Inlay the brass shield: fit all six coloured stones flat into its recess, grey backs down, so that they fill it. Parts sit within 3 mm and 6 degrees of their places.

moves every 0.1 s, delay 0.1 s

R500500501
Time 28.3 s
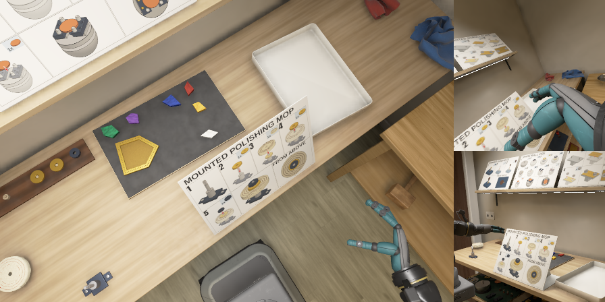C574 R576675258420534549552500585080t513490603i518589604m503590605e530652181

R499500502
R497499507499497499500
R494497516497492497500
R489496528494487495500
R481495540492481493500
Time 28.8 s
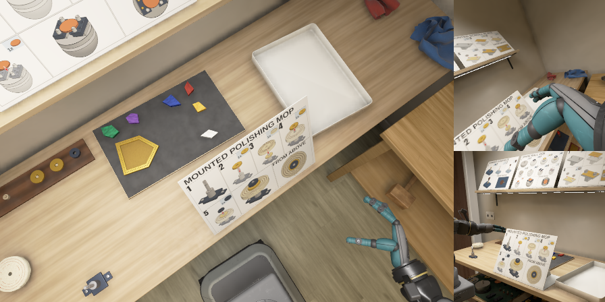C574 R574674263417539540544502590080t513490603i518589604m503590605e533652184

R472495550490476491500
R462496558490471489500
R451498562490468488500
R440500564491466488500
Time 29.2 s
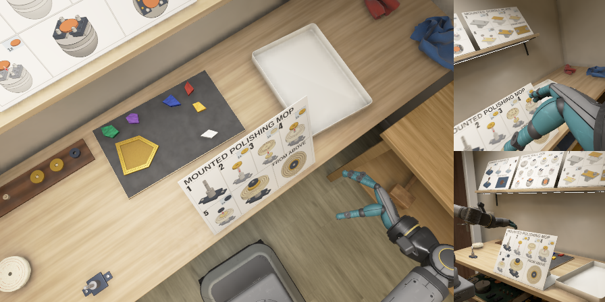C574 R564674278415551510517508598080t513490603i518589604m503590605e542652196

R431503561493466488500
R425505555494467488500
R422507547496469489500
R424508537498471491500
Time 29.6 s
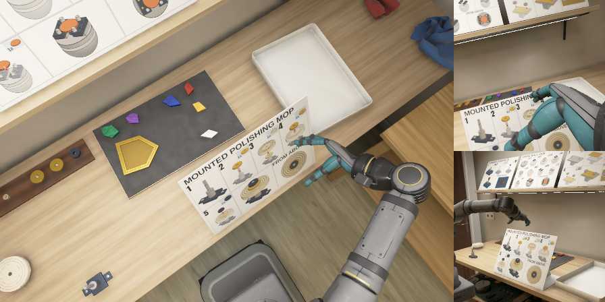C574 R537676297428563470476518596080t513490603i518589604m503590605e546658215

R431508528499475493500
R441507520500480494500
R454506513500485496500
R469504508500491497500
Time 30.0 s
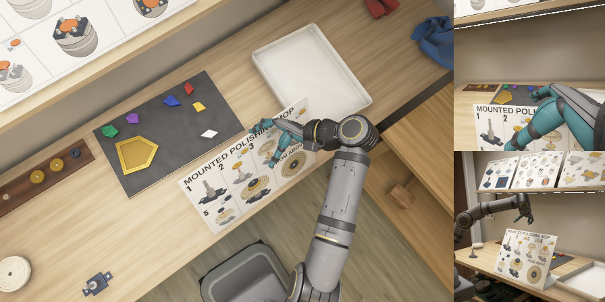C574 R520678303440567456457520588080t513490603i518589604m503590605e544666228

R483502504500495499500
hold
hold
hold
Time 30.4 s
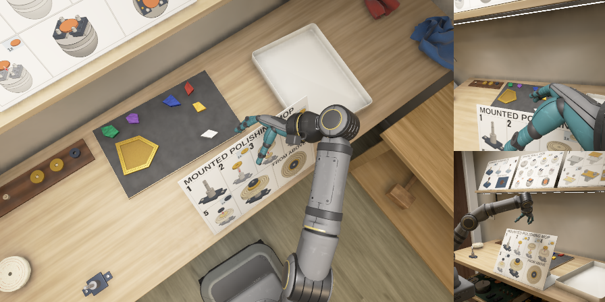C574 R516679304443567453454521586080t513490603i518589604m503590605e543668231

R500500500
B505496504
B517489512
B529481520
B533478524
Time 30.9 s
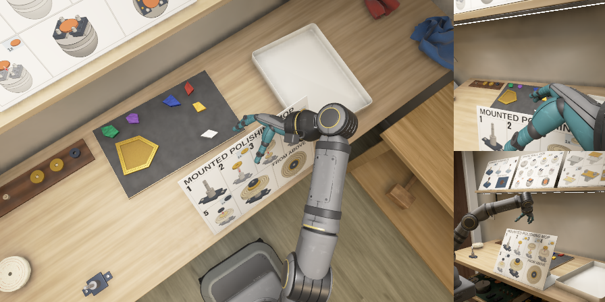C574 R512678310444568452451521585080t513490603i518589604m503590605e541667238

B529480521
B517489512
hold
hold
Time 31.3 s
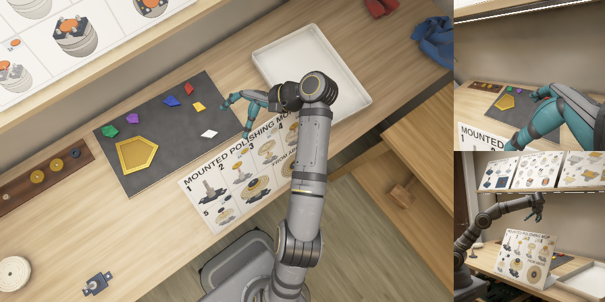C574 R507679320447567449448521582080t513490603i518589604m503590605e539667248

hold
hold
hold
hold
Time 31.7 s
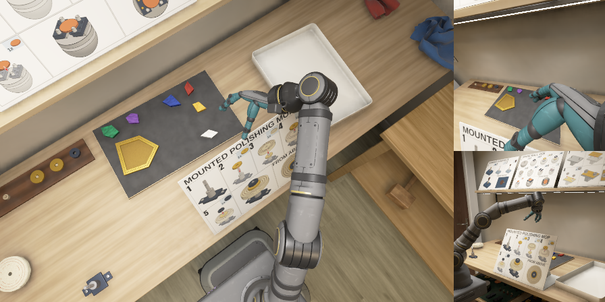C574 R507679318446567449448521583080t513490603i518589604m503590605e539667247

hold
B504496500
B513489499
B519483498
B518484498
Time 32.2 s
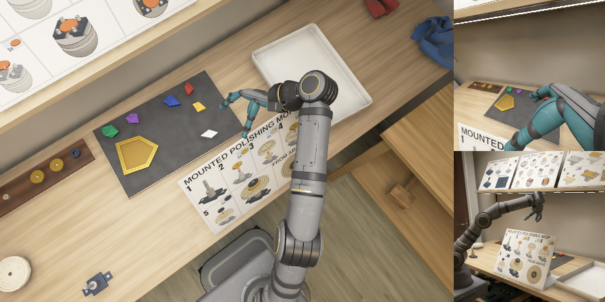C574 R508679324446568449448521583080t513490603i518589604m503590605e539667253

hold
hold
hold
hold
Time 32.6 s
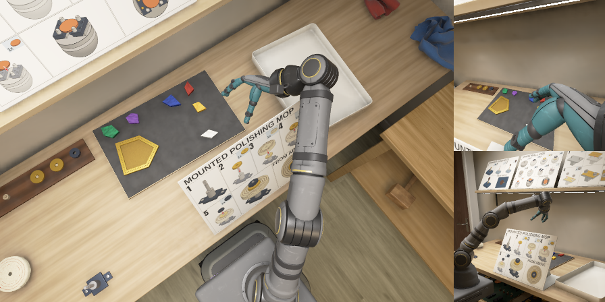C574 R508679327446568449448521583080t513490603i518589604m503590605e540667256

hold
hold
hold
R502504497t500503501i500497501m500497500
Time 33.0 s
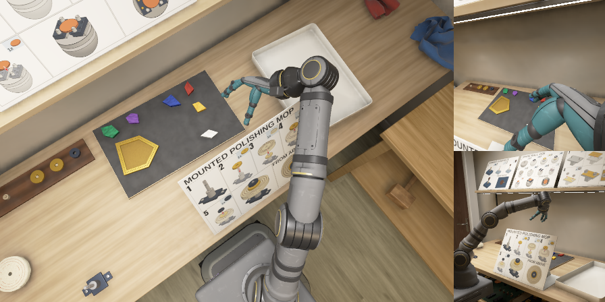C574 R508679327446567449448521583080t513490603i518589604m503590605e540667256

R505510493t500509501i500491501m500491500
R509518486t500512501i500489501m500488500
R511523482t500512500i500488500m500488500
R513526479t500510500i500490500m500489500
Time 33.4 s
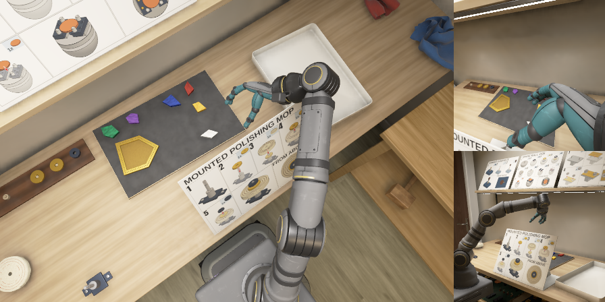C574 R511685323446567449448521583060t513503605i518575606m503576605e540663251

R512525481t500510500i500494500m500496500
R509519486t500502500i500499500m500499500
R505511492t500506500i500497500m500498500
R503505497t501518498i500488499m500492499
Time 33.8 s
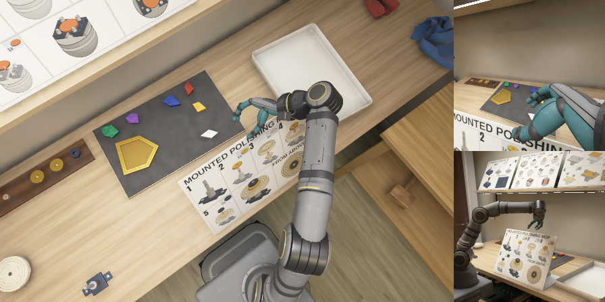C574 R514691318446567450448521583049t513510605i518570606m503572605e540660245

Rt500503500i500498500m500499500
Rt500495500i500503500m500500501
R500500500i500506500m500502500
hold
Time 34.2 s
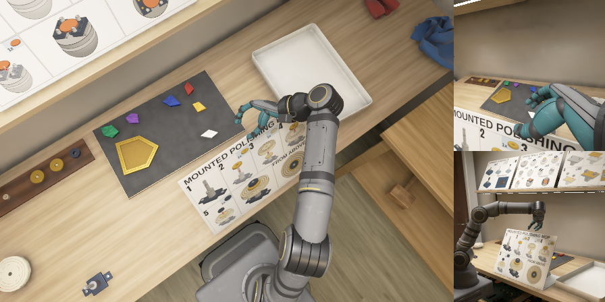C574 R514691318446567449448521583048t513510605i518570605m503571605e540659244

hold
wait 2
R500506496t500506500i500495500m500495500
R500512491m500490500
R502518488i500495500m500495500
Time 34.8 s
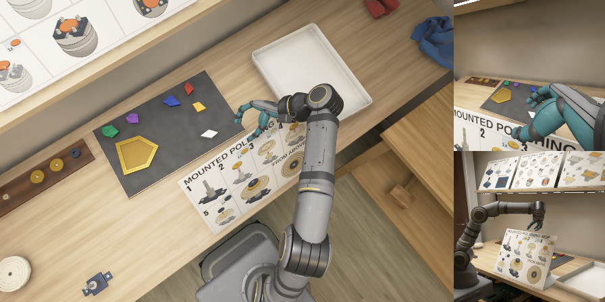C574 R514692318446567449448521583044t513511605i518568605m503568605e540659243

R505520488t500504500i500495500m500495500
R506520490t500504500i500495500
R505516493t500501500i500499500m500500501
R503511495t500510498i500494499m500497499
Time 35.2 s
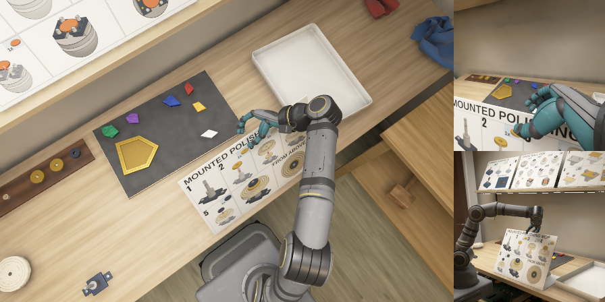C574 R516698314446567450448521583033t513516605i518562605m504562605e540657240

Rt500502500i500499500m500499500
R501503499t500509498i500493499m500496499
Rt500497501i500501501m500500501
hold
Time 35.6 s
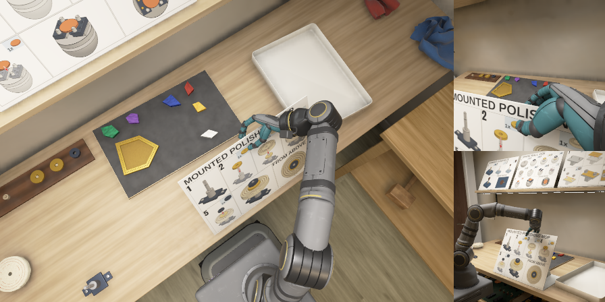C574 R517701313446567449448521583024t513522604i518558605m504560605e540657240

hold
Rt500498500i500501500
hold
Rt500506500i500493500m500494500
Rt500505500i500494500
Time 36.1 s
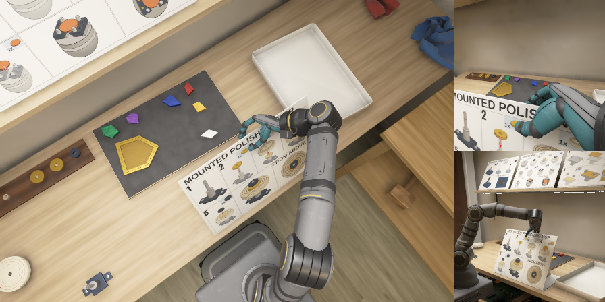C574 R517701313446567449448521583024t513520605i518557606m504558606e540657240

Rt500505500i500493500m500494500
Rt500505500i500493500m500494500
Ri500493500m500494500
Rt500504500i500493499m500494499
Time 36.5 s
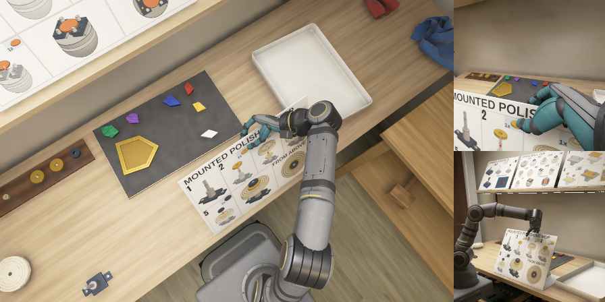C574 R517701313446567449448521583011t513526605i518549606m504550606e540657240

Rt500505500i500493499m500494499
Rt500505500i500494500m500494500
Rt500505500m500495500
Rt500505500i500500499m500496500
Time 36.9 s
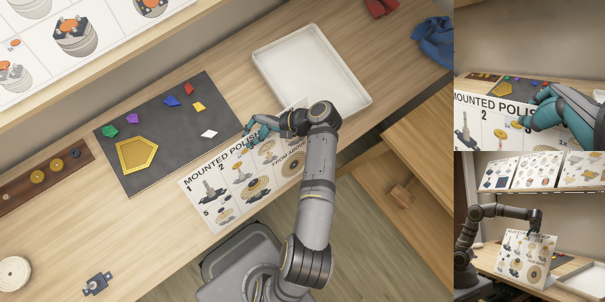C574 R517701313446567449448521583002t513530605i518545606m504544606e540657240

Rt500509497i499492497m500498499
Rt502519492i499486494m500496497
Rt503526487i498481491m500494495
Rt502524488
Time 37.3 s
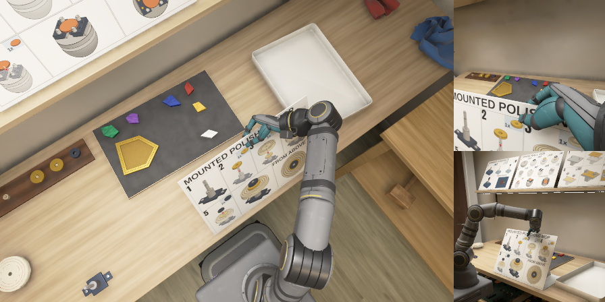C574 R517701313446567449448521583000t515532604i522543606m503542604e540657240

R501498498t501526487i493480490m501494497
R504495494t501524488
R509491488m501493497
R514487480
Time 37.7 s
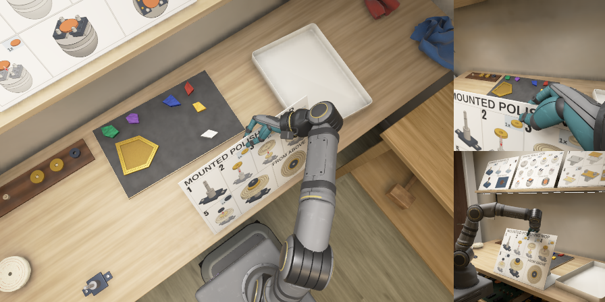C574 R518700311446567449448521583000t514533604i519543606m504542604e540657238

R519484473
R523483468
R524484466
R522486468
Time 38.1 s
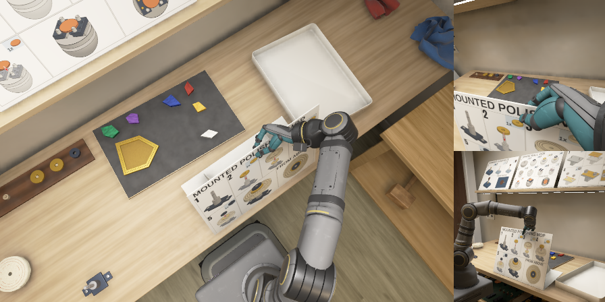C574 R525695301446568450448521583000t512532604i518542605m503542605e539654230

R517484475
R510479485
R505473494t505526487i497483491m501492495
R502470499
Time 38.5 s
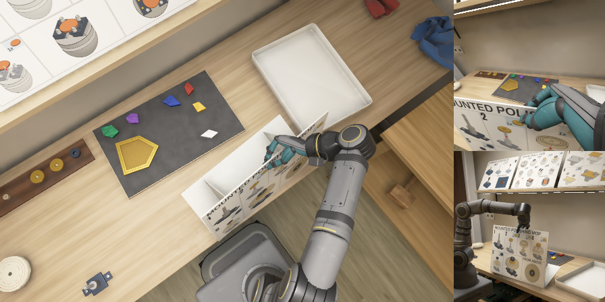C574 R529687295446568450448521583000t511532604i518541605m502543605e539653226

R500474500
hold
hold
hold
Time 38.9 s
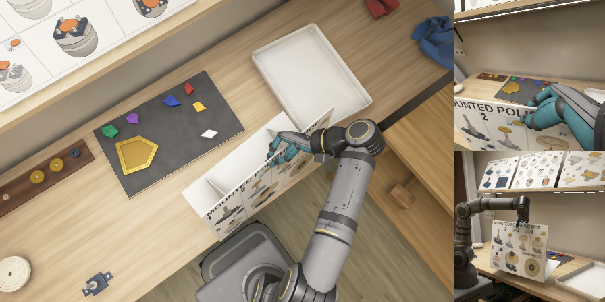C574 R529682295446568450448521583000t512532604i518541605m502543604e539653226

R500499501
hold
R500499501
R500496501
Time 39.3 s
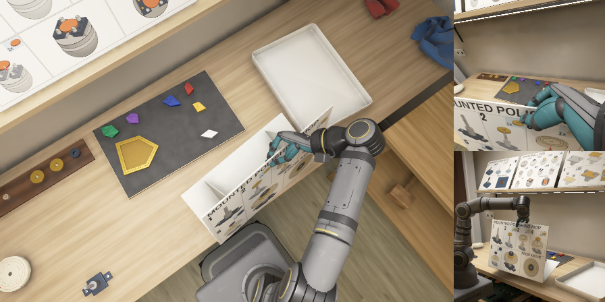C574 R529682295446567449448521583000t512532604i518541605m502543605e539653226

R500492502
R501488504500502500500
R501485507500505500500
R502485512500509500500
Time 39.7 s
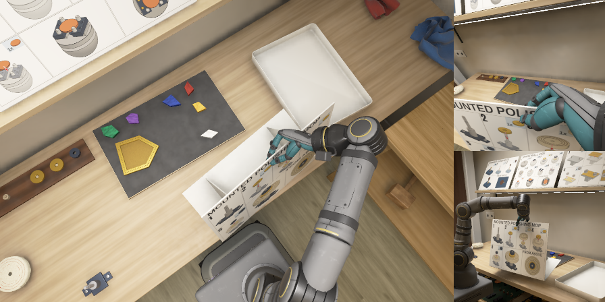C574 R529678296445568451451521584000t512532604i518541605m502543604e539653227

R503486518500513500500
R504489524500518500500
R505491529500522500500
R506492535500527500500
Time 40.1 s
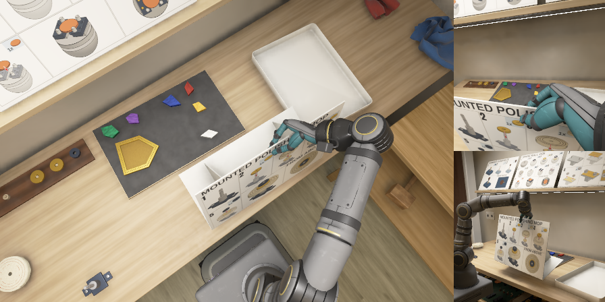C574 R531675304436568463469521593000t511532604i518541605m502543604e539653227

R507492540500530500500
R508494544501533500500t506526487i497482490m502491495
R508495545501534500500
R507497546501535500500
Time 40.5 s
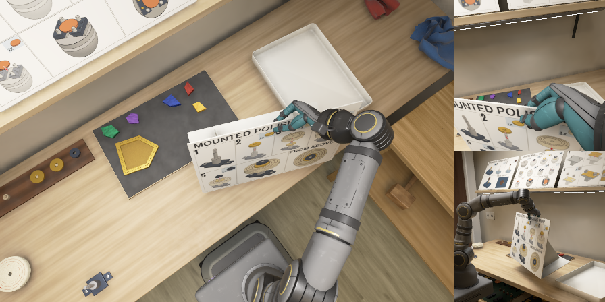C574 R533673319427568489504521598000t512532604i518541605m502543604e539653228

R507499546501535500500
R506502546501535500500
R506504546501536500500
R506506546500536500500
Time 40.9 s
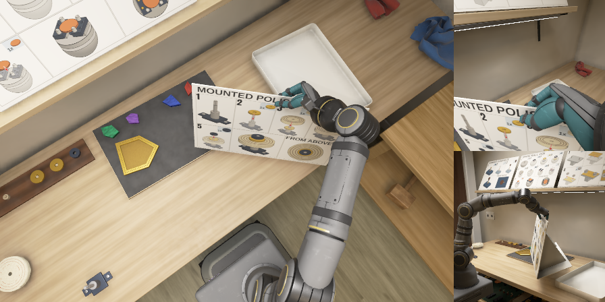C574 R535674335428567518542521588000t512532604i518541605m502543604e538653229

R505508547501536500500
R505510547501535499500
R504510546501534499500
R503511543501532499500
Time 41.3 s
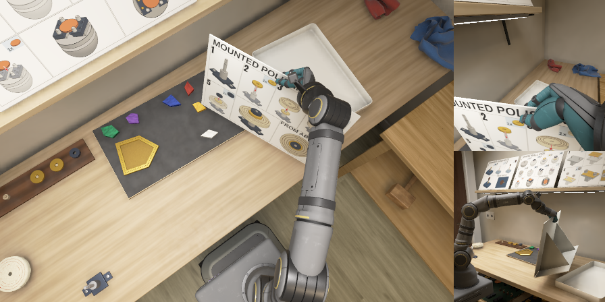C574 R537677351441568544573522565000t512532604i518541605m502543604e536655235

R503511540502530499500
R502510535502526499500
R502509529501522499500
R501508523501517500500t507526487
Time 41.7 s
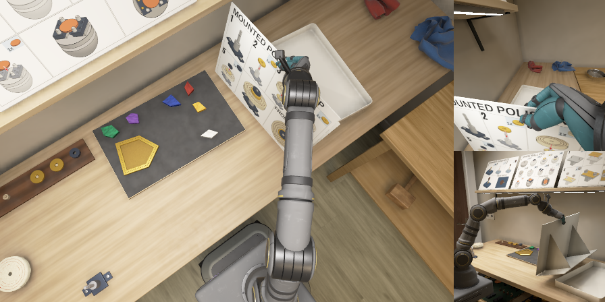C574 R538681363456568559588521542000t512532604i518541605m502543604e532659244

R501506517501513500500
R501504510501508500500
R501504505500505500500
R500510502
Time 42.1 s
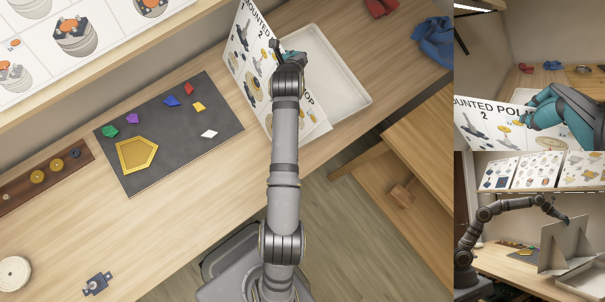C574 R539683367462567563592521534000t512532604i518541605m502543604e529662249

R500518501
R500523500
R500521500
R500517499
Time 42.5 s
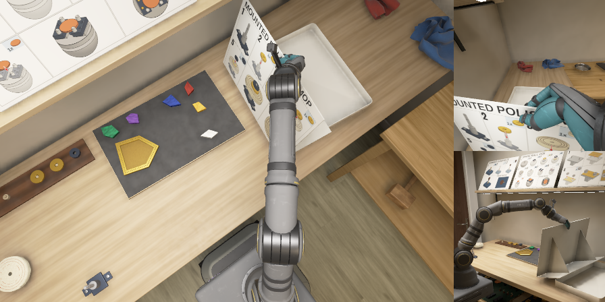C574 R539690367462567564592521533000t512532604i518541605m502543604e529662249

R500512500
R500509500
R500508500
hold
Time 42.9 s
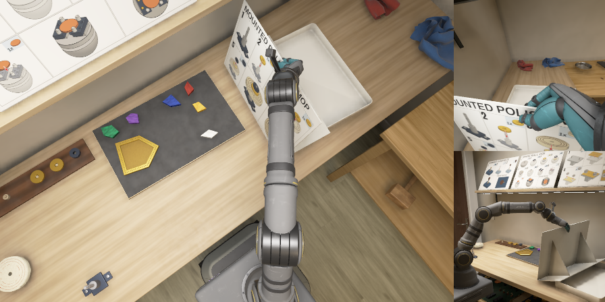C574 R539692367462567564592520533000t513531604i518540605m502542604e529661248

hold
hold
R500500501500500500500
hold
hold
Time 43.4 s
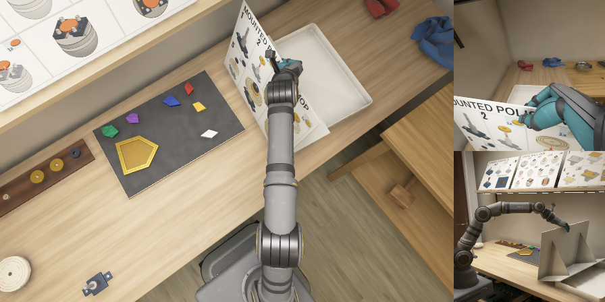C574 R539692367462566564592520534000t513531604i518540605m502542604e529661248

R501501501
hold
R500499500
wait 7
R500500500t505524489i498485492m502493497
Rt502510496i499494497m501497499
Rt500499500i501500500m499500500
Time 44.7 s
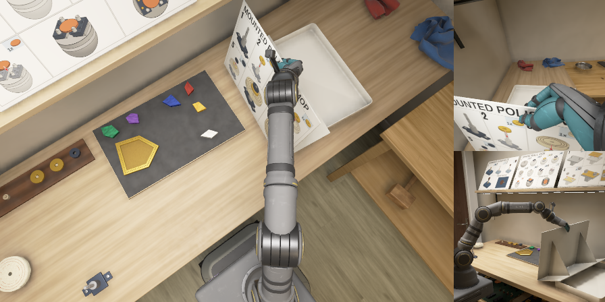C574 R538692367462567564592520534000t513531604i518541605m504543605e529661248

Rt500499500i500501500m499501500
Rt500499500i500502500m499502500
Rt501499500i500502500m500503500
Rt501497500i500505500m499505500
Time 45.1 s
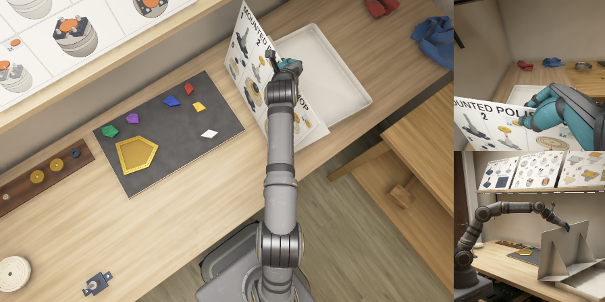C574 R538692367462567564592520534003t512528605i518543605m502545605e529661248

Rt501491499i500513500m500511500
Rt501486499i500516500m501514500
Rt500486499m501511501
Rt500495500
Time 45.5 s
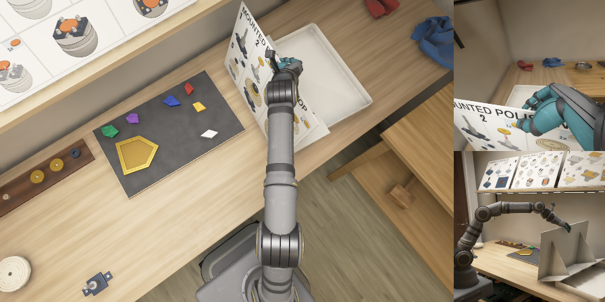C574 R539692367462567564592520534029t513516604i518557605m503558605e529661248

Rt500501500i499503500m501503500
Rt500504500m501501500
R501498501
R503496502499500500500
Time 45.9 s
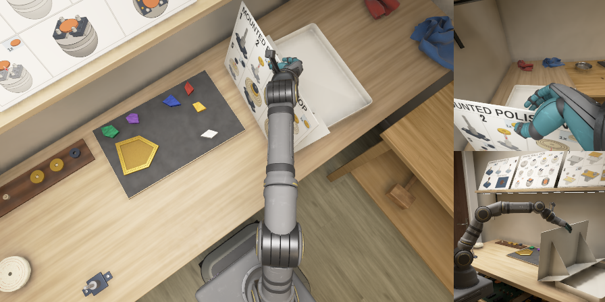C574 R539692367462567564592520534030t513517604i517560605m504561605e529661248

R505487503
R506476503
R506468502
R506465502
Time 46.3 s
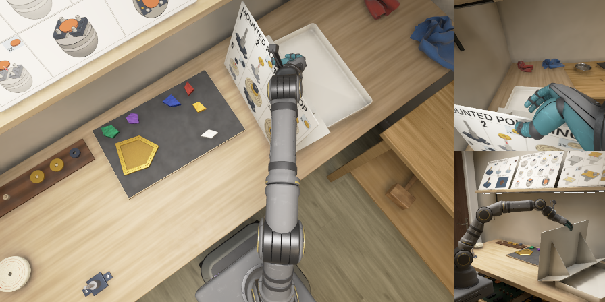C574 R540686368462567564592521533030t513518604i517560605m504560605e530662250

R504474502
hold
R501494501
hold
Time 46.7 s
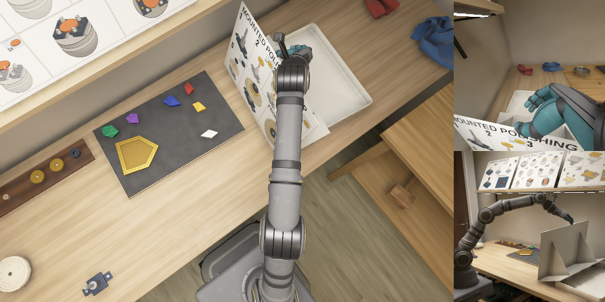C574 R541679368462567564592521533030t513518604i517560605m504560605e530664252

R500499500
hold
R498499500
R495497499499498499500
R490496498498496498500
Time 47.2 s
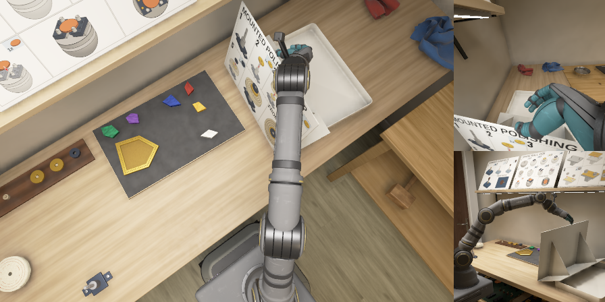C574 R541679368462567563592520534030t513518604i517560605m504560605e530664252

R482497497497492496500
R472498495496488494500
R461498492494483492500
R450500489493478490500
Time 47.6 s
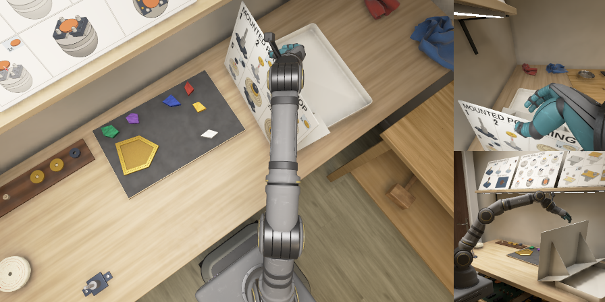C574 R533678366459572555588517544030t513518604i517560605m504560605e529663251

R440504487492474487500
R432510486493470485500
R428518485494467483500
R426525484496465482500
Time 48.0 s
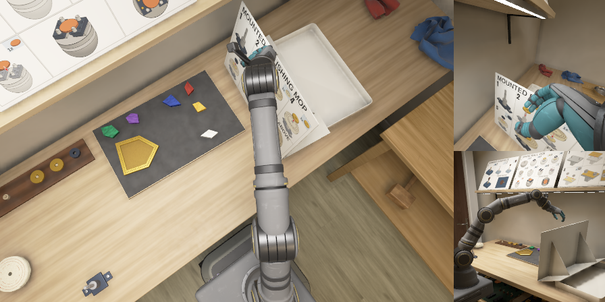C574 R512681361457583535572508569030t513518604i517560605m504560605e525663250

R425533484498464481500
R424540483500463480500
R424545483502462480500
R424548482504461480500
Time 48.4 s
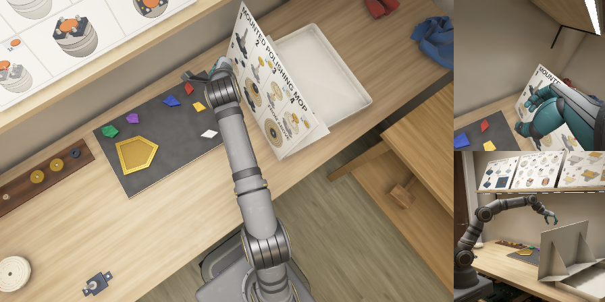C574 R487694355466592518538496592030t513518604i517560605m504560605e521662247

R424550482506460481500
R425551481508460482500
R428549482510461483500
R434545483511463486500
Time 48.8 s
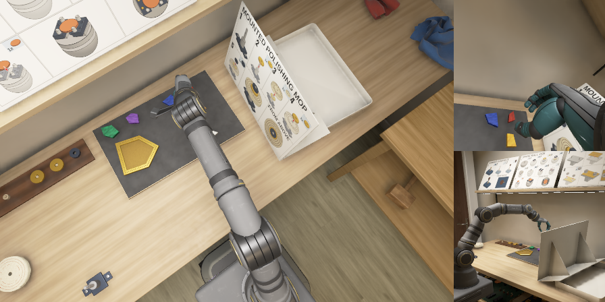C574 R463710348481597514491484598030t513518604i517560605m504560605e516664248

R443538485511467489500
R454530487510472492500
R465522490508479494500
R475515493506485496500
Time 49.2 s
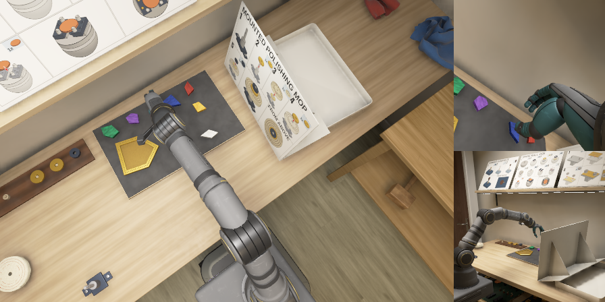C574 R446722344486597520456476587030t513518604i517560605m504560605e512668251

R485509496504491498500
R492504499502495499500
hold
hold
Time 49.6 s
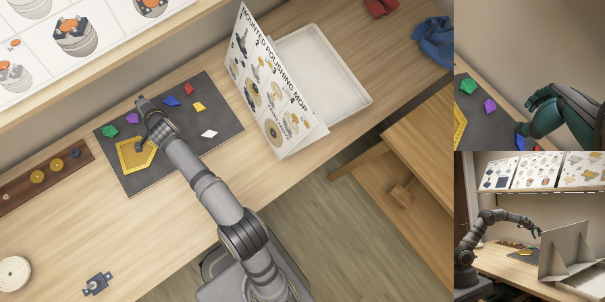C574 R441724343487597522449474582030t513518604i517560605m504560605e511669252

hold
R501499500
hold
Rt510486500i500511500m500510500
Rt509486502i500514501m500512501
Rt508482500i500514500m500512501
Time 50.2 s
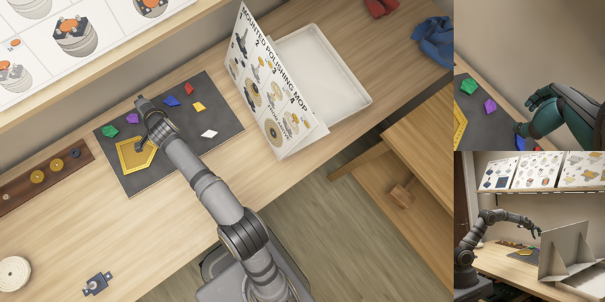C574 R442724343487597522449474582047t520508605i517569605m504568606e511669252

Rt508481498i500510500m500512500
Rt508481495i500508499m500509499
Rt509483494i500505500
Rt508485492
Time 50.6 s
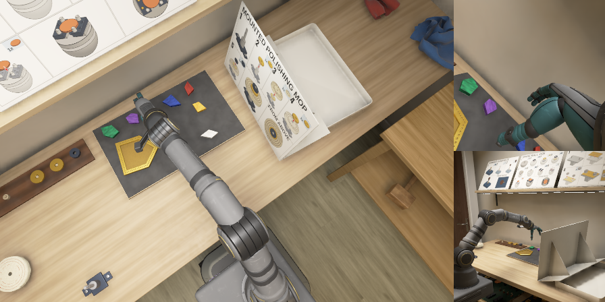C574 R442724343487597522449474582080t530485600i517581605m503580605e511669252

Rt506486492m500501500
Rt505490494
Rt505495496
Rt508498496
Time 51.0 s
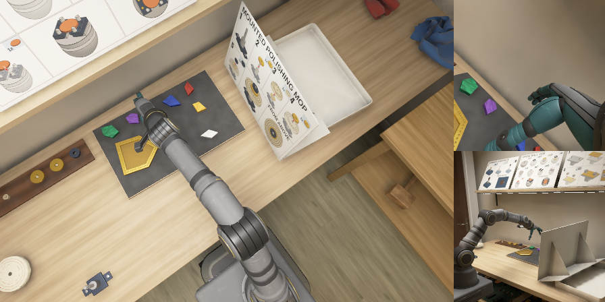C574 R442724343487597522449474582080t537476595i517581605m503581605e511669252

Rt510497495
Rt510499496
Rt508500496
Rt509498494
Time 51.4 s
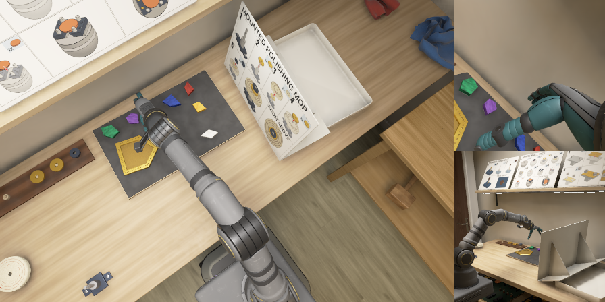C574 R442724343487597522449474582080t549475590i517581605m503581605e511669252

R501504500t508498494e503504502
R501511500t506500497e503511502
R501521501t506501497e502520502
R500528501t507501497e500525501
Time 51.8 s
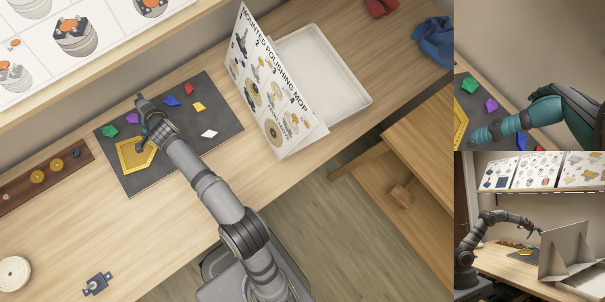C574 R442728343487597522449474582080t558475585i517581605m503581605e512672253

R500530500t508501495e499527500
R500530500t507500495e499527500
R500528500t508499492e500527500
R500523500t508500493e500526500
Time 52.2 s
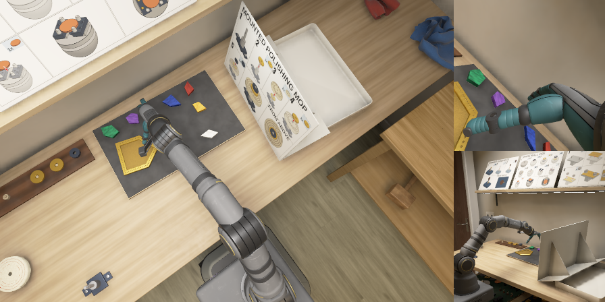C574 R442737343487597522449474582080t567477581i517581605m503581605e512681253

R501516500t508501493e501522499
R501507500t507501494
Rt508502492
Rt508502492
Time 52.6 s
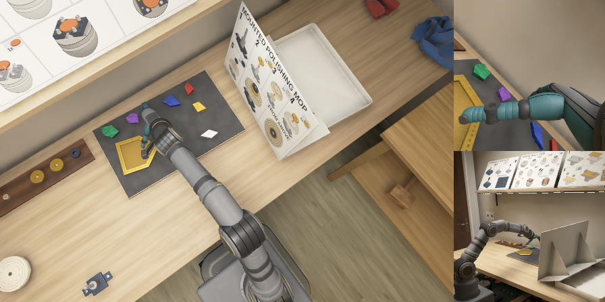C574 R442741343487597522449474582080t577481573i517581605m503581605e512686253

Rt507501491
Rt506502492
Rt506502491
R500501502t505502493
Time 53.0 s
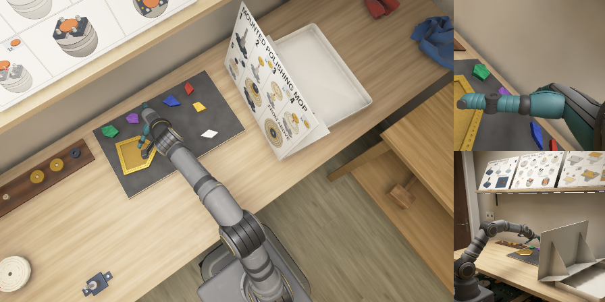C574 R442741343487597522449474582080t587484561i517581605m503581605e512686253

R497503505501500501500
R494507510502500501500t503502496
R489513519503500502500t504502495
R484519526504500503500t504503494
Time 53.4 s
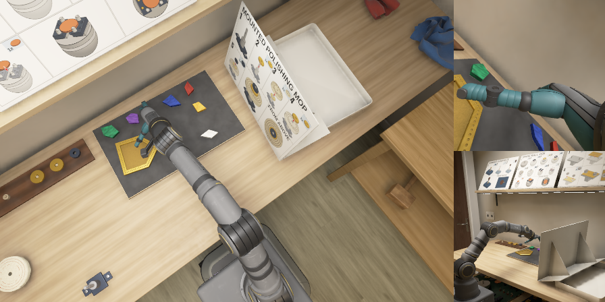C574 R440743346486596524449473582080t591487557i517581605m503581605e510689255

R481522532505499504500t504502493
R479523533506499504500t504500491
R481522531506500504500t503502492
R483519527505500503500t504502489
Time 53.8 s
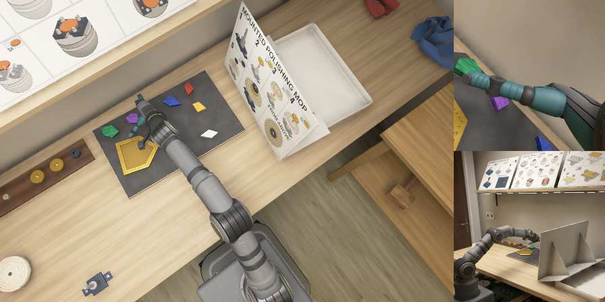C574 R433751356482594528450466580074t596494551i517581605m503581605e504701262

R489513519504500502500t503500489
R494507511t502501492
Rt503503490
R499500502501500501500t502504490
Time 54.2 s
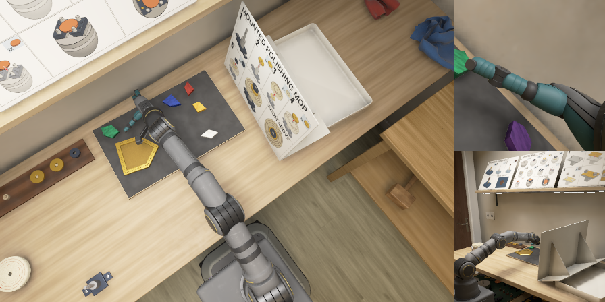C574 R430754361480593532450463578070t601498537i517581605m503581605e502709265

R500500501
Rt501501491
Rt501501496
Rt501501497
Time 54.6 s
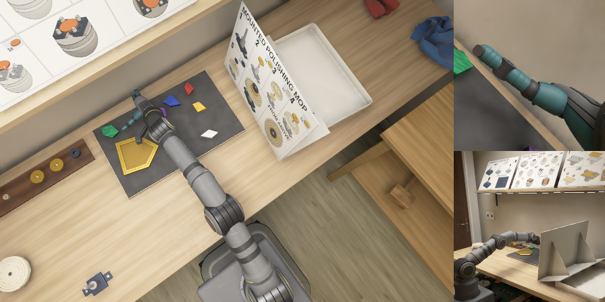C574 R430754361480593532450462578068t602500529i517581605m503581605e502710265

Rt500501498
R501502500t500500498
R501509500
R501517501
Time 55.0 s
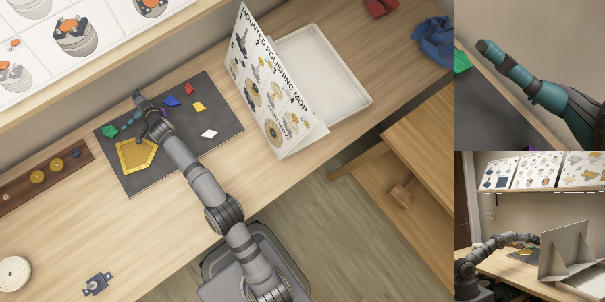C574 R430755361480593532451462578067t602501527i517581605m503581605e502710265

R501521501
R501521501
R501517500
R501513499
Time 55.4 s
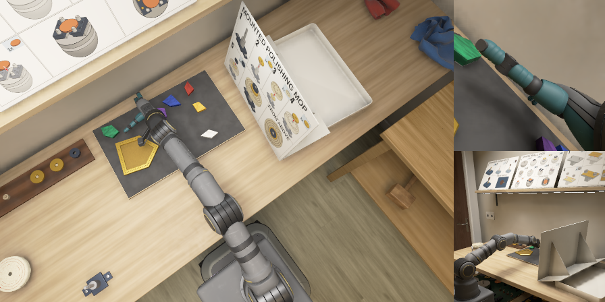C574 R430762361480593532450462578067t602501527i517581605m503581605e501712266

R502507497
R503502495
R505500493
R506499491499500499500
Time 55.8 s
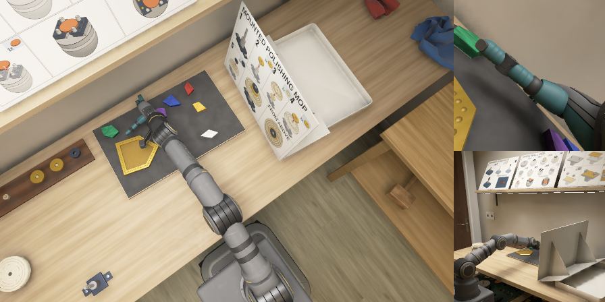C574 R431764360480593532450462578067t602501527i517581605m503581605e501710265

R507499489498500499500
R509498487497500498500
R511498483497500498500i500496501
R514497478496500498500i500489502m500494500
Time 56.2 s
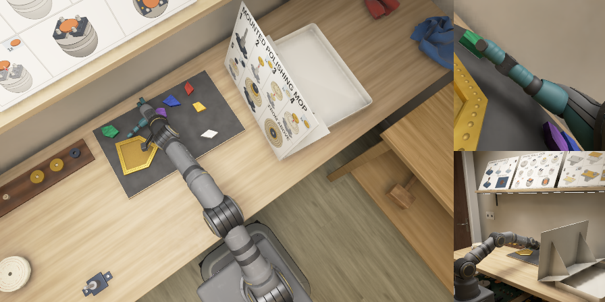C574 R433764357481594530450465579075t602501527i518590603m503588605e502705263

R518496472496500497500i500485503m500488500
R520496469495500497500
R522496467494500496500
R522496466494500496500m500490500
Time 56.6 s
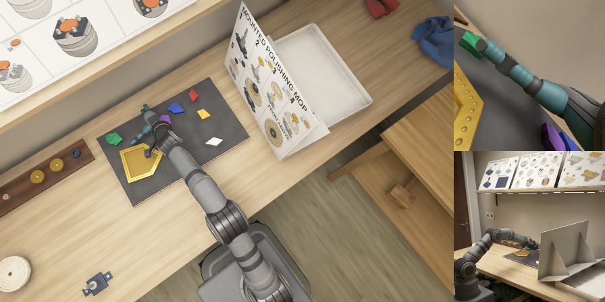C574 R439763347485596524448472581072t602501527i518587604m504585605e505696258

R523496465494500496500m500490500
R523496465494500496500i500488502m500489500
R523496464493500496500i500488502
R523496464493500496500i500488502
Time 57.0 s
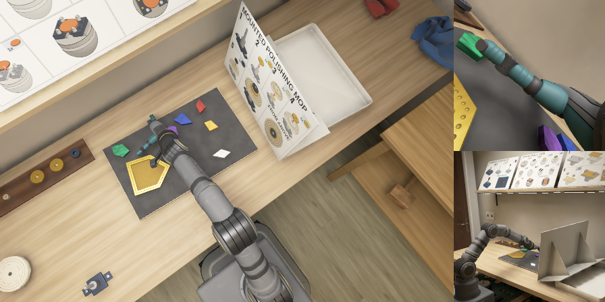C574 R445762338489598518448479582071t602501527i518586604m504584605e509687252

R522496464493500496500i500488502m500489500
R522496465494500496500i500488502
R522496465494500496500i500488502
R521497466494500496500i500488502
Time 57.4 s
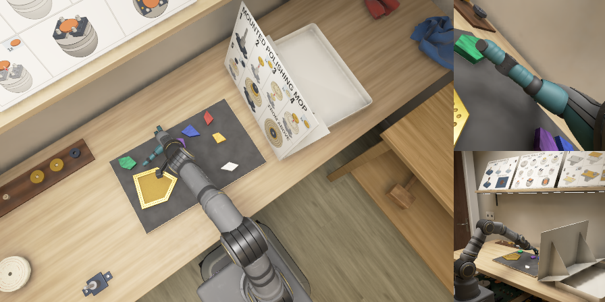C574 R453761326493599511447488584070t602501527i518584605m504583605e514681246

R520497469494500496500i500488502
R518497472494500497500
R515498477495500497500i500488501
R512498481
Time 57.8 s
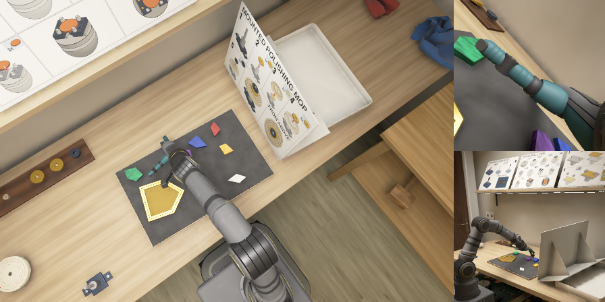C574 R458760318497600505447494584069t602501527i518582605m504582605e518677241

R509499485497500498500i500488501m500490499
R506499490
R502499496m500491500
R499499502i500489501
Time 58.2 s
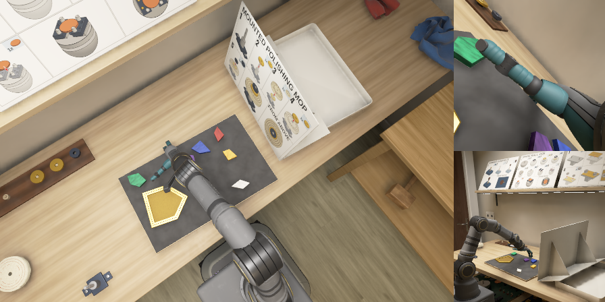C574 R459760316498600503447496584067t602501527i518581605m504581605e520676240

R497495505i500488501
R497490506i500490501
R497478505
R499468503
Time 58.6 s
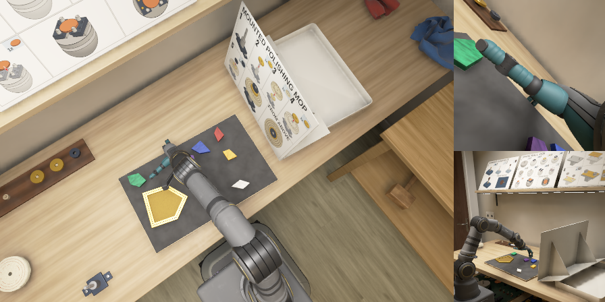C574 R458756317498600503447497584059t602501527i518572606m504574605e519676241

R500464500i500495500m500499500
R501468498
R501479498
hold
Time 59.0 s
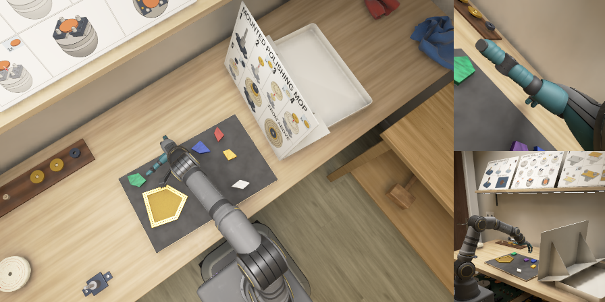C574 R458747317498600503447497584058t602501527i518569606m504573605e522674237

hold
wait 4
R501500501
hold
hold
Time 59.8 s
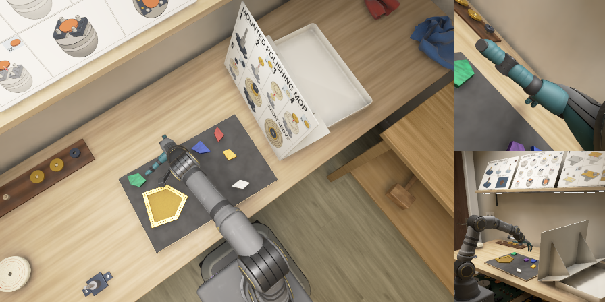C574 R458746317498600503447497584058t602501527i518569606m504573605e522674237

hold
hold
Rt496494515i499503500m500494498
Rt483487541i498510500m500478490
Rt461485558i496516499m501468475
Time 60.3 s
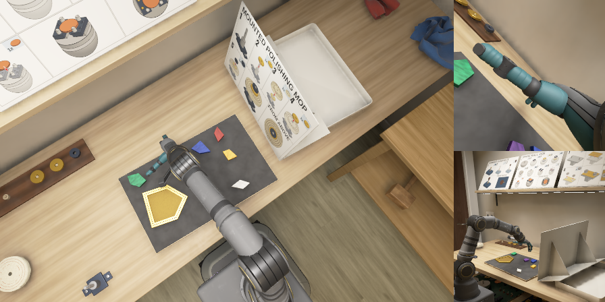C574 R458746317498600503447497584061t598495543i518573606m504565602e522674237

Rt437491557i496516497m501471464
Rt430500538i496510497
Rm501495485
Ri499502500m500498494
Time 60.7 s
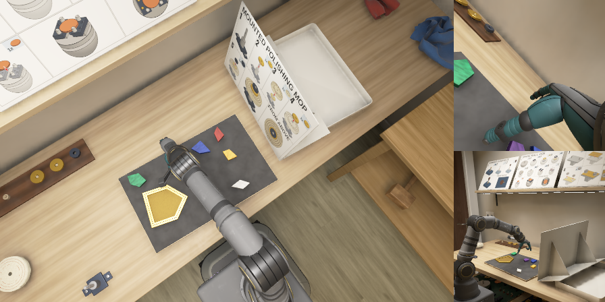C574 R458746317498600503447497584062t526487602i513588604m505537567e522674237

Rt492502501m500500495
Rt493501500
hold
R501499501t496509502i500497501
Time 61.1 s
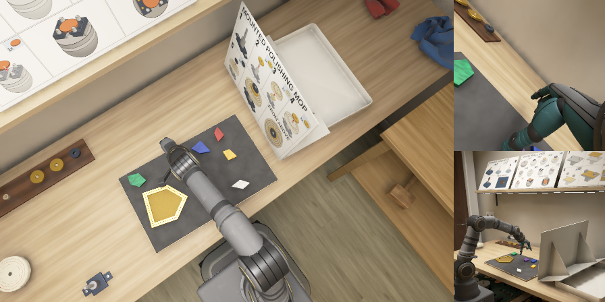C574 R458746317498600503447497584061t514489603i513589604m505537562e522674237

R506499501500501499500t499514502i500492502
R513499501501501498500t500517501i500489501
R526500501502502497500i500487500
R537500502502503495500t500504500i500489500
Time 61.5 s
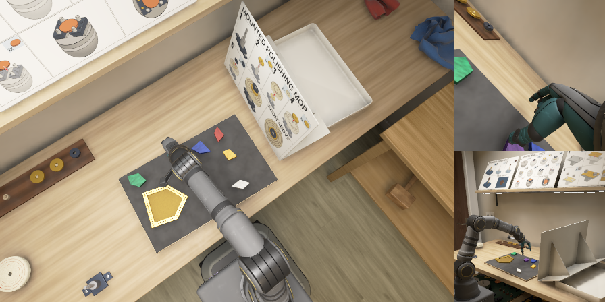C574 R464746317500600504448497585036t513507604i513575605m505537562e523674236

R549500502503504494500t500504500i500496500
R556501503503505492500t500504500i500499500
R560503503503505492500t500510499i500494500m500500499
R561505503503506492500t500501500i500498500m501500500
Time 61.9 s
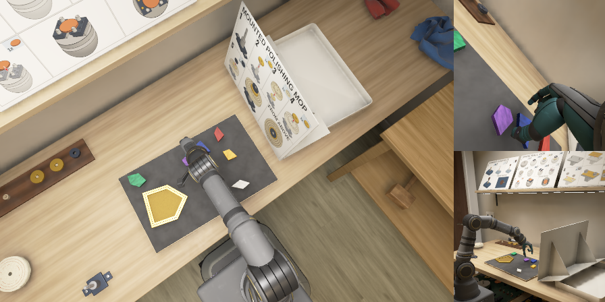C574 R482747318509599508452497588028t513513604i513569605m505537562e527671230

R561507503503506492500t500506500i500492500
R557509502503505492500t500496500i500501500m500500501
R549509502503504493500i500501500
R539509502502504494500
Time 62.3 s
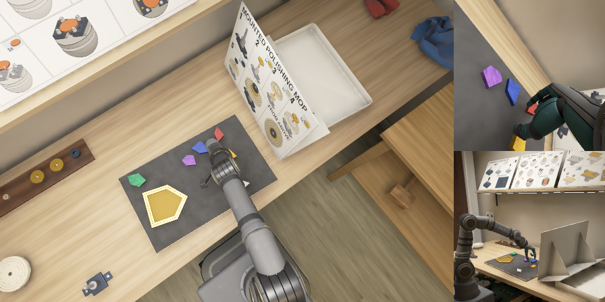C574 R501749319517598511457498590029t513510604i513569605m505537563e530670225

R525506502
R514505501
hold
R502501501500500499500
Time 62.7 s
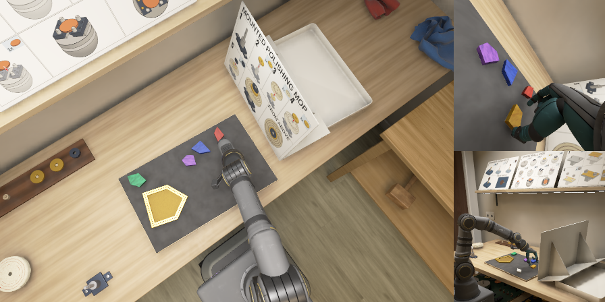C574 R506751319520597511459498591031t513509604i513569605m505537563e531670225

hold
hold
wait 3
R500502500
R500505500
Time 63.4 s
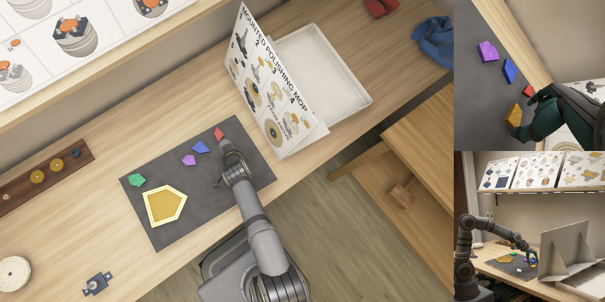C574 R506751320520597511459498591031t513509604i513569605m505537563e531670225

R500509500
R500511500
R500511500
R500509500
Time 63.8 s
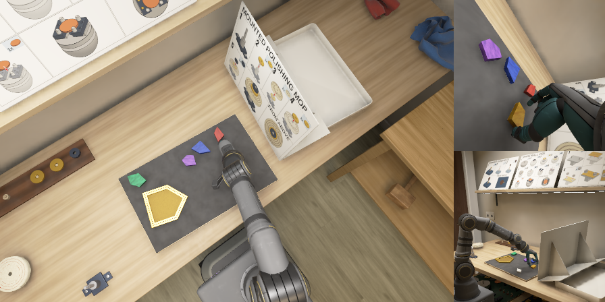C574 R506754319521597511458498591031t513509604i513569605m505537563e530670226

hold
hold
hold
hold
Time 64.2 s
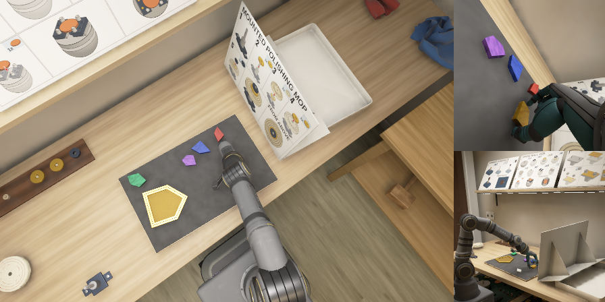C574 R506756319521597511459498591031t513509604i513569605m505537563e530670227

Rt500506500i500495500
R500500501
Ri500495500
Rt500504500i500495500
Rt500504500i500495500
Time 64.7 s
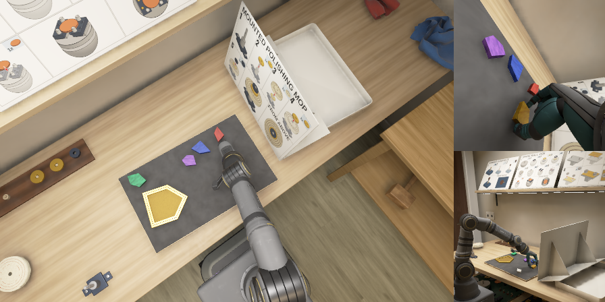C574 R506756319521597511459498591022t513515604i513563606m505537563e530670227

Ri500494500
Rt500504500i500494500
Rt500502500i500496499m500500499
Rt500506499i501493498m500500497
hold
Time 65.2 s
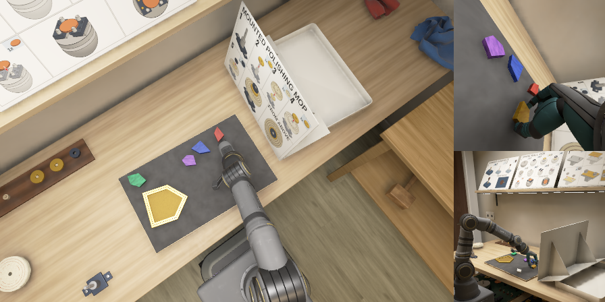C574 R506756319520597511459498591019t513516605i513559605m505537562e530670227

Rt500508499i501493499m500500497
Rm500500497
R500498500
R500494500m500500497
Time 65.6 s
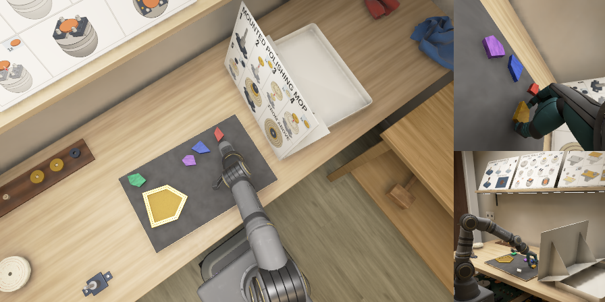C574 R506756319521597511459498591018t513517605i513559606m505537558e530670227

R500488500
R500483500500499500500
R498481498500496500500m500500498
R495483496500492500500
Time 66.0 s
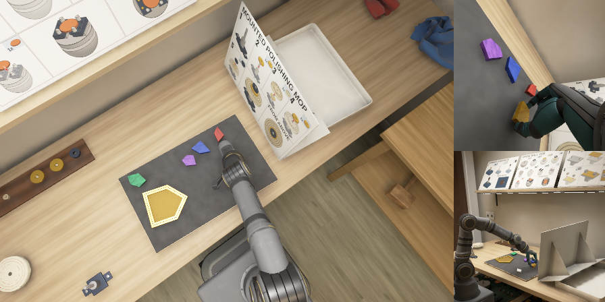C574 R506752319520597511458498591018t513517605i513560606m505537556e531670225

R490488491499486500500
R485491487499479500500
R481495482499472500500
R477496477500464500500
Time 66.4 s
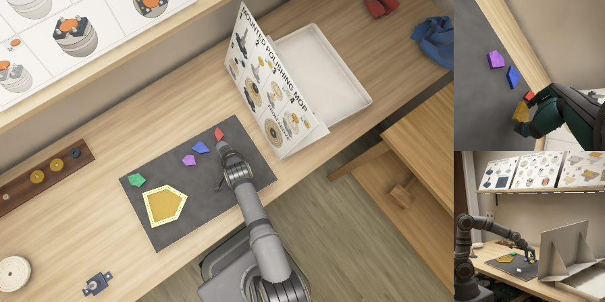C574 R502748316518597514443499582018t513517605i513560606m505537554e532669221

R472497474500458501500
R469497472501453501500
R467498471501451501500
R467499470500450501500
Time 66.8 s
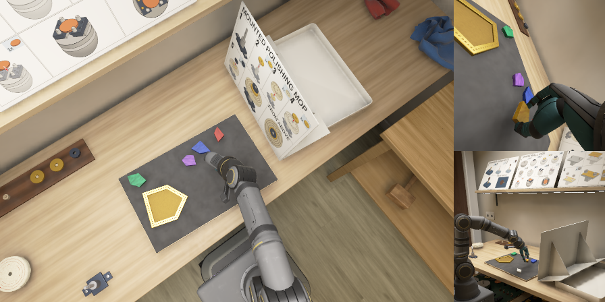C574 R492747306509597522409499541018t513517605i513560606m505537554e532669219

R467501470500450501500
R467503470499450501500
R467505470499450501500
R467506470499450500500
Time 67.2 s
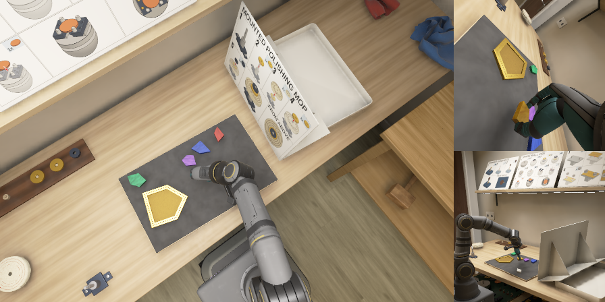C574 R482747297497597523400498493018t513517605i513560606m505537554e530670224

R468507470500451500500
R469507471500453500500
R472507474499457501500t501507499m500501500
R476506478499462501500e490509526
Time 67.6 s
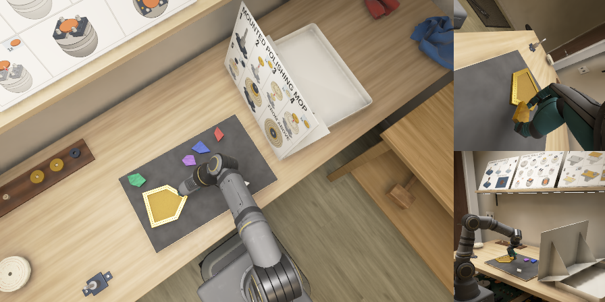C574 R471749287485597518419499441018t513517605i513560606m505537554e526672233

R480506482499469500500
R485504487500476500500
R489503491500484500500
R494502495500491500500
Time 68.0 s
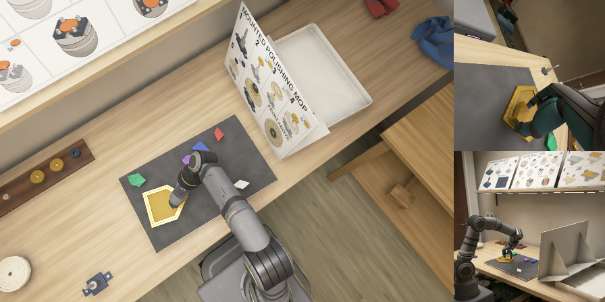C574 R464751281480597511445498417019t513517605i513560606m505538554e524675239

hold
R499501499500498500500
R500500500
hold
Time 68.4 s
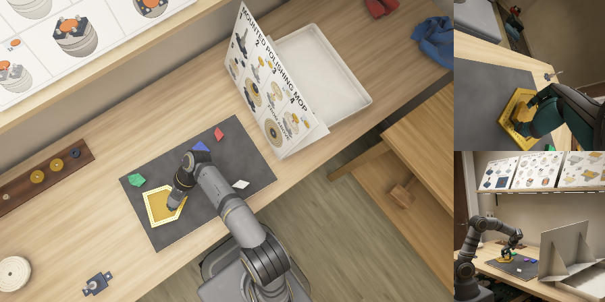C574 R463752280479597510450498414019t513517605i513560606m505538554e523675240

hold
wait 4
R499500500500501499500
hold
hold
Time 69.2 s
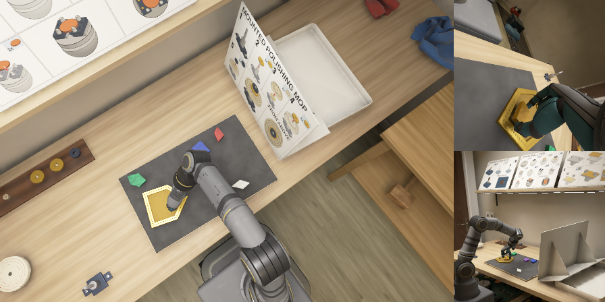C574 R462752280480597510449498414019t513517605i513560606m505538554e523675240

R500502500
R500504500
R501505500
R501504501
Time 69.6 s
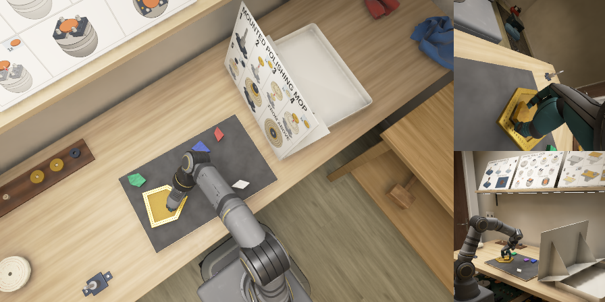C574 R462753280480597510449499414019t513517605i513560606m505538554e523675240

R502503501
hold
hold
hold
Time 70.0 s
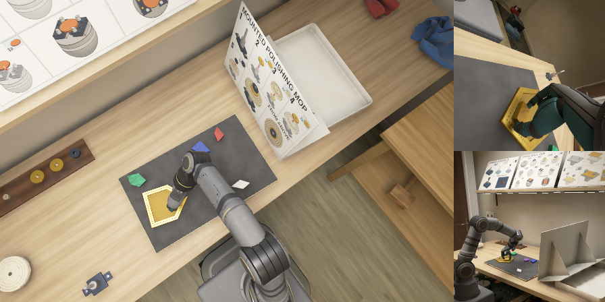C574 R463754280480597510449499414019t513517605i513560606m505538554e523675240

hold
hold
R501500501
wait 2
Rt501504499i500496499
Rt500499500i500499500
Ri500501500
Rt500498500i500501500
Rt500497500i500502500
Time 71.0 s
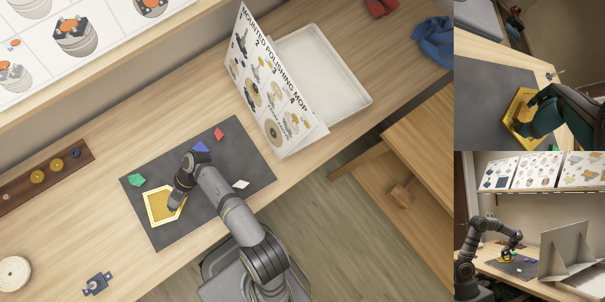C574 R463754280480597510449499414021t513516604i513562606m505538554e523675240

Rt500497500i500502500
Rt500497500i500504500
Ri500503500
R500500500m500500501
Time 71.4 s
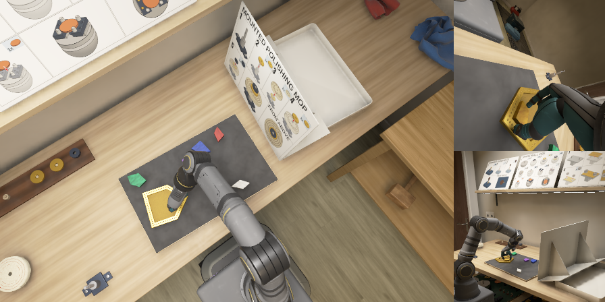C574 R463754280480597510449499414026t513513604i513566606m505538554e523675240

Rm500499504
Rm500500505
Rm500500505
Rm500500504
hold
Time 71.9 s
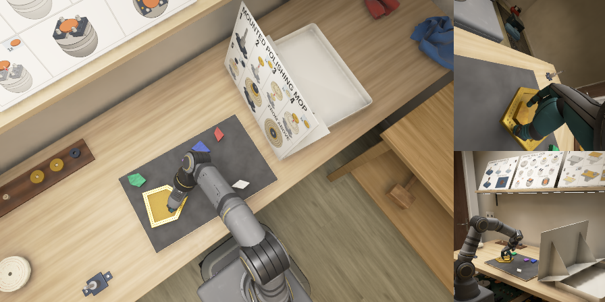C574 R463754280480597510449499414026t513513604i513566606m505537560e523675240

hold
R500497501m500500501
R501494501
R502490501
R504488501
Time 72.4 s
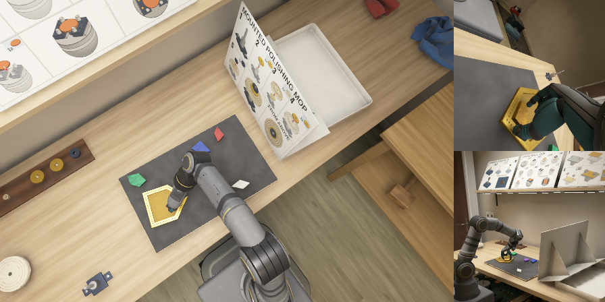C574 R463753280480597510449499414026t513513604i513566606m505537562e523675240

R512488504499498499500
R522489506498496498500
R536493511497494496500
R548495513497493495500
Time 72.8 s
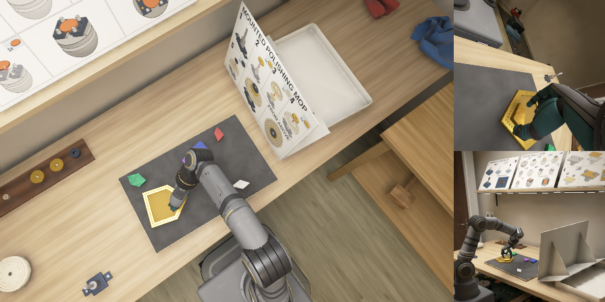C574 R469749281481598508452498412026t513513604i513566606m505537562e524675239

R557498516496491493500
R562499517496490493500
R563501517496490492500
R564503517497490492500
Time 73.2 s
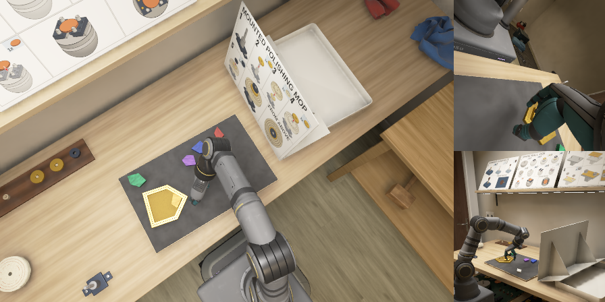C574 R489748287488599503461498408026t513513604i513566606m505537562e527675242

R563504516497490492500
R560505516497491492500
R551505514498492493500
R540504511498494495500
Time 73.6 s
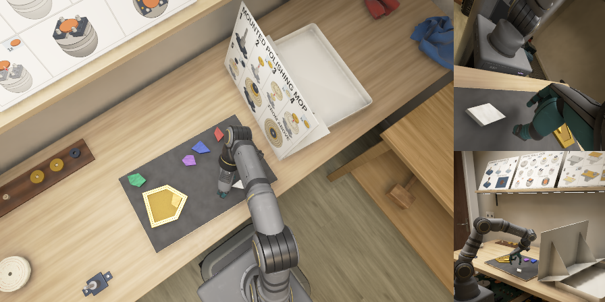C574 R507750291495600499470498405026t513513604i513566606m505537562e530677246

R525503507499496496500
R514502504
hold
hold
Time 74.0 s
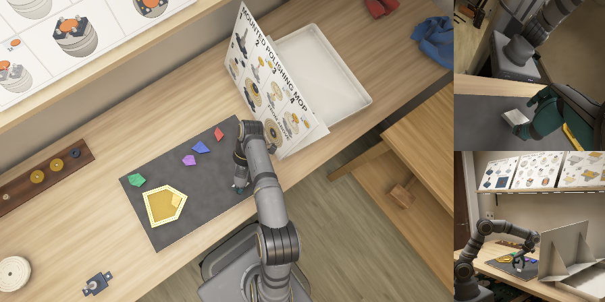C574 R516751294499600498474498403026t513513604i513566606m505537562e531678248

R500500500500499500500
R500500500
hold
hold
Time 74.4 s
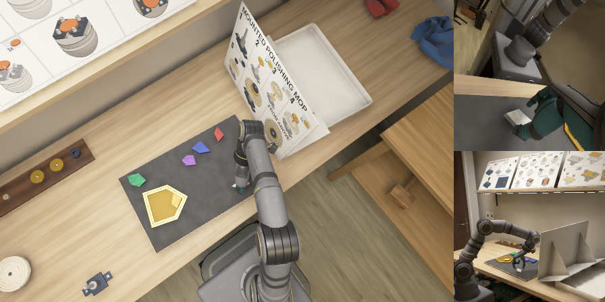C574 R516751294499600498475498403026t513513604i513566606m505537562e531678248

hold
R500502500
R500505500
R499508500
R499510500
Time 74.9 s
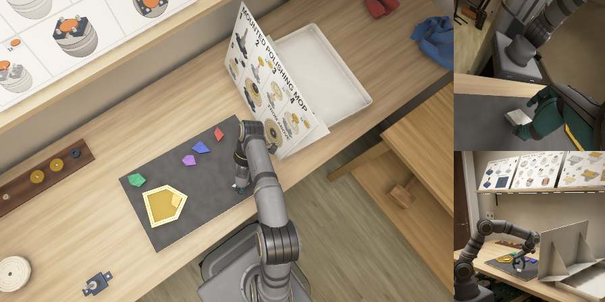C574 R516753293499600498475498403026t513513604i513566606m505537562e531679249

R499510500
R500509500
hold
hold
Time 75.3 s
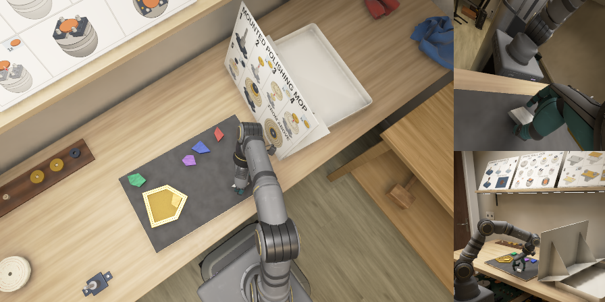C574 R515755293499600498475498403026t513513604i513566606m505537562e531679250

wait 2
Rt500505500i500494500
hold
Rt500505500i500494500
Rt500504500i500493500
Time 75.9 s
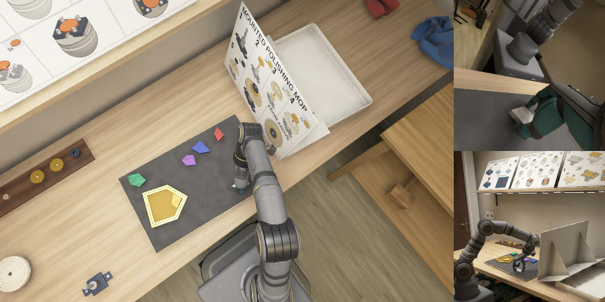C574 R516755293499600498475498403020t513516605i513561606m505537562e531679250

Rt500504500i500493500
Rt500504500i500493500
Rt500504500i500496499
Rt500503499i501494498
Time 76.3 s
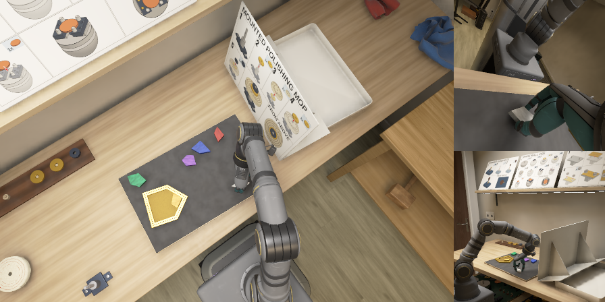C574 R516755293499600498475498403014t513519605i513556606m505537562e531679250

Rt500507498i501491497m500500497
hold
R500498501t501508498
R500494500m500500497
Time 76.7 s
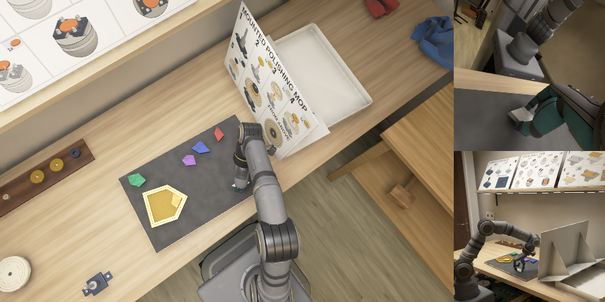C574 R516755293499600498475498403014t513519604i513554605m505537560e531679250

R500489500
R499484500500501500500
R497482500500506500500t500507499m500500497
R494485499500513500500
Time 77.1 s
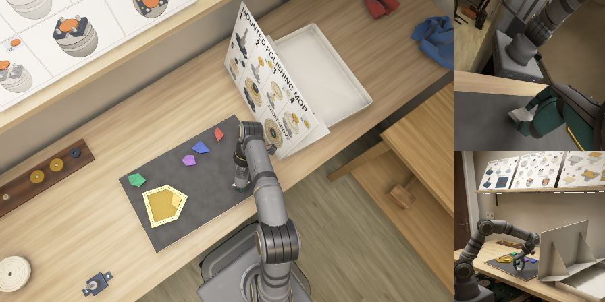C574 R515752293499600498474498403014t513519604i513554605m505537557e531678248

R489489498500523500500
R483493496500533500500
R477496495500543500500
R471497493500553500500
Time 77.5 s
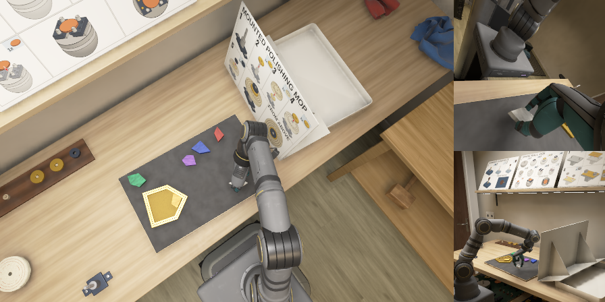C574 R510748292499600499443498418014t513519604i513554605m505537555e532676243

R466497492500560501500
R461497491500565501500
R459498491500566501500
R458499490500564501500
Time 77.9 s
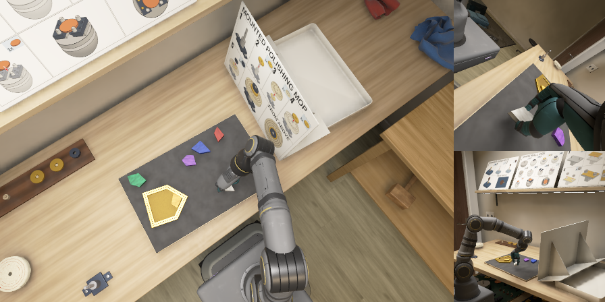C574 R500748290499600500406499465014t513519604i513554605m505537555e532670228

R457500490500560501500
R457500490500555501500
R457501490500550501500
R457502490501546500500
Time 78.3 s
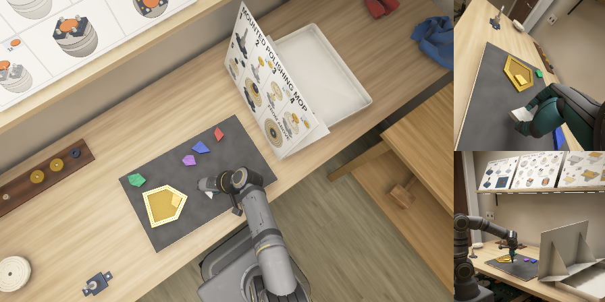C574 R484748286499600500408499538014t513519604i513554605m505537555e533669212

R457502490501541500500
R456502491501536500500
R457501491502530501500
R458502492501525502500
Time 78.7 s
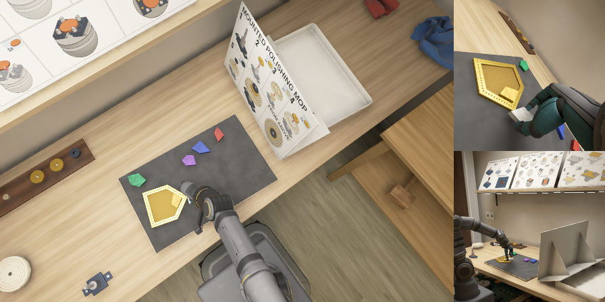C574 R470749283500600501433499574014t513519604i513554605m505537555e529669206

R462502492501520502500e474504493
R467503493500515501500
R474503494500510501500
R480503495500506501500
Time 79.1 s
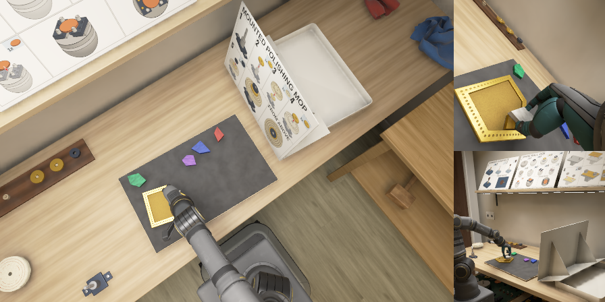C574 R460749280499600502447498585014t513519604i513554605m505537555e521671204

R487502497500504501500
R492501499
hold
hold
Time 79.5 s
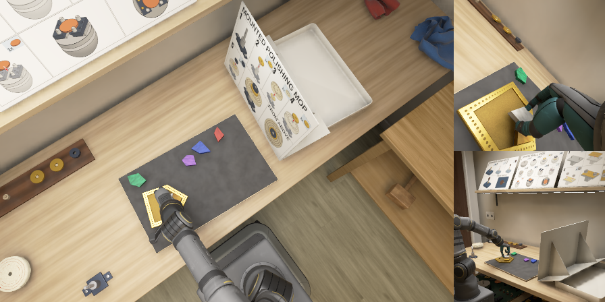C574 R455750279499600502452498587014t513519604i513554605m505537555e519671203

hold
R500500500
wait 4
R500500501
hold
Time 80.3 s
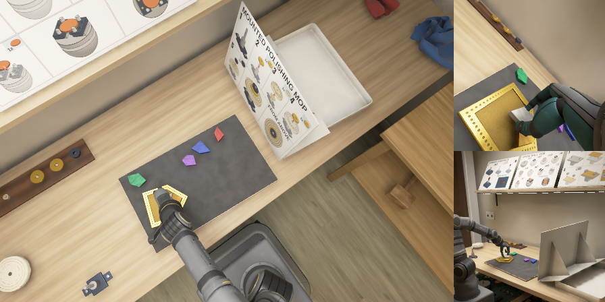C574 R455750279499600502451498587014t513519604i513554605m505537555e518671203

R499501502500499500500
R499502501
R500503501
R501504501
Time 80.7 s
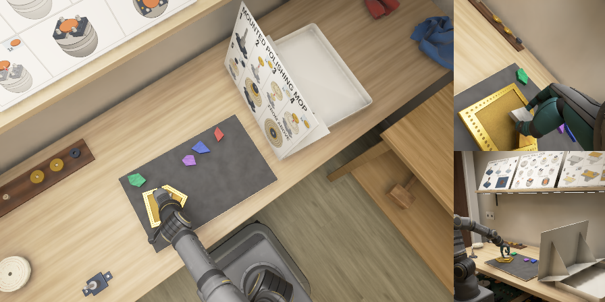C574 R455751279499600502451497587014t513519604i513554605m505537555e518671204

R501505501
R500505501
R500505501
R500505501
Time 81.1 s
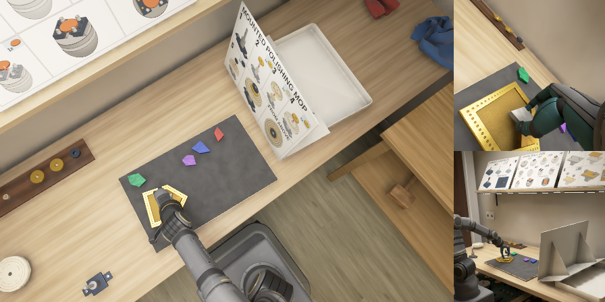C574 R455752279499600502451498587014t513519604i513554605m505537555e518671205

R501504501
R501503501
R502503501
hold
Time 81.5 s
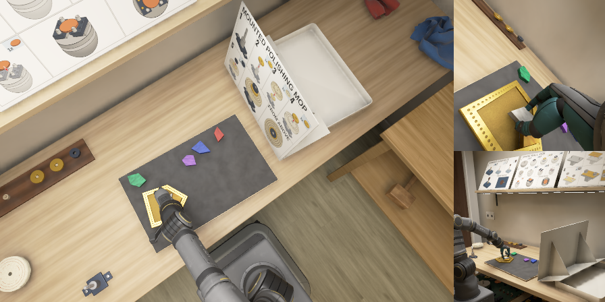C574 R455754279499600502451497587014t513519604i513554605m505537555e517671205

R502502501
R501501501
hold
hold
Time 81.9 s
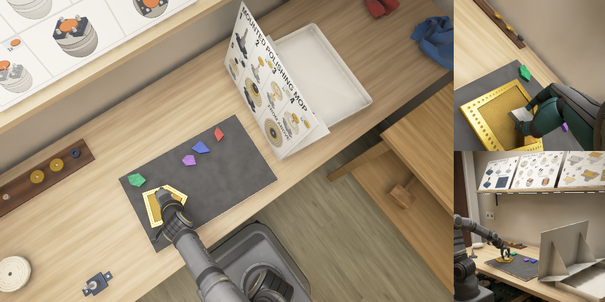C574 R455754279499600502451498587014t513519604i513554605m505537555e517671205

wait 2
Rt500504499i501497499
Rt499500500i500499500
Rt500499500i500501500
Rt500498500i500502500
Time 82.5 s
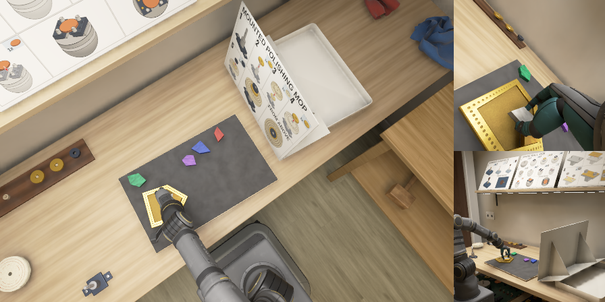C574 R455754279499600502451498587015t512518604i513555605m505537555e517671205

Rt500498500i500502500
Rt500497500i500503500
Ri500505500m500500502
Rt501500500m500499504
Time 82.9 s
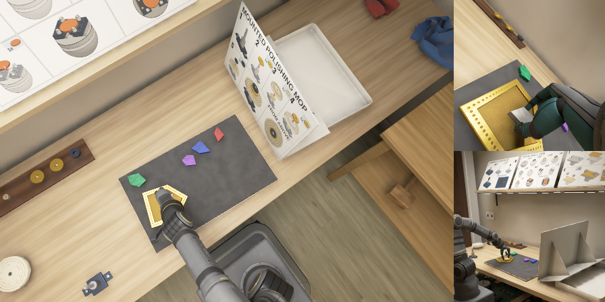C574 R455754279499600502451498587019t512516604i513558605m505537555e517671205

Rt500501500i500503500m500500505
Rm500500505
Rt500501500
Rm500500502
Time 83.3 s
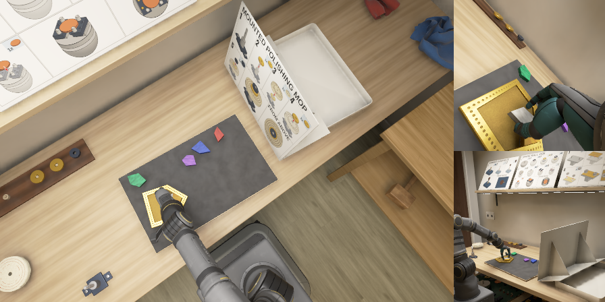C574 R455754279499600502451498587020t513516604i513562605m505537561e517671205

Rm500500501
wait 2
R500497501t500495500i500506500
R500494501t500494500i500507500
R501489502
R503487504500499500500
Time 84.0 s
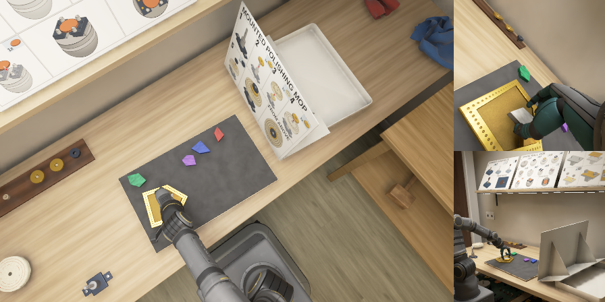C574 R455753280498600502451497587027t513512604i513567605m505537562e518671205

R508487511500496500500
R514489520500492500500
R523492532499487500500
R531496543499483500500
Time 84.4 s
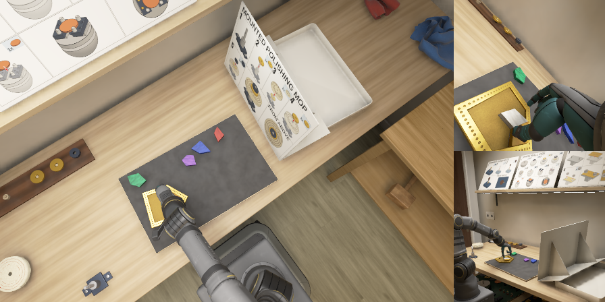C574 R459749285498600502444497583029t513511604i513568605m505537562e523670210

R538499552500480500500
R542501558500480499500
R544501561501481499500
R545502563501482500500
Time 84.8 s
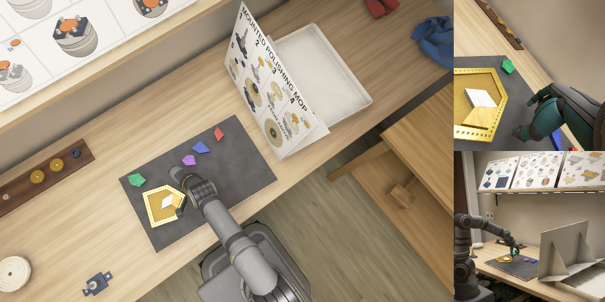C574 R472748303498600501427499569029t513511604i513568605m505537562e531670226

R546502563501484500500e531517555
R545503562500486500500
R544504559500490500500
R540505554501492500500
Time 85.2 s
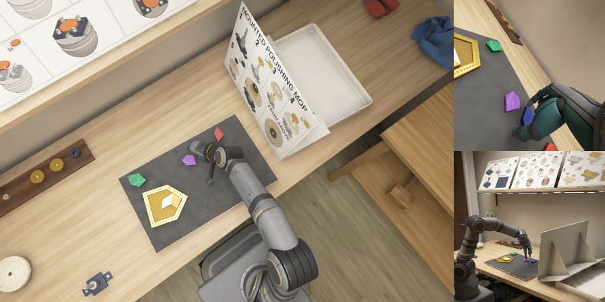C574 R486749323498600500417498555029t513511604i513568605m505537562e541676244

R533505545501495500500
R525504534
R516503522
R508501512
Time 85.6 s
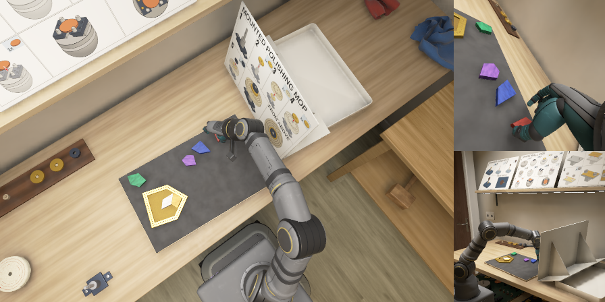C574 R495751335498600501414498552029t513511604i513568605m505537562e545683254

hold
hold
hold
R500500500
hold
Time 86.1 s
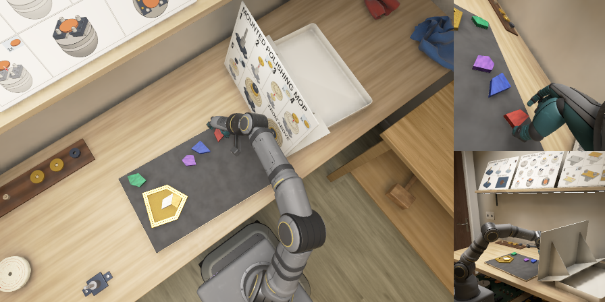C574 R497751337498600501414498552029t513511604i513568605m505537562e545684254

R500500500500499500500
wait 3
R500502500
R500505500
R500508500
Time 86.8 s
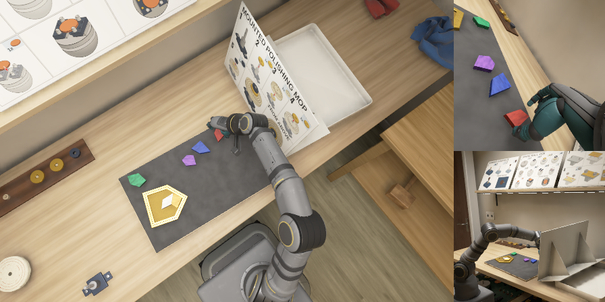C574 R497751337498600501414498551029t513511604i513568605m505537562e545684255

R500510500
R500510500
R500509500
R500506500
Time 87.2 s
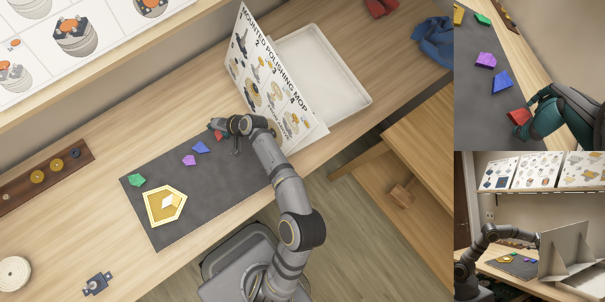C574 R497754337498600501414498551029t513511604i513568605m505537562e546685255

hold
hold
hold
Rt500504500i500497500
Rt500506500i500495500
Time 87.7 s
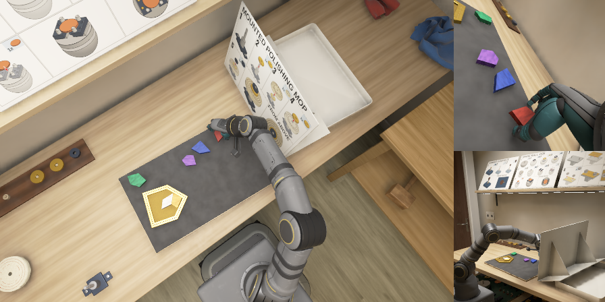C574 R497755337498600501414498551028t513511604i513568605m505537562e546685256

Ri500495500
Rt500504500i500495500
Rt500504500i500495500
Rt500504500i500495500
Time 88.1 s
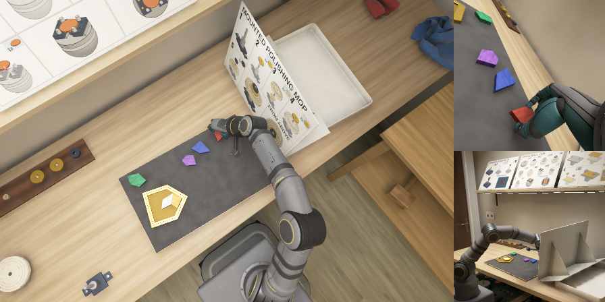C574 R497755337498600501414498551019t513517604i513562605m505537562e546685256

Rt500504500i500495500
Rt500501500i500497500
Rt500506499i501493499m500500498
Ri501493498m500500497
Rt501508498i501491498
R500496500m500500497
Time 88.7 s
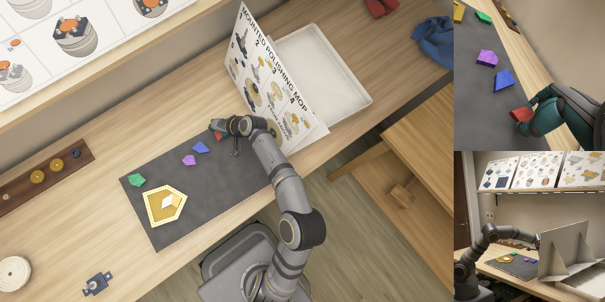C574 R497755337498600501414498551017t513518605i513559605m505537559e546685256

R499491500t501508499
R499485500t500508499m500500497
R498482498500502500500
R494482493500507500500
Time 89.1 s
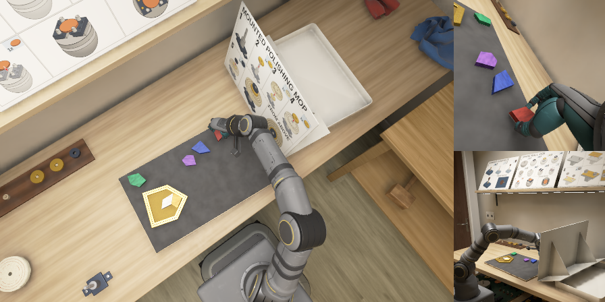C574 R496752337498600501414498551017t513518605i513559605m505537557e545684254

R488485487500513500500m500501498
R480490478500521499500
R474494470500527499500
R470497464500533499500
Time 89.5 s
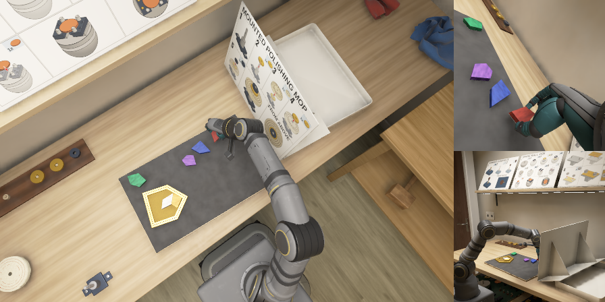C574 R492748332499600501423498564017t513518605i513559605m505538555e539677245

R468498461500536500500
R467499461500537500500
R466499461500537501500
R466499461500537501500
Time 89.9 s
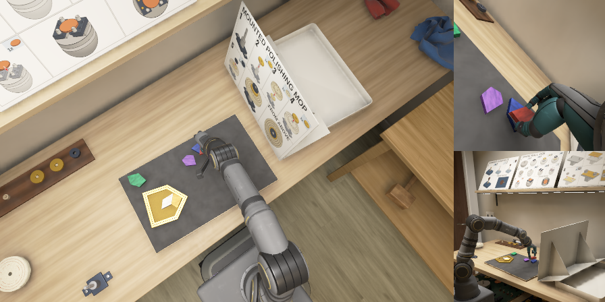C574 R482748319501600501455500589017t513518605i513559605m505538554e529671231

R464500459501540501500
R461501457501543500500
R459501455502546500500
R459502455502546500500
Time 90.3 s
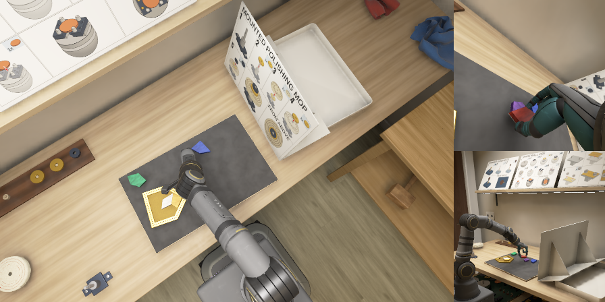C574 R470748305500600500498500600017t513518605i513559605m505538554e523671228

R462503456502543500500
R466504460501538499500
R472504467500531499500
R479504475500524500500
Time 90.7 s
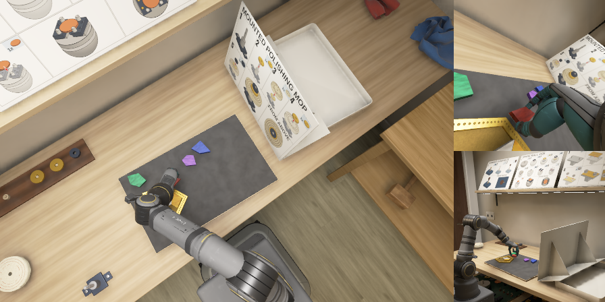C574 R457749291501600502545498590017t513518605i513559605m505538554e512675233

R487502485500515500500
R493502492499508500500
hold
hold
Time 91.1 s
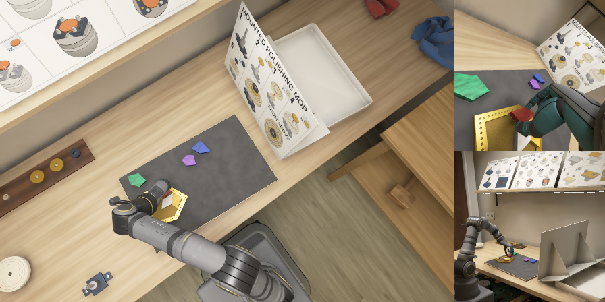C574 R453750285501600502559498580017t513518605i513559605m505538554e507678234

hold
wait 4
R501500501501501501500
R501501500
R501502500501501501500
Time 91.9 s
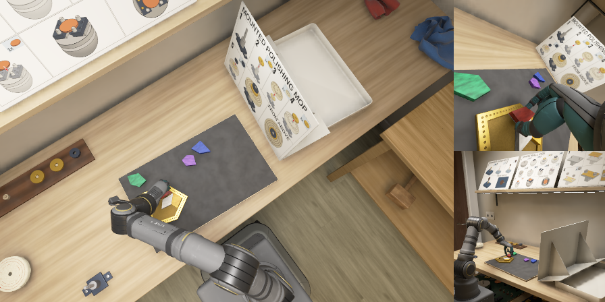C574 R453750285501600502560498580017t513518605i513559605m505538554e507678234

R500504500
R500505500
R501505500
R501505500
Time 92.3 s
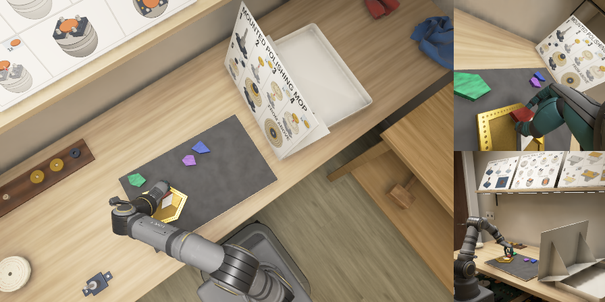C574 R453752285500600502561498580017t513518605i513559605m505538554e507678234

R501505500
R501504500
R501503501t502508499
R502502501
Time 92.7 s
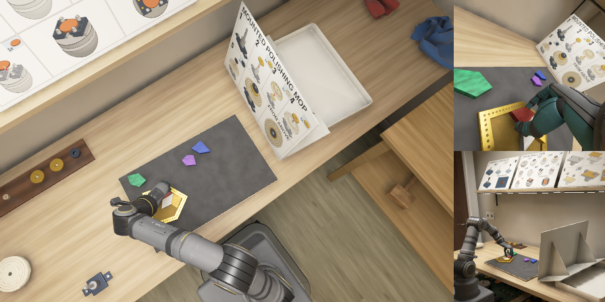C574 R453753285500600503561498580017t513518605i513559605m505538554e507678235

R502502502
hold
hold
hold
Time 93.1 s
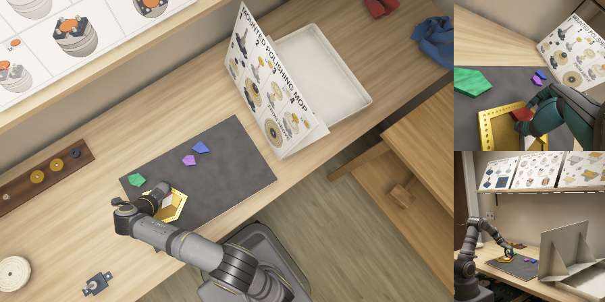C574 R453754285500600502561498580018t513518605i513559605m505538554e507678235

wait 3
Rt500504499i500496499
Rt499500500i500499500
Rt500499500i500501500
Rt500499500i500502500
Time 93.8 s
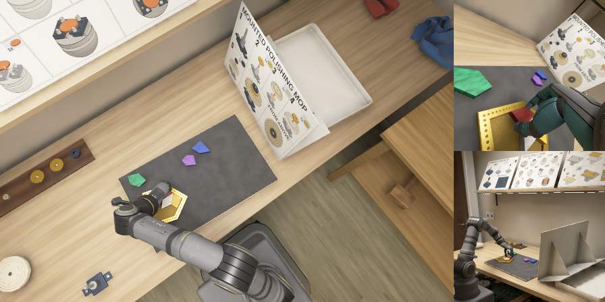C574 R453754285500600502561498580019t513516605i513560605m505538554e507678235

Rt500498500i500502500
Rt500497500i500503500
Rt500496500i500504500
Rt500498500m500499504
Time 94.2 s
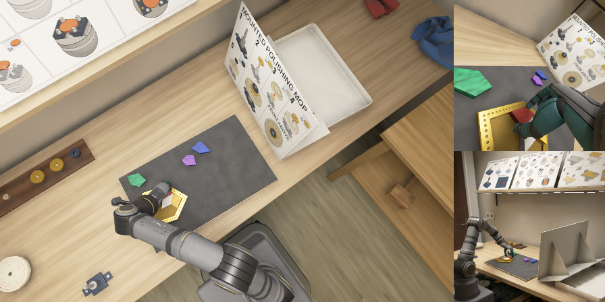C574 R453754285500600502561498580025t513513605i513564605m505538554e507678235

Rm500500505
Rm500500505
Rm500500504
Rt500501500m500499503
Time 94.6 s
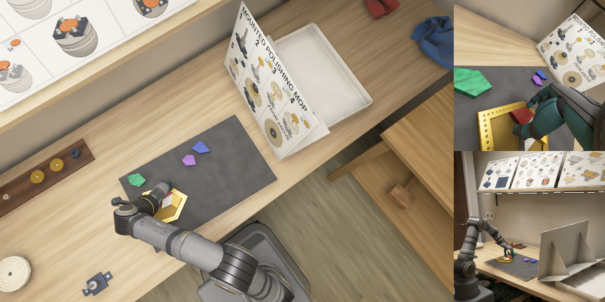C574 R453754285500600502561498580025t513513605i513565605m505537560e507678235

hold
Rm500500501
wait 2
R501497501t500495500i500505500
R501494501t500490500i500509500
R500489501
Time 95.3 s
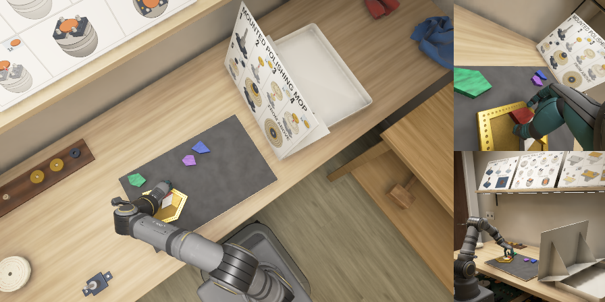C574 R453753285500600502561498580033t513508605i512571606m505537562e507678235

R499487501500498500500i500505500
R495487503500492500500
R491489506500485500500
R485492509500476500500
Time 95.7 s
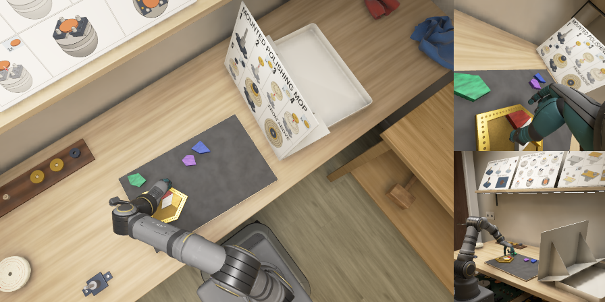C574 R452749286500600502555498584039t513504605i512574606m505537562e508677234

R480495512500468500500
R476497513500462500500
R474499514500459500500
R474501515500457500500
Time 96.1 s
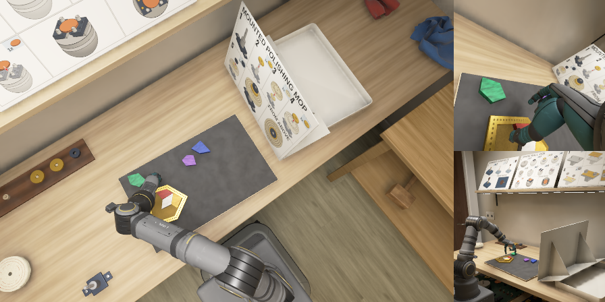C574 R443748291500600502512498599039t513504605i512574606m505537562e511676233

R473502515500457500500
R474503515500458500500
R475504514500460500500
R479504513500466501500
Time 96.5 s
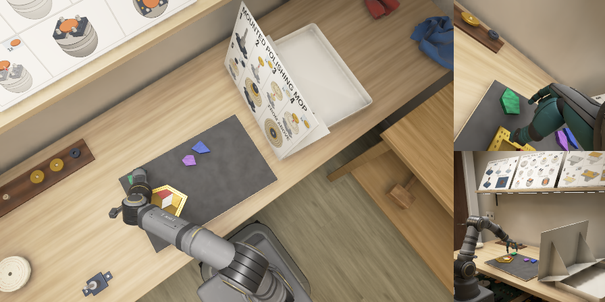C574 R436749295500600502471498596039t513504605i512574606m505537562e512677236

R484503510500473501500
R490503507500483501500
R494502504500490501500
hold
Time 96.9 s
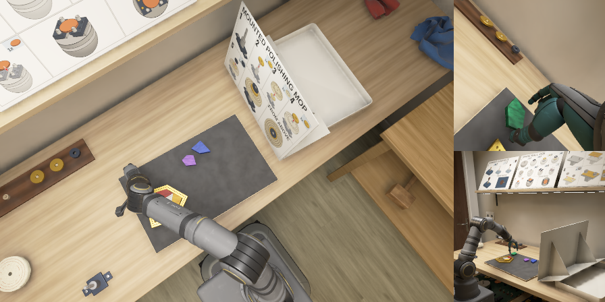C574 R431751297499600502447498585039t513504605i512574606m505537562e513678240

hold
hold
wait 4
R501502500
R501505500
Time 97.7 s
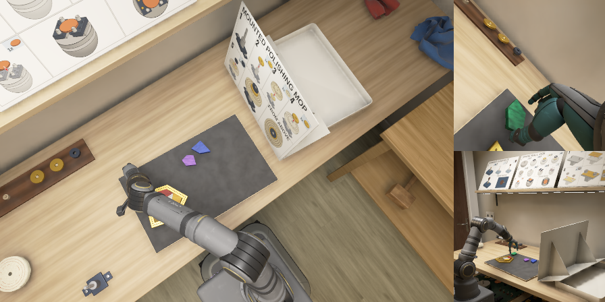C574 R431751297499600502447498585039t513504605i512574606m505537562e513678240

R500508500
R500510501
R500510501
R501509501
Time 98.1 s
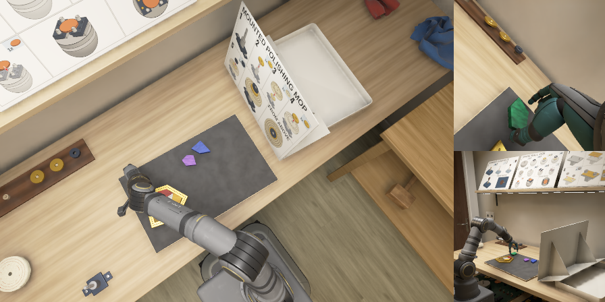C574 R431754297499600502447498585039t513504605i512574606m505537562e512679241

R501506500
hold
hold
hold
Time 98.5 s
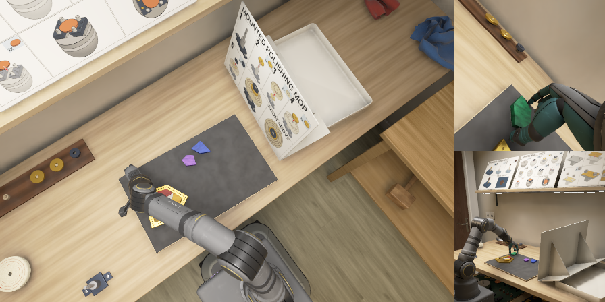C574 R431755297499600502447498585039t513504605i512574606m505537562e512679241

hold
Rt500503500i500496500
hold
Ri500496500
Rt500503500i500496500
Ri500496500
Rt500503500i500496500
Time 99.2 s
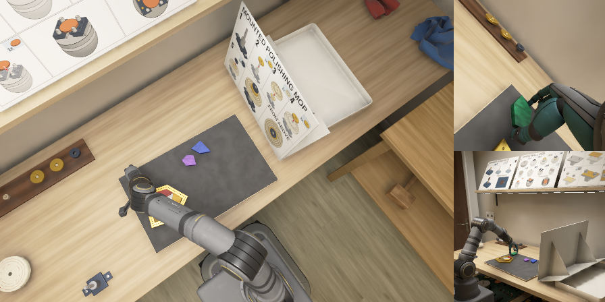C574 R431755297499600502447498585032t513508605i513568606m505537562e512679241

Rt500503500i500495500
Rt500503500i500495500
Rt500504500i500494500
Rt499500500i500498500
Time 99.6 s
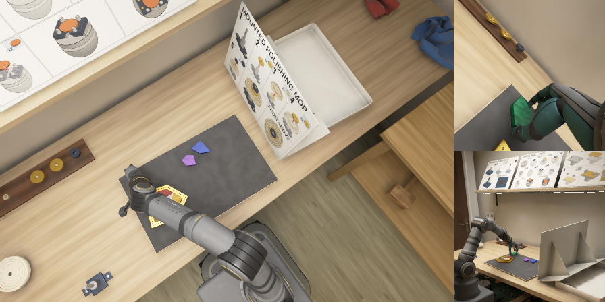C574 R431755297499600502447498585028t513510605i512564606m505537562e512679241

Rt500505499i501495499m500500499
Rt500507499i501493498m500500497
R500497501t501508499i501492499
R500493501m500500497
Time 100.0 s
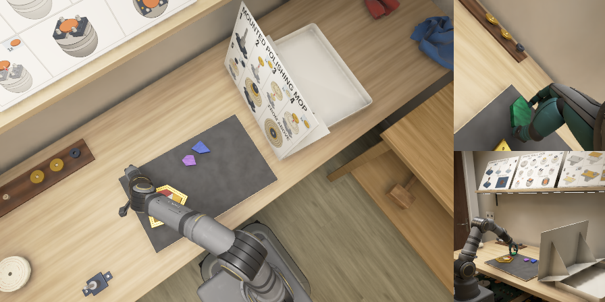C574 R431755297499600502447498585027t513510604i513563605m505537560e512679241

R500488501m500500497
R501484500500499500500
R501482500499497500500m500500497
R502484499499493500500
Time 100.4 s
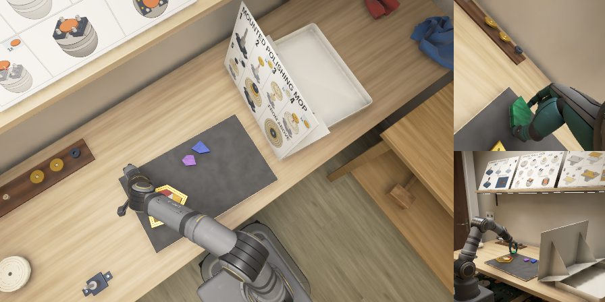C574 R431750297499600501445498584026t513511604i513563606m505537556e513678240

R503489498500487500500
R504493496500482500500
R505496495500475500500
R506497493499469500500
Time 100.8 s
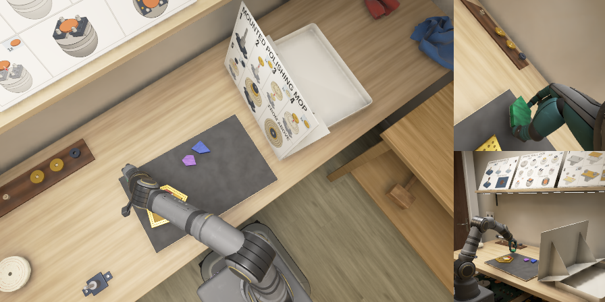C574 R432748296499600501431499573026t513511604i513563606m505537555e517677241

R507498492499463500500e529508525
R508498491500457500500e534515535
R508497490500453501500
R509496490499451501500
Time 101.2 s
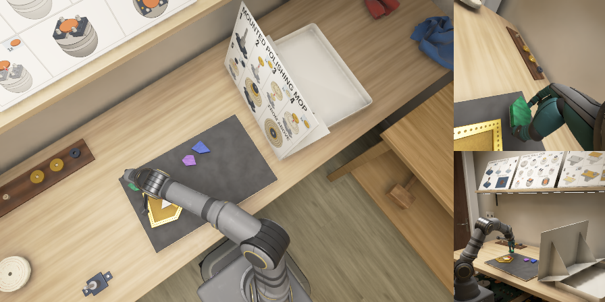C574 R434748293500600501406500535026t513511604i513563606m505537555e527681251

R509496490499450502500
R510498490499449501500
R510500490499449501500
R510501490499449500500
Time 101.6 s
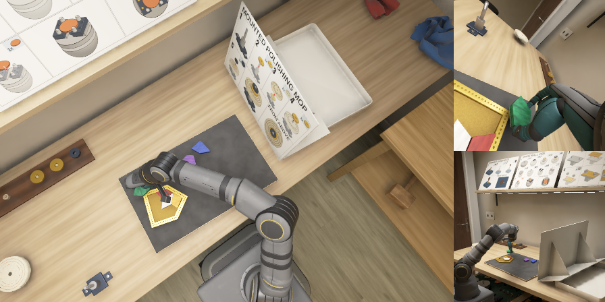C574 R437747289499600500402499478026t513511604i513563606m505537555e533693264

R509502489499449500500
R509503488499449500500
R509504488499449500500
R510504488499450499500
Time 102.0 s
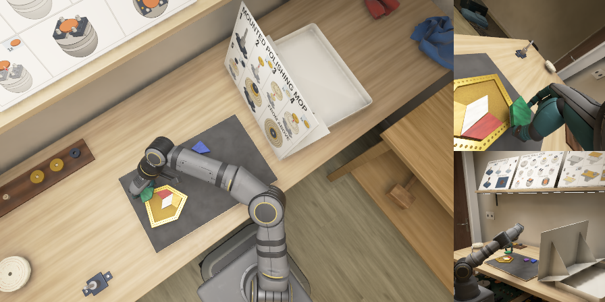C574 R440748285498600499430498428026t513511604i513563606m505537555e527704271

R509504489499452499500
R508504489500455499500
R507504490500460499500
R506504492500466499500
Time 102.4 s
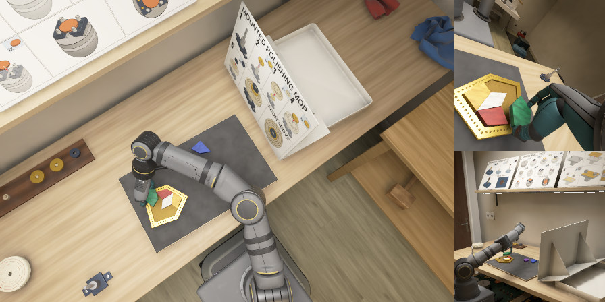C574 R443749282499600498475498403026t513511604i513563606m505537555e515710272

R505503493500473499500
R504502495500480499500
R503501496500486499500
R503501498500492499500
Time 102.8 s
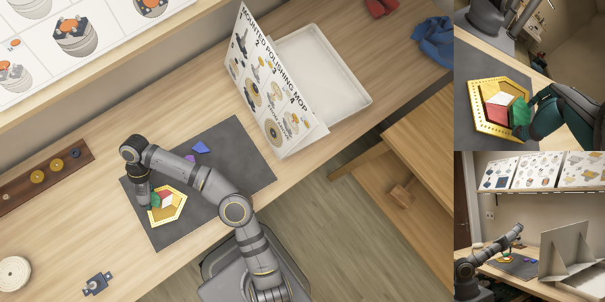C574 R444750280500600498503498400026t513511604i513563606m505537555e509712270

hold
hold
R500499500500499500500
hold
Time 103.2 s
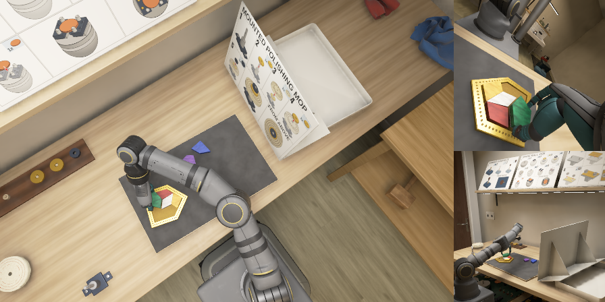C574 R444750280500600498506498400026t513511604i513563606m505537555e508712270

hold
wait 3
R500500500500500499500
R500500499500501498500
R499501498499501497500
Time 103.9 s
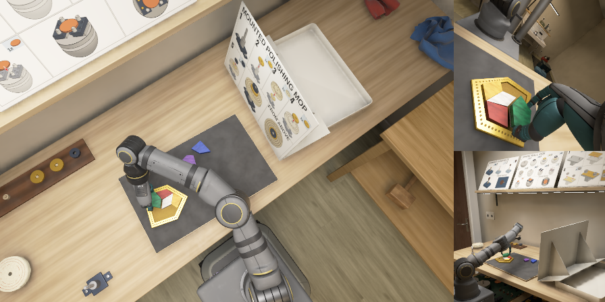C574 R444750280501600498506498400026t513511604i513563606m505537555e507712270

hold
R500502499
R501503500500500500500
R501505501e503505503
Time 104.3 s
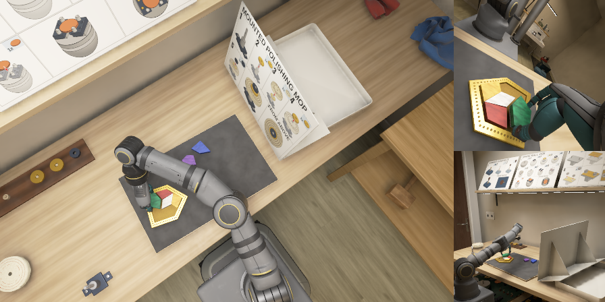C574 R444751279503600497505497400026t513511604i513563606m505537555e506713269

R502505502
R502505501
R502505501
hold
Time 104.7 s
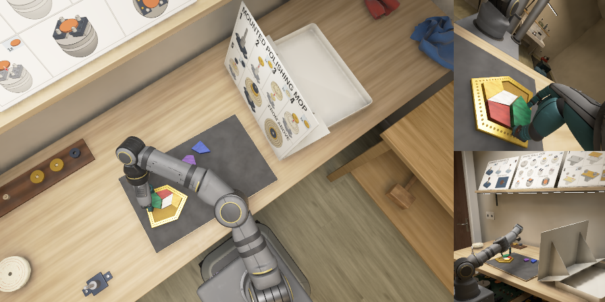C574 R444753279503600497505497400026t513511604i513563606m505537555e507714270

R500503501
hold
hold
R500500501
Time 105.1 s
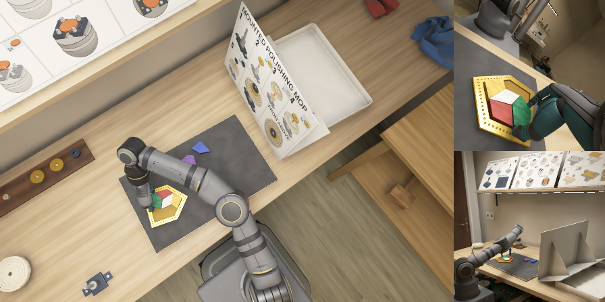C574 R444754280503600497505497400026t513511604i513563606m505537555e507714270

hold
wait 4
Rt500503500i500496499
Rt500499500i500499500
Ri500501500
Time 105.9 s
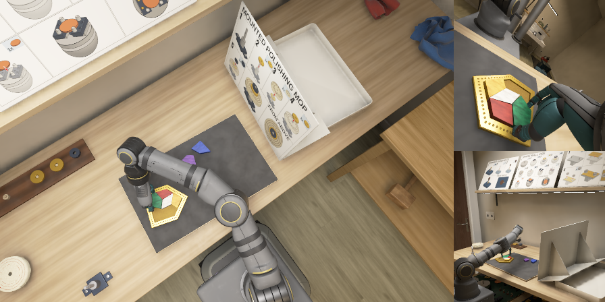C574 R444754280503600497505497400028t513510604i513564606m505537555e507715270

Rt500498500i500502500
Rt500498500i500502500
Rt500497500i500503500
Rt500497500i500506500m500500503
Rt500499500m500500505
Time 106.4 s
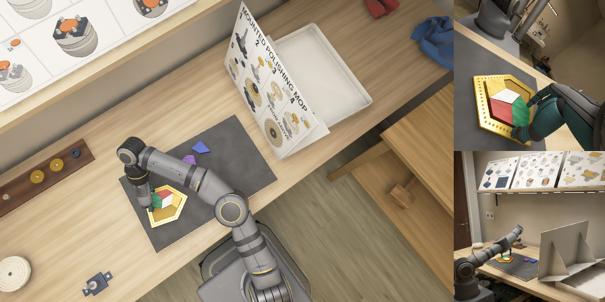C574 R444754280503600497505497400031t513507604i513567606m505537555e507715270

Rm500500505
Rt500501500m500500504
hold
Rm500500502
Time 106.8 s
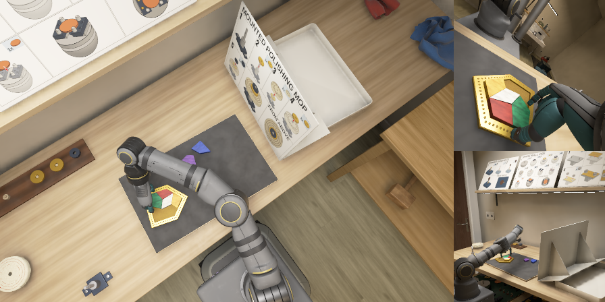C574 R444754280503600497505497400034t513507604i513571606m505537562e507715270

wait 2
R500497500
R500494500
R500490500
R501487501500501500500
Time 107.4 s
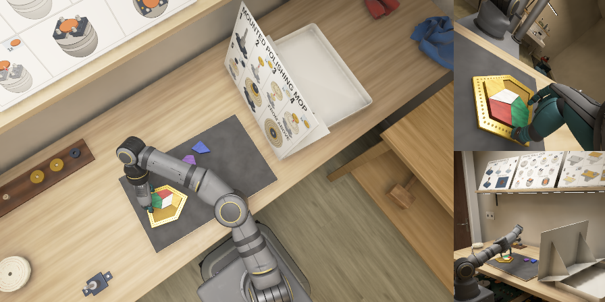C574 R444752280503600497505497400034t513507604i513571606m505537562e507714270

R502487502500505500500
R503488503500509500500
R505490505500514500500
R507491507500518500500
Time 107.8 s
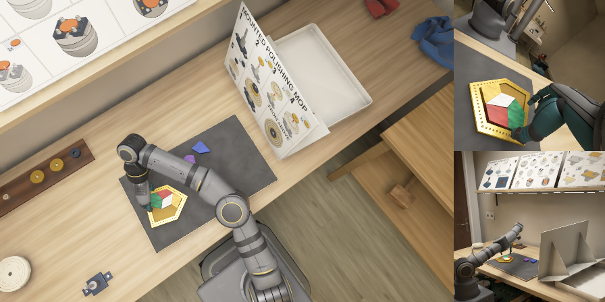C574 R445748281503600497497497400034t513507604i513571606m505537562e509712270

R508491509500524500500
R510491511500529501500
R512490513500535501500
R513489515500540501500
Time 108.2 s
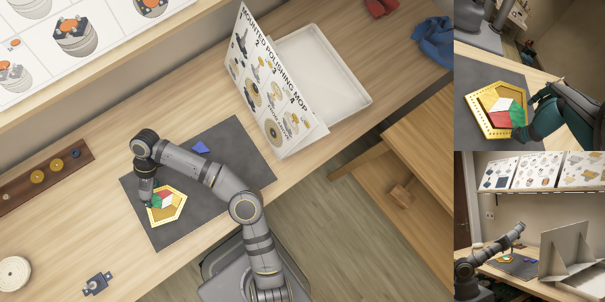C574 R448745285501600497461498408034t513507604i513571606m505537562e520708272

R515489517500546500500e554479495
R516489518500550500500
R518490519500553501500
R519492520500555501500
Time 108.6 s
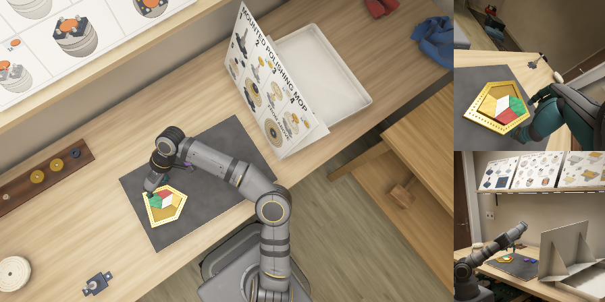C574 R453742291500600497417498444034t513507604i513571606m505537562e538699269

R519493521500556501500
R519495521500556500500
R518496521501555500500
R518498521501555500500
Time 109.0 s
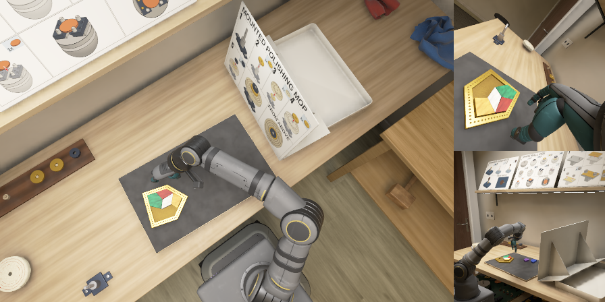C574 R459740297498600498400498497034t513507604i513571606m505537562e549686256

R518500522501554500500
R518501522500553500500
R518503521500552500500
R518504521501552500500
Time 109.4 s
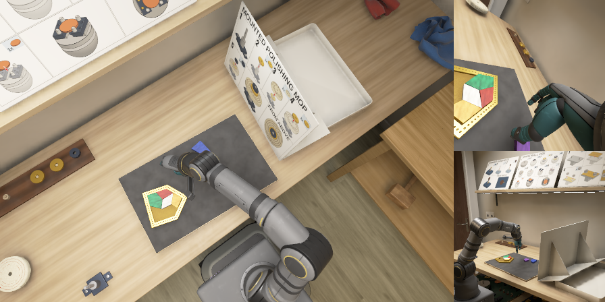C574 R465741304498600499417499556034t513507604i513571606m505537562e542674238

R518505521501552500500
R518504522501551500500
R518505522501550500500
R518506522501550499500
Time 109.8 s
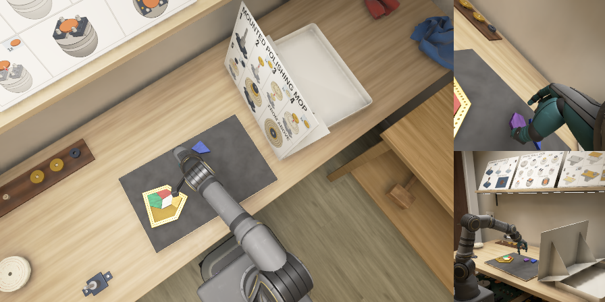C574 R471743310498600500462499592034t513507604i513571606m505537562e531671230

R517508522502548499500
R516509521502546498500
R515510520501542498500e490513532
R514511518501539498500
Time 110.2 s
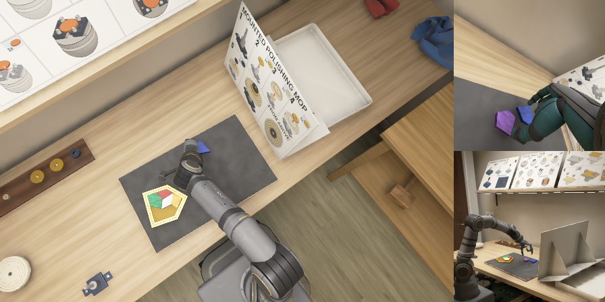C574 R476745317499600501514499599034t513507604i513571606m505537562e528673237

R513510516500534499500
R511509514500529499500
R509508511500524499500
R508507509500520499500
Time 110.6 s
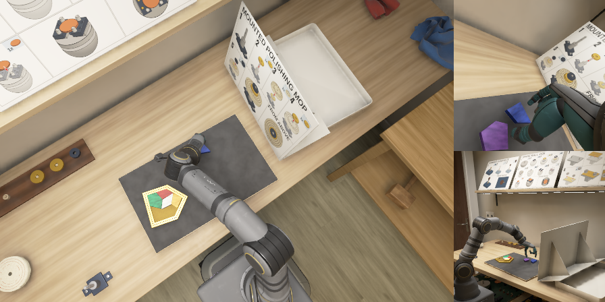C574 R480749322501600501550499586034t513507604i513571606m505537562e524678246

R506506507500516499500
R504504506500511500500
R503503504500507500500
hold
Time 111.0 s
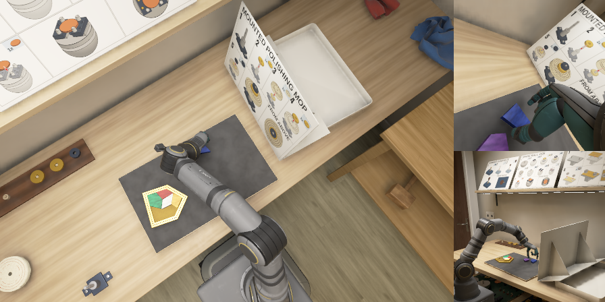C574 R482750324501600501561499579034t513507604i513571606m505537562e522681250

hold
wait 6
Rt499505500i500496500
hold
Rt500504500i500496500
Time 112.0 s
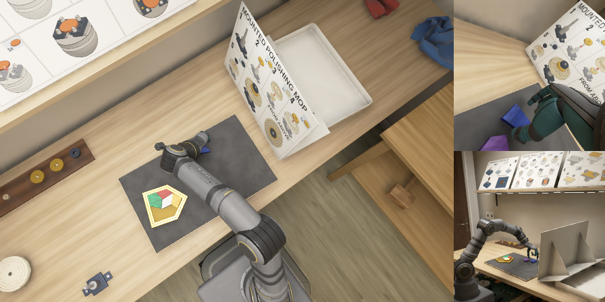C574 R482750324501600501562498579029t513511604i513568606m505537562e522681250

Rt500504500i500497500
Rt500501500i500499500
hold
R500502500
R500504500
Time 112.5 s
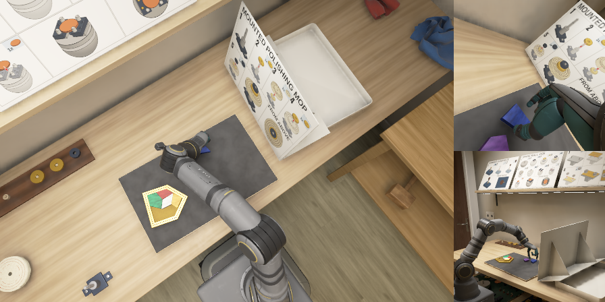C574 R482751324501600501562498579026t513513604i513566606m505537562e522681250

R500507500
R501510501
R501511501
R501510501
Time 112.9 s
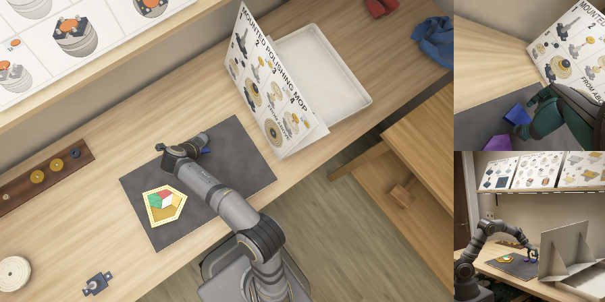C574 R482753324501600501562498579026t513513604i513566606m505537562e522681251

R500507500
hold
hold
hold
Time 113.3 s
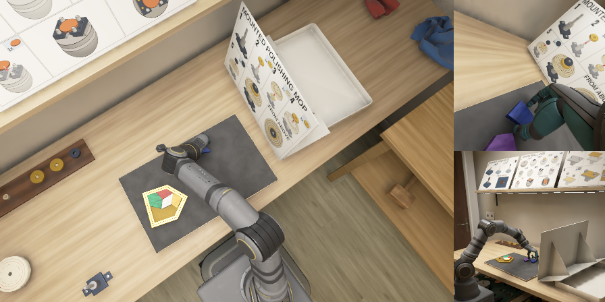C574 R482755324501600501562498579026t513513604i513566606m505537562e521682251

Rt500502500i500497500
Rt500505500i500495500
Ri500494500
Rt500504500i500494500
Rt500504500i500494500
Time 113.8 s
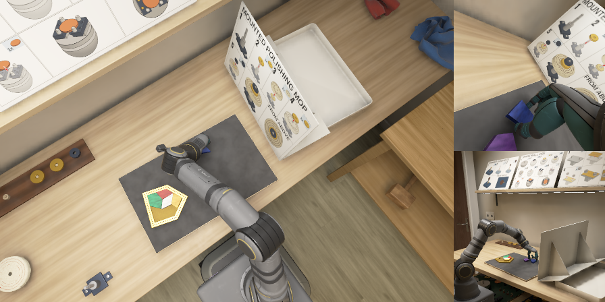C574 R482755324501600501562498579019t513516605i513561606m505537562e521682251

Rt500501499i500497499
Rt500506499i501493498m500500498
Rm500500497
Rt501507499
Rm500500497
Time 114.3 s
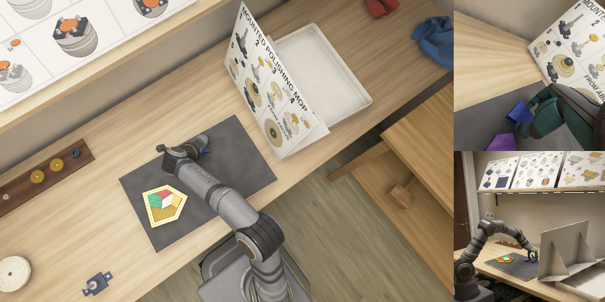C574 R482755324501600501562498579019t513516604i513559605m506537560e521682251

Rt501508499m500500497
R501496500
R500492500m500500497
R500486500i500493499
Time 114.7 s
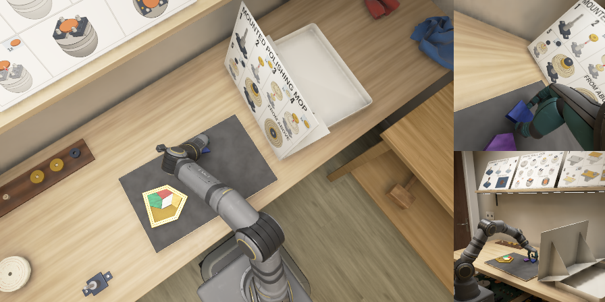C574 R482754324501600501561498579018t513517604i513560605m506537557e522682251

R500483500i501493499m500500498
R498483497500498500500
R496487494500496500500
R493491489500493500500
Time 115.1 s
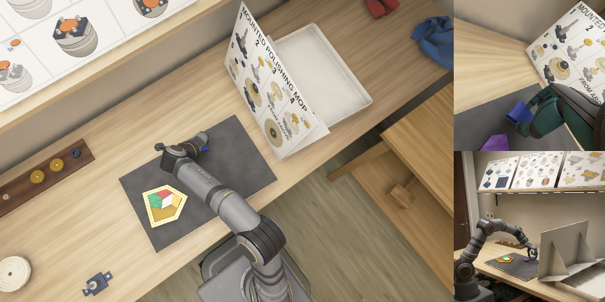C574 R481749323501600501559498580018t513517604i513560605m506537555e522680249

R491495485500490500500
R488496480500485500500
R485497475500481500500
R483498471500475500500
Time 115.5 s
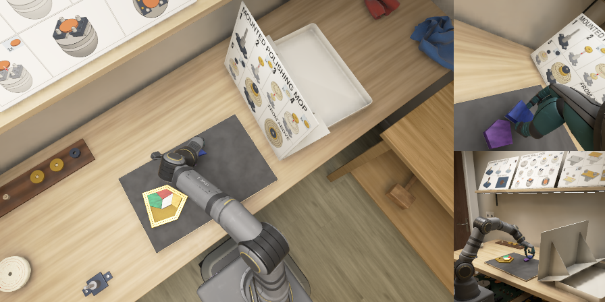C574 R478748317501600502547498588018t513517604i513560605m506537555e523677243

R480498468500471500500
R479499466500465500500
R478499464500461500500
R479500464500457500500
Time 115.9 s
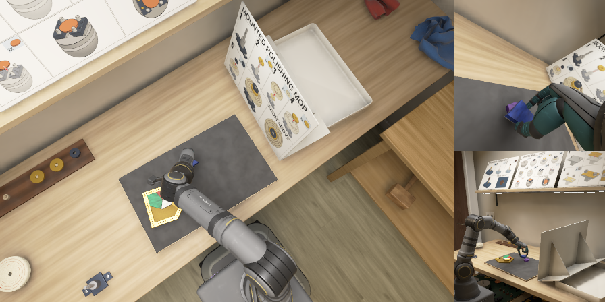C574 R471747306500600502512498599018t513517604i513560605m506537555e526672232

R479500464499455500500
R479501466499454500500
R480501469499454500500
R482501472500454501500
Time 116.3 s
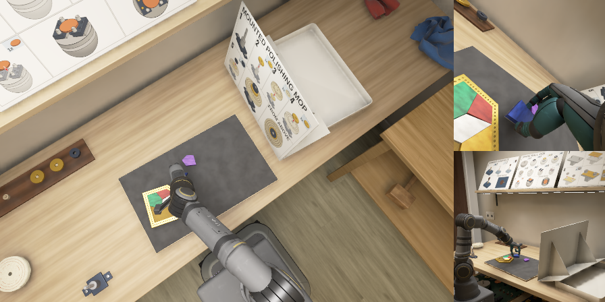C574 R463748293500600501455499589018t513517604i513560605m506537555e528669220

R483500475500455501500
R484500476500455501500
R482501475500451501500
R480502472500445501500
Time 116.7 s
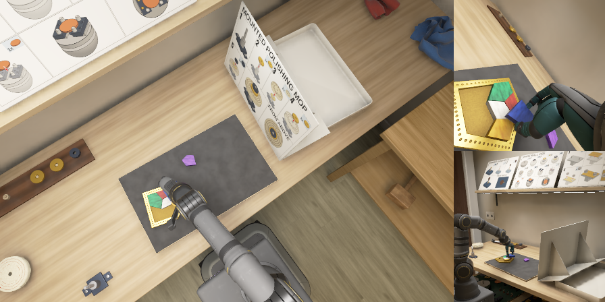C574 R458749284500600501416500554018t513517604i513560605m506537555e528669218

R479502471499441501500
R480501472499440502500
R482501474499444502500e498507539
R485502477498450501500
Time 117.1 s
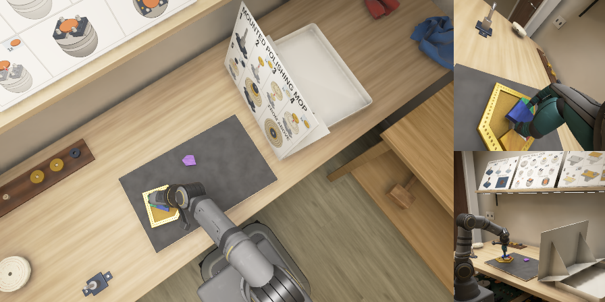C574 R452750276499600501400499498018t513517604i513560605m506537555e527670227

R488501482498459501500
R491501487499468500500
R494501491499478500500
R497500495499487500500
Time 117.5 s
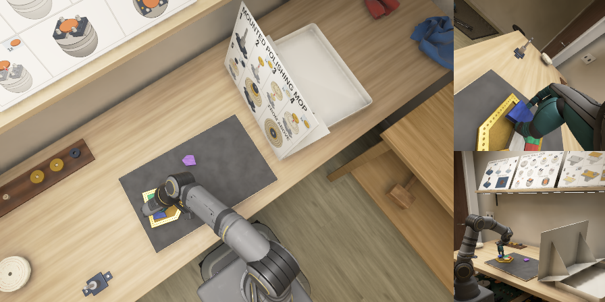C574 R449750270499600500410499456018t513517604i513560605m506537555e526673237

R499500497499493500500
hold
R500500500
hold
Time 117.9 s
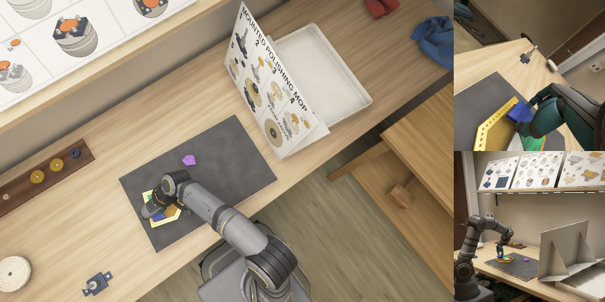C574 R448750269499600499412499453018t513517604i513560605m506537555e526674239

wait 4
R500501500500501500500
R500502500
R500503501
R501504501
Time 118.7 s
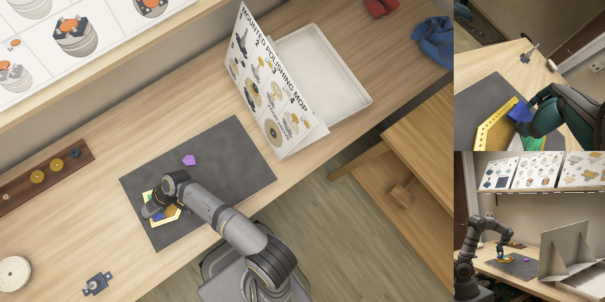C574 R448751269499600499411499454018t513517604i513560605m506537555e526674239

R501505502
R501505502
R501505502
R500505501
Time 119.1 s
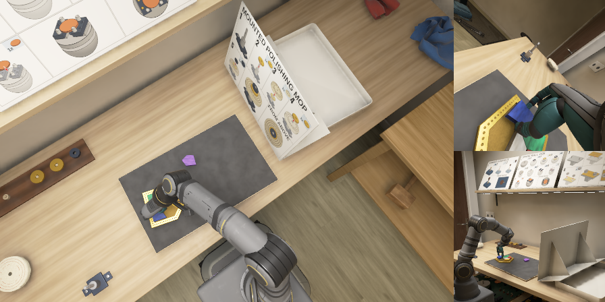C574 R448752270499600499411499454018t513517604i513560605m506537555e526675240

hold
R500502500
R500502499
hold
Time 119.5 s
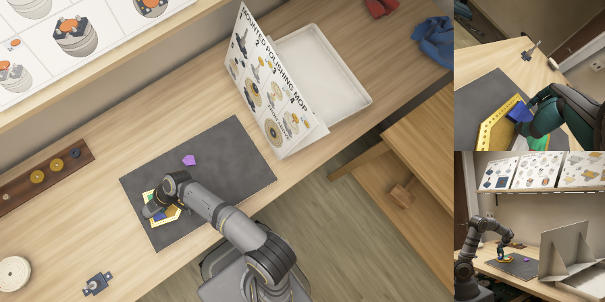C574 R448754270499600499411499454018t513517604i513560605m506537555e526675240

hold
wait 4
Rt500505499i500495499
Rt500501500i500499500
Rt500499500i500501500
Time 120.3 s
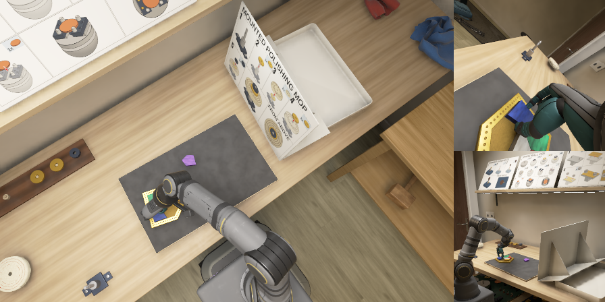C574 R448754270499600499411499454019t513517604i513560605m506537555e526675240

Rt500499500i500502500
Rt500498500i500502500
Rt500498500i500502500
Rt500497500i500503500
Rt500498500i500503500m500500503
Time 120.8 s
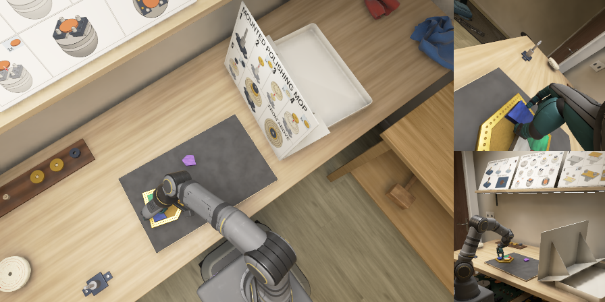C574 R448754270499600499411499454024t513514605i513564605m506537555e526675240

Rm500500505
Rm500500505
Rm500500504
Rm500500503
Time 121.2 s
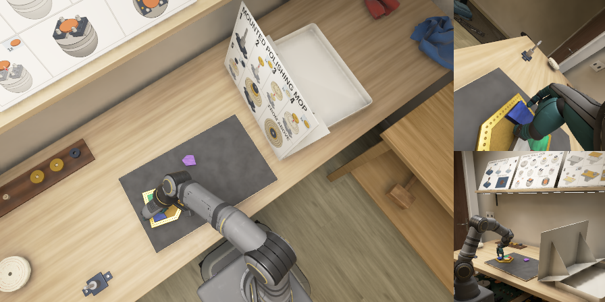C574 R448754270499600499411499454025t513513605i513565605m506536561e526675240

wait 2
R500497501t500497500i500503500
R500494501t500495500i500506500
R501490502
R503487504
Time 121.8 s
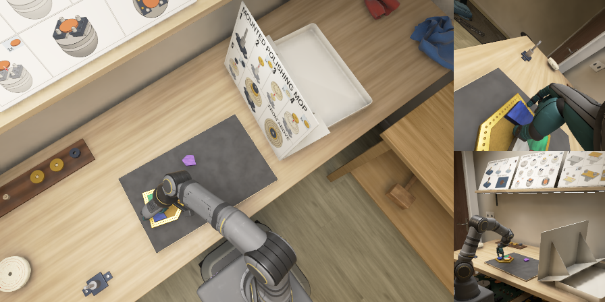C574 R448753270499600499411499454031t512509605i513570605m506537562e526674240

R508487514
R514489525
R522493540
R528496551
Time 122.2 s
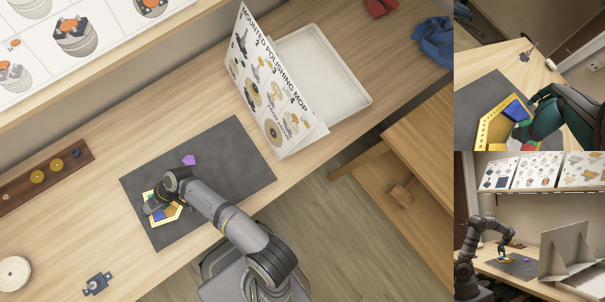C574 R452749277499600499411499454033t512508605i513571605m506537562e527675241

R533499559
R535501562
R535503562
R534504560500500500500
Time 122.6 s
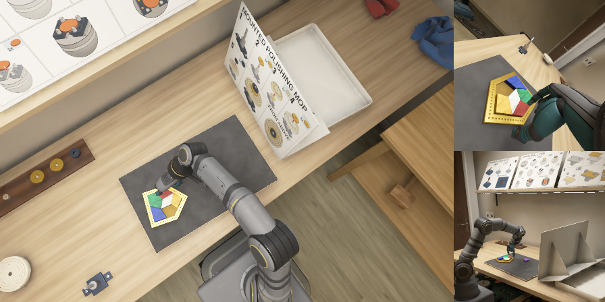C574 R461749294499600499412498453033t512508605i513571605m506537562e529680251

R530505553
R524505543
R516504528
R509502516
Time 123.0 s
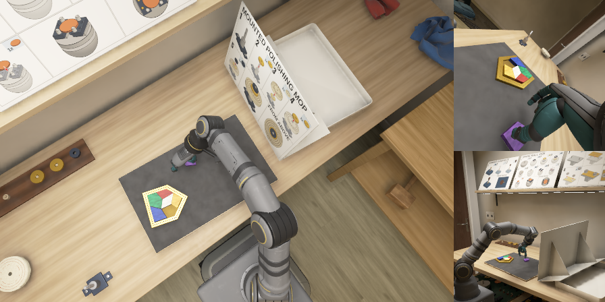C574 R471750311499600499412498453033t512508605i513571605m506537562e530688260

hold
R501500502
hold
hold
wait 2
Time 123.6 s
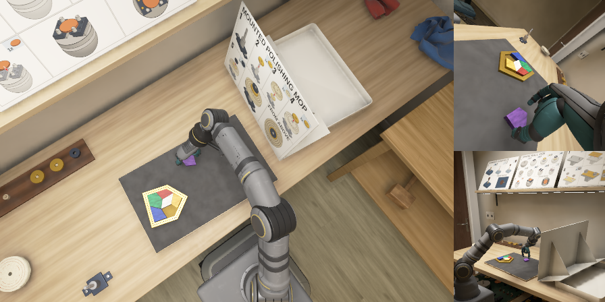C574 R472751313499600499411499454033t512508605i513571605m506537562e530689261

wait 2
R500502500
R500505500
R500508500
R500510501
R500510501
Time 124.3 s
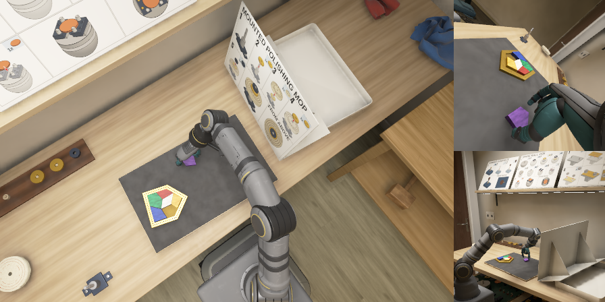C574 R472753313499600499411498454033t512508605i513571605m506537562e530689261

R500509500
R500506500
hold
hold
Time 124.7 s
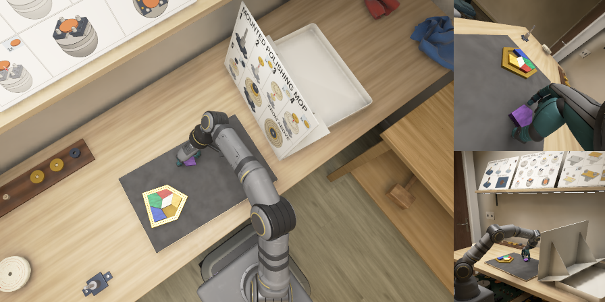C574 R472755313499600499411498454033t512508605i513571605m506537562e530690262

hold
Rt500504500i500497500
Rt500506500i500495500
Rt500506500
Rt500505500i500495500
Rt500504500i500495500
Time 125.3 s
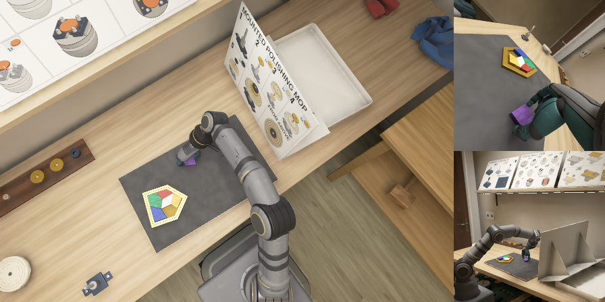C574 R472755313499600499411498454024t513514605i513566605m506537562e530690262

Rt500504500i500495500
Rt500501500i500495500
Rt500503499i500496499
R500499500t501506499i501494499m500500498
R500496500i501495499m500500497
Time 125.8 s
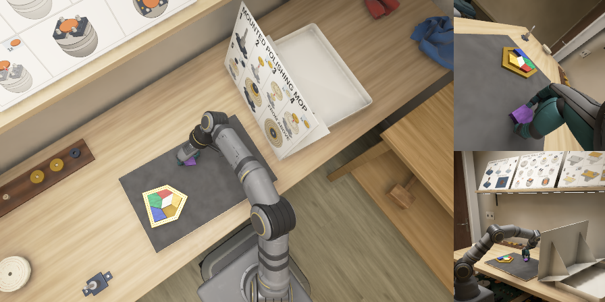C574 R472755313499600499411498454021t513515604i513562605m506537562e530690262

R500491500t501508499i501494499
R500486500t500507499m500500497
R500483499500502500500m500500497
R500484497500506501500t500507499
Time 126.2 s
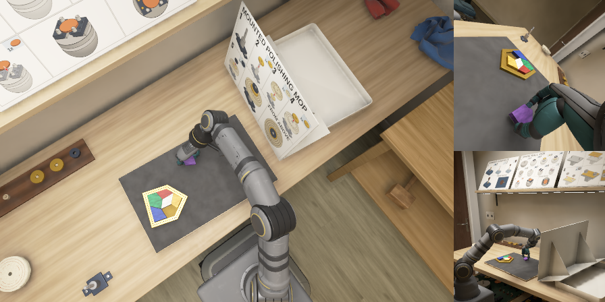C574 R472752313499600499411499454021t513516604i513562605m506537558e530689261

R499487495500510501500i500493499m500500497
R498492492501516501500
R496495488501522501500
R494497484501530501500
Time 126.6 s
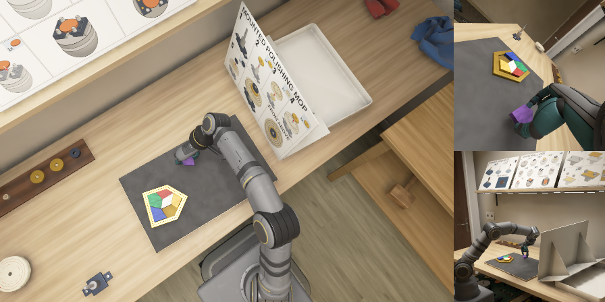C574 R471748310497600500404498472021t513516604i512562605m506537555e532683255

R494498481502536502500
R493499478502543501500
R493499475503548501500
R492500473503551501500
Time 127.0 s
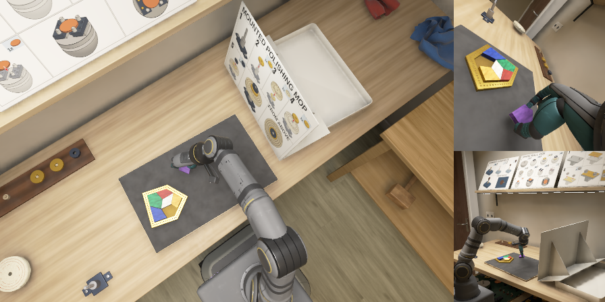C574 R468748303497600504402497521021t513516604i512562605m506537555e531673238

R492500473503552500500
R493500476503546500500
R493499480503539500500
R493498483503534501500
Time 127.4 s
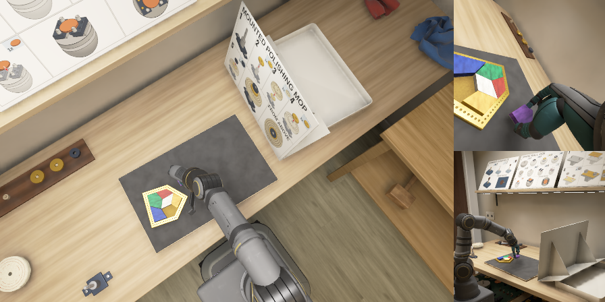C574 R466748295501600508426496567021t513516604i512562605m506537555e529669220

R492498484502533501500e491500474
R492498484502535500500e484502475
R493500484502537499500e478504476
R492500482503541498500e471506475
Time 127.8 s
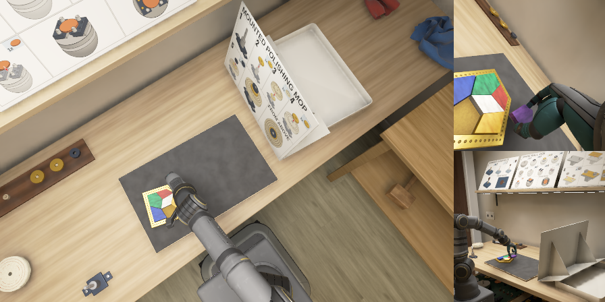C574 R464748290504600509452495588021t513516604i512562605m506537555e525670211

R490499479503546498500e459512471
R490500476503551498500e447519467
R490502474502553497500e441527469
R490504474501550497500e443531477
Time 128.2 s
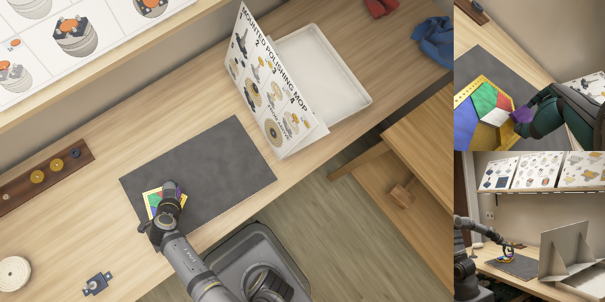C574 R462747283511599508505491599021t513516604i512562605m506537555e510675201

R490505476500546497500e448532486
R491504479499540498500e457529494
R493503483499534498500e465525500
R495502487499526498500
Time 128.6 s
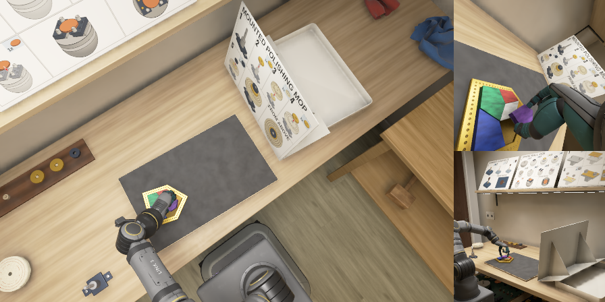C574 R459749275517599501552490585021t513516604i512562605m506537555e494685198

R496501491499520499500
R498500494499513499500
R499499497500508500500
hold
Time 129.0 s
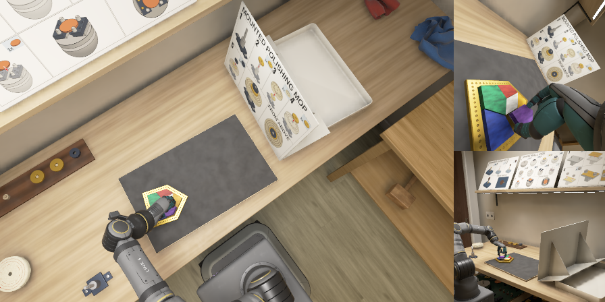C574 R458749272518598498567490574021t513516604i512562605m506537555e489689199

R500499500500501500500
hold
R501500501
hold
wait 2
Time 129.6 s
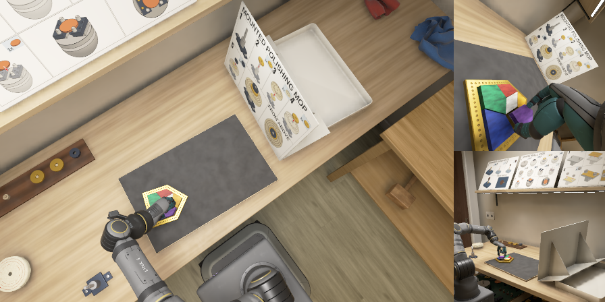C574 R458749272518598497567490573021t513516604i512562605m506537555e489689199

R500496501t499507499i501493499m500501499
R501493501
R502488501
R507485502500500501500
R518487504501500504500
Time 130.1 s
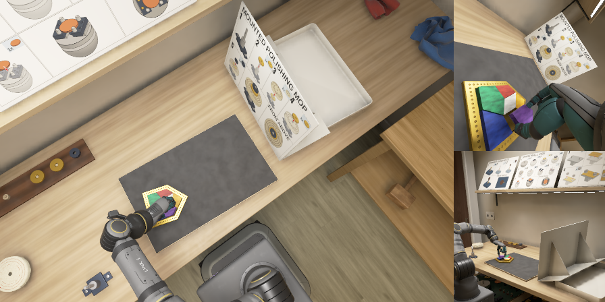C574 R458747272518598497567490573021t512516604i513562605m506538554e490688199

R532493507502500507500
R545503509503500509500e538474494
R552511510504500510500e542474495
R553518510504500509500
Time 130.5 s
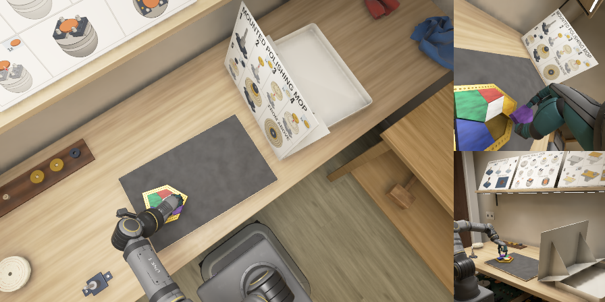C574 R470745275508600501568494573021t512516604i513562605m506538554e501680197

R548520509503500508500
R535518506502500506500
R521513504
R509509502
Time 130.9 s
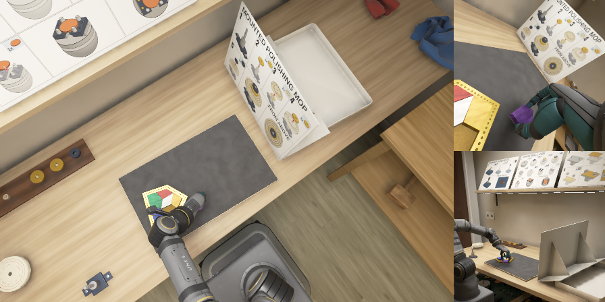C574 R482751277501600503568497573021t511516604i513562605m506538554e509676195

R503508501
R501507501t502507499
R501506501
R500504501
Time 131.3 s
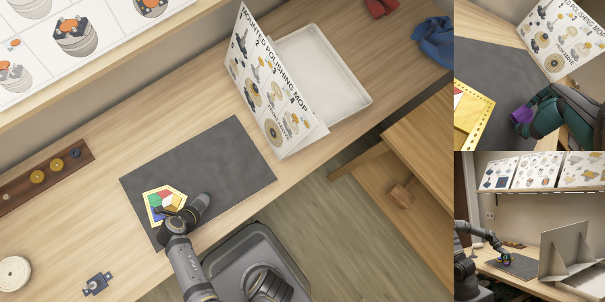C574 R484754277500600504568497573021t512516604i513562605m506538554e509677195

R500503501
hold
hold
hold
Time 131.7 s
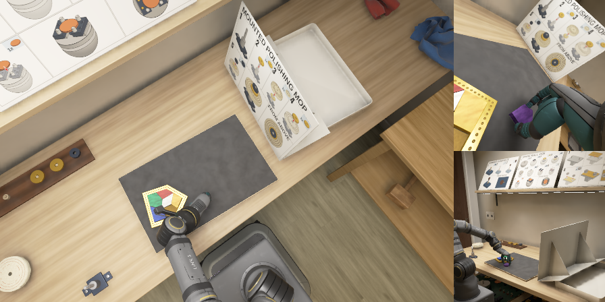C574 R484755277500600504568497573021t513516604i513562605m506538554e508677195

Rt500506499i501495499
Rt500502500i500498500
Rt500499500i500501500
Rt500498500i500501500
Rt500498500i500502500
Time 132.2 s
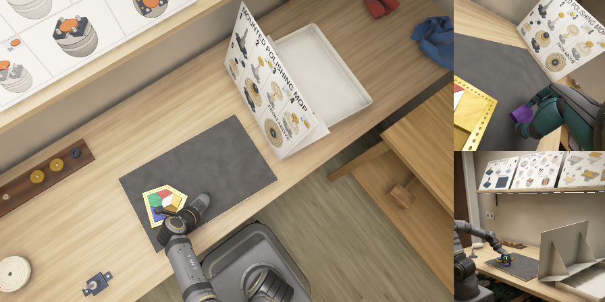C574 R484755277500600504568497573023t513515605i513563605m506538554e508677195

Rt500498500i500502500
Rt500495500i500505500m500500501
Rt500494500i500506500m500499504
Rm500500505
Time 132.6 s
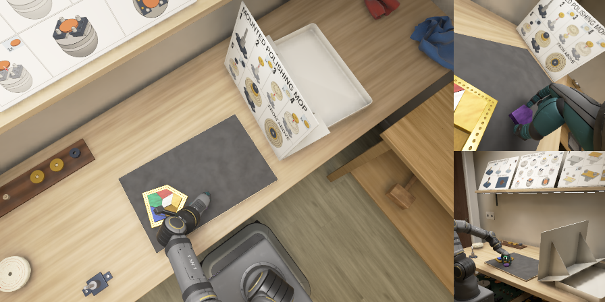C574 R484755277500600504568497573030t513510605i513568605m506537555e508677195

Rm500500505
Rm500500505
hold
hold
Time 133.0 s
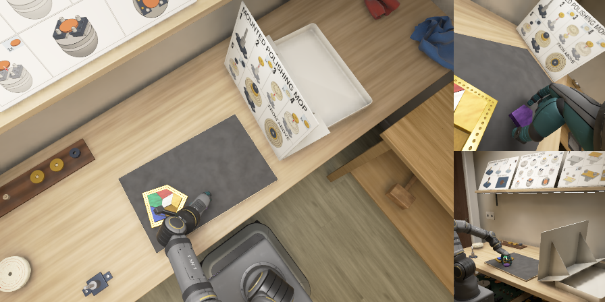C574 R484755277500600504568497573033t513508604i513570605m506537562e508677195

hold
R501500501498500500500t500505500i500495500
R500500502497500499500
Rt500505500i500495500
Rt500504500i500495500
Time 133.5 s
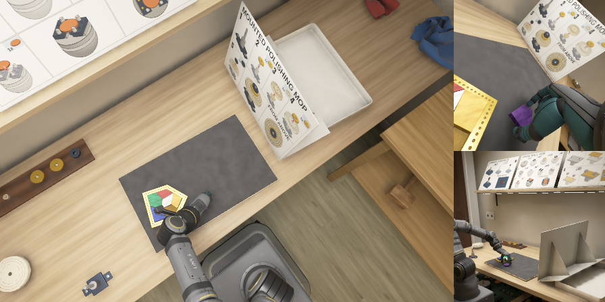C574 R484755277501600502568498573027t513512605i513566605m506537562e508676197

R501496501t500504500i500495500
R501491500t500504500i500495500
R499484500t500504500i500495500
R495480499t500504500i500495500
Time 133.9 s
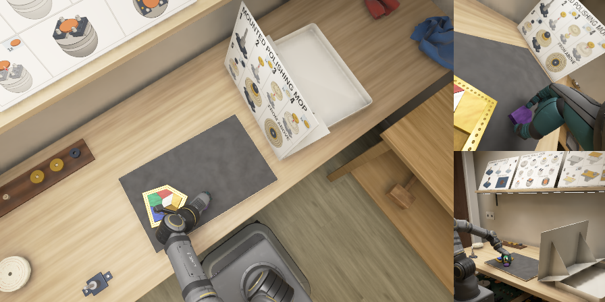C574 R484753277501600501568498573020t513516605i513560605m506537562e509676196

R484481497t500504500i500495500
R471486494t500504500i500495500
R459494491t500505500i500494500
R453500490t500505500i500494500
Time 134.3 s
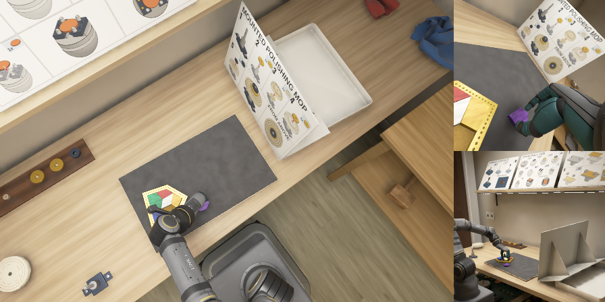C574 R478748276501600501568498573013t513520605i513555606m506537562e507677196

R452505489t500505500i501494500
R456507490t500505500i501494500
R469507493t500505500i501494500
R482505496t500505500i501494500
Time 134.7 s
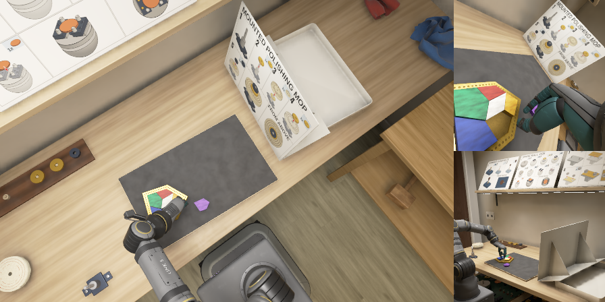C574 R461749272502600501568498573003t513526605i514547606m506537562e498682196

R492502499t500505500i501495499
Rt499505500i500496499
R499500501500500501500t500505500
R501500501t500506500
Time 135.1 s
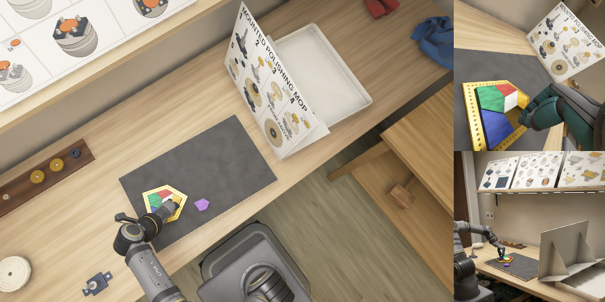C574 R459750271501600501568498573000t513532605i514543605m506537562e496683196

Rt500503499i500498499
Rt500507498i501493498m500500499
Rt500505498i501494498m500500497
hold
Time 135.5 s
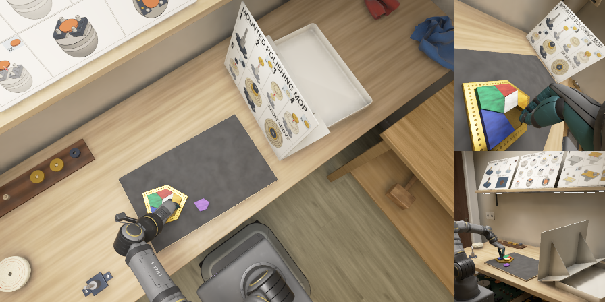C574 R459750271501600501568499573000t512534605i514542605m506537561e497683196

Rm500500497
hold
Ri501496498
Ri501496499m500500499
R503499502t500501499i500499500e504497503
R509498503t500490501i499511502m500500502
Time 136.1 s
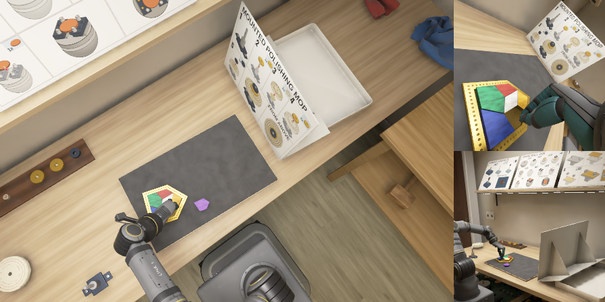C574 R459750271501600501568499573000t512534605i514543605m506537558e497683196

R519496505t500478500i498525501m500500504
R530495508t501475500i499527501m500500504
R540496510t500482499i499520498
R545498512t500491499i500509498
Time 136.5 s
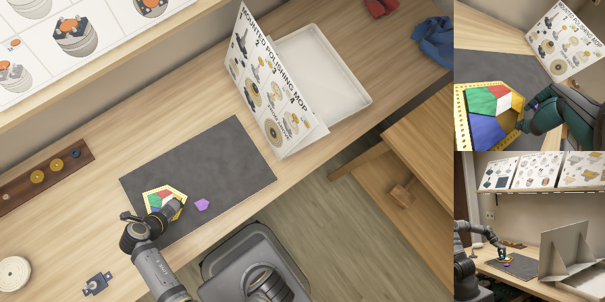C574 R467749273500600501568499573029t513511605i513568607m506537562e503679197

R545501511
R542504510
R533506508e515493502
R521505506
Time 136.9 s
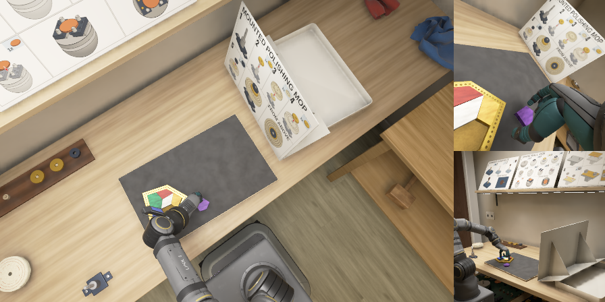C574 R480749276500600501568499573033t512508604i513571606m506537562e510676197

R511504504
hold
hold
hold
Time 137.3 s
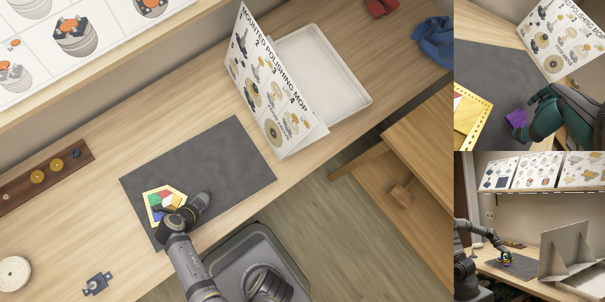C574 R484750277501600501568499573033t512508604i513571606m506537562e511675197

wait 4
R500502500
R500505500
R500508500
R500510501499501499500
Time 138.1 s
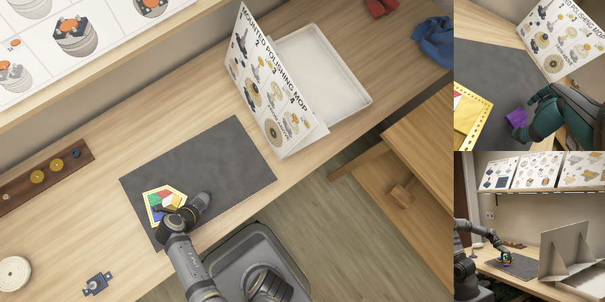C574 R484751277501600501568499573033t512508604i513571606m506537562e511675197

R500510501
R501509501
R501505501500500500500
hold
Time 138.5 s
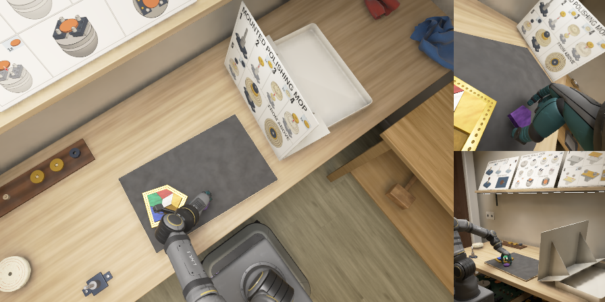C574 R484755277502600501569498573033t512508604i513571606m506537562e509676198

hold
hold
Rt500506500i500495500
R500501501
Rt500506500
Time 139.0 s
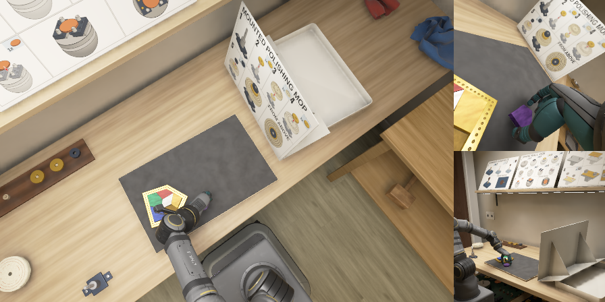C574 R484755277502600501569498573028t513511604i513567606m506537562e509676198

Rt500505500i500495500
Ri500495500
Rt500504500i500494500
Rt500499500i500498500
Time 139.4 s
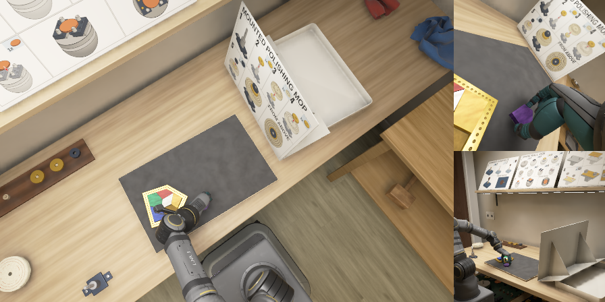C574 R484755277502600501569498573022t513515604i513563606m506537562e509676198

Rt500504500i500495499
Rt501505499i501494499m500500497
Rt501508499i501493499
hold
Rt500507499m500500497
hold
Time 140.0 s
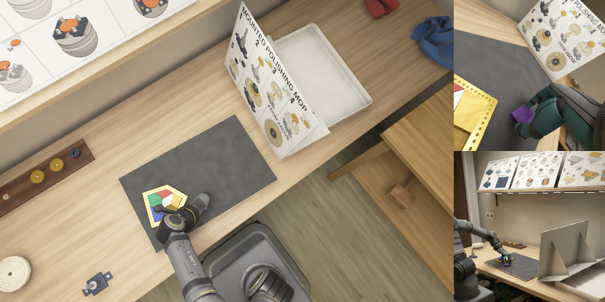C574 R484755277502600501569498573021t513515604i513562605m506537558e509676198

Ri500493499m500500497
Rm500500497
hold
hold
R501495500
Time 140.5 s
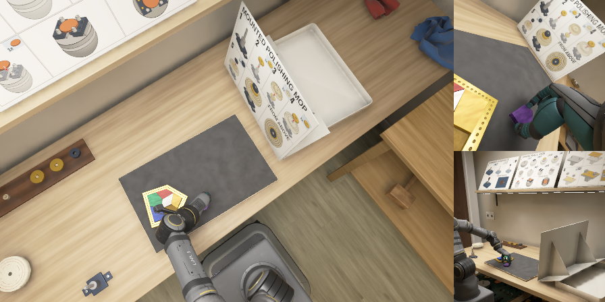C574 R484755277502600501569498573021t513516604i512562605m506537555e509676198

R500490500
R499483500
R495480499
R484481497
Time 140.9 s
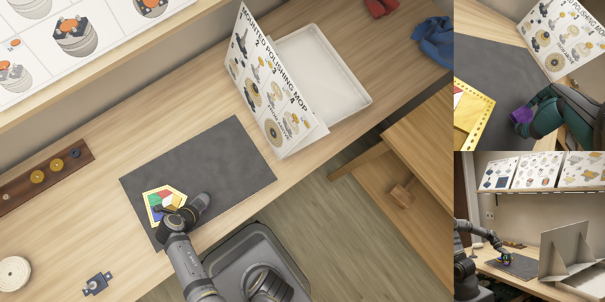C574 R484752277501600501569498573021t513516604i512562605m506537554e511675197

R471486494
R459493491500500500500
R452500489
R452505489
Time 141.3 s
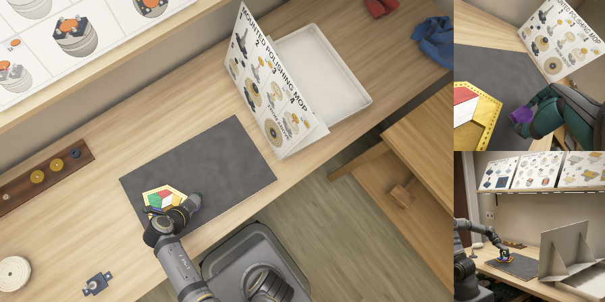C574 R472747274502600501569498573021t513516604i512562605m506537554e505678197

R456507490
R469506493
R482504496
R492502499
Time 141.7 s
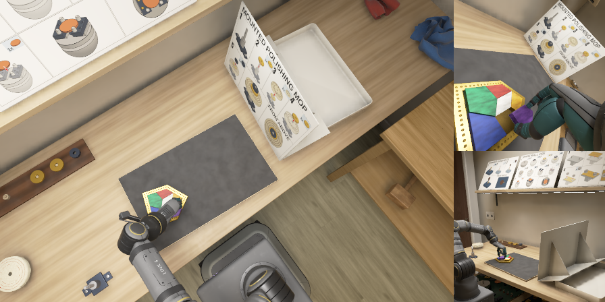C574 R460749271502600501569498573021t513516604i512562605m506537554e497683197

hold
R500500501
hold
hold
hold
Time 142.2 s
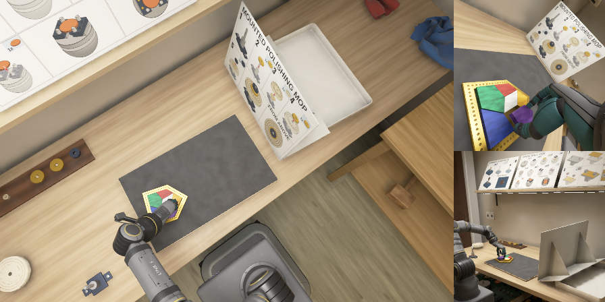C574 R459750271501600501569498573021t513516604i512562605m506537554e497683197

hold
R500500501
R500502501499499500500
R500503502498498500500
R500504502
R500503502
R499503502
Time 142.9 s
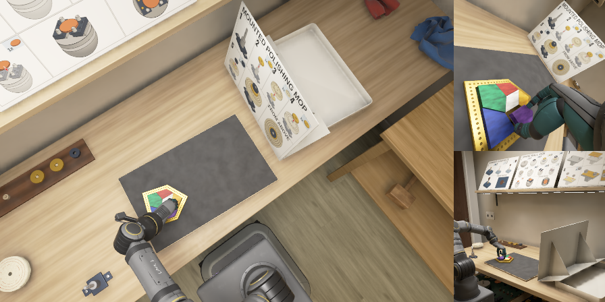C574 R459751271502600499567499574021t513516604i512562605m506537554e497683197

R499502503
R498501503
R499500503t499507499i501493499
R499500503
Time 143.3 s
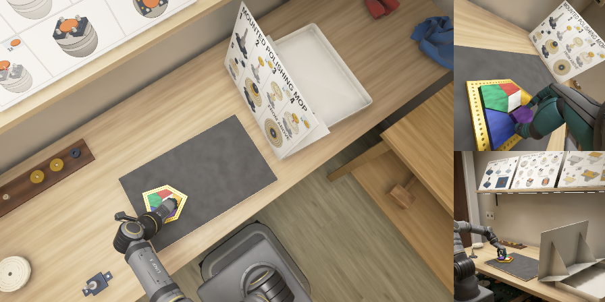C574 R458752272501600499567500574021t513516604i512562605m506537554e496684198

hold
hold
R500500501
hold
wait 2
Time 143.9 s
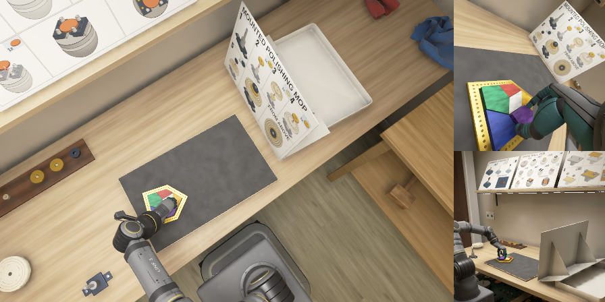C574 R458752272501600499567500574021t512516604i513562606m506537554e495684198

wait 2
R500500501500501500500
R500500501500502500500
R500500501500503500500
hold
R501499501500502500500
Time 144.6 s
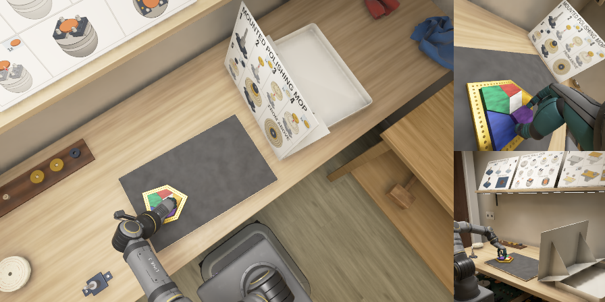C574 R458752272502600499569499572021t512516604i513562606m506537554e494684198

hold
hold
Rt502507499
R500500501
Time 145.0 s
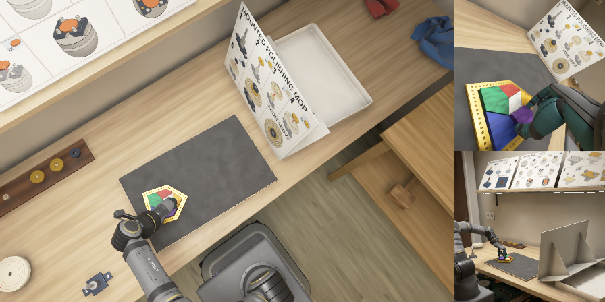C574 R458752272502600500570499572021t512516604i513562606m506537554e494685198

hold
hold
hold
R501500501t500504500i500496500
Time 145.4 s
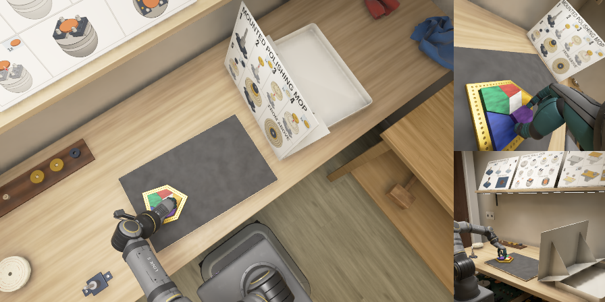C574 R458752272502600499570499572021t513516604i513562606m506537554e494685198

Rt500499500i500499500e503498502
Ri500501500
Rt500498500i500502500
Rt500498500i500503500
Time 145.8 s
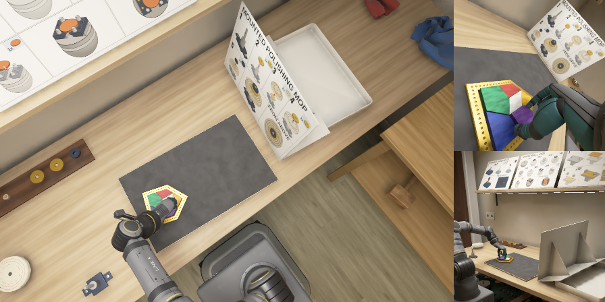C574 R458752272502600500570499572024t512514604i512563606m506537554e495684199

Rt500497500i500504500m500500501
Ri500504500m500500504
Rm500500505
Rm500500505
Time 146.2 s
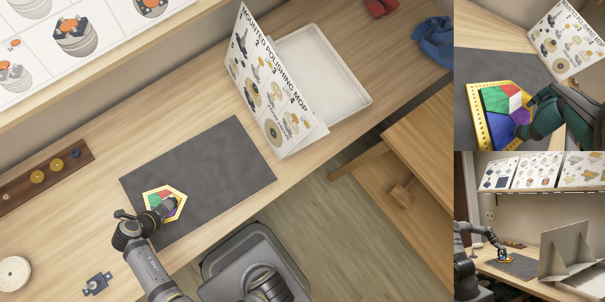C574 R458752272502600500570499572028t512511604i512567606m506537558e495684199

Rm500500504
hold
hold
R500495501t500495500i500505500
R501490501t500492500i500508500m499500501
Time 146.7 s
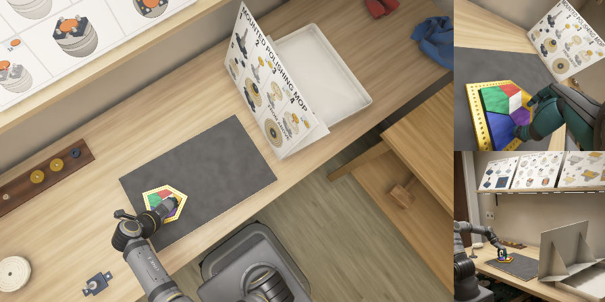C574 R458752272502600500570499572030t512510604i512569606m506537562e495684199

R502483500
R505480499500501500500m500500501
R515482494500503501500
R526488489500506501500
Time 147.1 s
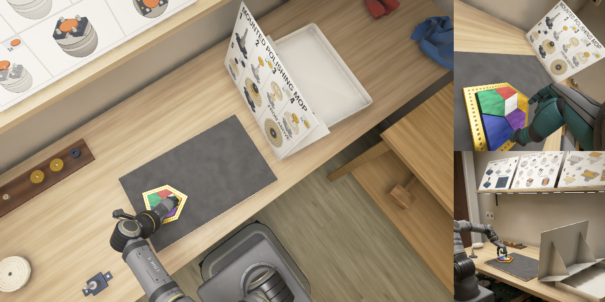C574 R459747272502600500570499571040t512504604i512575606m505537562e498682198

R539496483500509501500e532483492
R547502479500511500500e537483490
R553508477500512500500
R554511477500512500500
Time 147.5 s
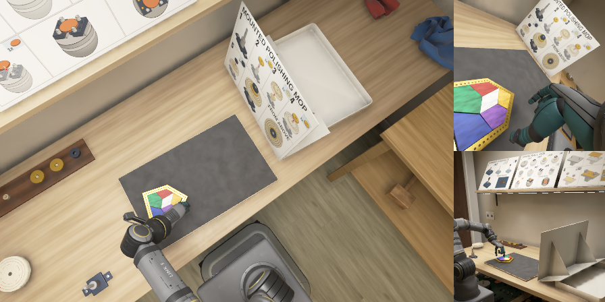C574 R473746265500600500578500563040t512503604i512575606m505537563e509677195

R550512479500511500500
R542511482500510500500e526497486
R529509487e519498492
R517508493500504499500
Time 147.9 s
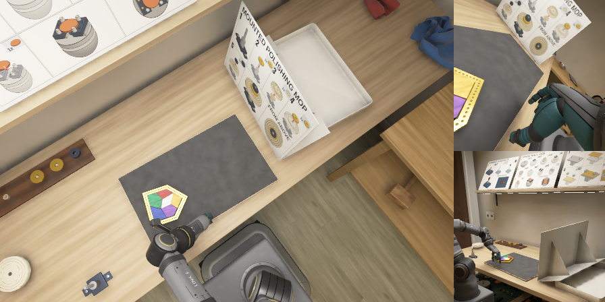C574 R488749259499600500584501554040t512503604i512575606m505537563e519675190

R508513497500502499500
R503519499
R502522500
R501519501
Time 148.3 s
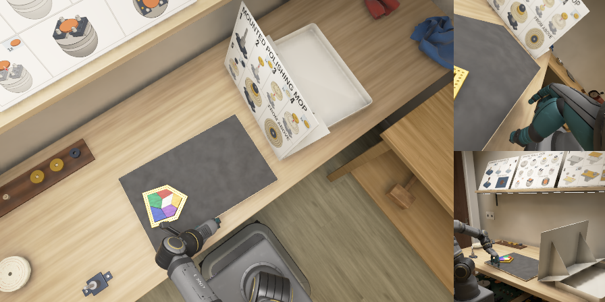C574 R490755258500600501585500552040t512503604i512575606m505537563e519675191

R501515501
R500510501
R500506501
hold
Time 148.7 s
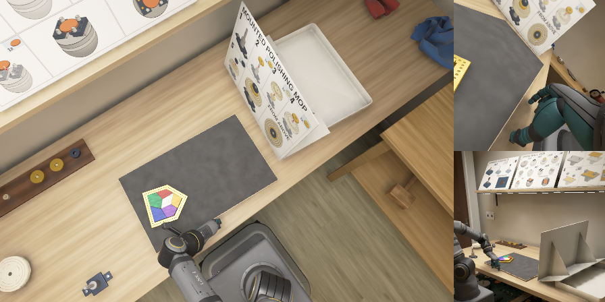C574 R490759258500600501585500552040t512503604i512575606m505537563e517675193

hold
hold
R498500504
R496500507
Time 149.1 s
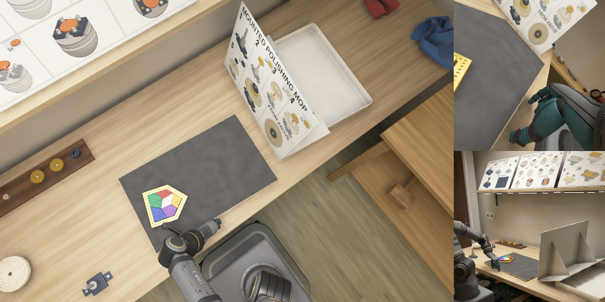C574 R490759258500600501585500552040t512503604i512575606m505537563e517674193

R495500509
R495500510501500501500
R494500511502500502500
R493499513504500503500
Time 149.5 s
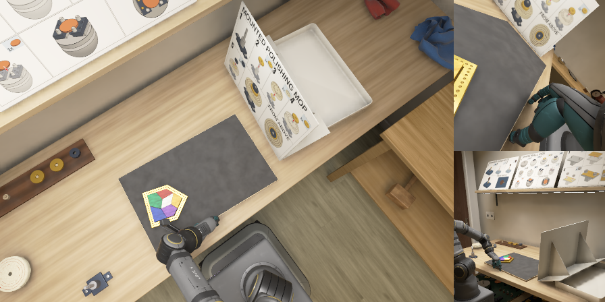C574 R488759261499600502585500552040t511503604i511575606m505537563e515674195

R491499517506500504500
R487499522508500505500t504500500
R483500529510499506500t505503500i503499500m500500499
R481500532511499507500t505507501i503494501m500500497
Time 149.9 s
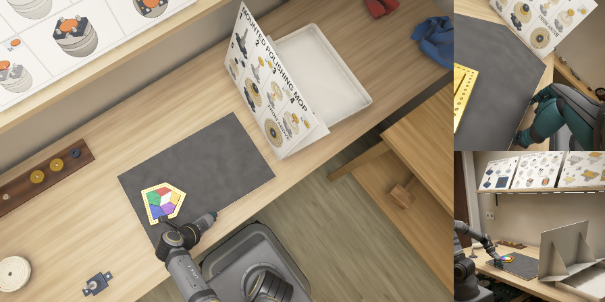C574 R484759267494599510586500551039t507505604i510577605m505537562e512675195

R479500534512499508500e482507502
R478500535513499508500t506504501i503494501m500500497e480508502
R478500536514498508500t506504501m500500497
R478500537514498508500i503493501
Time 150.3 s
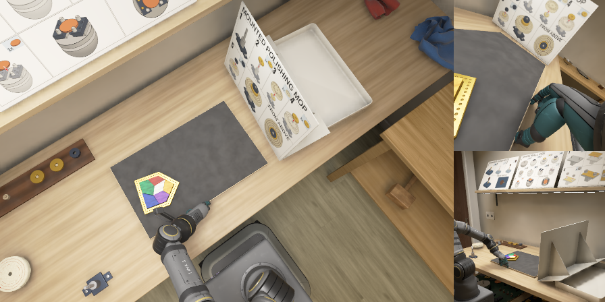C574 R479759276487597522586500552038t506506604i510577605m505537559e506678196

R477500537514498508500t507504501m500500497
R477501536513499508500
R477502536514499508500m500500497
R478502536514499508500
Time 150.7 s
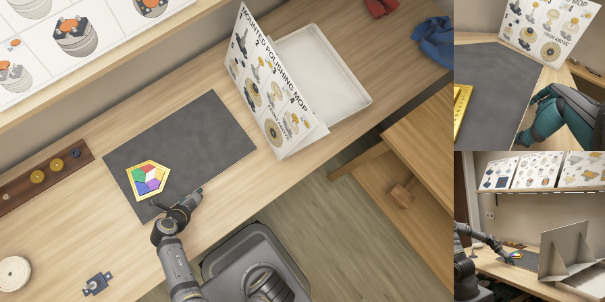C574 R472759287478591535585501552037t504506604i510575606m506537556e498682196

R478503536514499508500
R479503535514500508500
R480503532513500507500
R482504529512500506500
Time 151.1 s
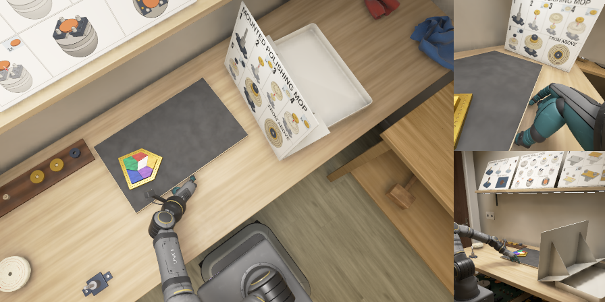C574 R466759298469583547585501553037t504505604i510574606m506537554e490688197

R484504526510500504500
R486504522508500503500e484516505
R489504517506500502500
R492504513505500502500
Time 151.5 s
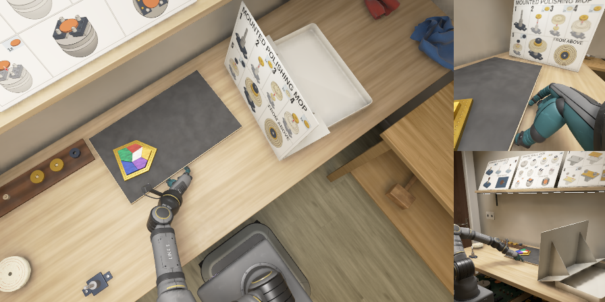C574 R462758304465577553584501554037t504505604i511573606m506537554e486692199

hold
R496503506
R499503501
R502502497
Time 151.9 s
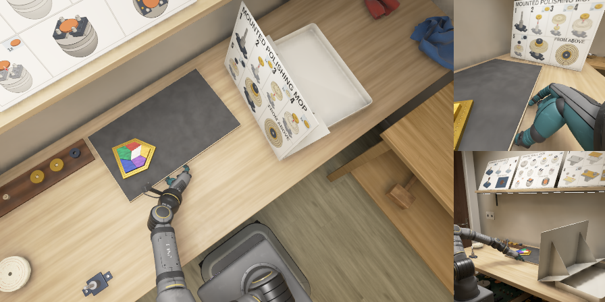C574 R461759304464576554584502554036t505506604i511573606m506537554e486692198

R504498493
R506492491
R506480492t504495500i500505499m500500505
R505471494
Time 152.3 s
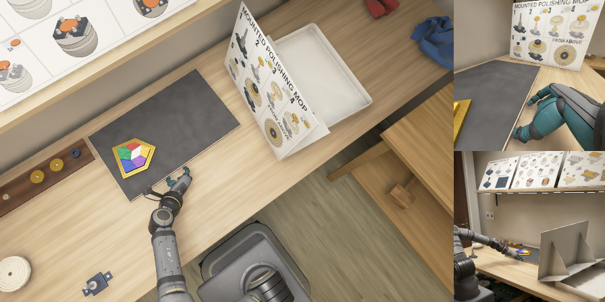C574 R463756302464575555584501554032t512508605i513571606m506537555e488691195

R503466497t500494499i500505499m500500505
R501466499m500500505
R501475501
R501486501
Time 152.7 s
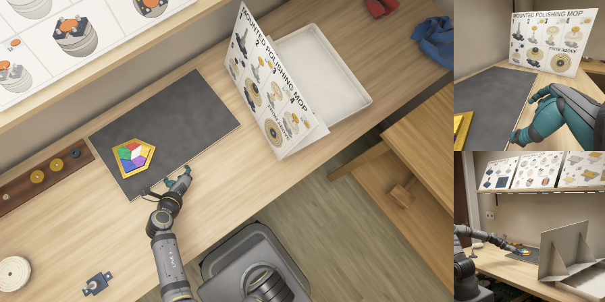C574 R463745301465575555584500554041t512503604i513576605m506537562e493687193

hold
hold
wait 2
R500498501e501496502
R500492501e501489502
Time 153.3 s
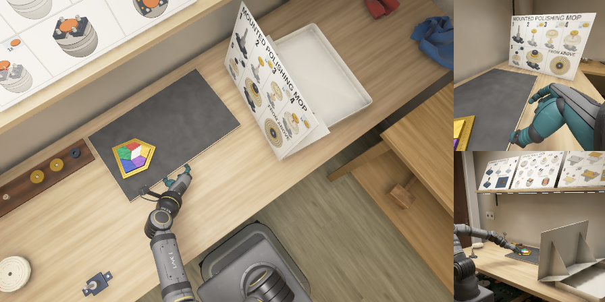C574 R463744301465575555584500554041t512503604i513576605m506537563e494687193

R500482501e501481502
R501473501e501475501
R501468501e502472500
R501469501e501472500
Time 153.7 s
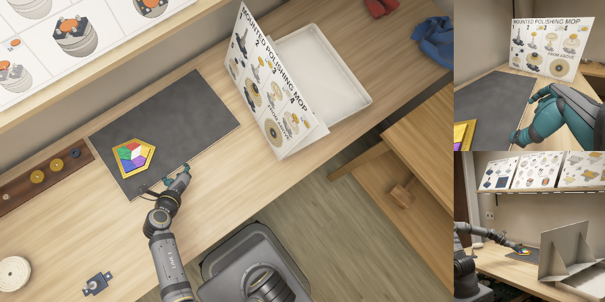C574 R463738301465575555584500554041t512503604i513576605m506537563e495679194

R501471501e500472500
R500477501e498474500
Re497482501
hold
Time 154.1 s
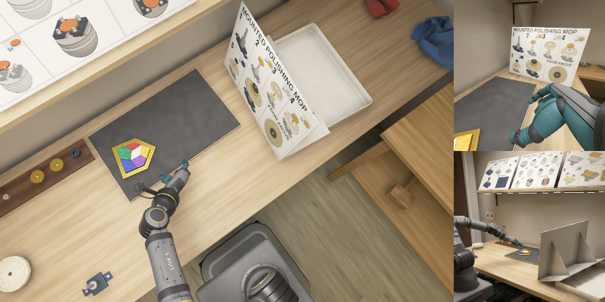C574 R463728301465575555584500554041t512503604i513576605m506537563e494671194

hold
hold
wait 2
Rt500497501i501504501m499501506
Rt500494500i503507500m498508525
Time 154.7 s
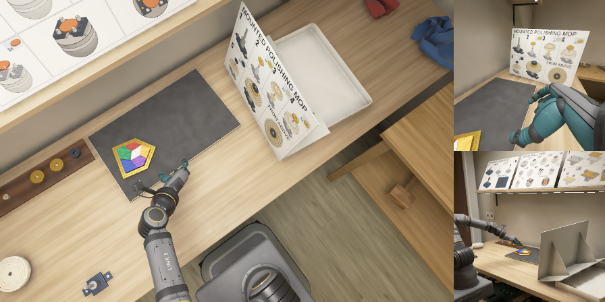C574 R463728301465575555584500554042t512502604i513577605m505537564e494670194

Rt500489499i504511499m498532539
Rt501492499i504507499m499545535
Rt501494499m500541517
Rt500497500i501503500
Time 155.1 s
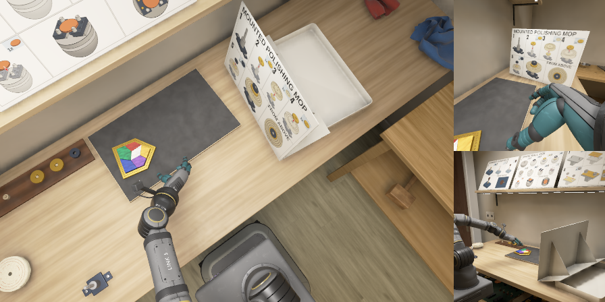C574 R463728301465575555584500554073t513492604i517586605m503571605e494670194

Rm500512499
Rt500498500m500507500
hold
R500498501
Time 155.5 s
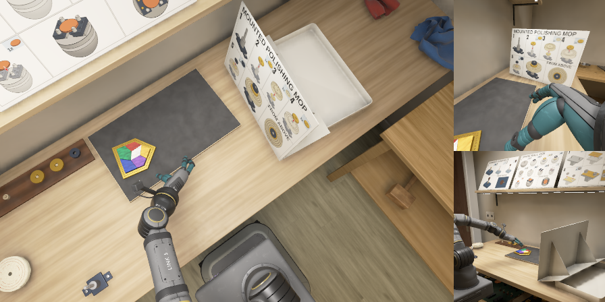C574 R463728301465575555584500554080t513490603i517587605m504588605e494670194

R498491502500499501500
R493476504501498503500
R490457508502496506500e519483507
R490437513503495509500e529476513
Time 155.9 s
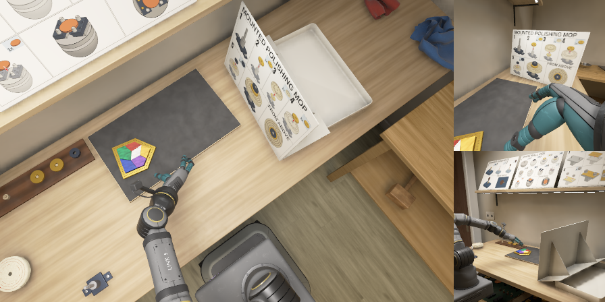C574 R462724301463574555584501555080t513489603i517587605m504589605e496668194

R496419520504495511500e539471520
R509408529504496512500e545470526
R526404538504498513500e550471534
R546410549503501512500e553475541
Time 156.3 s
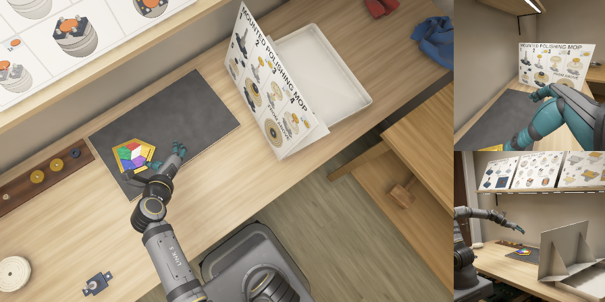C574 R462693309449566556580510560080t513489603i517587605m504589605e511658202

R565424558502505510500e554481548
R581444565500508508500e551489553
R589467567497510505500
R589488565495511502500
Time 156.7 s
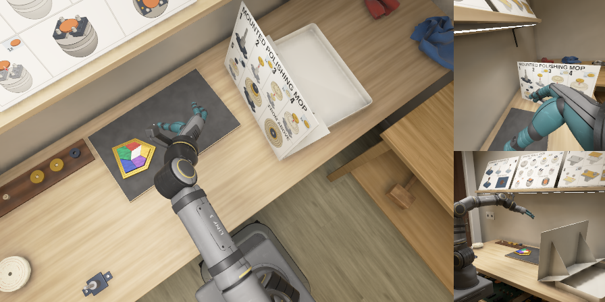C574 R485671329447561559582519554080t513489603i517587605m504589605e528653219

R583505558494511499500
R572514548494511498500
R555517536494509497500
R537515524
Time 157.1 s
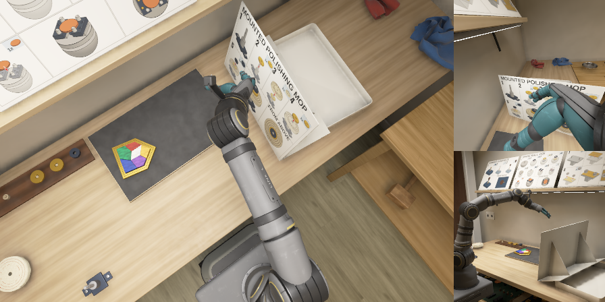C574 R510674346455566560588521543080t513489603i517587605m504589605e538656234

R520509513498503498500
R508504505
hold
hold
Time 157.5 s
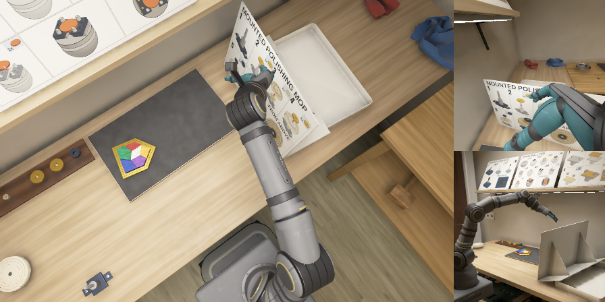C574 R515677349458568560589521540080t513489603i517587605m504589605e539657237

hold
hold
R505498505500501500500t500506501i500498500m500499500
R512496510500502500500t500512502i500493501m500493500
R524494518500503499500t500516501i500489500m500488500
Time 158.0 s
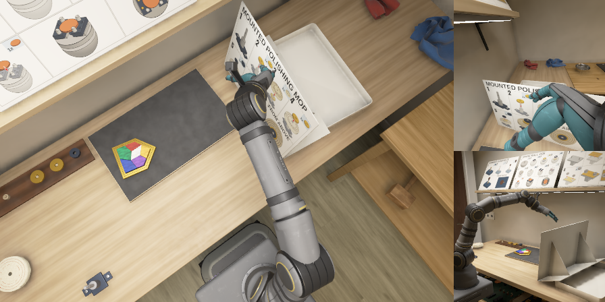C574 R517676351458568561590520539073t513497605i517581607m504585605e539657238

R534493525501505499500t500513500m500488500
R541493531501506498500t500510500m500488500
R543495533502506498500t500511500i501494499m500488500
R541500532501505498500i500489500m500488500
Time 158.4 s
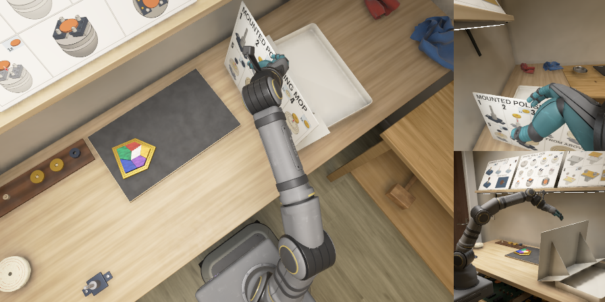C574 R530674361463568564592518533047t513511605i518572605m504570605e542662247

R536505528502505499500i500488500m500489500
R525510519501504499500t500504500i500495500m500495500
R514514511t500503500i500495500m500496500
R504520504t500501500i500498500m500499500
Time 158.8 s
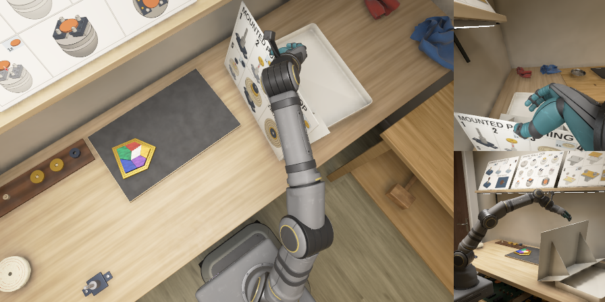C574 R539677367467568566594517530033t513517605i518563605m504562605e543667253

R498526500t500505499i500495499m500497499
R496529498t500501500i500499500m500499500
R496530497t500505499i500497500m500498500
R496526498t500499500i500501500m500501500
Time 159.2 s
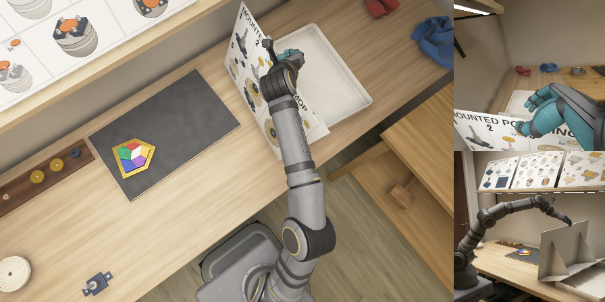C574 R538685367467567566594517530028t513519604i518560605m504560605e544665251

R496522498
R498515499i500501500m500501500
R498510499
hold
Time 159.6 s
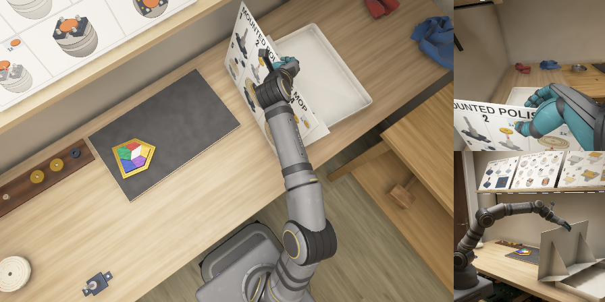C574 R537692366467567566594517530030t513518604i518561605m504561605e544664249

hold
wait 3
Rt500502500i500498500m500497500
Rt500505500i500496500m500495500
Ri500496500
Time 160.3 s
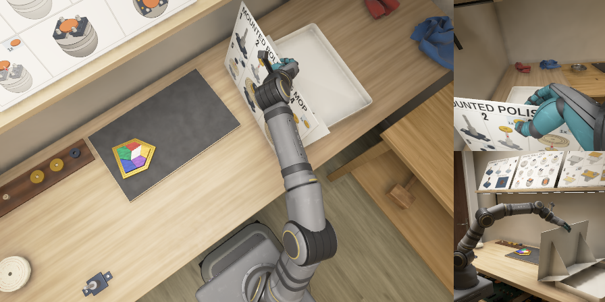C574 R536692366467567566594517530026t513520604i518559605m504559605e544664249

Rt500504500i500496500m500495500
Rt500504500i500496500m500495500
Ri500496500m500495500
Rt500503500i500495500m500495500
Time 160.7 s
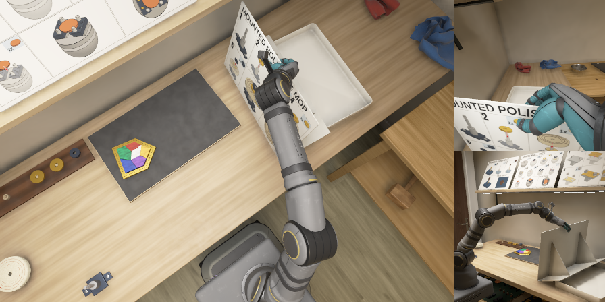C574 R536692366467567566594517530016t513525604i518554605m504553605e544664249

Rt500504500i500495500m500495500
Ri500495500m500495500
Rt500504500i500495500m500495500
Rt500504500i500495500m500495500
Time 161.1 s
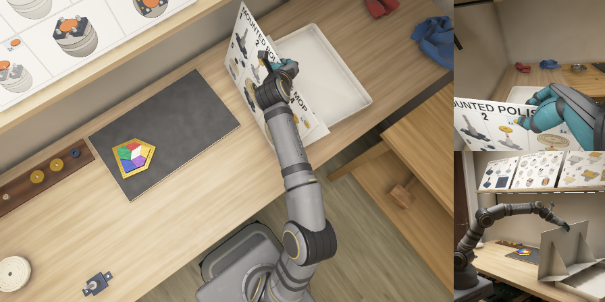C574 R536692366467567566594517530005t513529604i518548605m504546605e544664249

Rt500504500i500495500m500495500
Rt499500500i500495500m500498500
Rt501510497i500495498m500497498
Rt502520492i499489494m500495496
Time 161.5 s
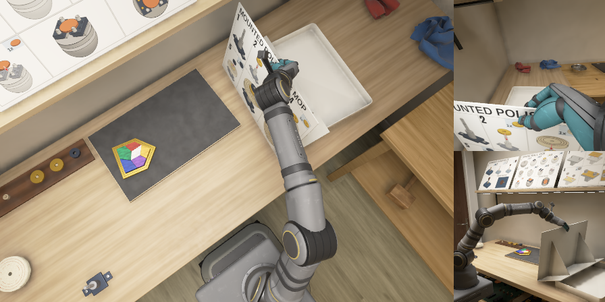C574 R536692366467567566594517530000t513531604i518542605m504544605e544664249

Rt503526487i499487491m500492495
Rt503524488i499487492
R501497500t503524489i499486493m501490495
R501494501t504523489
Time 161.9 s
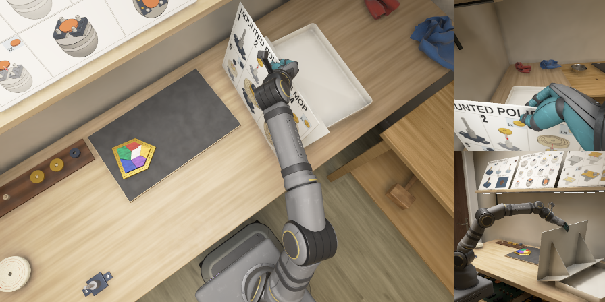C574 R537692366467568566594517530000t512533604i518543604m504544605e544664249

R501488501
R500481500i498485492
R499475499
R499470499
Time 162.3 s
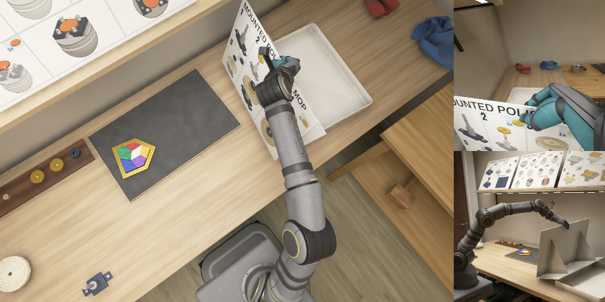C574 R537686367467568566594517530000t513533604i518543604m505544605e543664250

R500470500
R500474500
R500483500
hold
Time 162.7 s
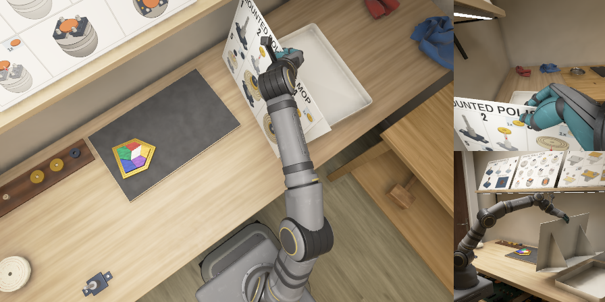C574 R537678367467568566594517530000t513533604i518543604m505544605e542665252

hold
hold
hold
R500498497501498500500
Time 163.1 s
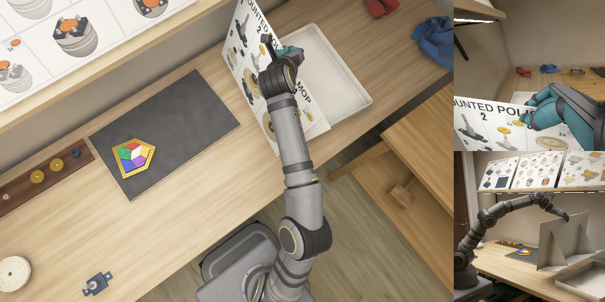C574 R536678367467567566594517530000t513533604i518543604m505544605e542665252

R500498494501496500500
R500497488500492500500
R499496482500488500500e512488477
R497494474500482500500
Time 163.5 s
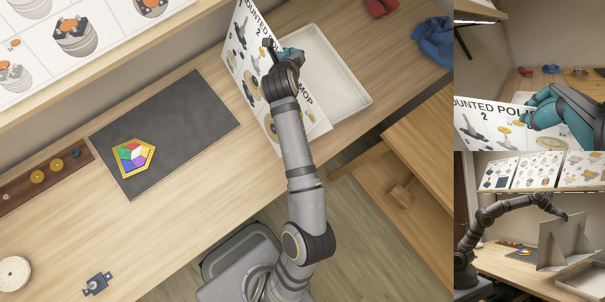C574 R536677362461567563591517539000t513533604i518543604m505544605e544663247

R497493468499477501500
R497492460499471501500
R496492455499467501500
R495493452499465500500i498485493m500489494e512491459
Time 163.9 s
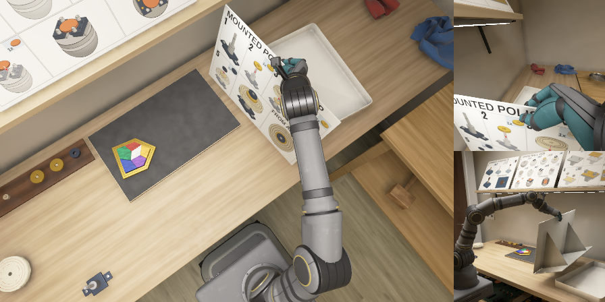C574 R535675349442567546574518565000t513533604i518543604m505544605e548657233

R494495451499463500500e521497465
R494496451499462501500e532504472
R494497450499462501500e541510477
R494498449500462501500
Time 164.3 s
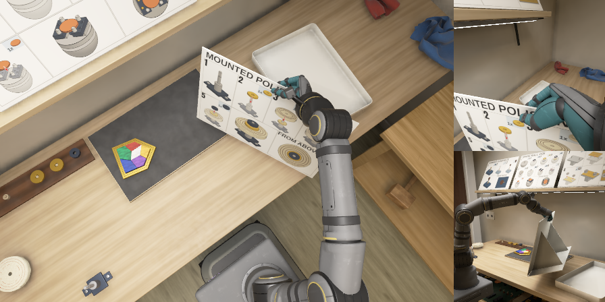C574 R532675334430568522546519587000t513533604i517543605m504543605e556657223

R494501449499462501500
R493505449499462501500
R493508450499462501500
R493511451499463500500
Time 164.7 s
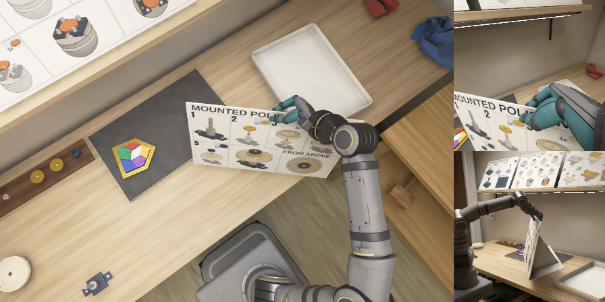C574 R530676316427568492506519598000t513533604i517543605m504543605e570663219

R493512454499465500500
R493512460498469500500
R494511466498473500500
R496510474498479500500
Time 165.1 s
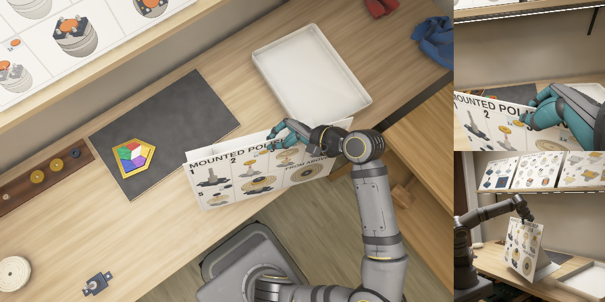C574 R528681301435568466471520594000t513533604i517543605m504543605e577669219

R497508481499484500500
R497506488499490500500
R498505494
R499511498
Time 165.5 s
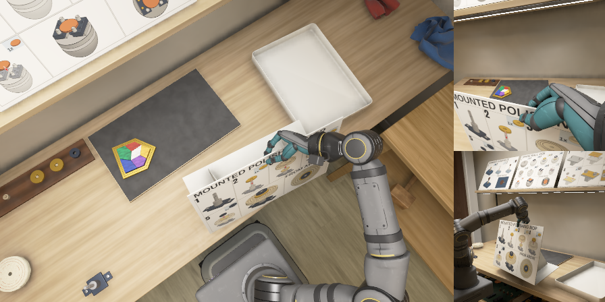C574 R528683296440568456458520589000t513533604i517543605m504543605e580672220

R499519500
R500523500
R500522500
R500518500
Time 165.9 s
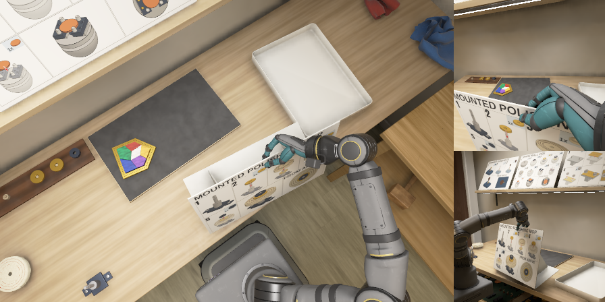C574 R528690295441567456458521588000t513533604i517543605m504543605e581673219

R499515502
R495511508
R490508515
R484508522
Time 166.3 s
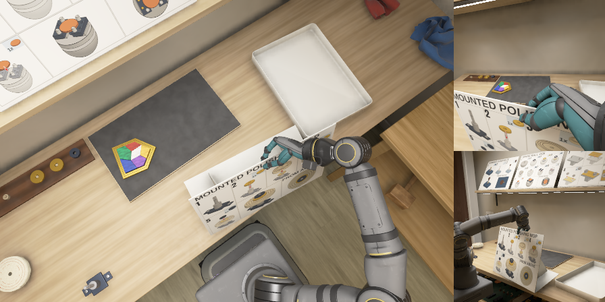C574 R526695298441567456458521588000t513533604i517543605m504543605e582674220

R481509527
R479512530
R479513529
R482513525
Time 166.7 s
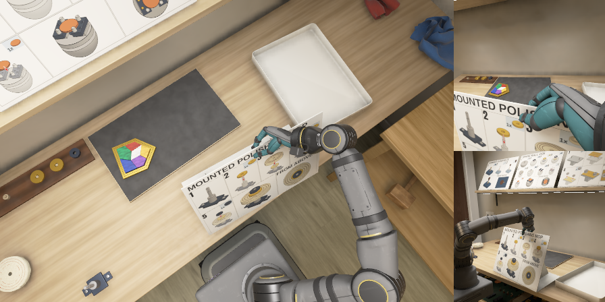C574 R520698306441567455457521588000t514533604i517543605m504542605e580674229

R486511520
R491508514
R494505509
hold
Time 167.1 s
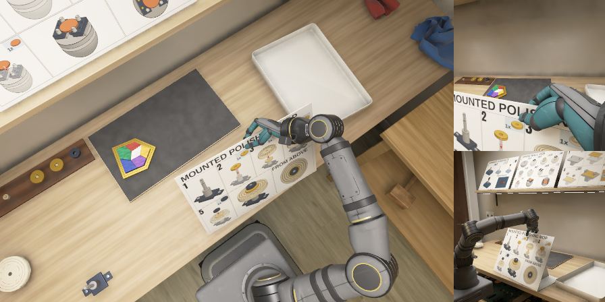C574 R516700312441567456458521588000t515533604i517543605m504541604e578674235

Rt500523489i499484491m500493495
hold
hold
R499500501i498485492m500493496
hold
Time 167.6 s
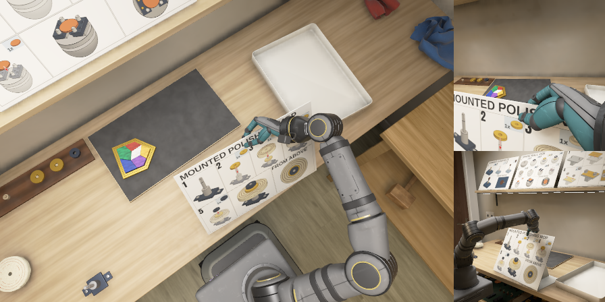C574 R516701312441567456458521588000t516533604i518543605m504541604e578674235

hold
hold
R499500501
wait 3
Rt499523489i499484492
hold
hold
R499500501
hold
Rt499514494i499490495m499495497
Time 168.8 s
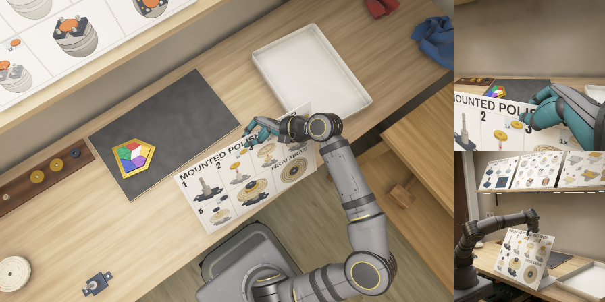C574 R516700312441567456458521588000t515533604i518544605m505542604e578674235

Rt500502499i500498499m500499499
Rt500499500i500501500m500501500
Rt500498500i500501500
Rt500498500i500501500m500502500
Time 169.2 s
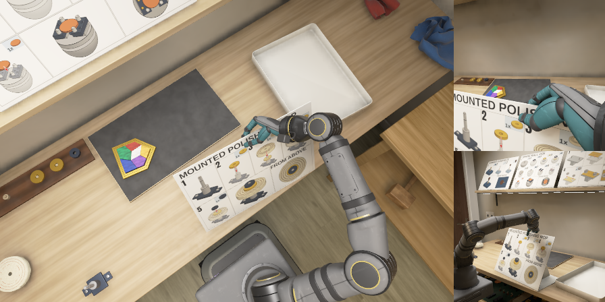C574 R516700312441567456458521588001t515532604i518546605m505544605e578674235

Rt500497500i500502500m501502500
Rt499492501i500508500m501510500
Rt499487500i500516499m500515500
Rt499490500i500513499m499513500
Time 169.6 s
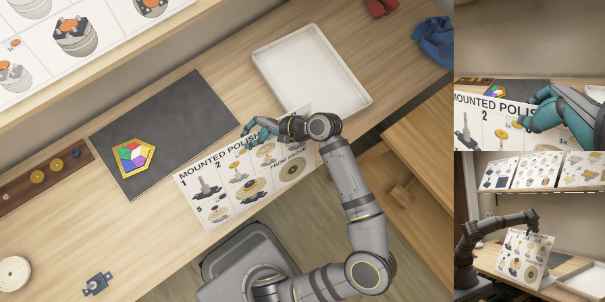C574 R516700312441567456458521588021t514522604i518557605m505555605e578674235

Rt499494500i500507500
Rm499503500
hold
R499499501
R497496503
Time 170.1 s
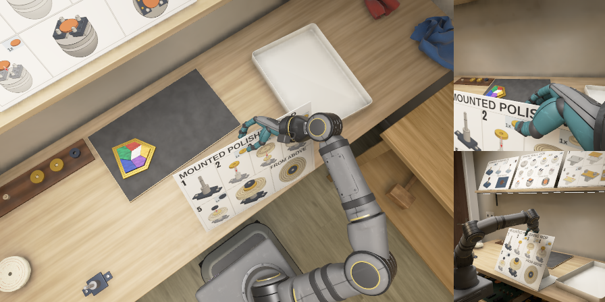C574 R516700312441567456458521588029t513518604i518560605m504560605e578674235

R495490507
R493482511
R491474514
R490469516
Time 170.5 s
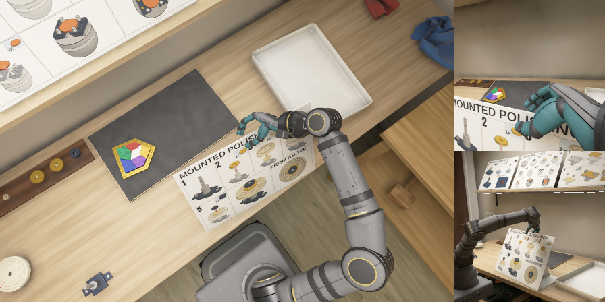C574 R514694316441567456458521588029t513518604i518560605m504560605e575673239

R490470515
R493479510
hold
hold
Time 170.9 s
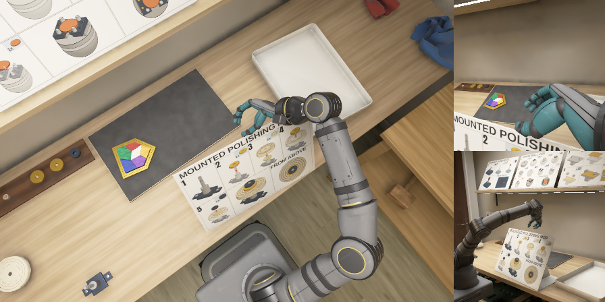C574 R512688319441567456458521588029t513518604i518560605m504560605e571672243

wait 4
R499500500
hold
hold
hold
R500490500t500495500i500504500m500505500
R502480499t500490500i500510500m500510500
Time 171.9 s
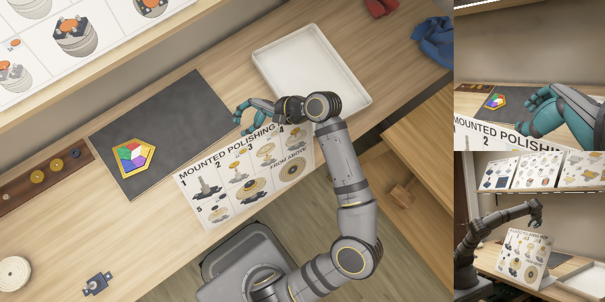C574 R512687319441567456458521588031t513518604i518561605m504561605e570672243

R506474493t500485500i500515500m500515500
R511475485t500482500i500517500m500517500
R518480475t500482499i500518499m500518500
R523485468t500485499i500514499m500515500
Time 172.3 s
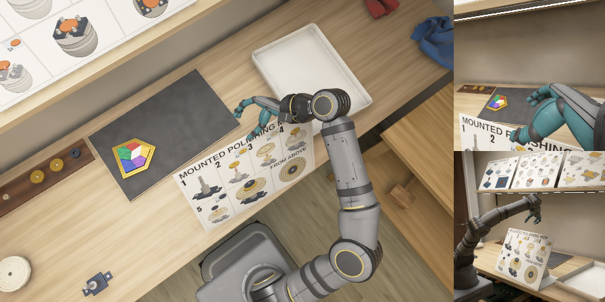C574 R516678313441568456458521588075t513496604i518584605m504583605e570670240

R527490462e517497464
R528494461e518500462
R526497464e516502465
R522499470e511502471
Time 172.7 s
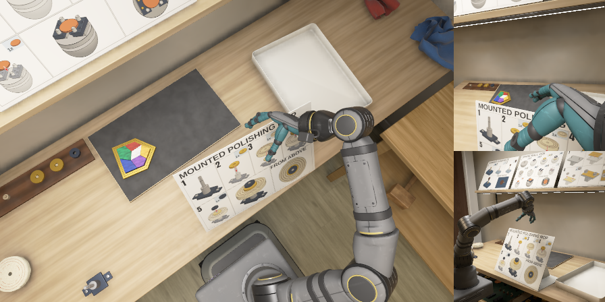C574 R524676302440568456458520589080t513490603i518589604m504590605e575669227

R515500479
R509500488
R504500494
hold
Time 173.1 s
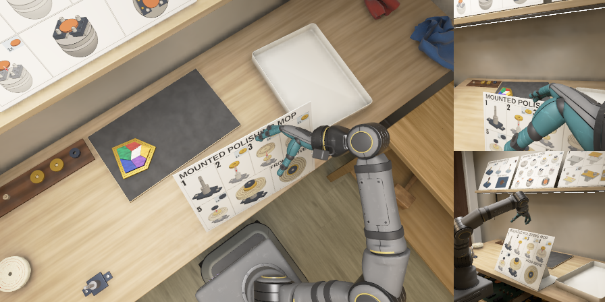C574 R528676296441568456458521588080t513489603i518589604m504590605e577669222

R500500500
hold
hold
hold
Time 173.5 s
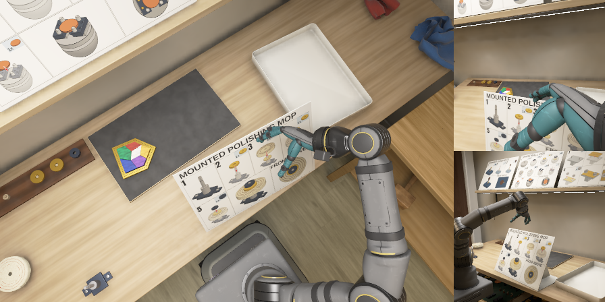C574 R528676296441567456458521588080t513489603i518589604m504590605e577670222

hold
hold
hold
hold
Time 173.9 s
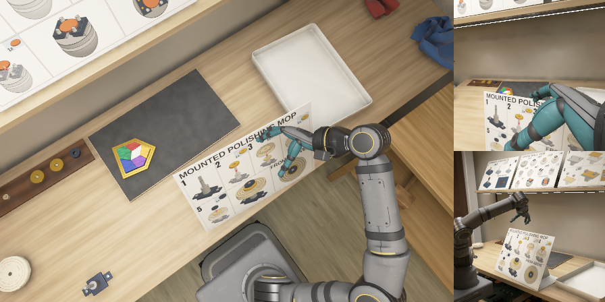C574 R528676296441567456458521588080t513489603i518589604m504590605e577670222

hold
hold
hold
hold
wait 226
done
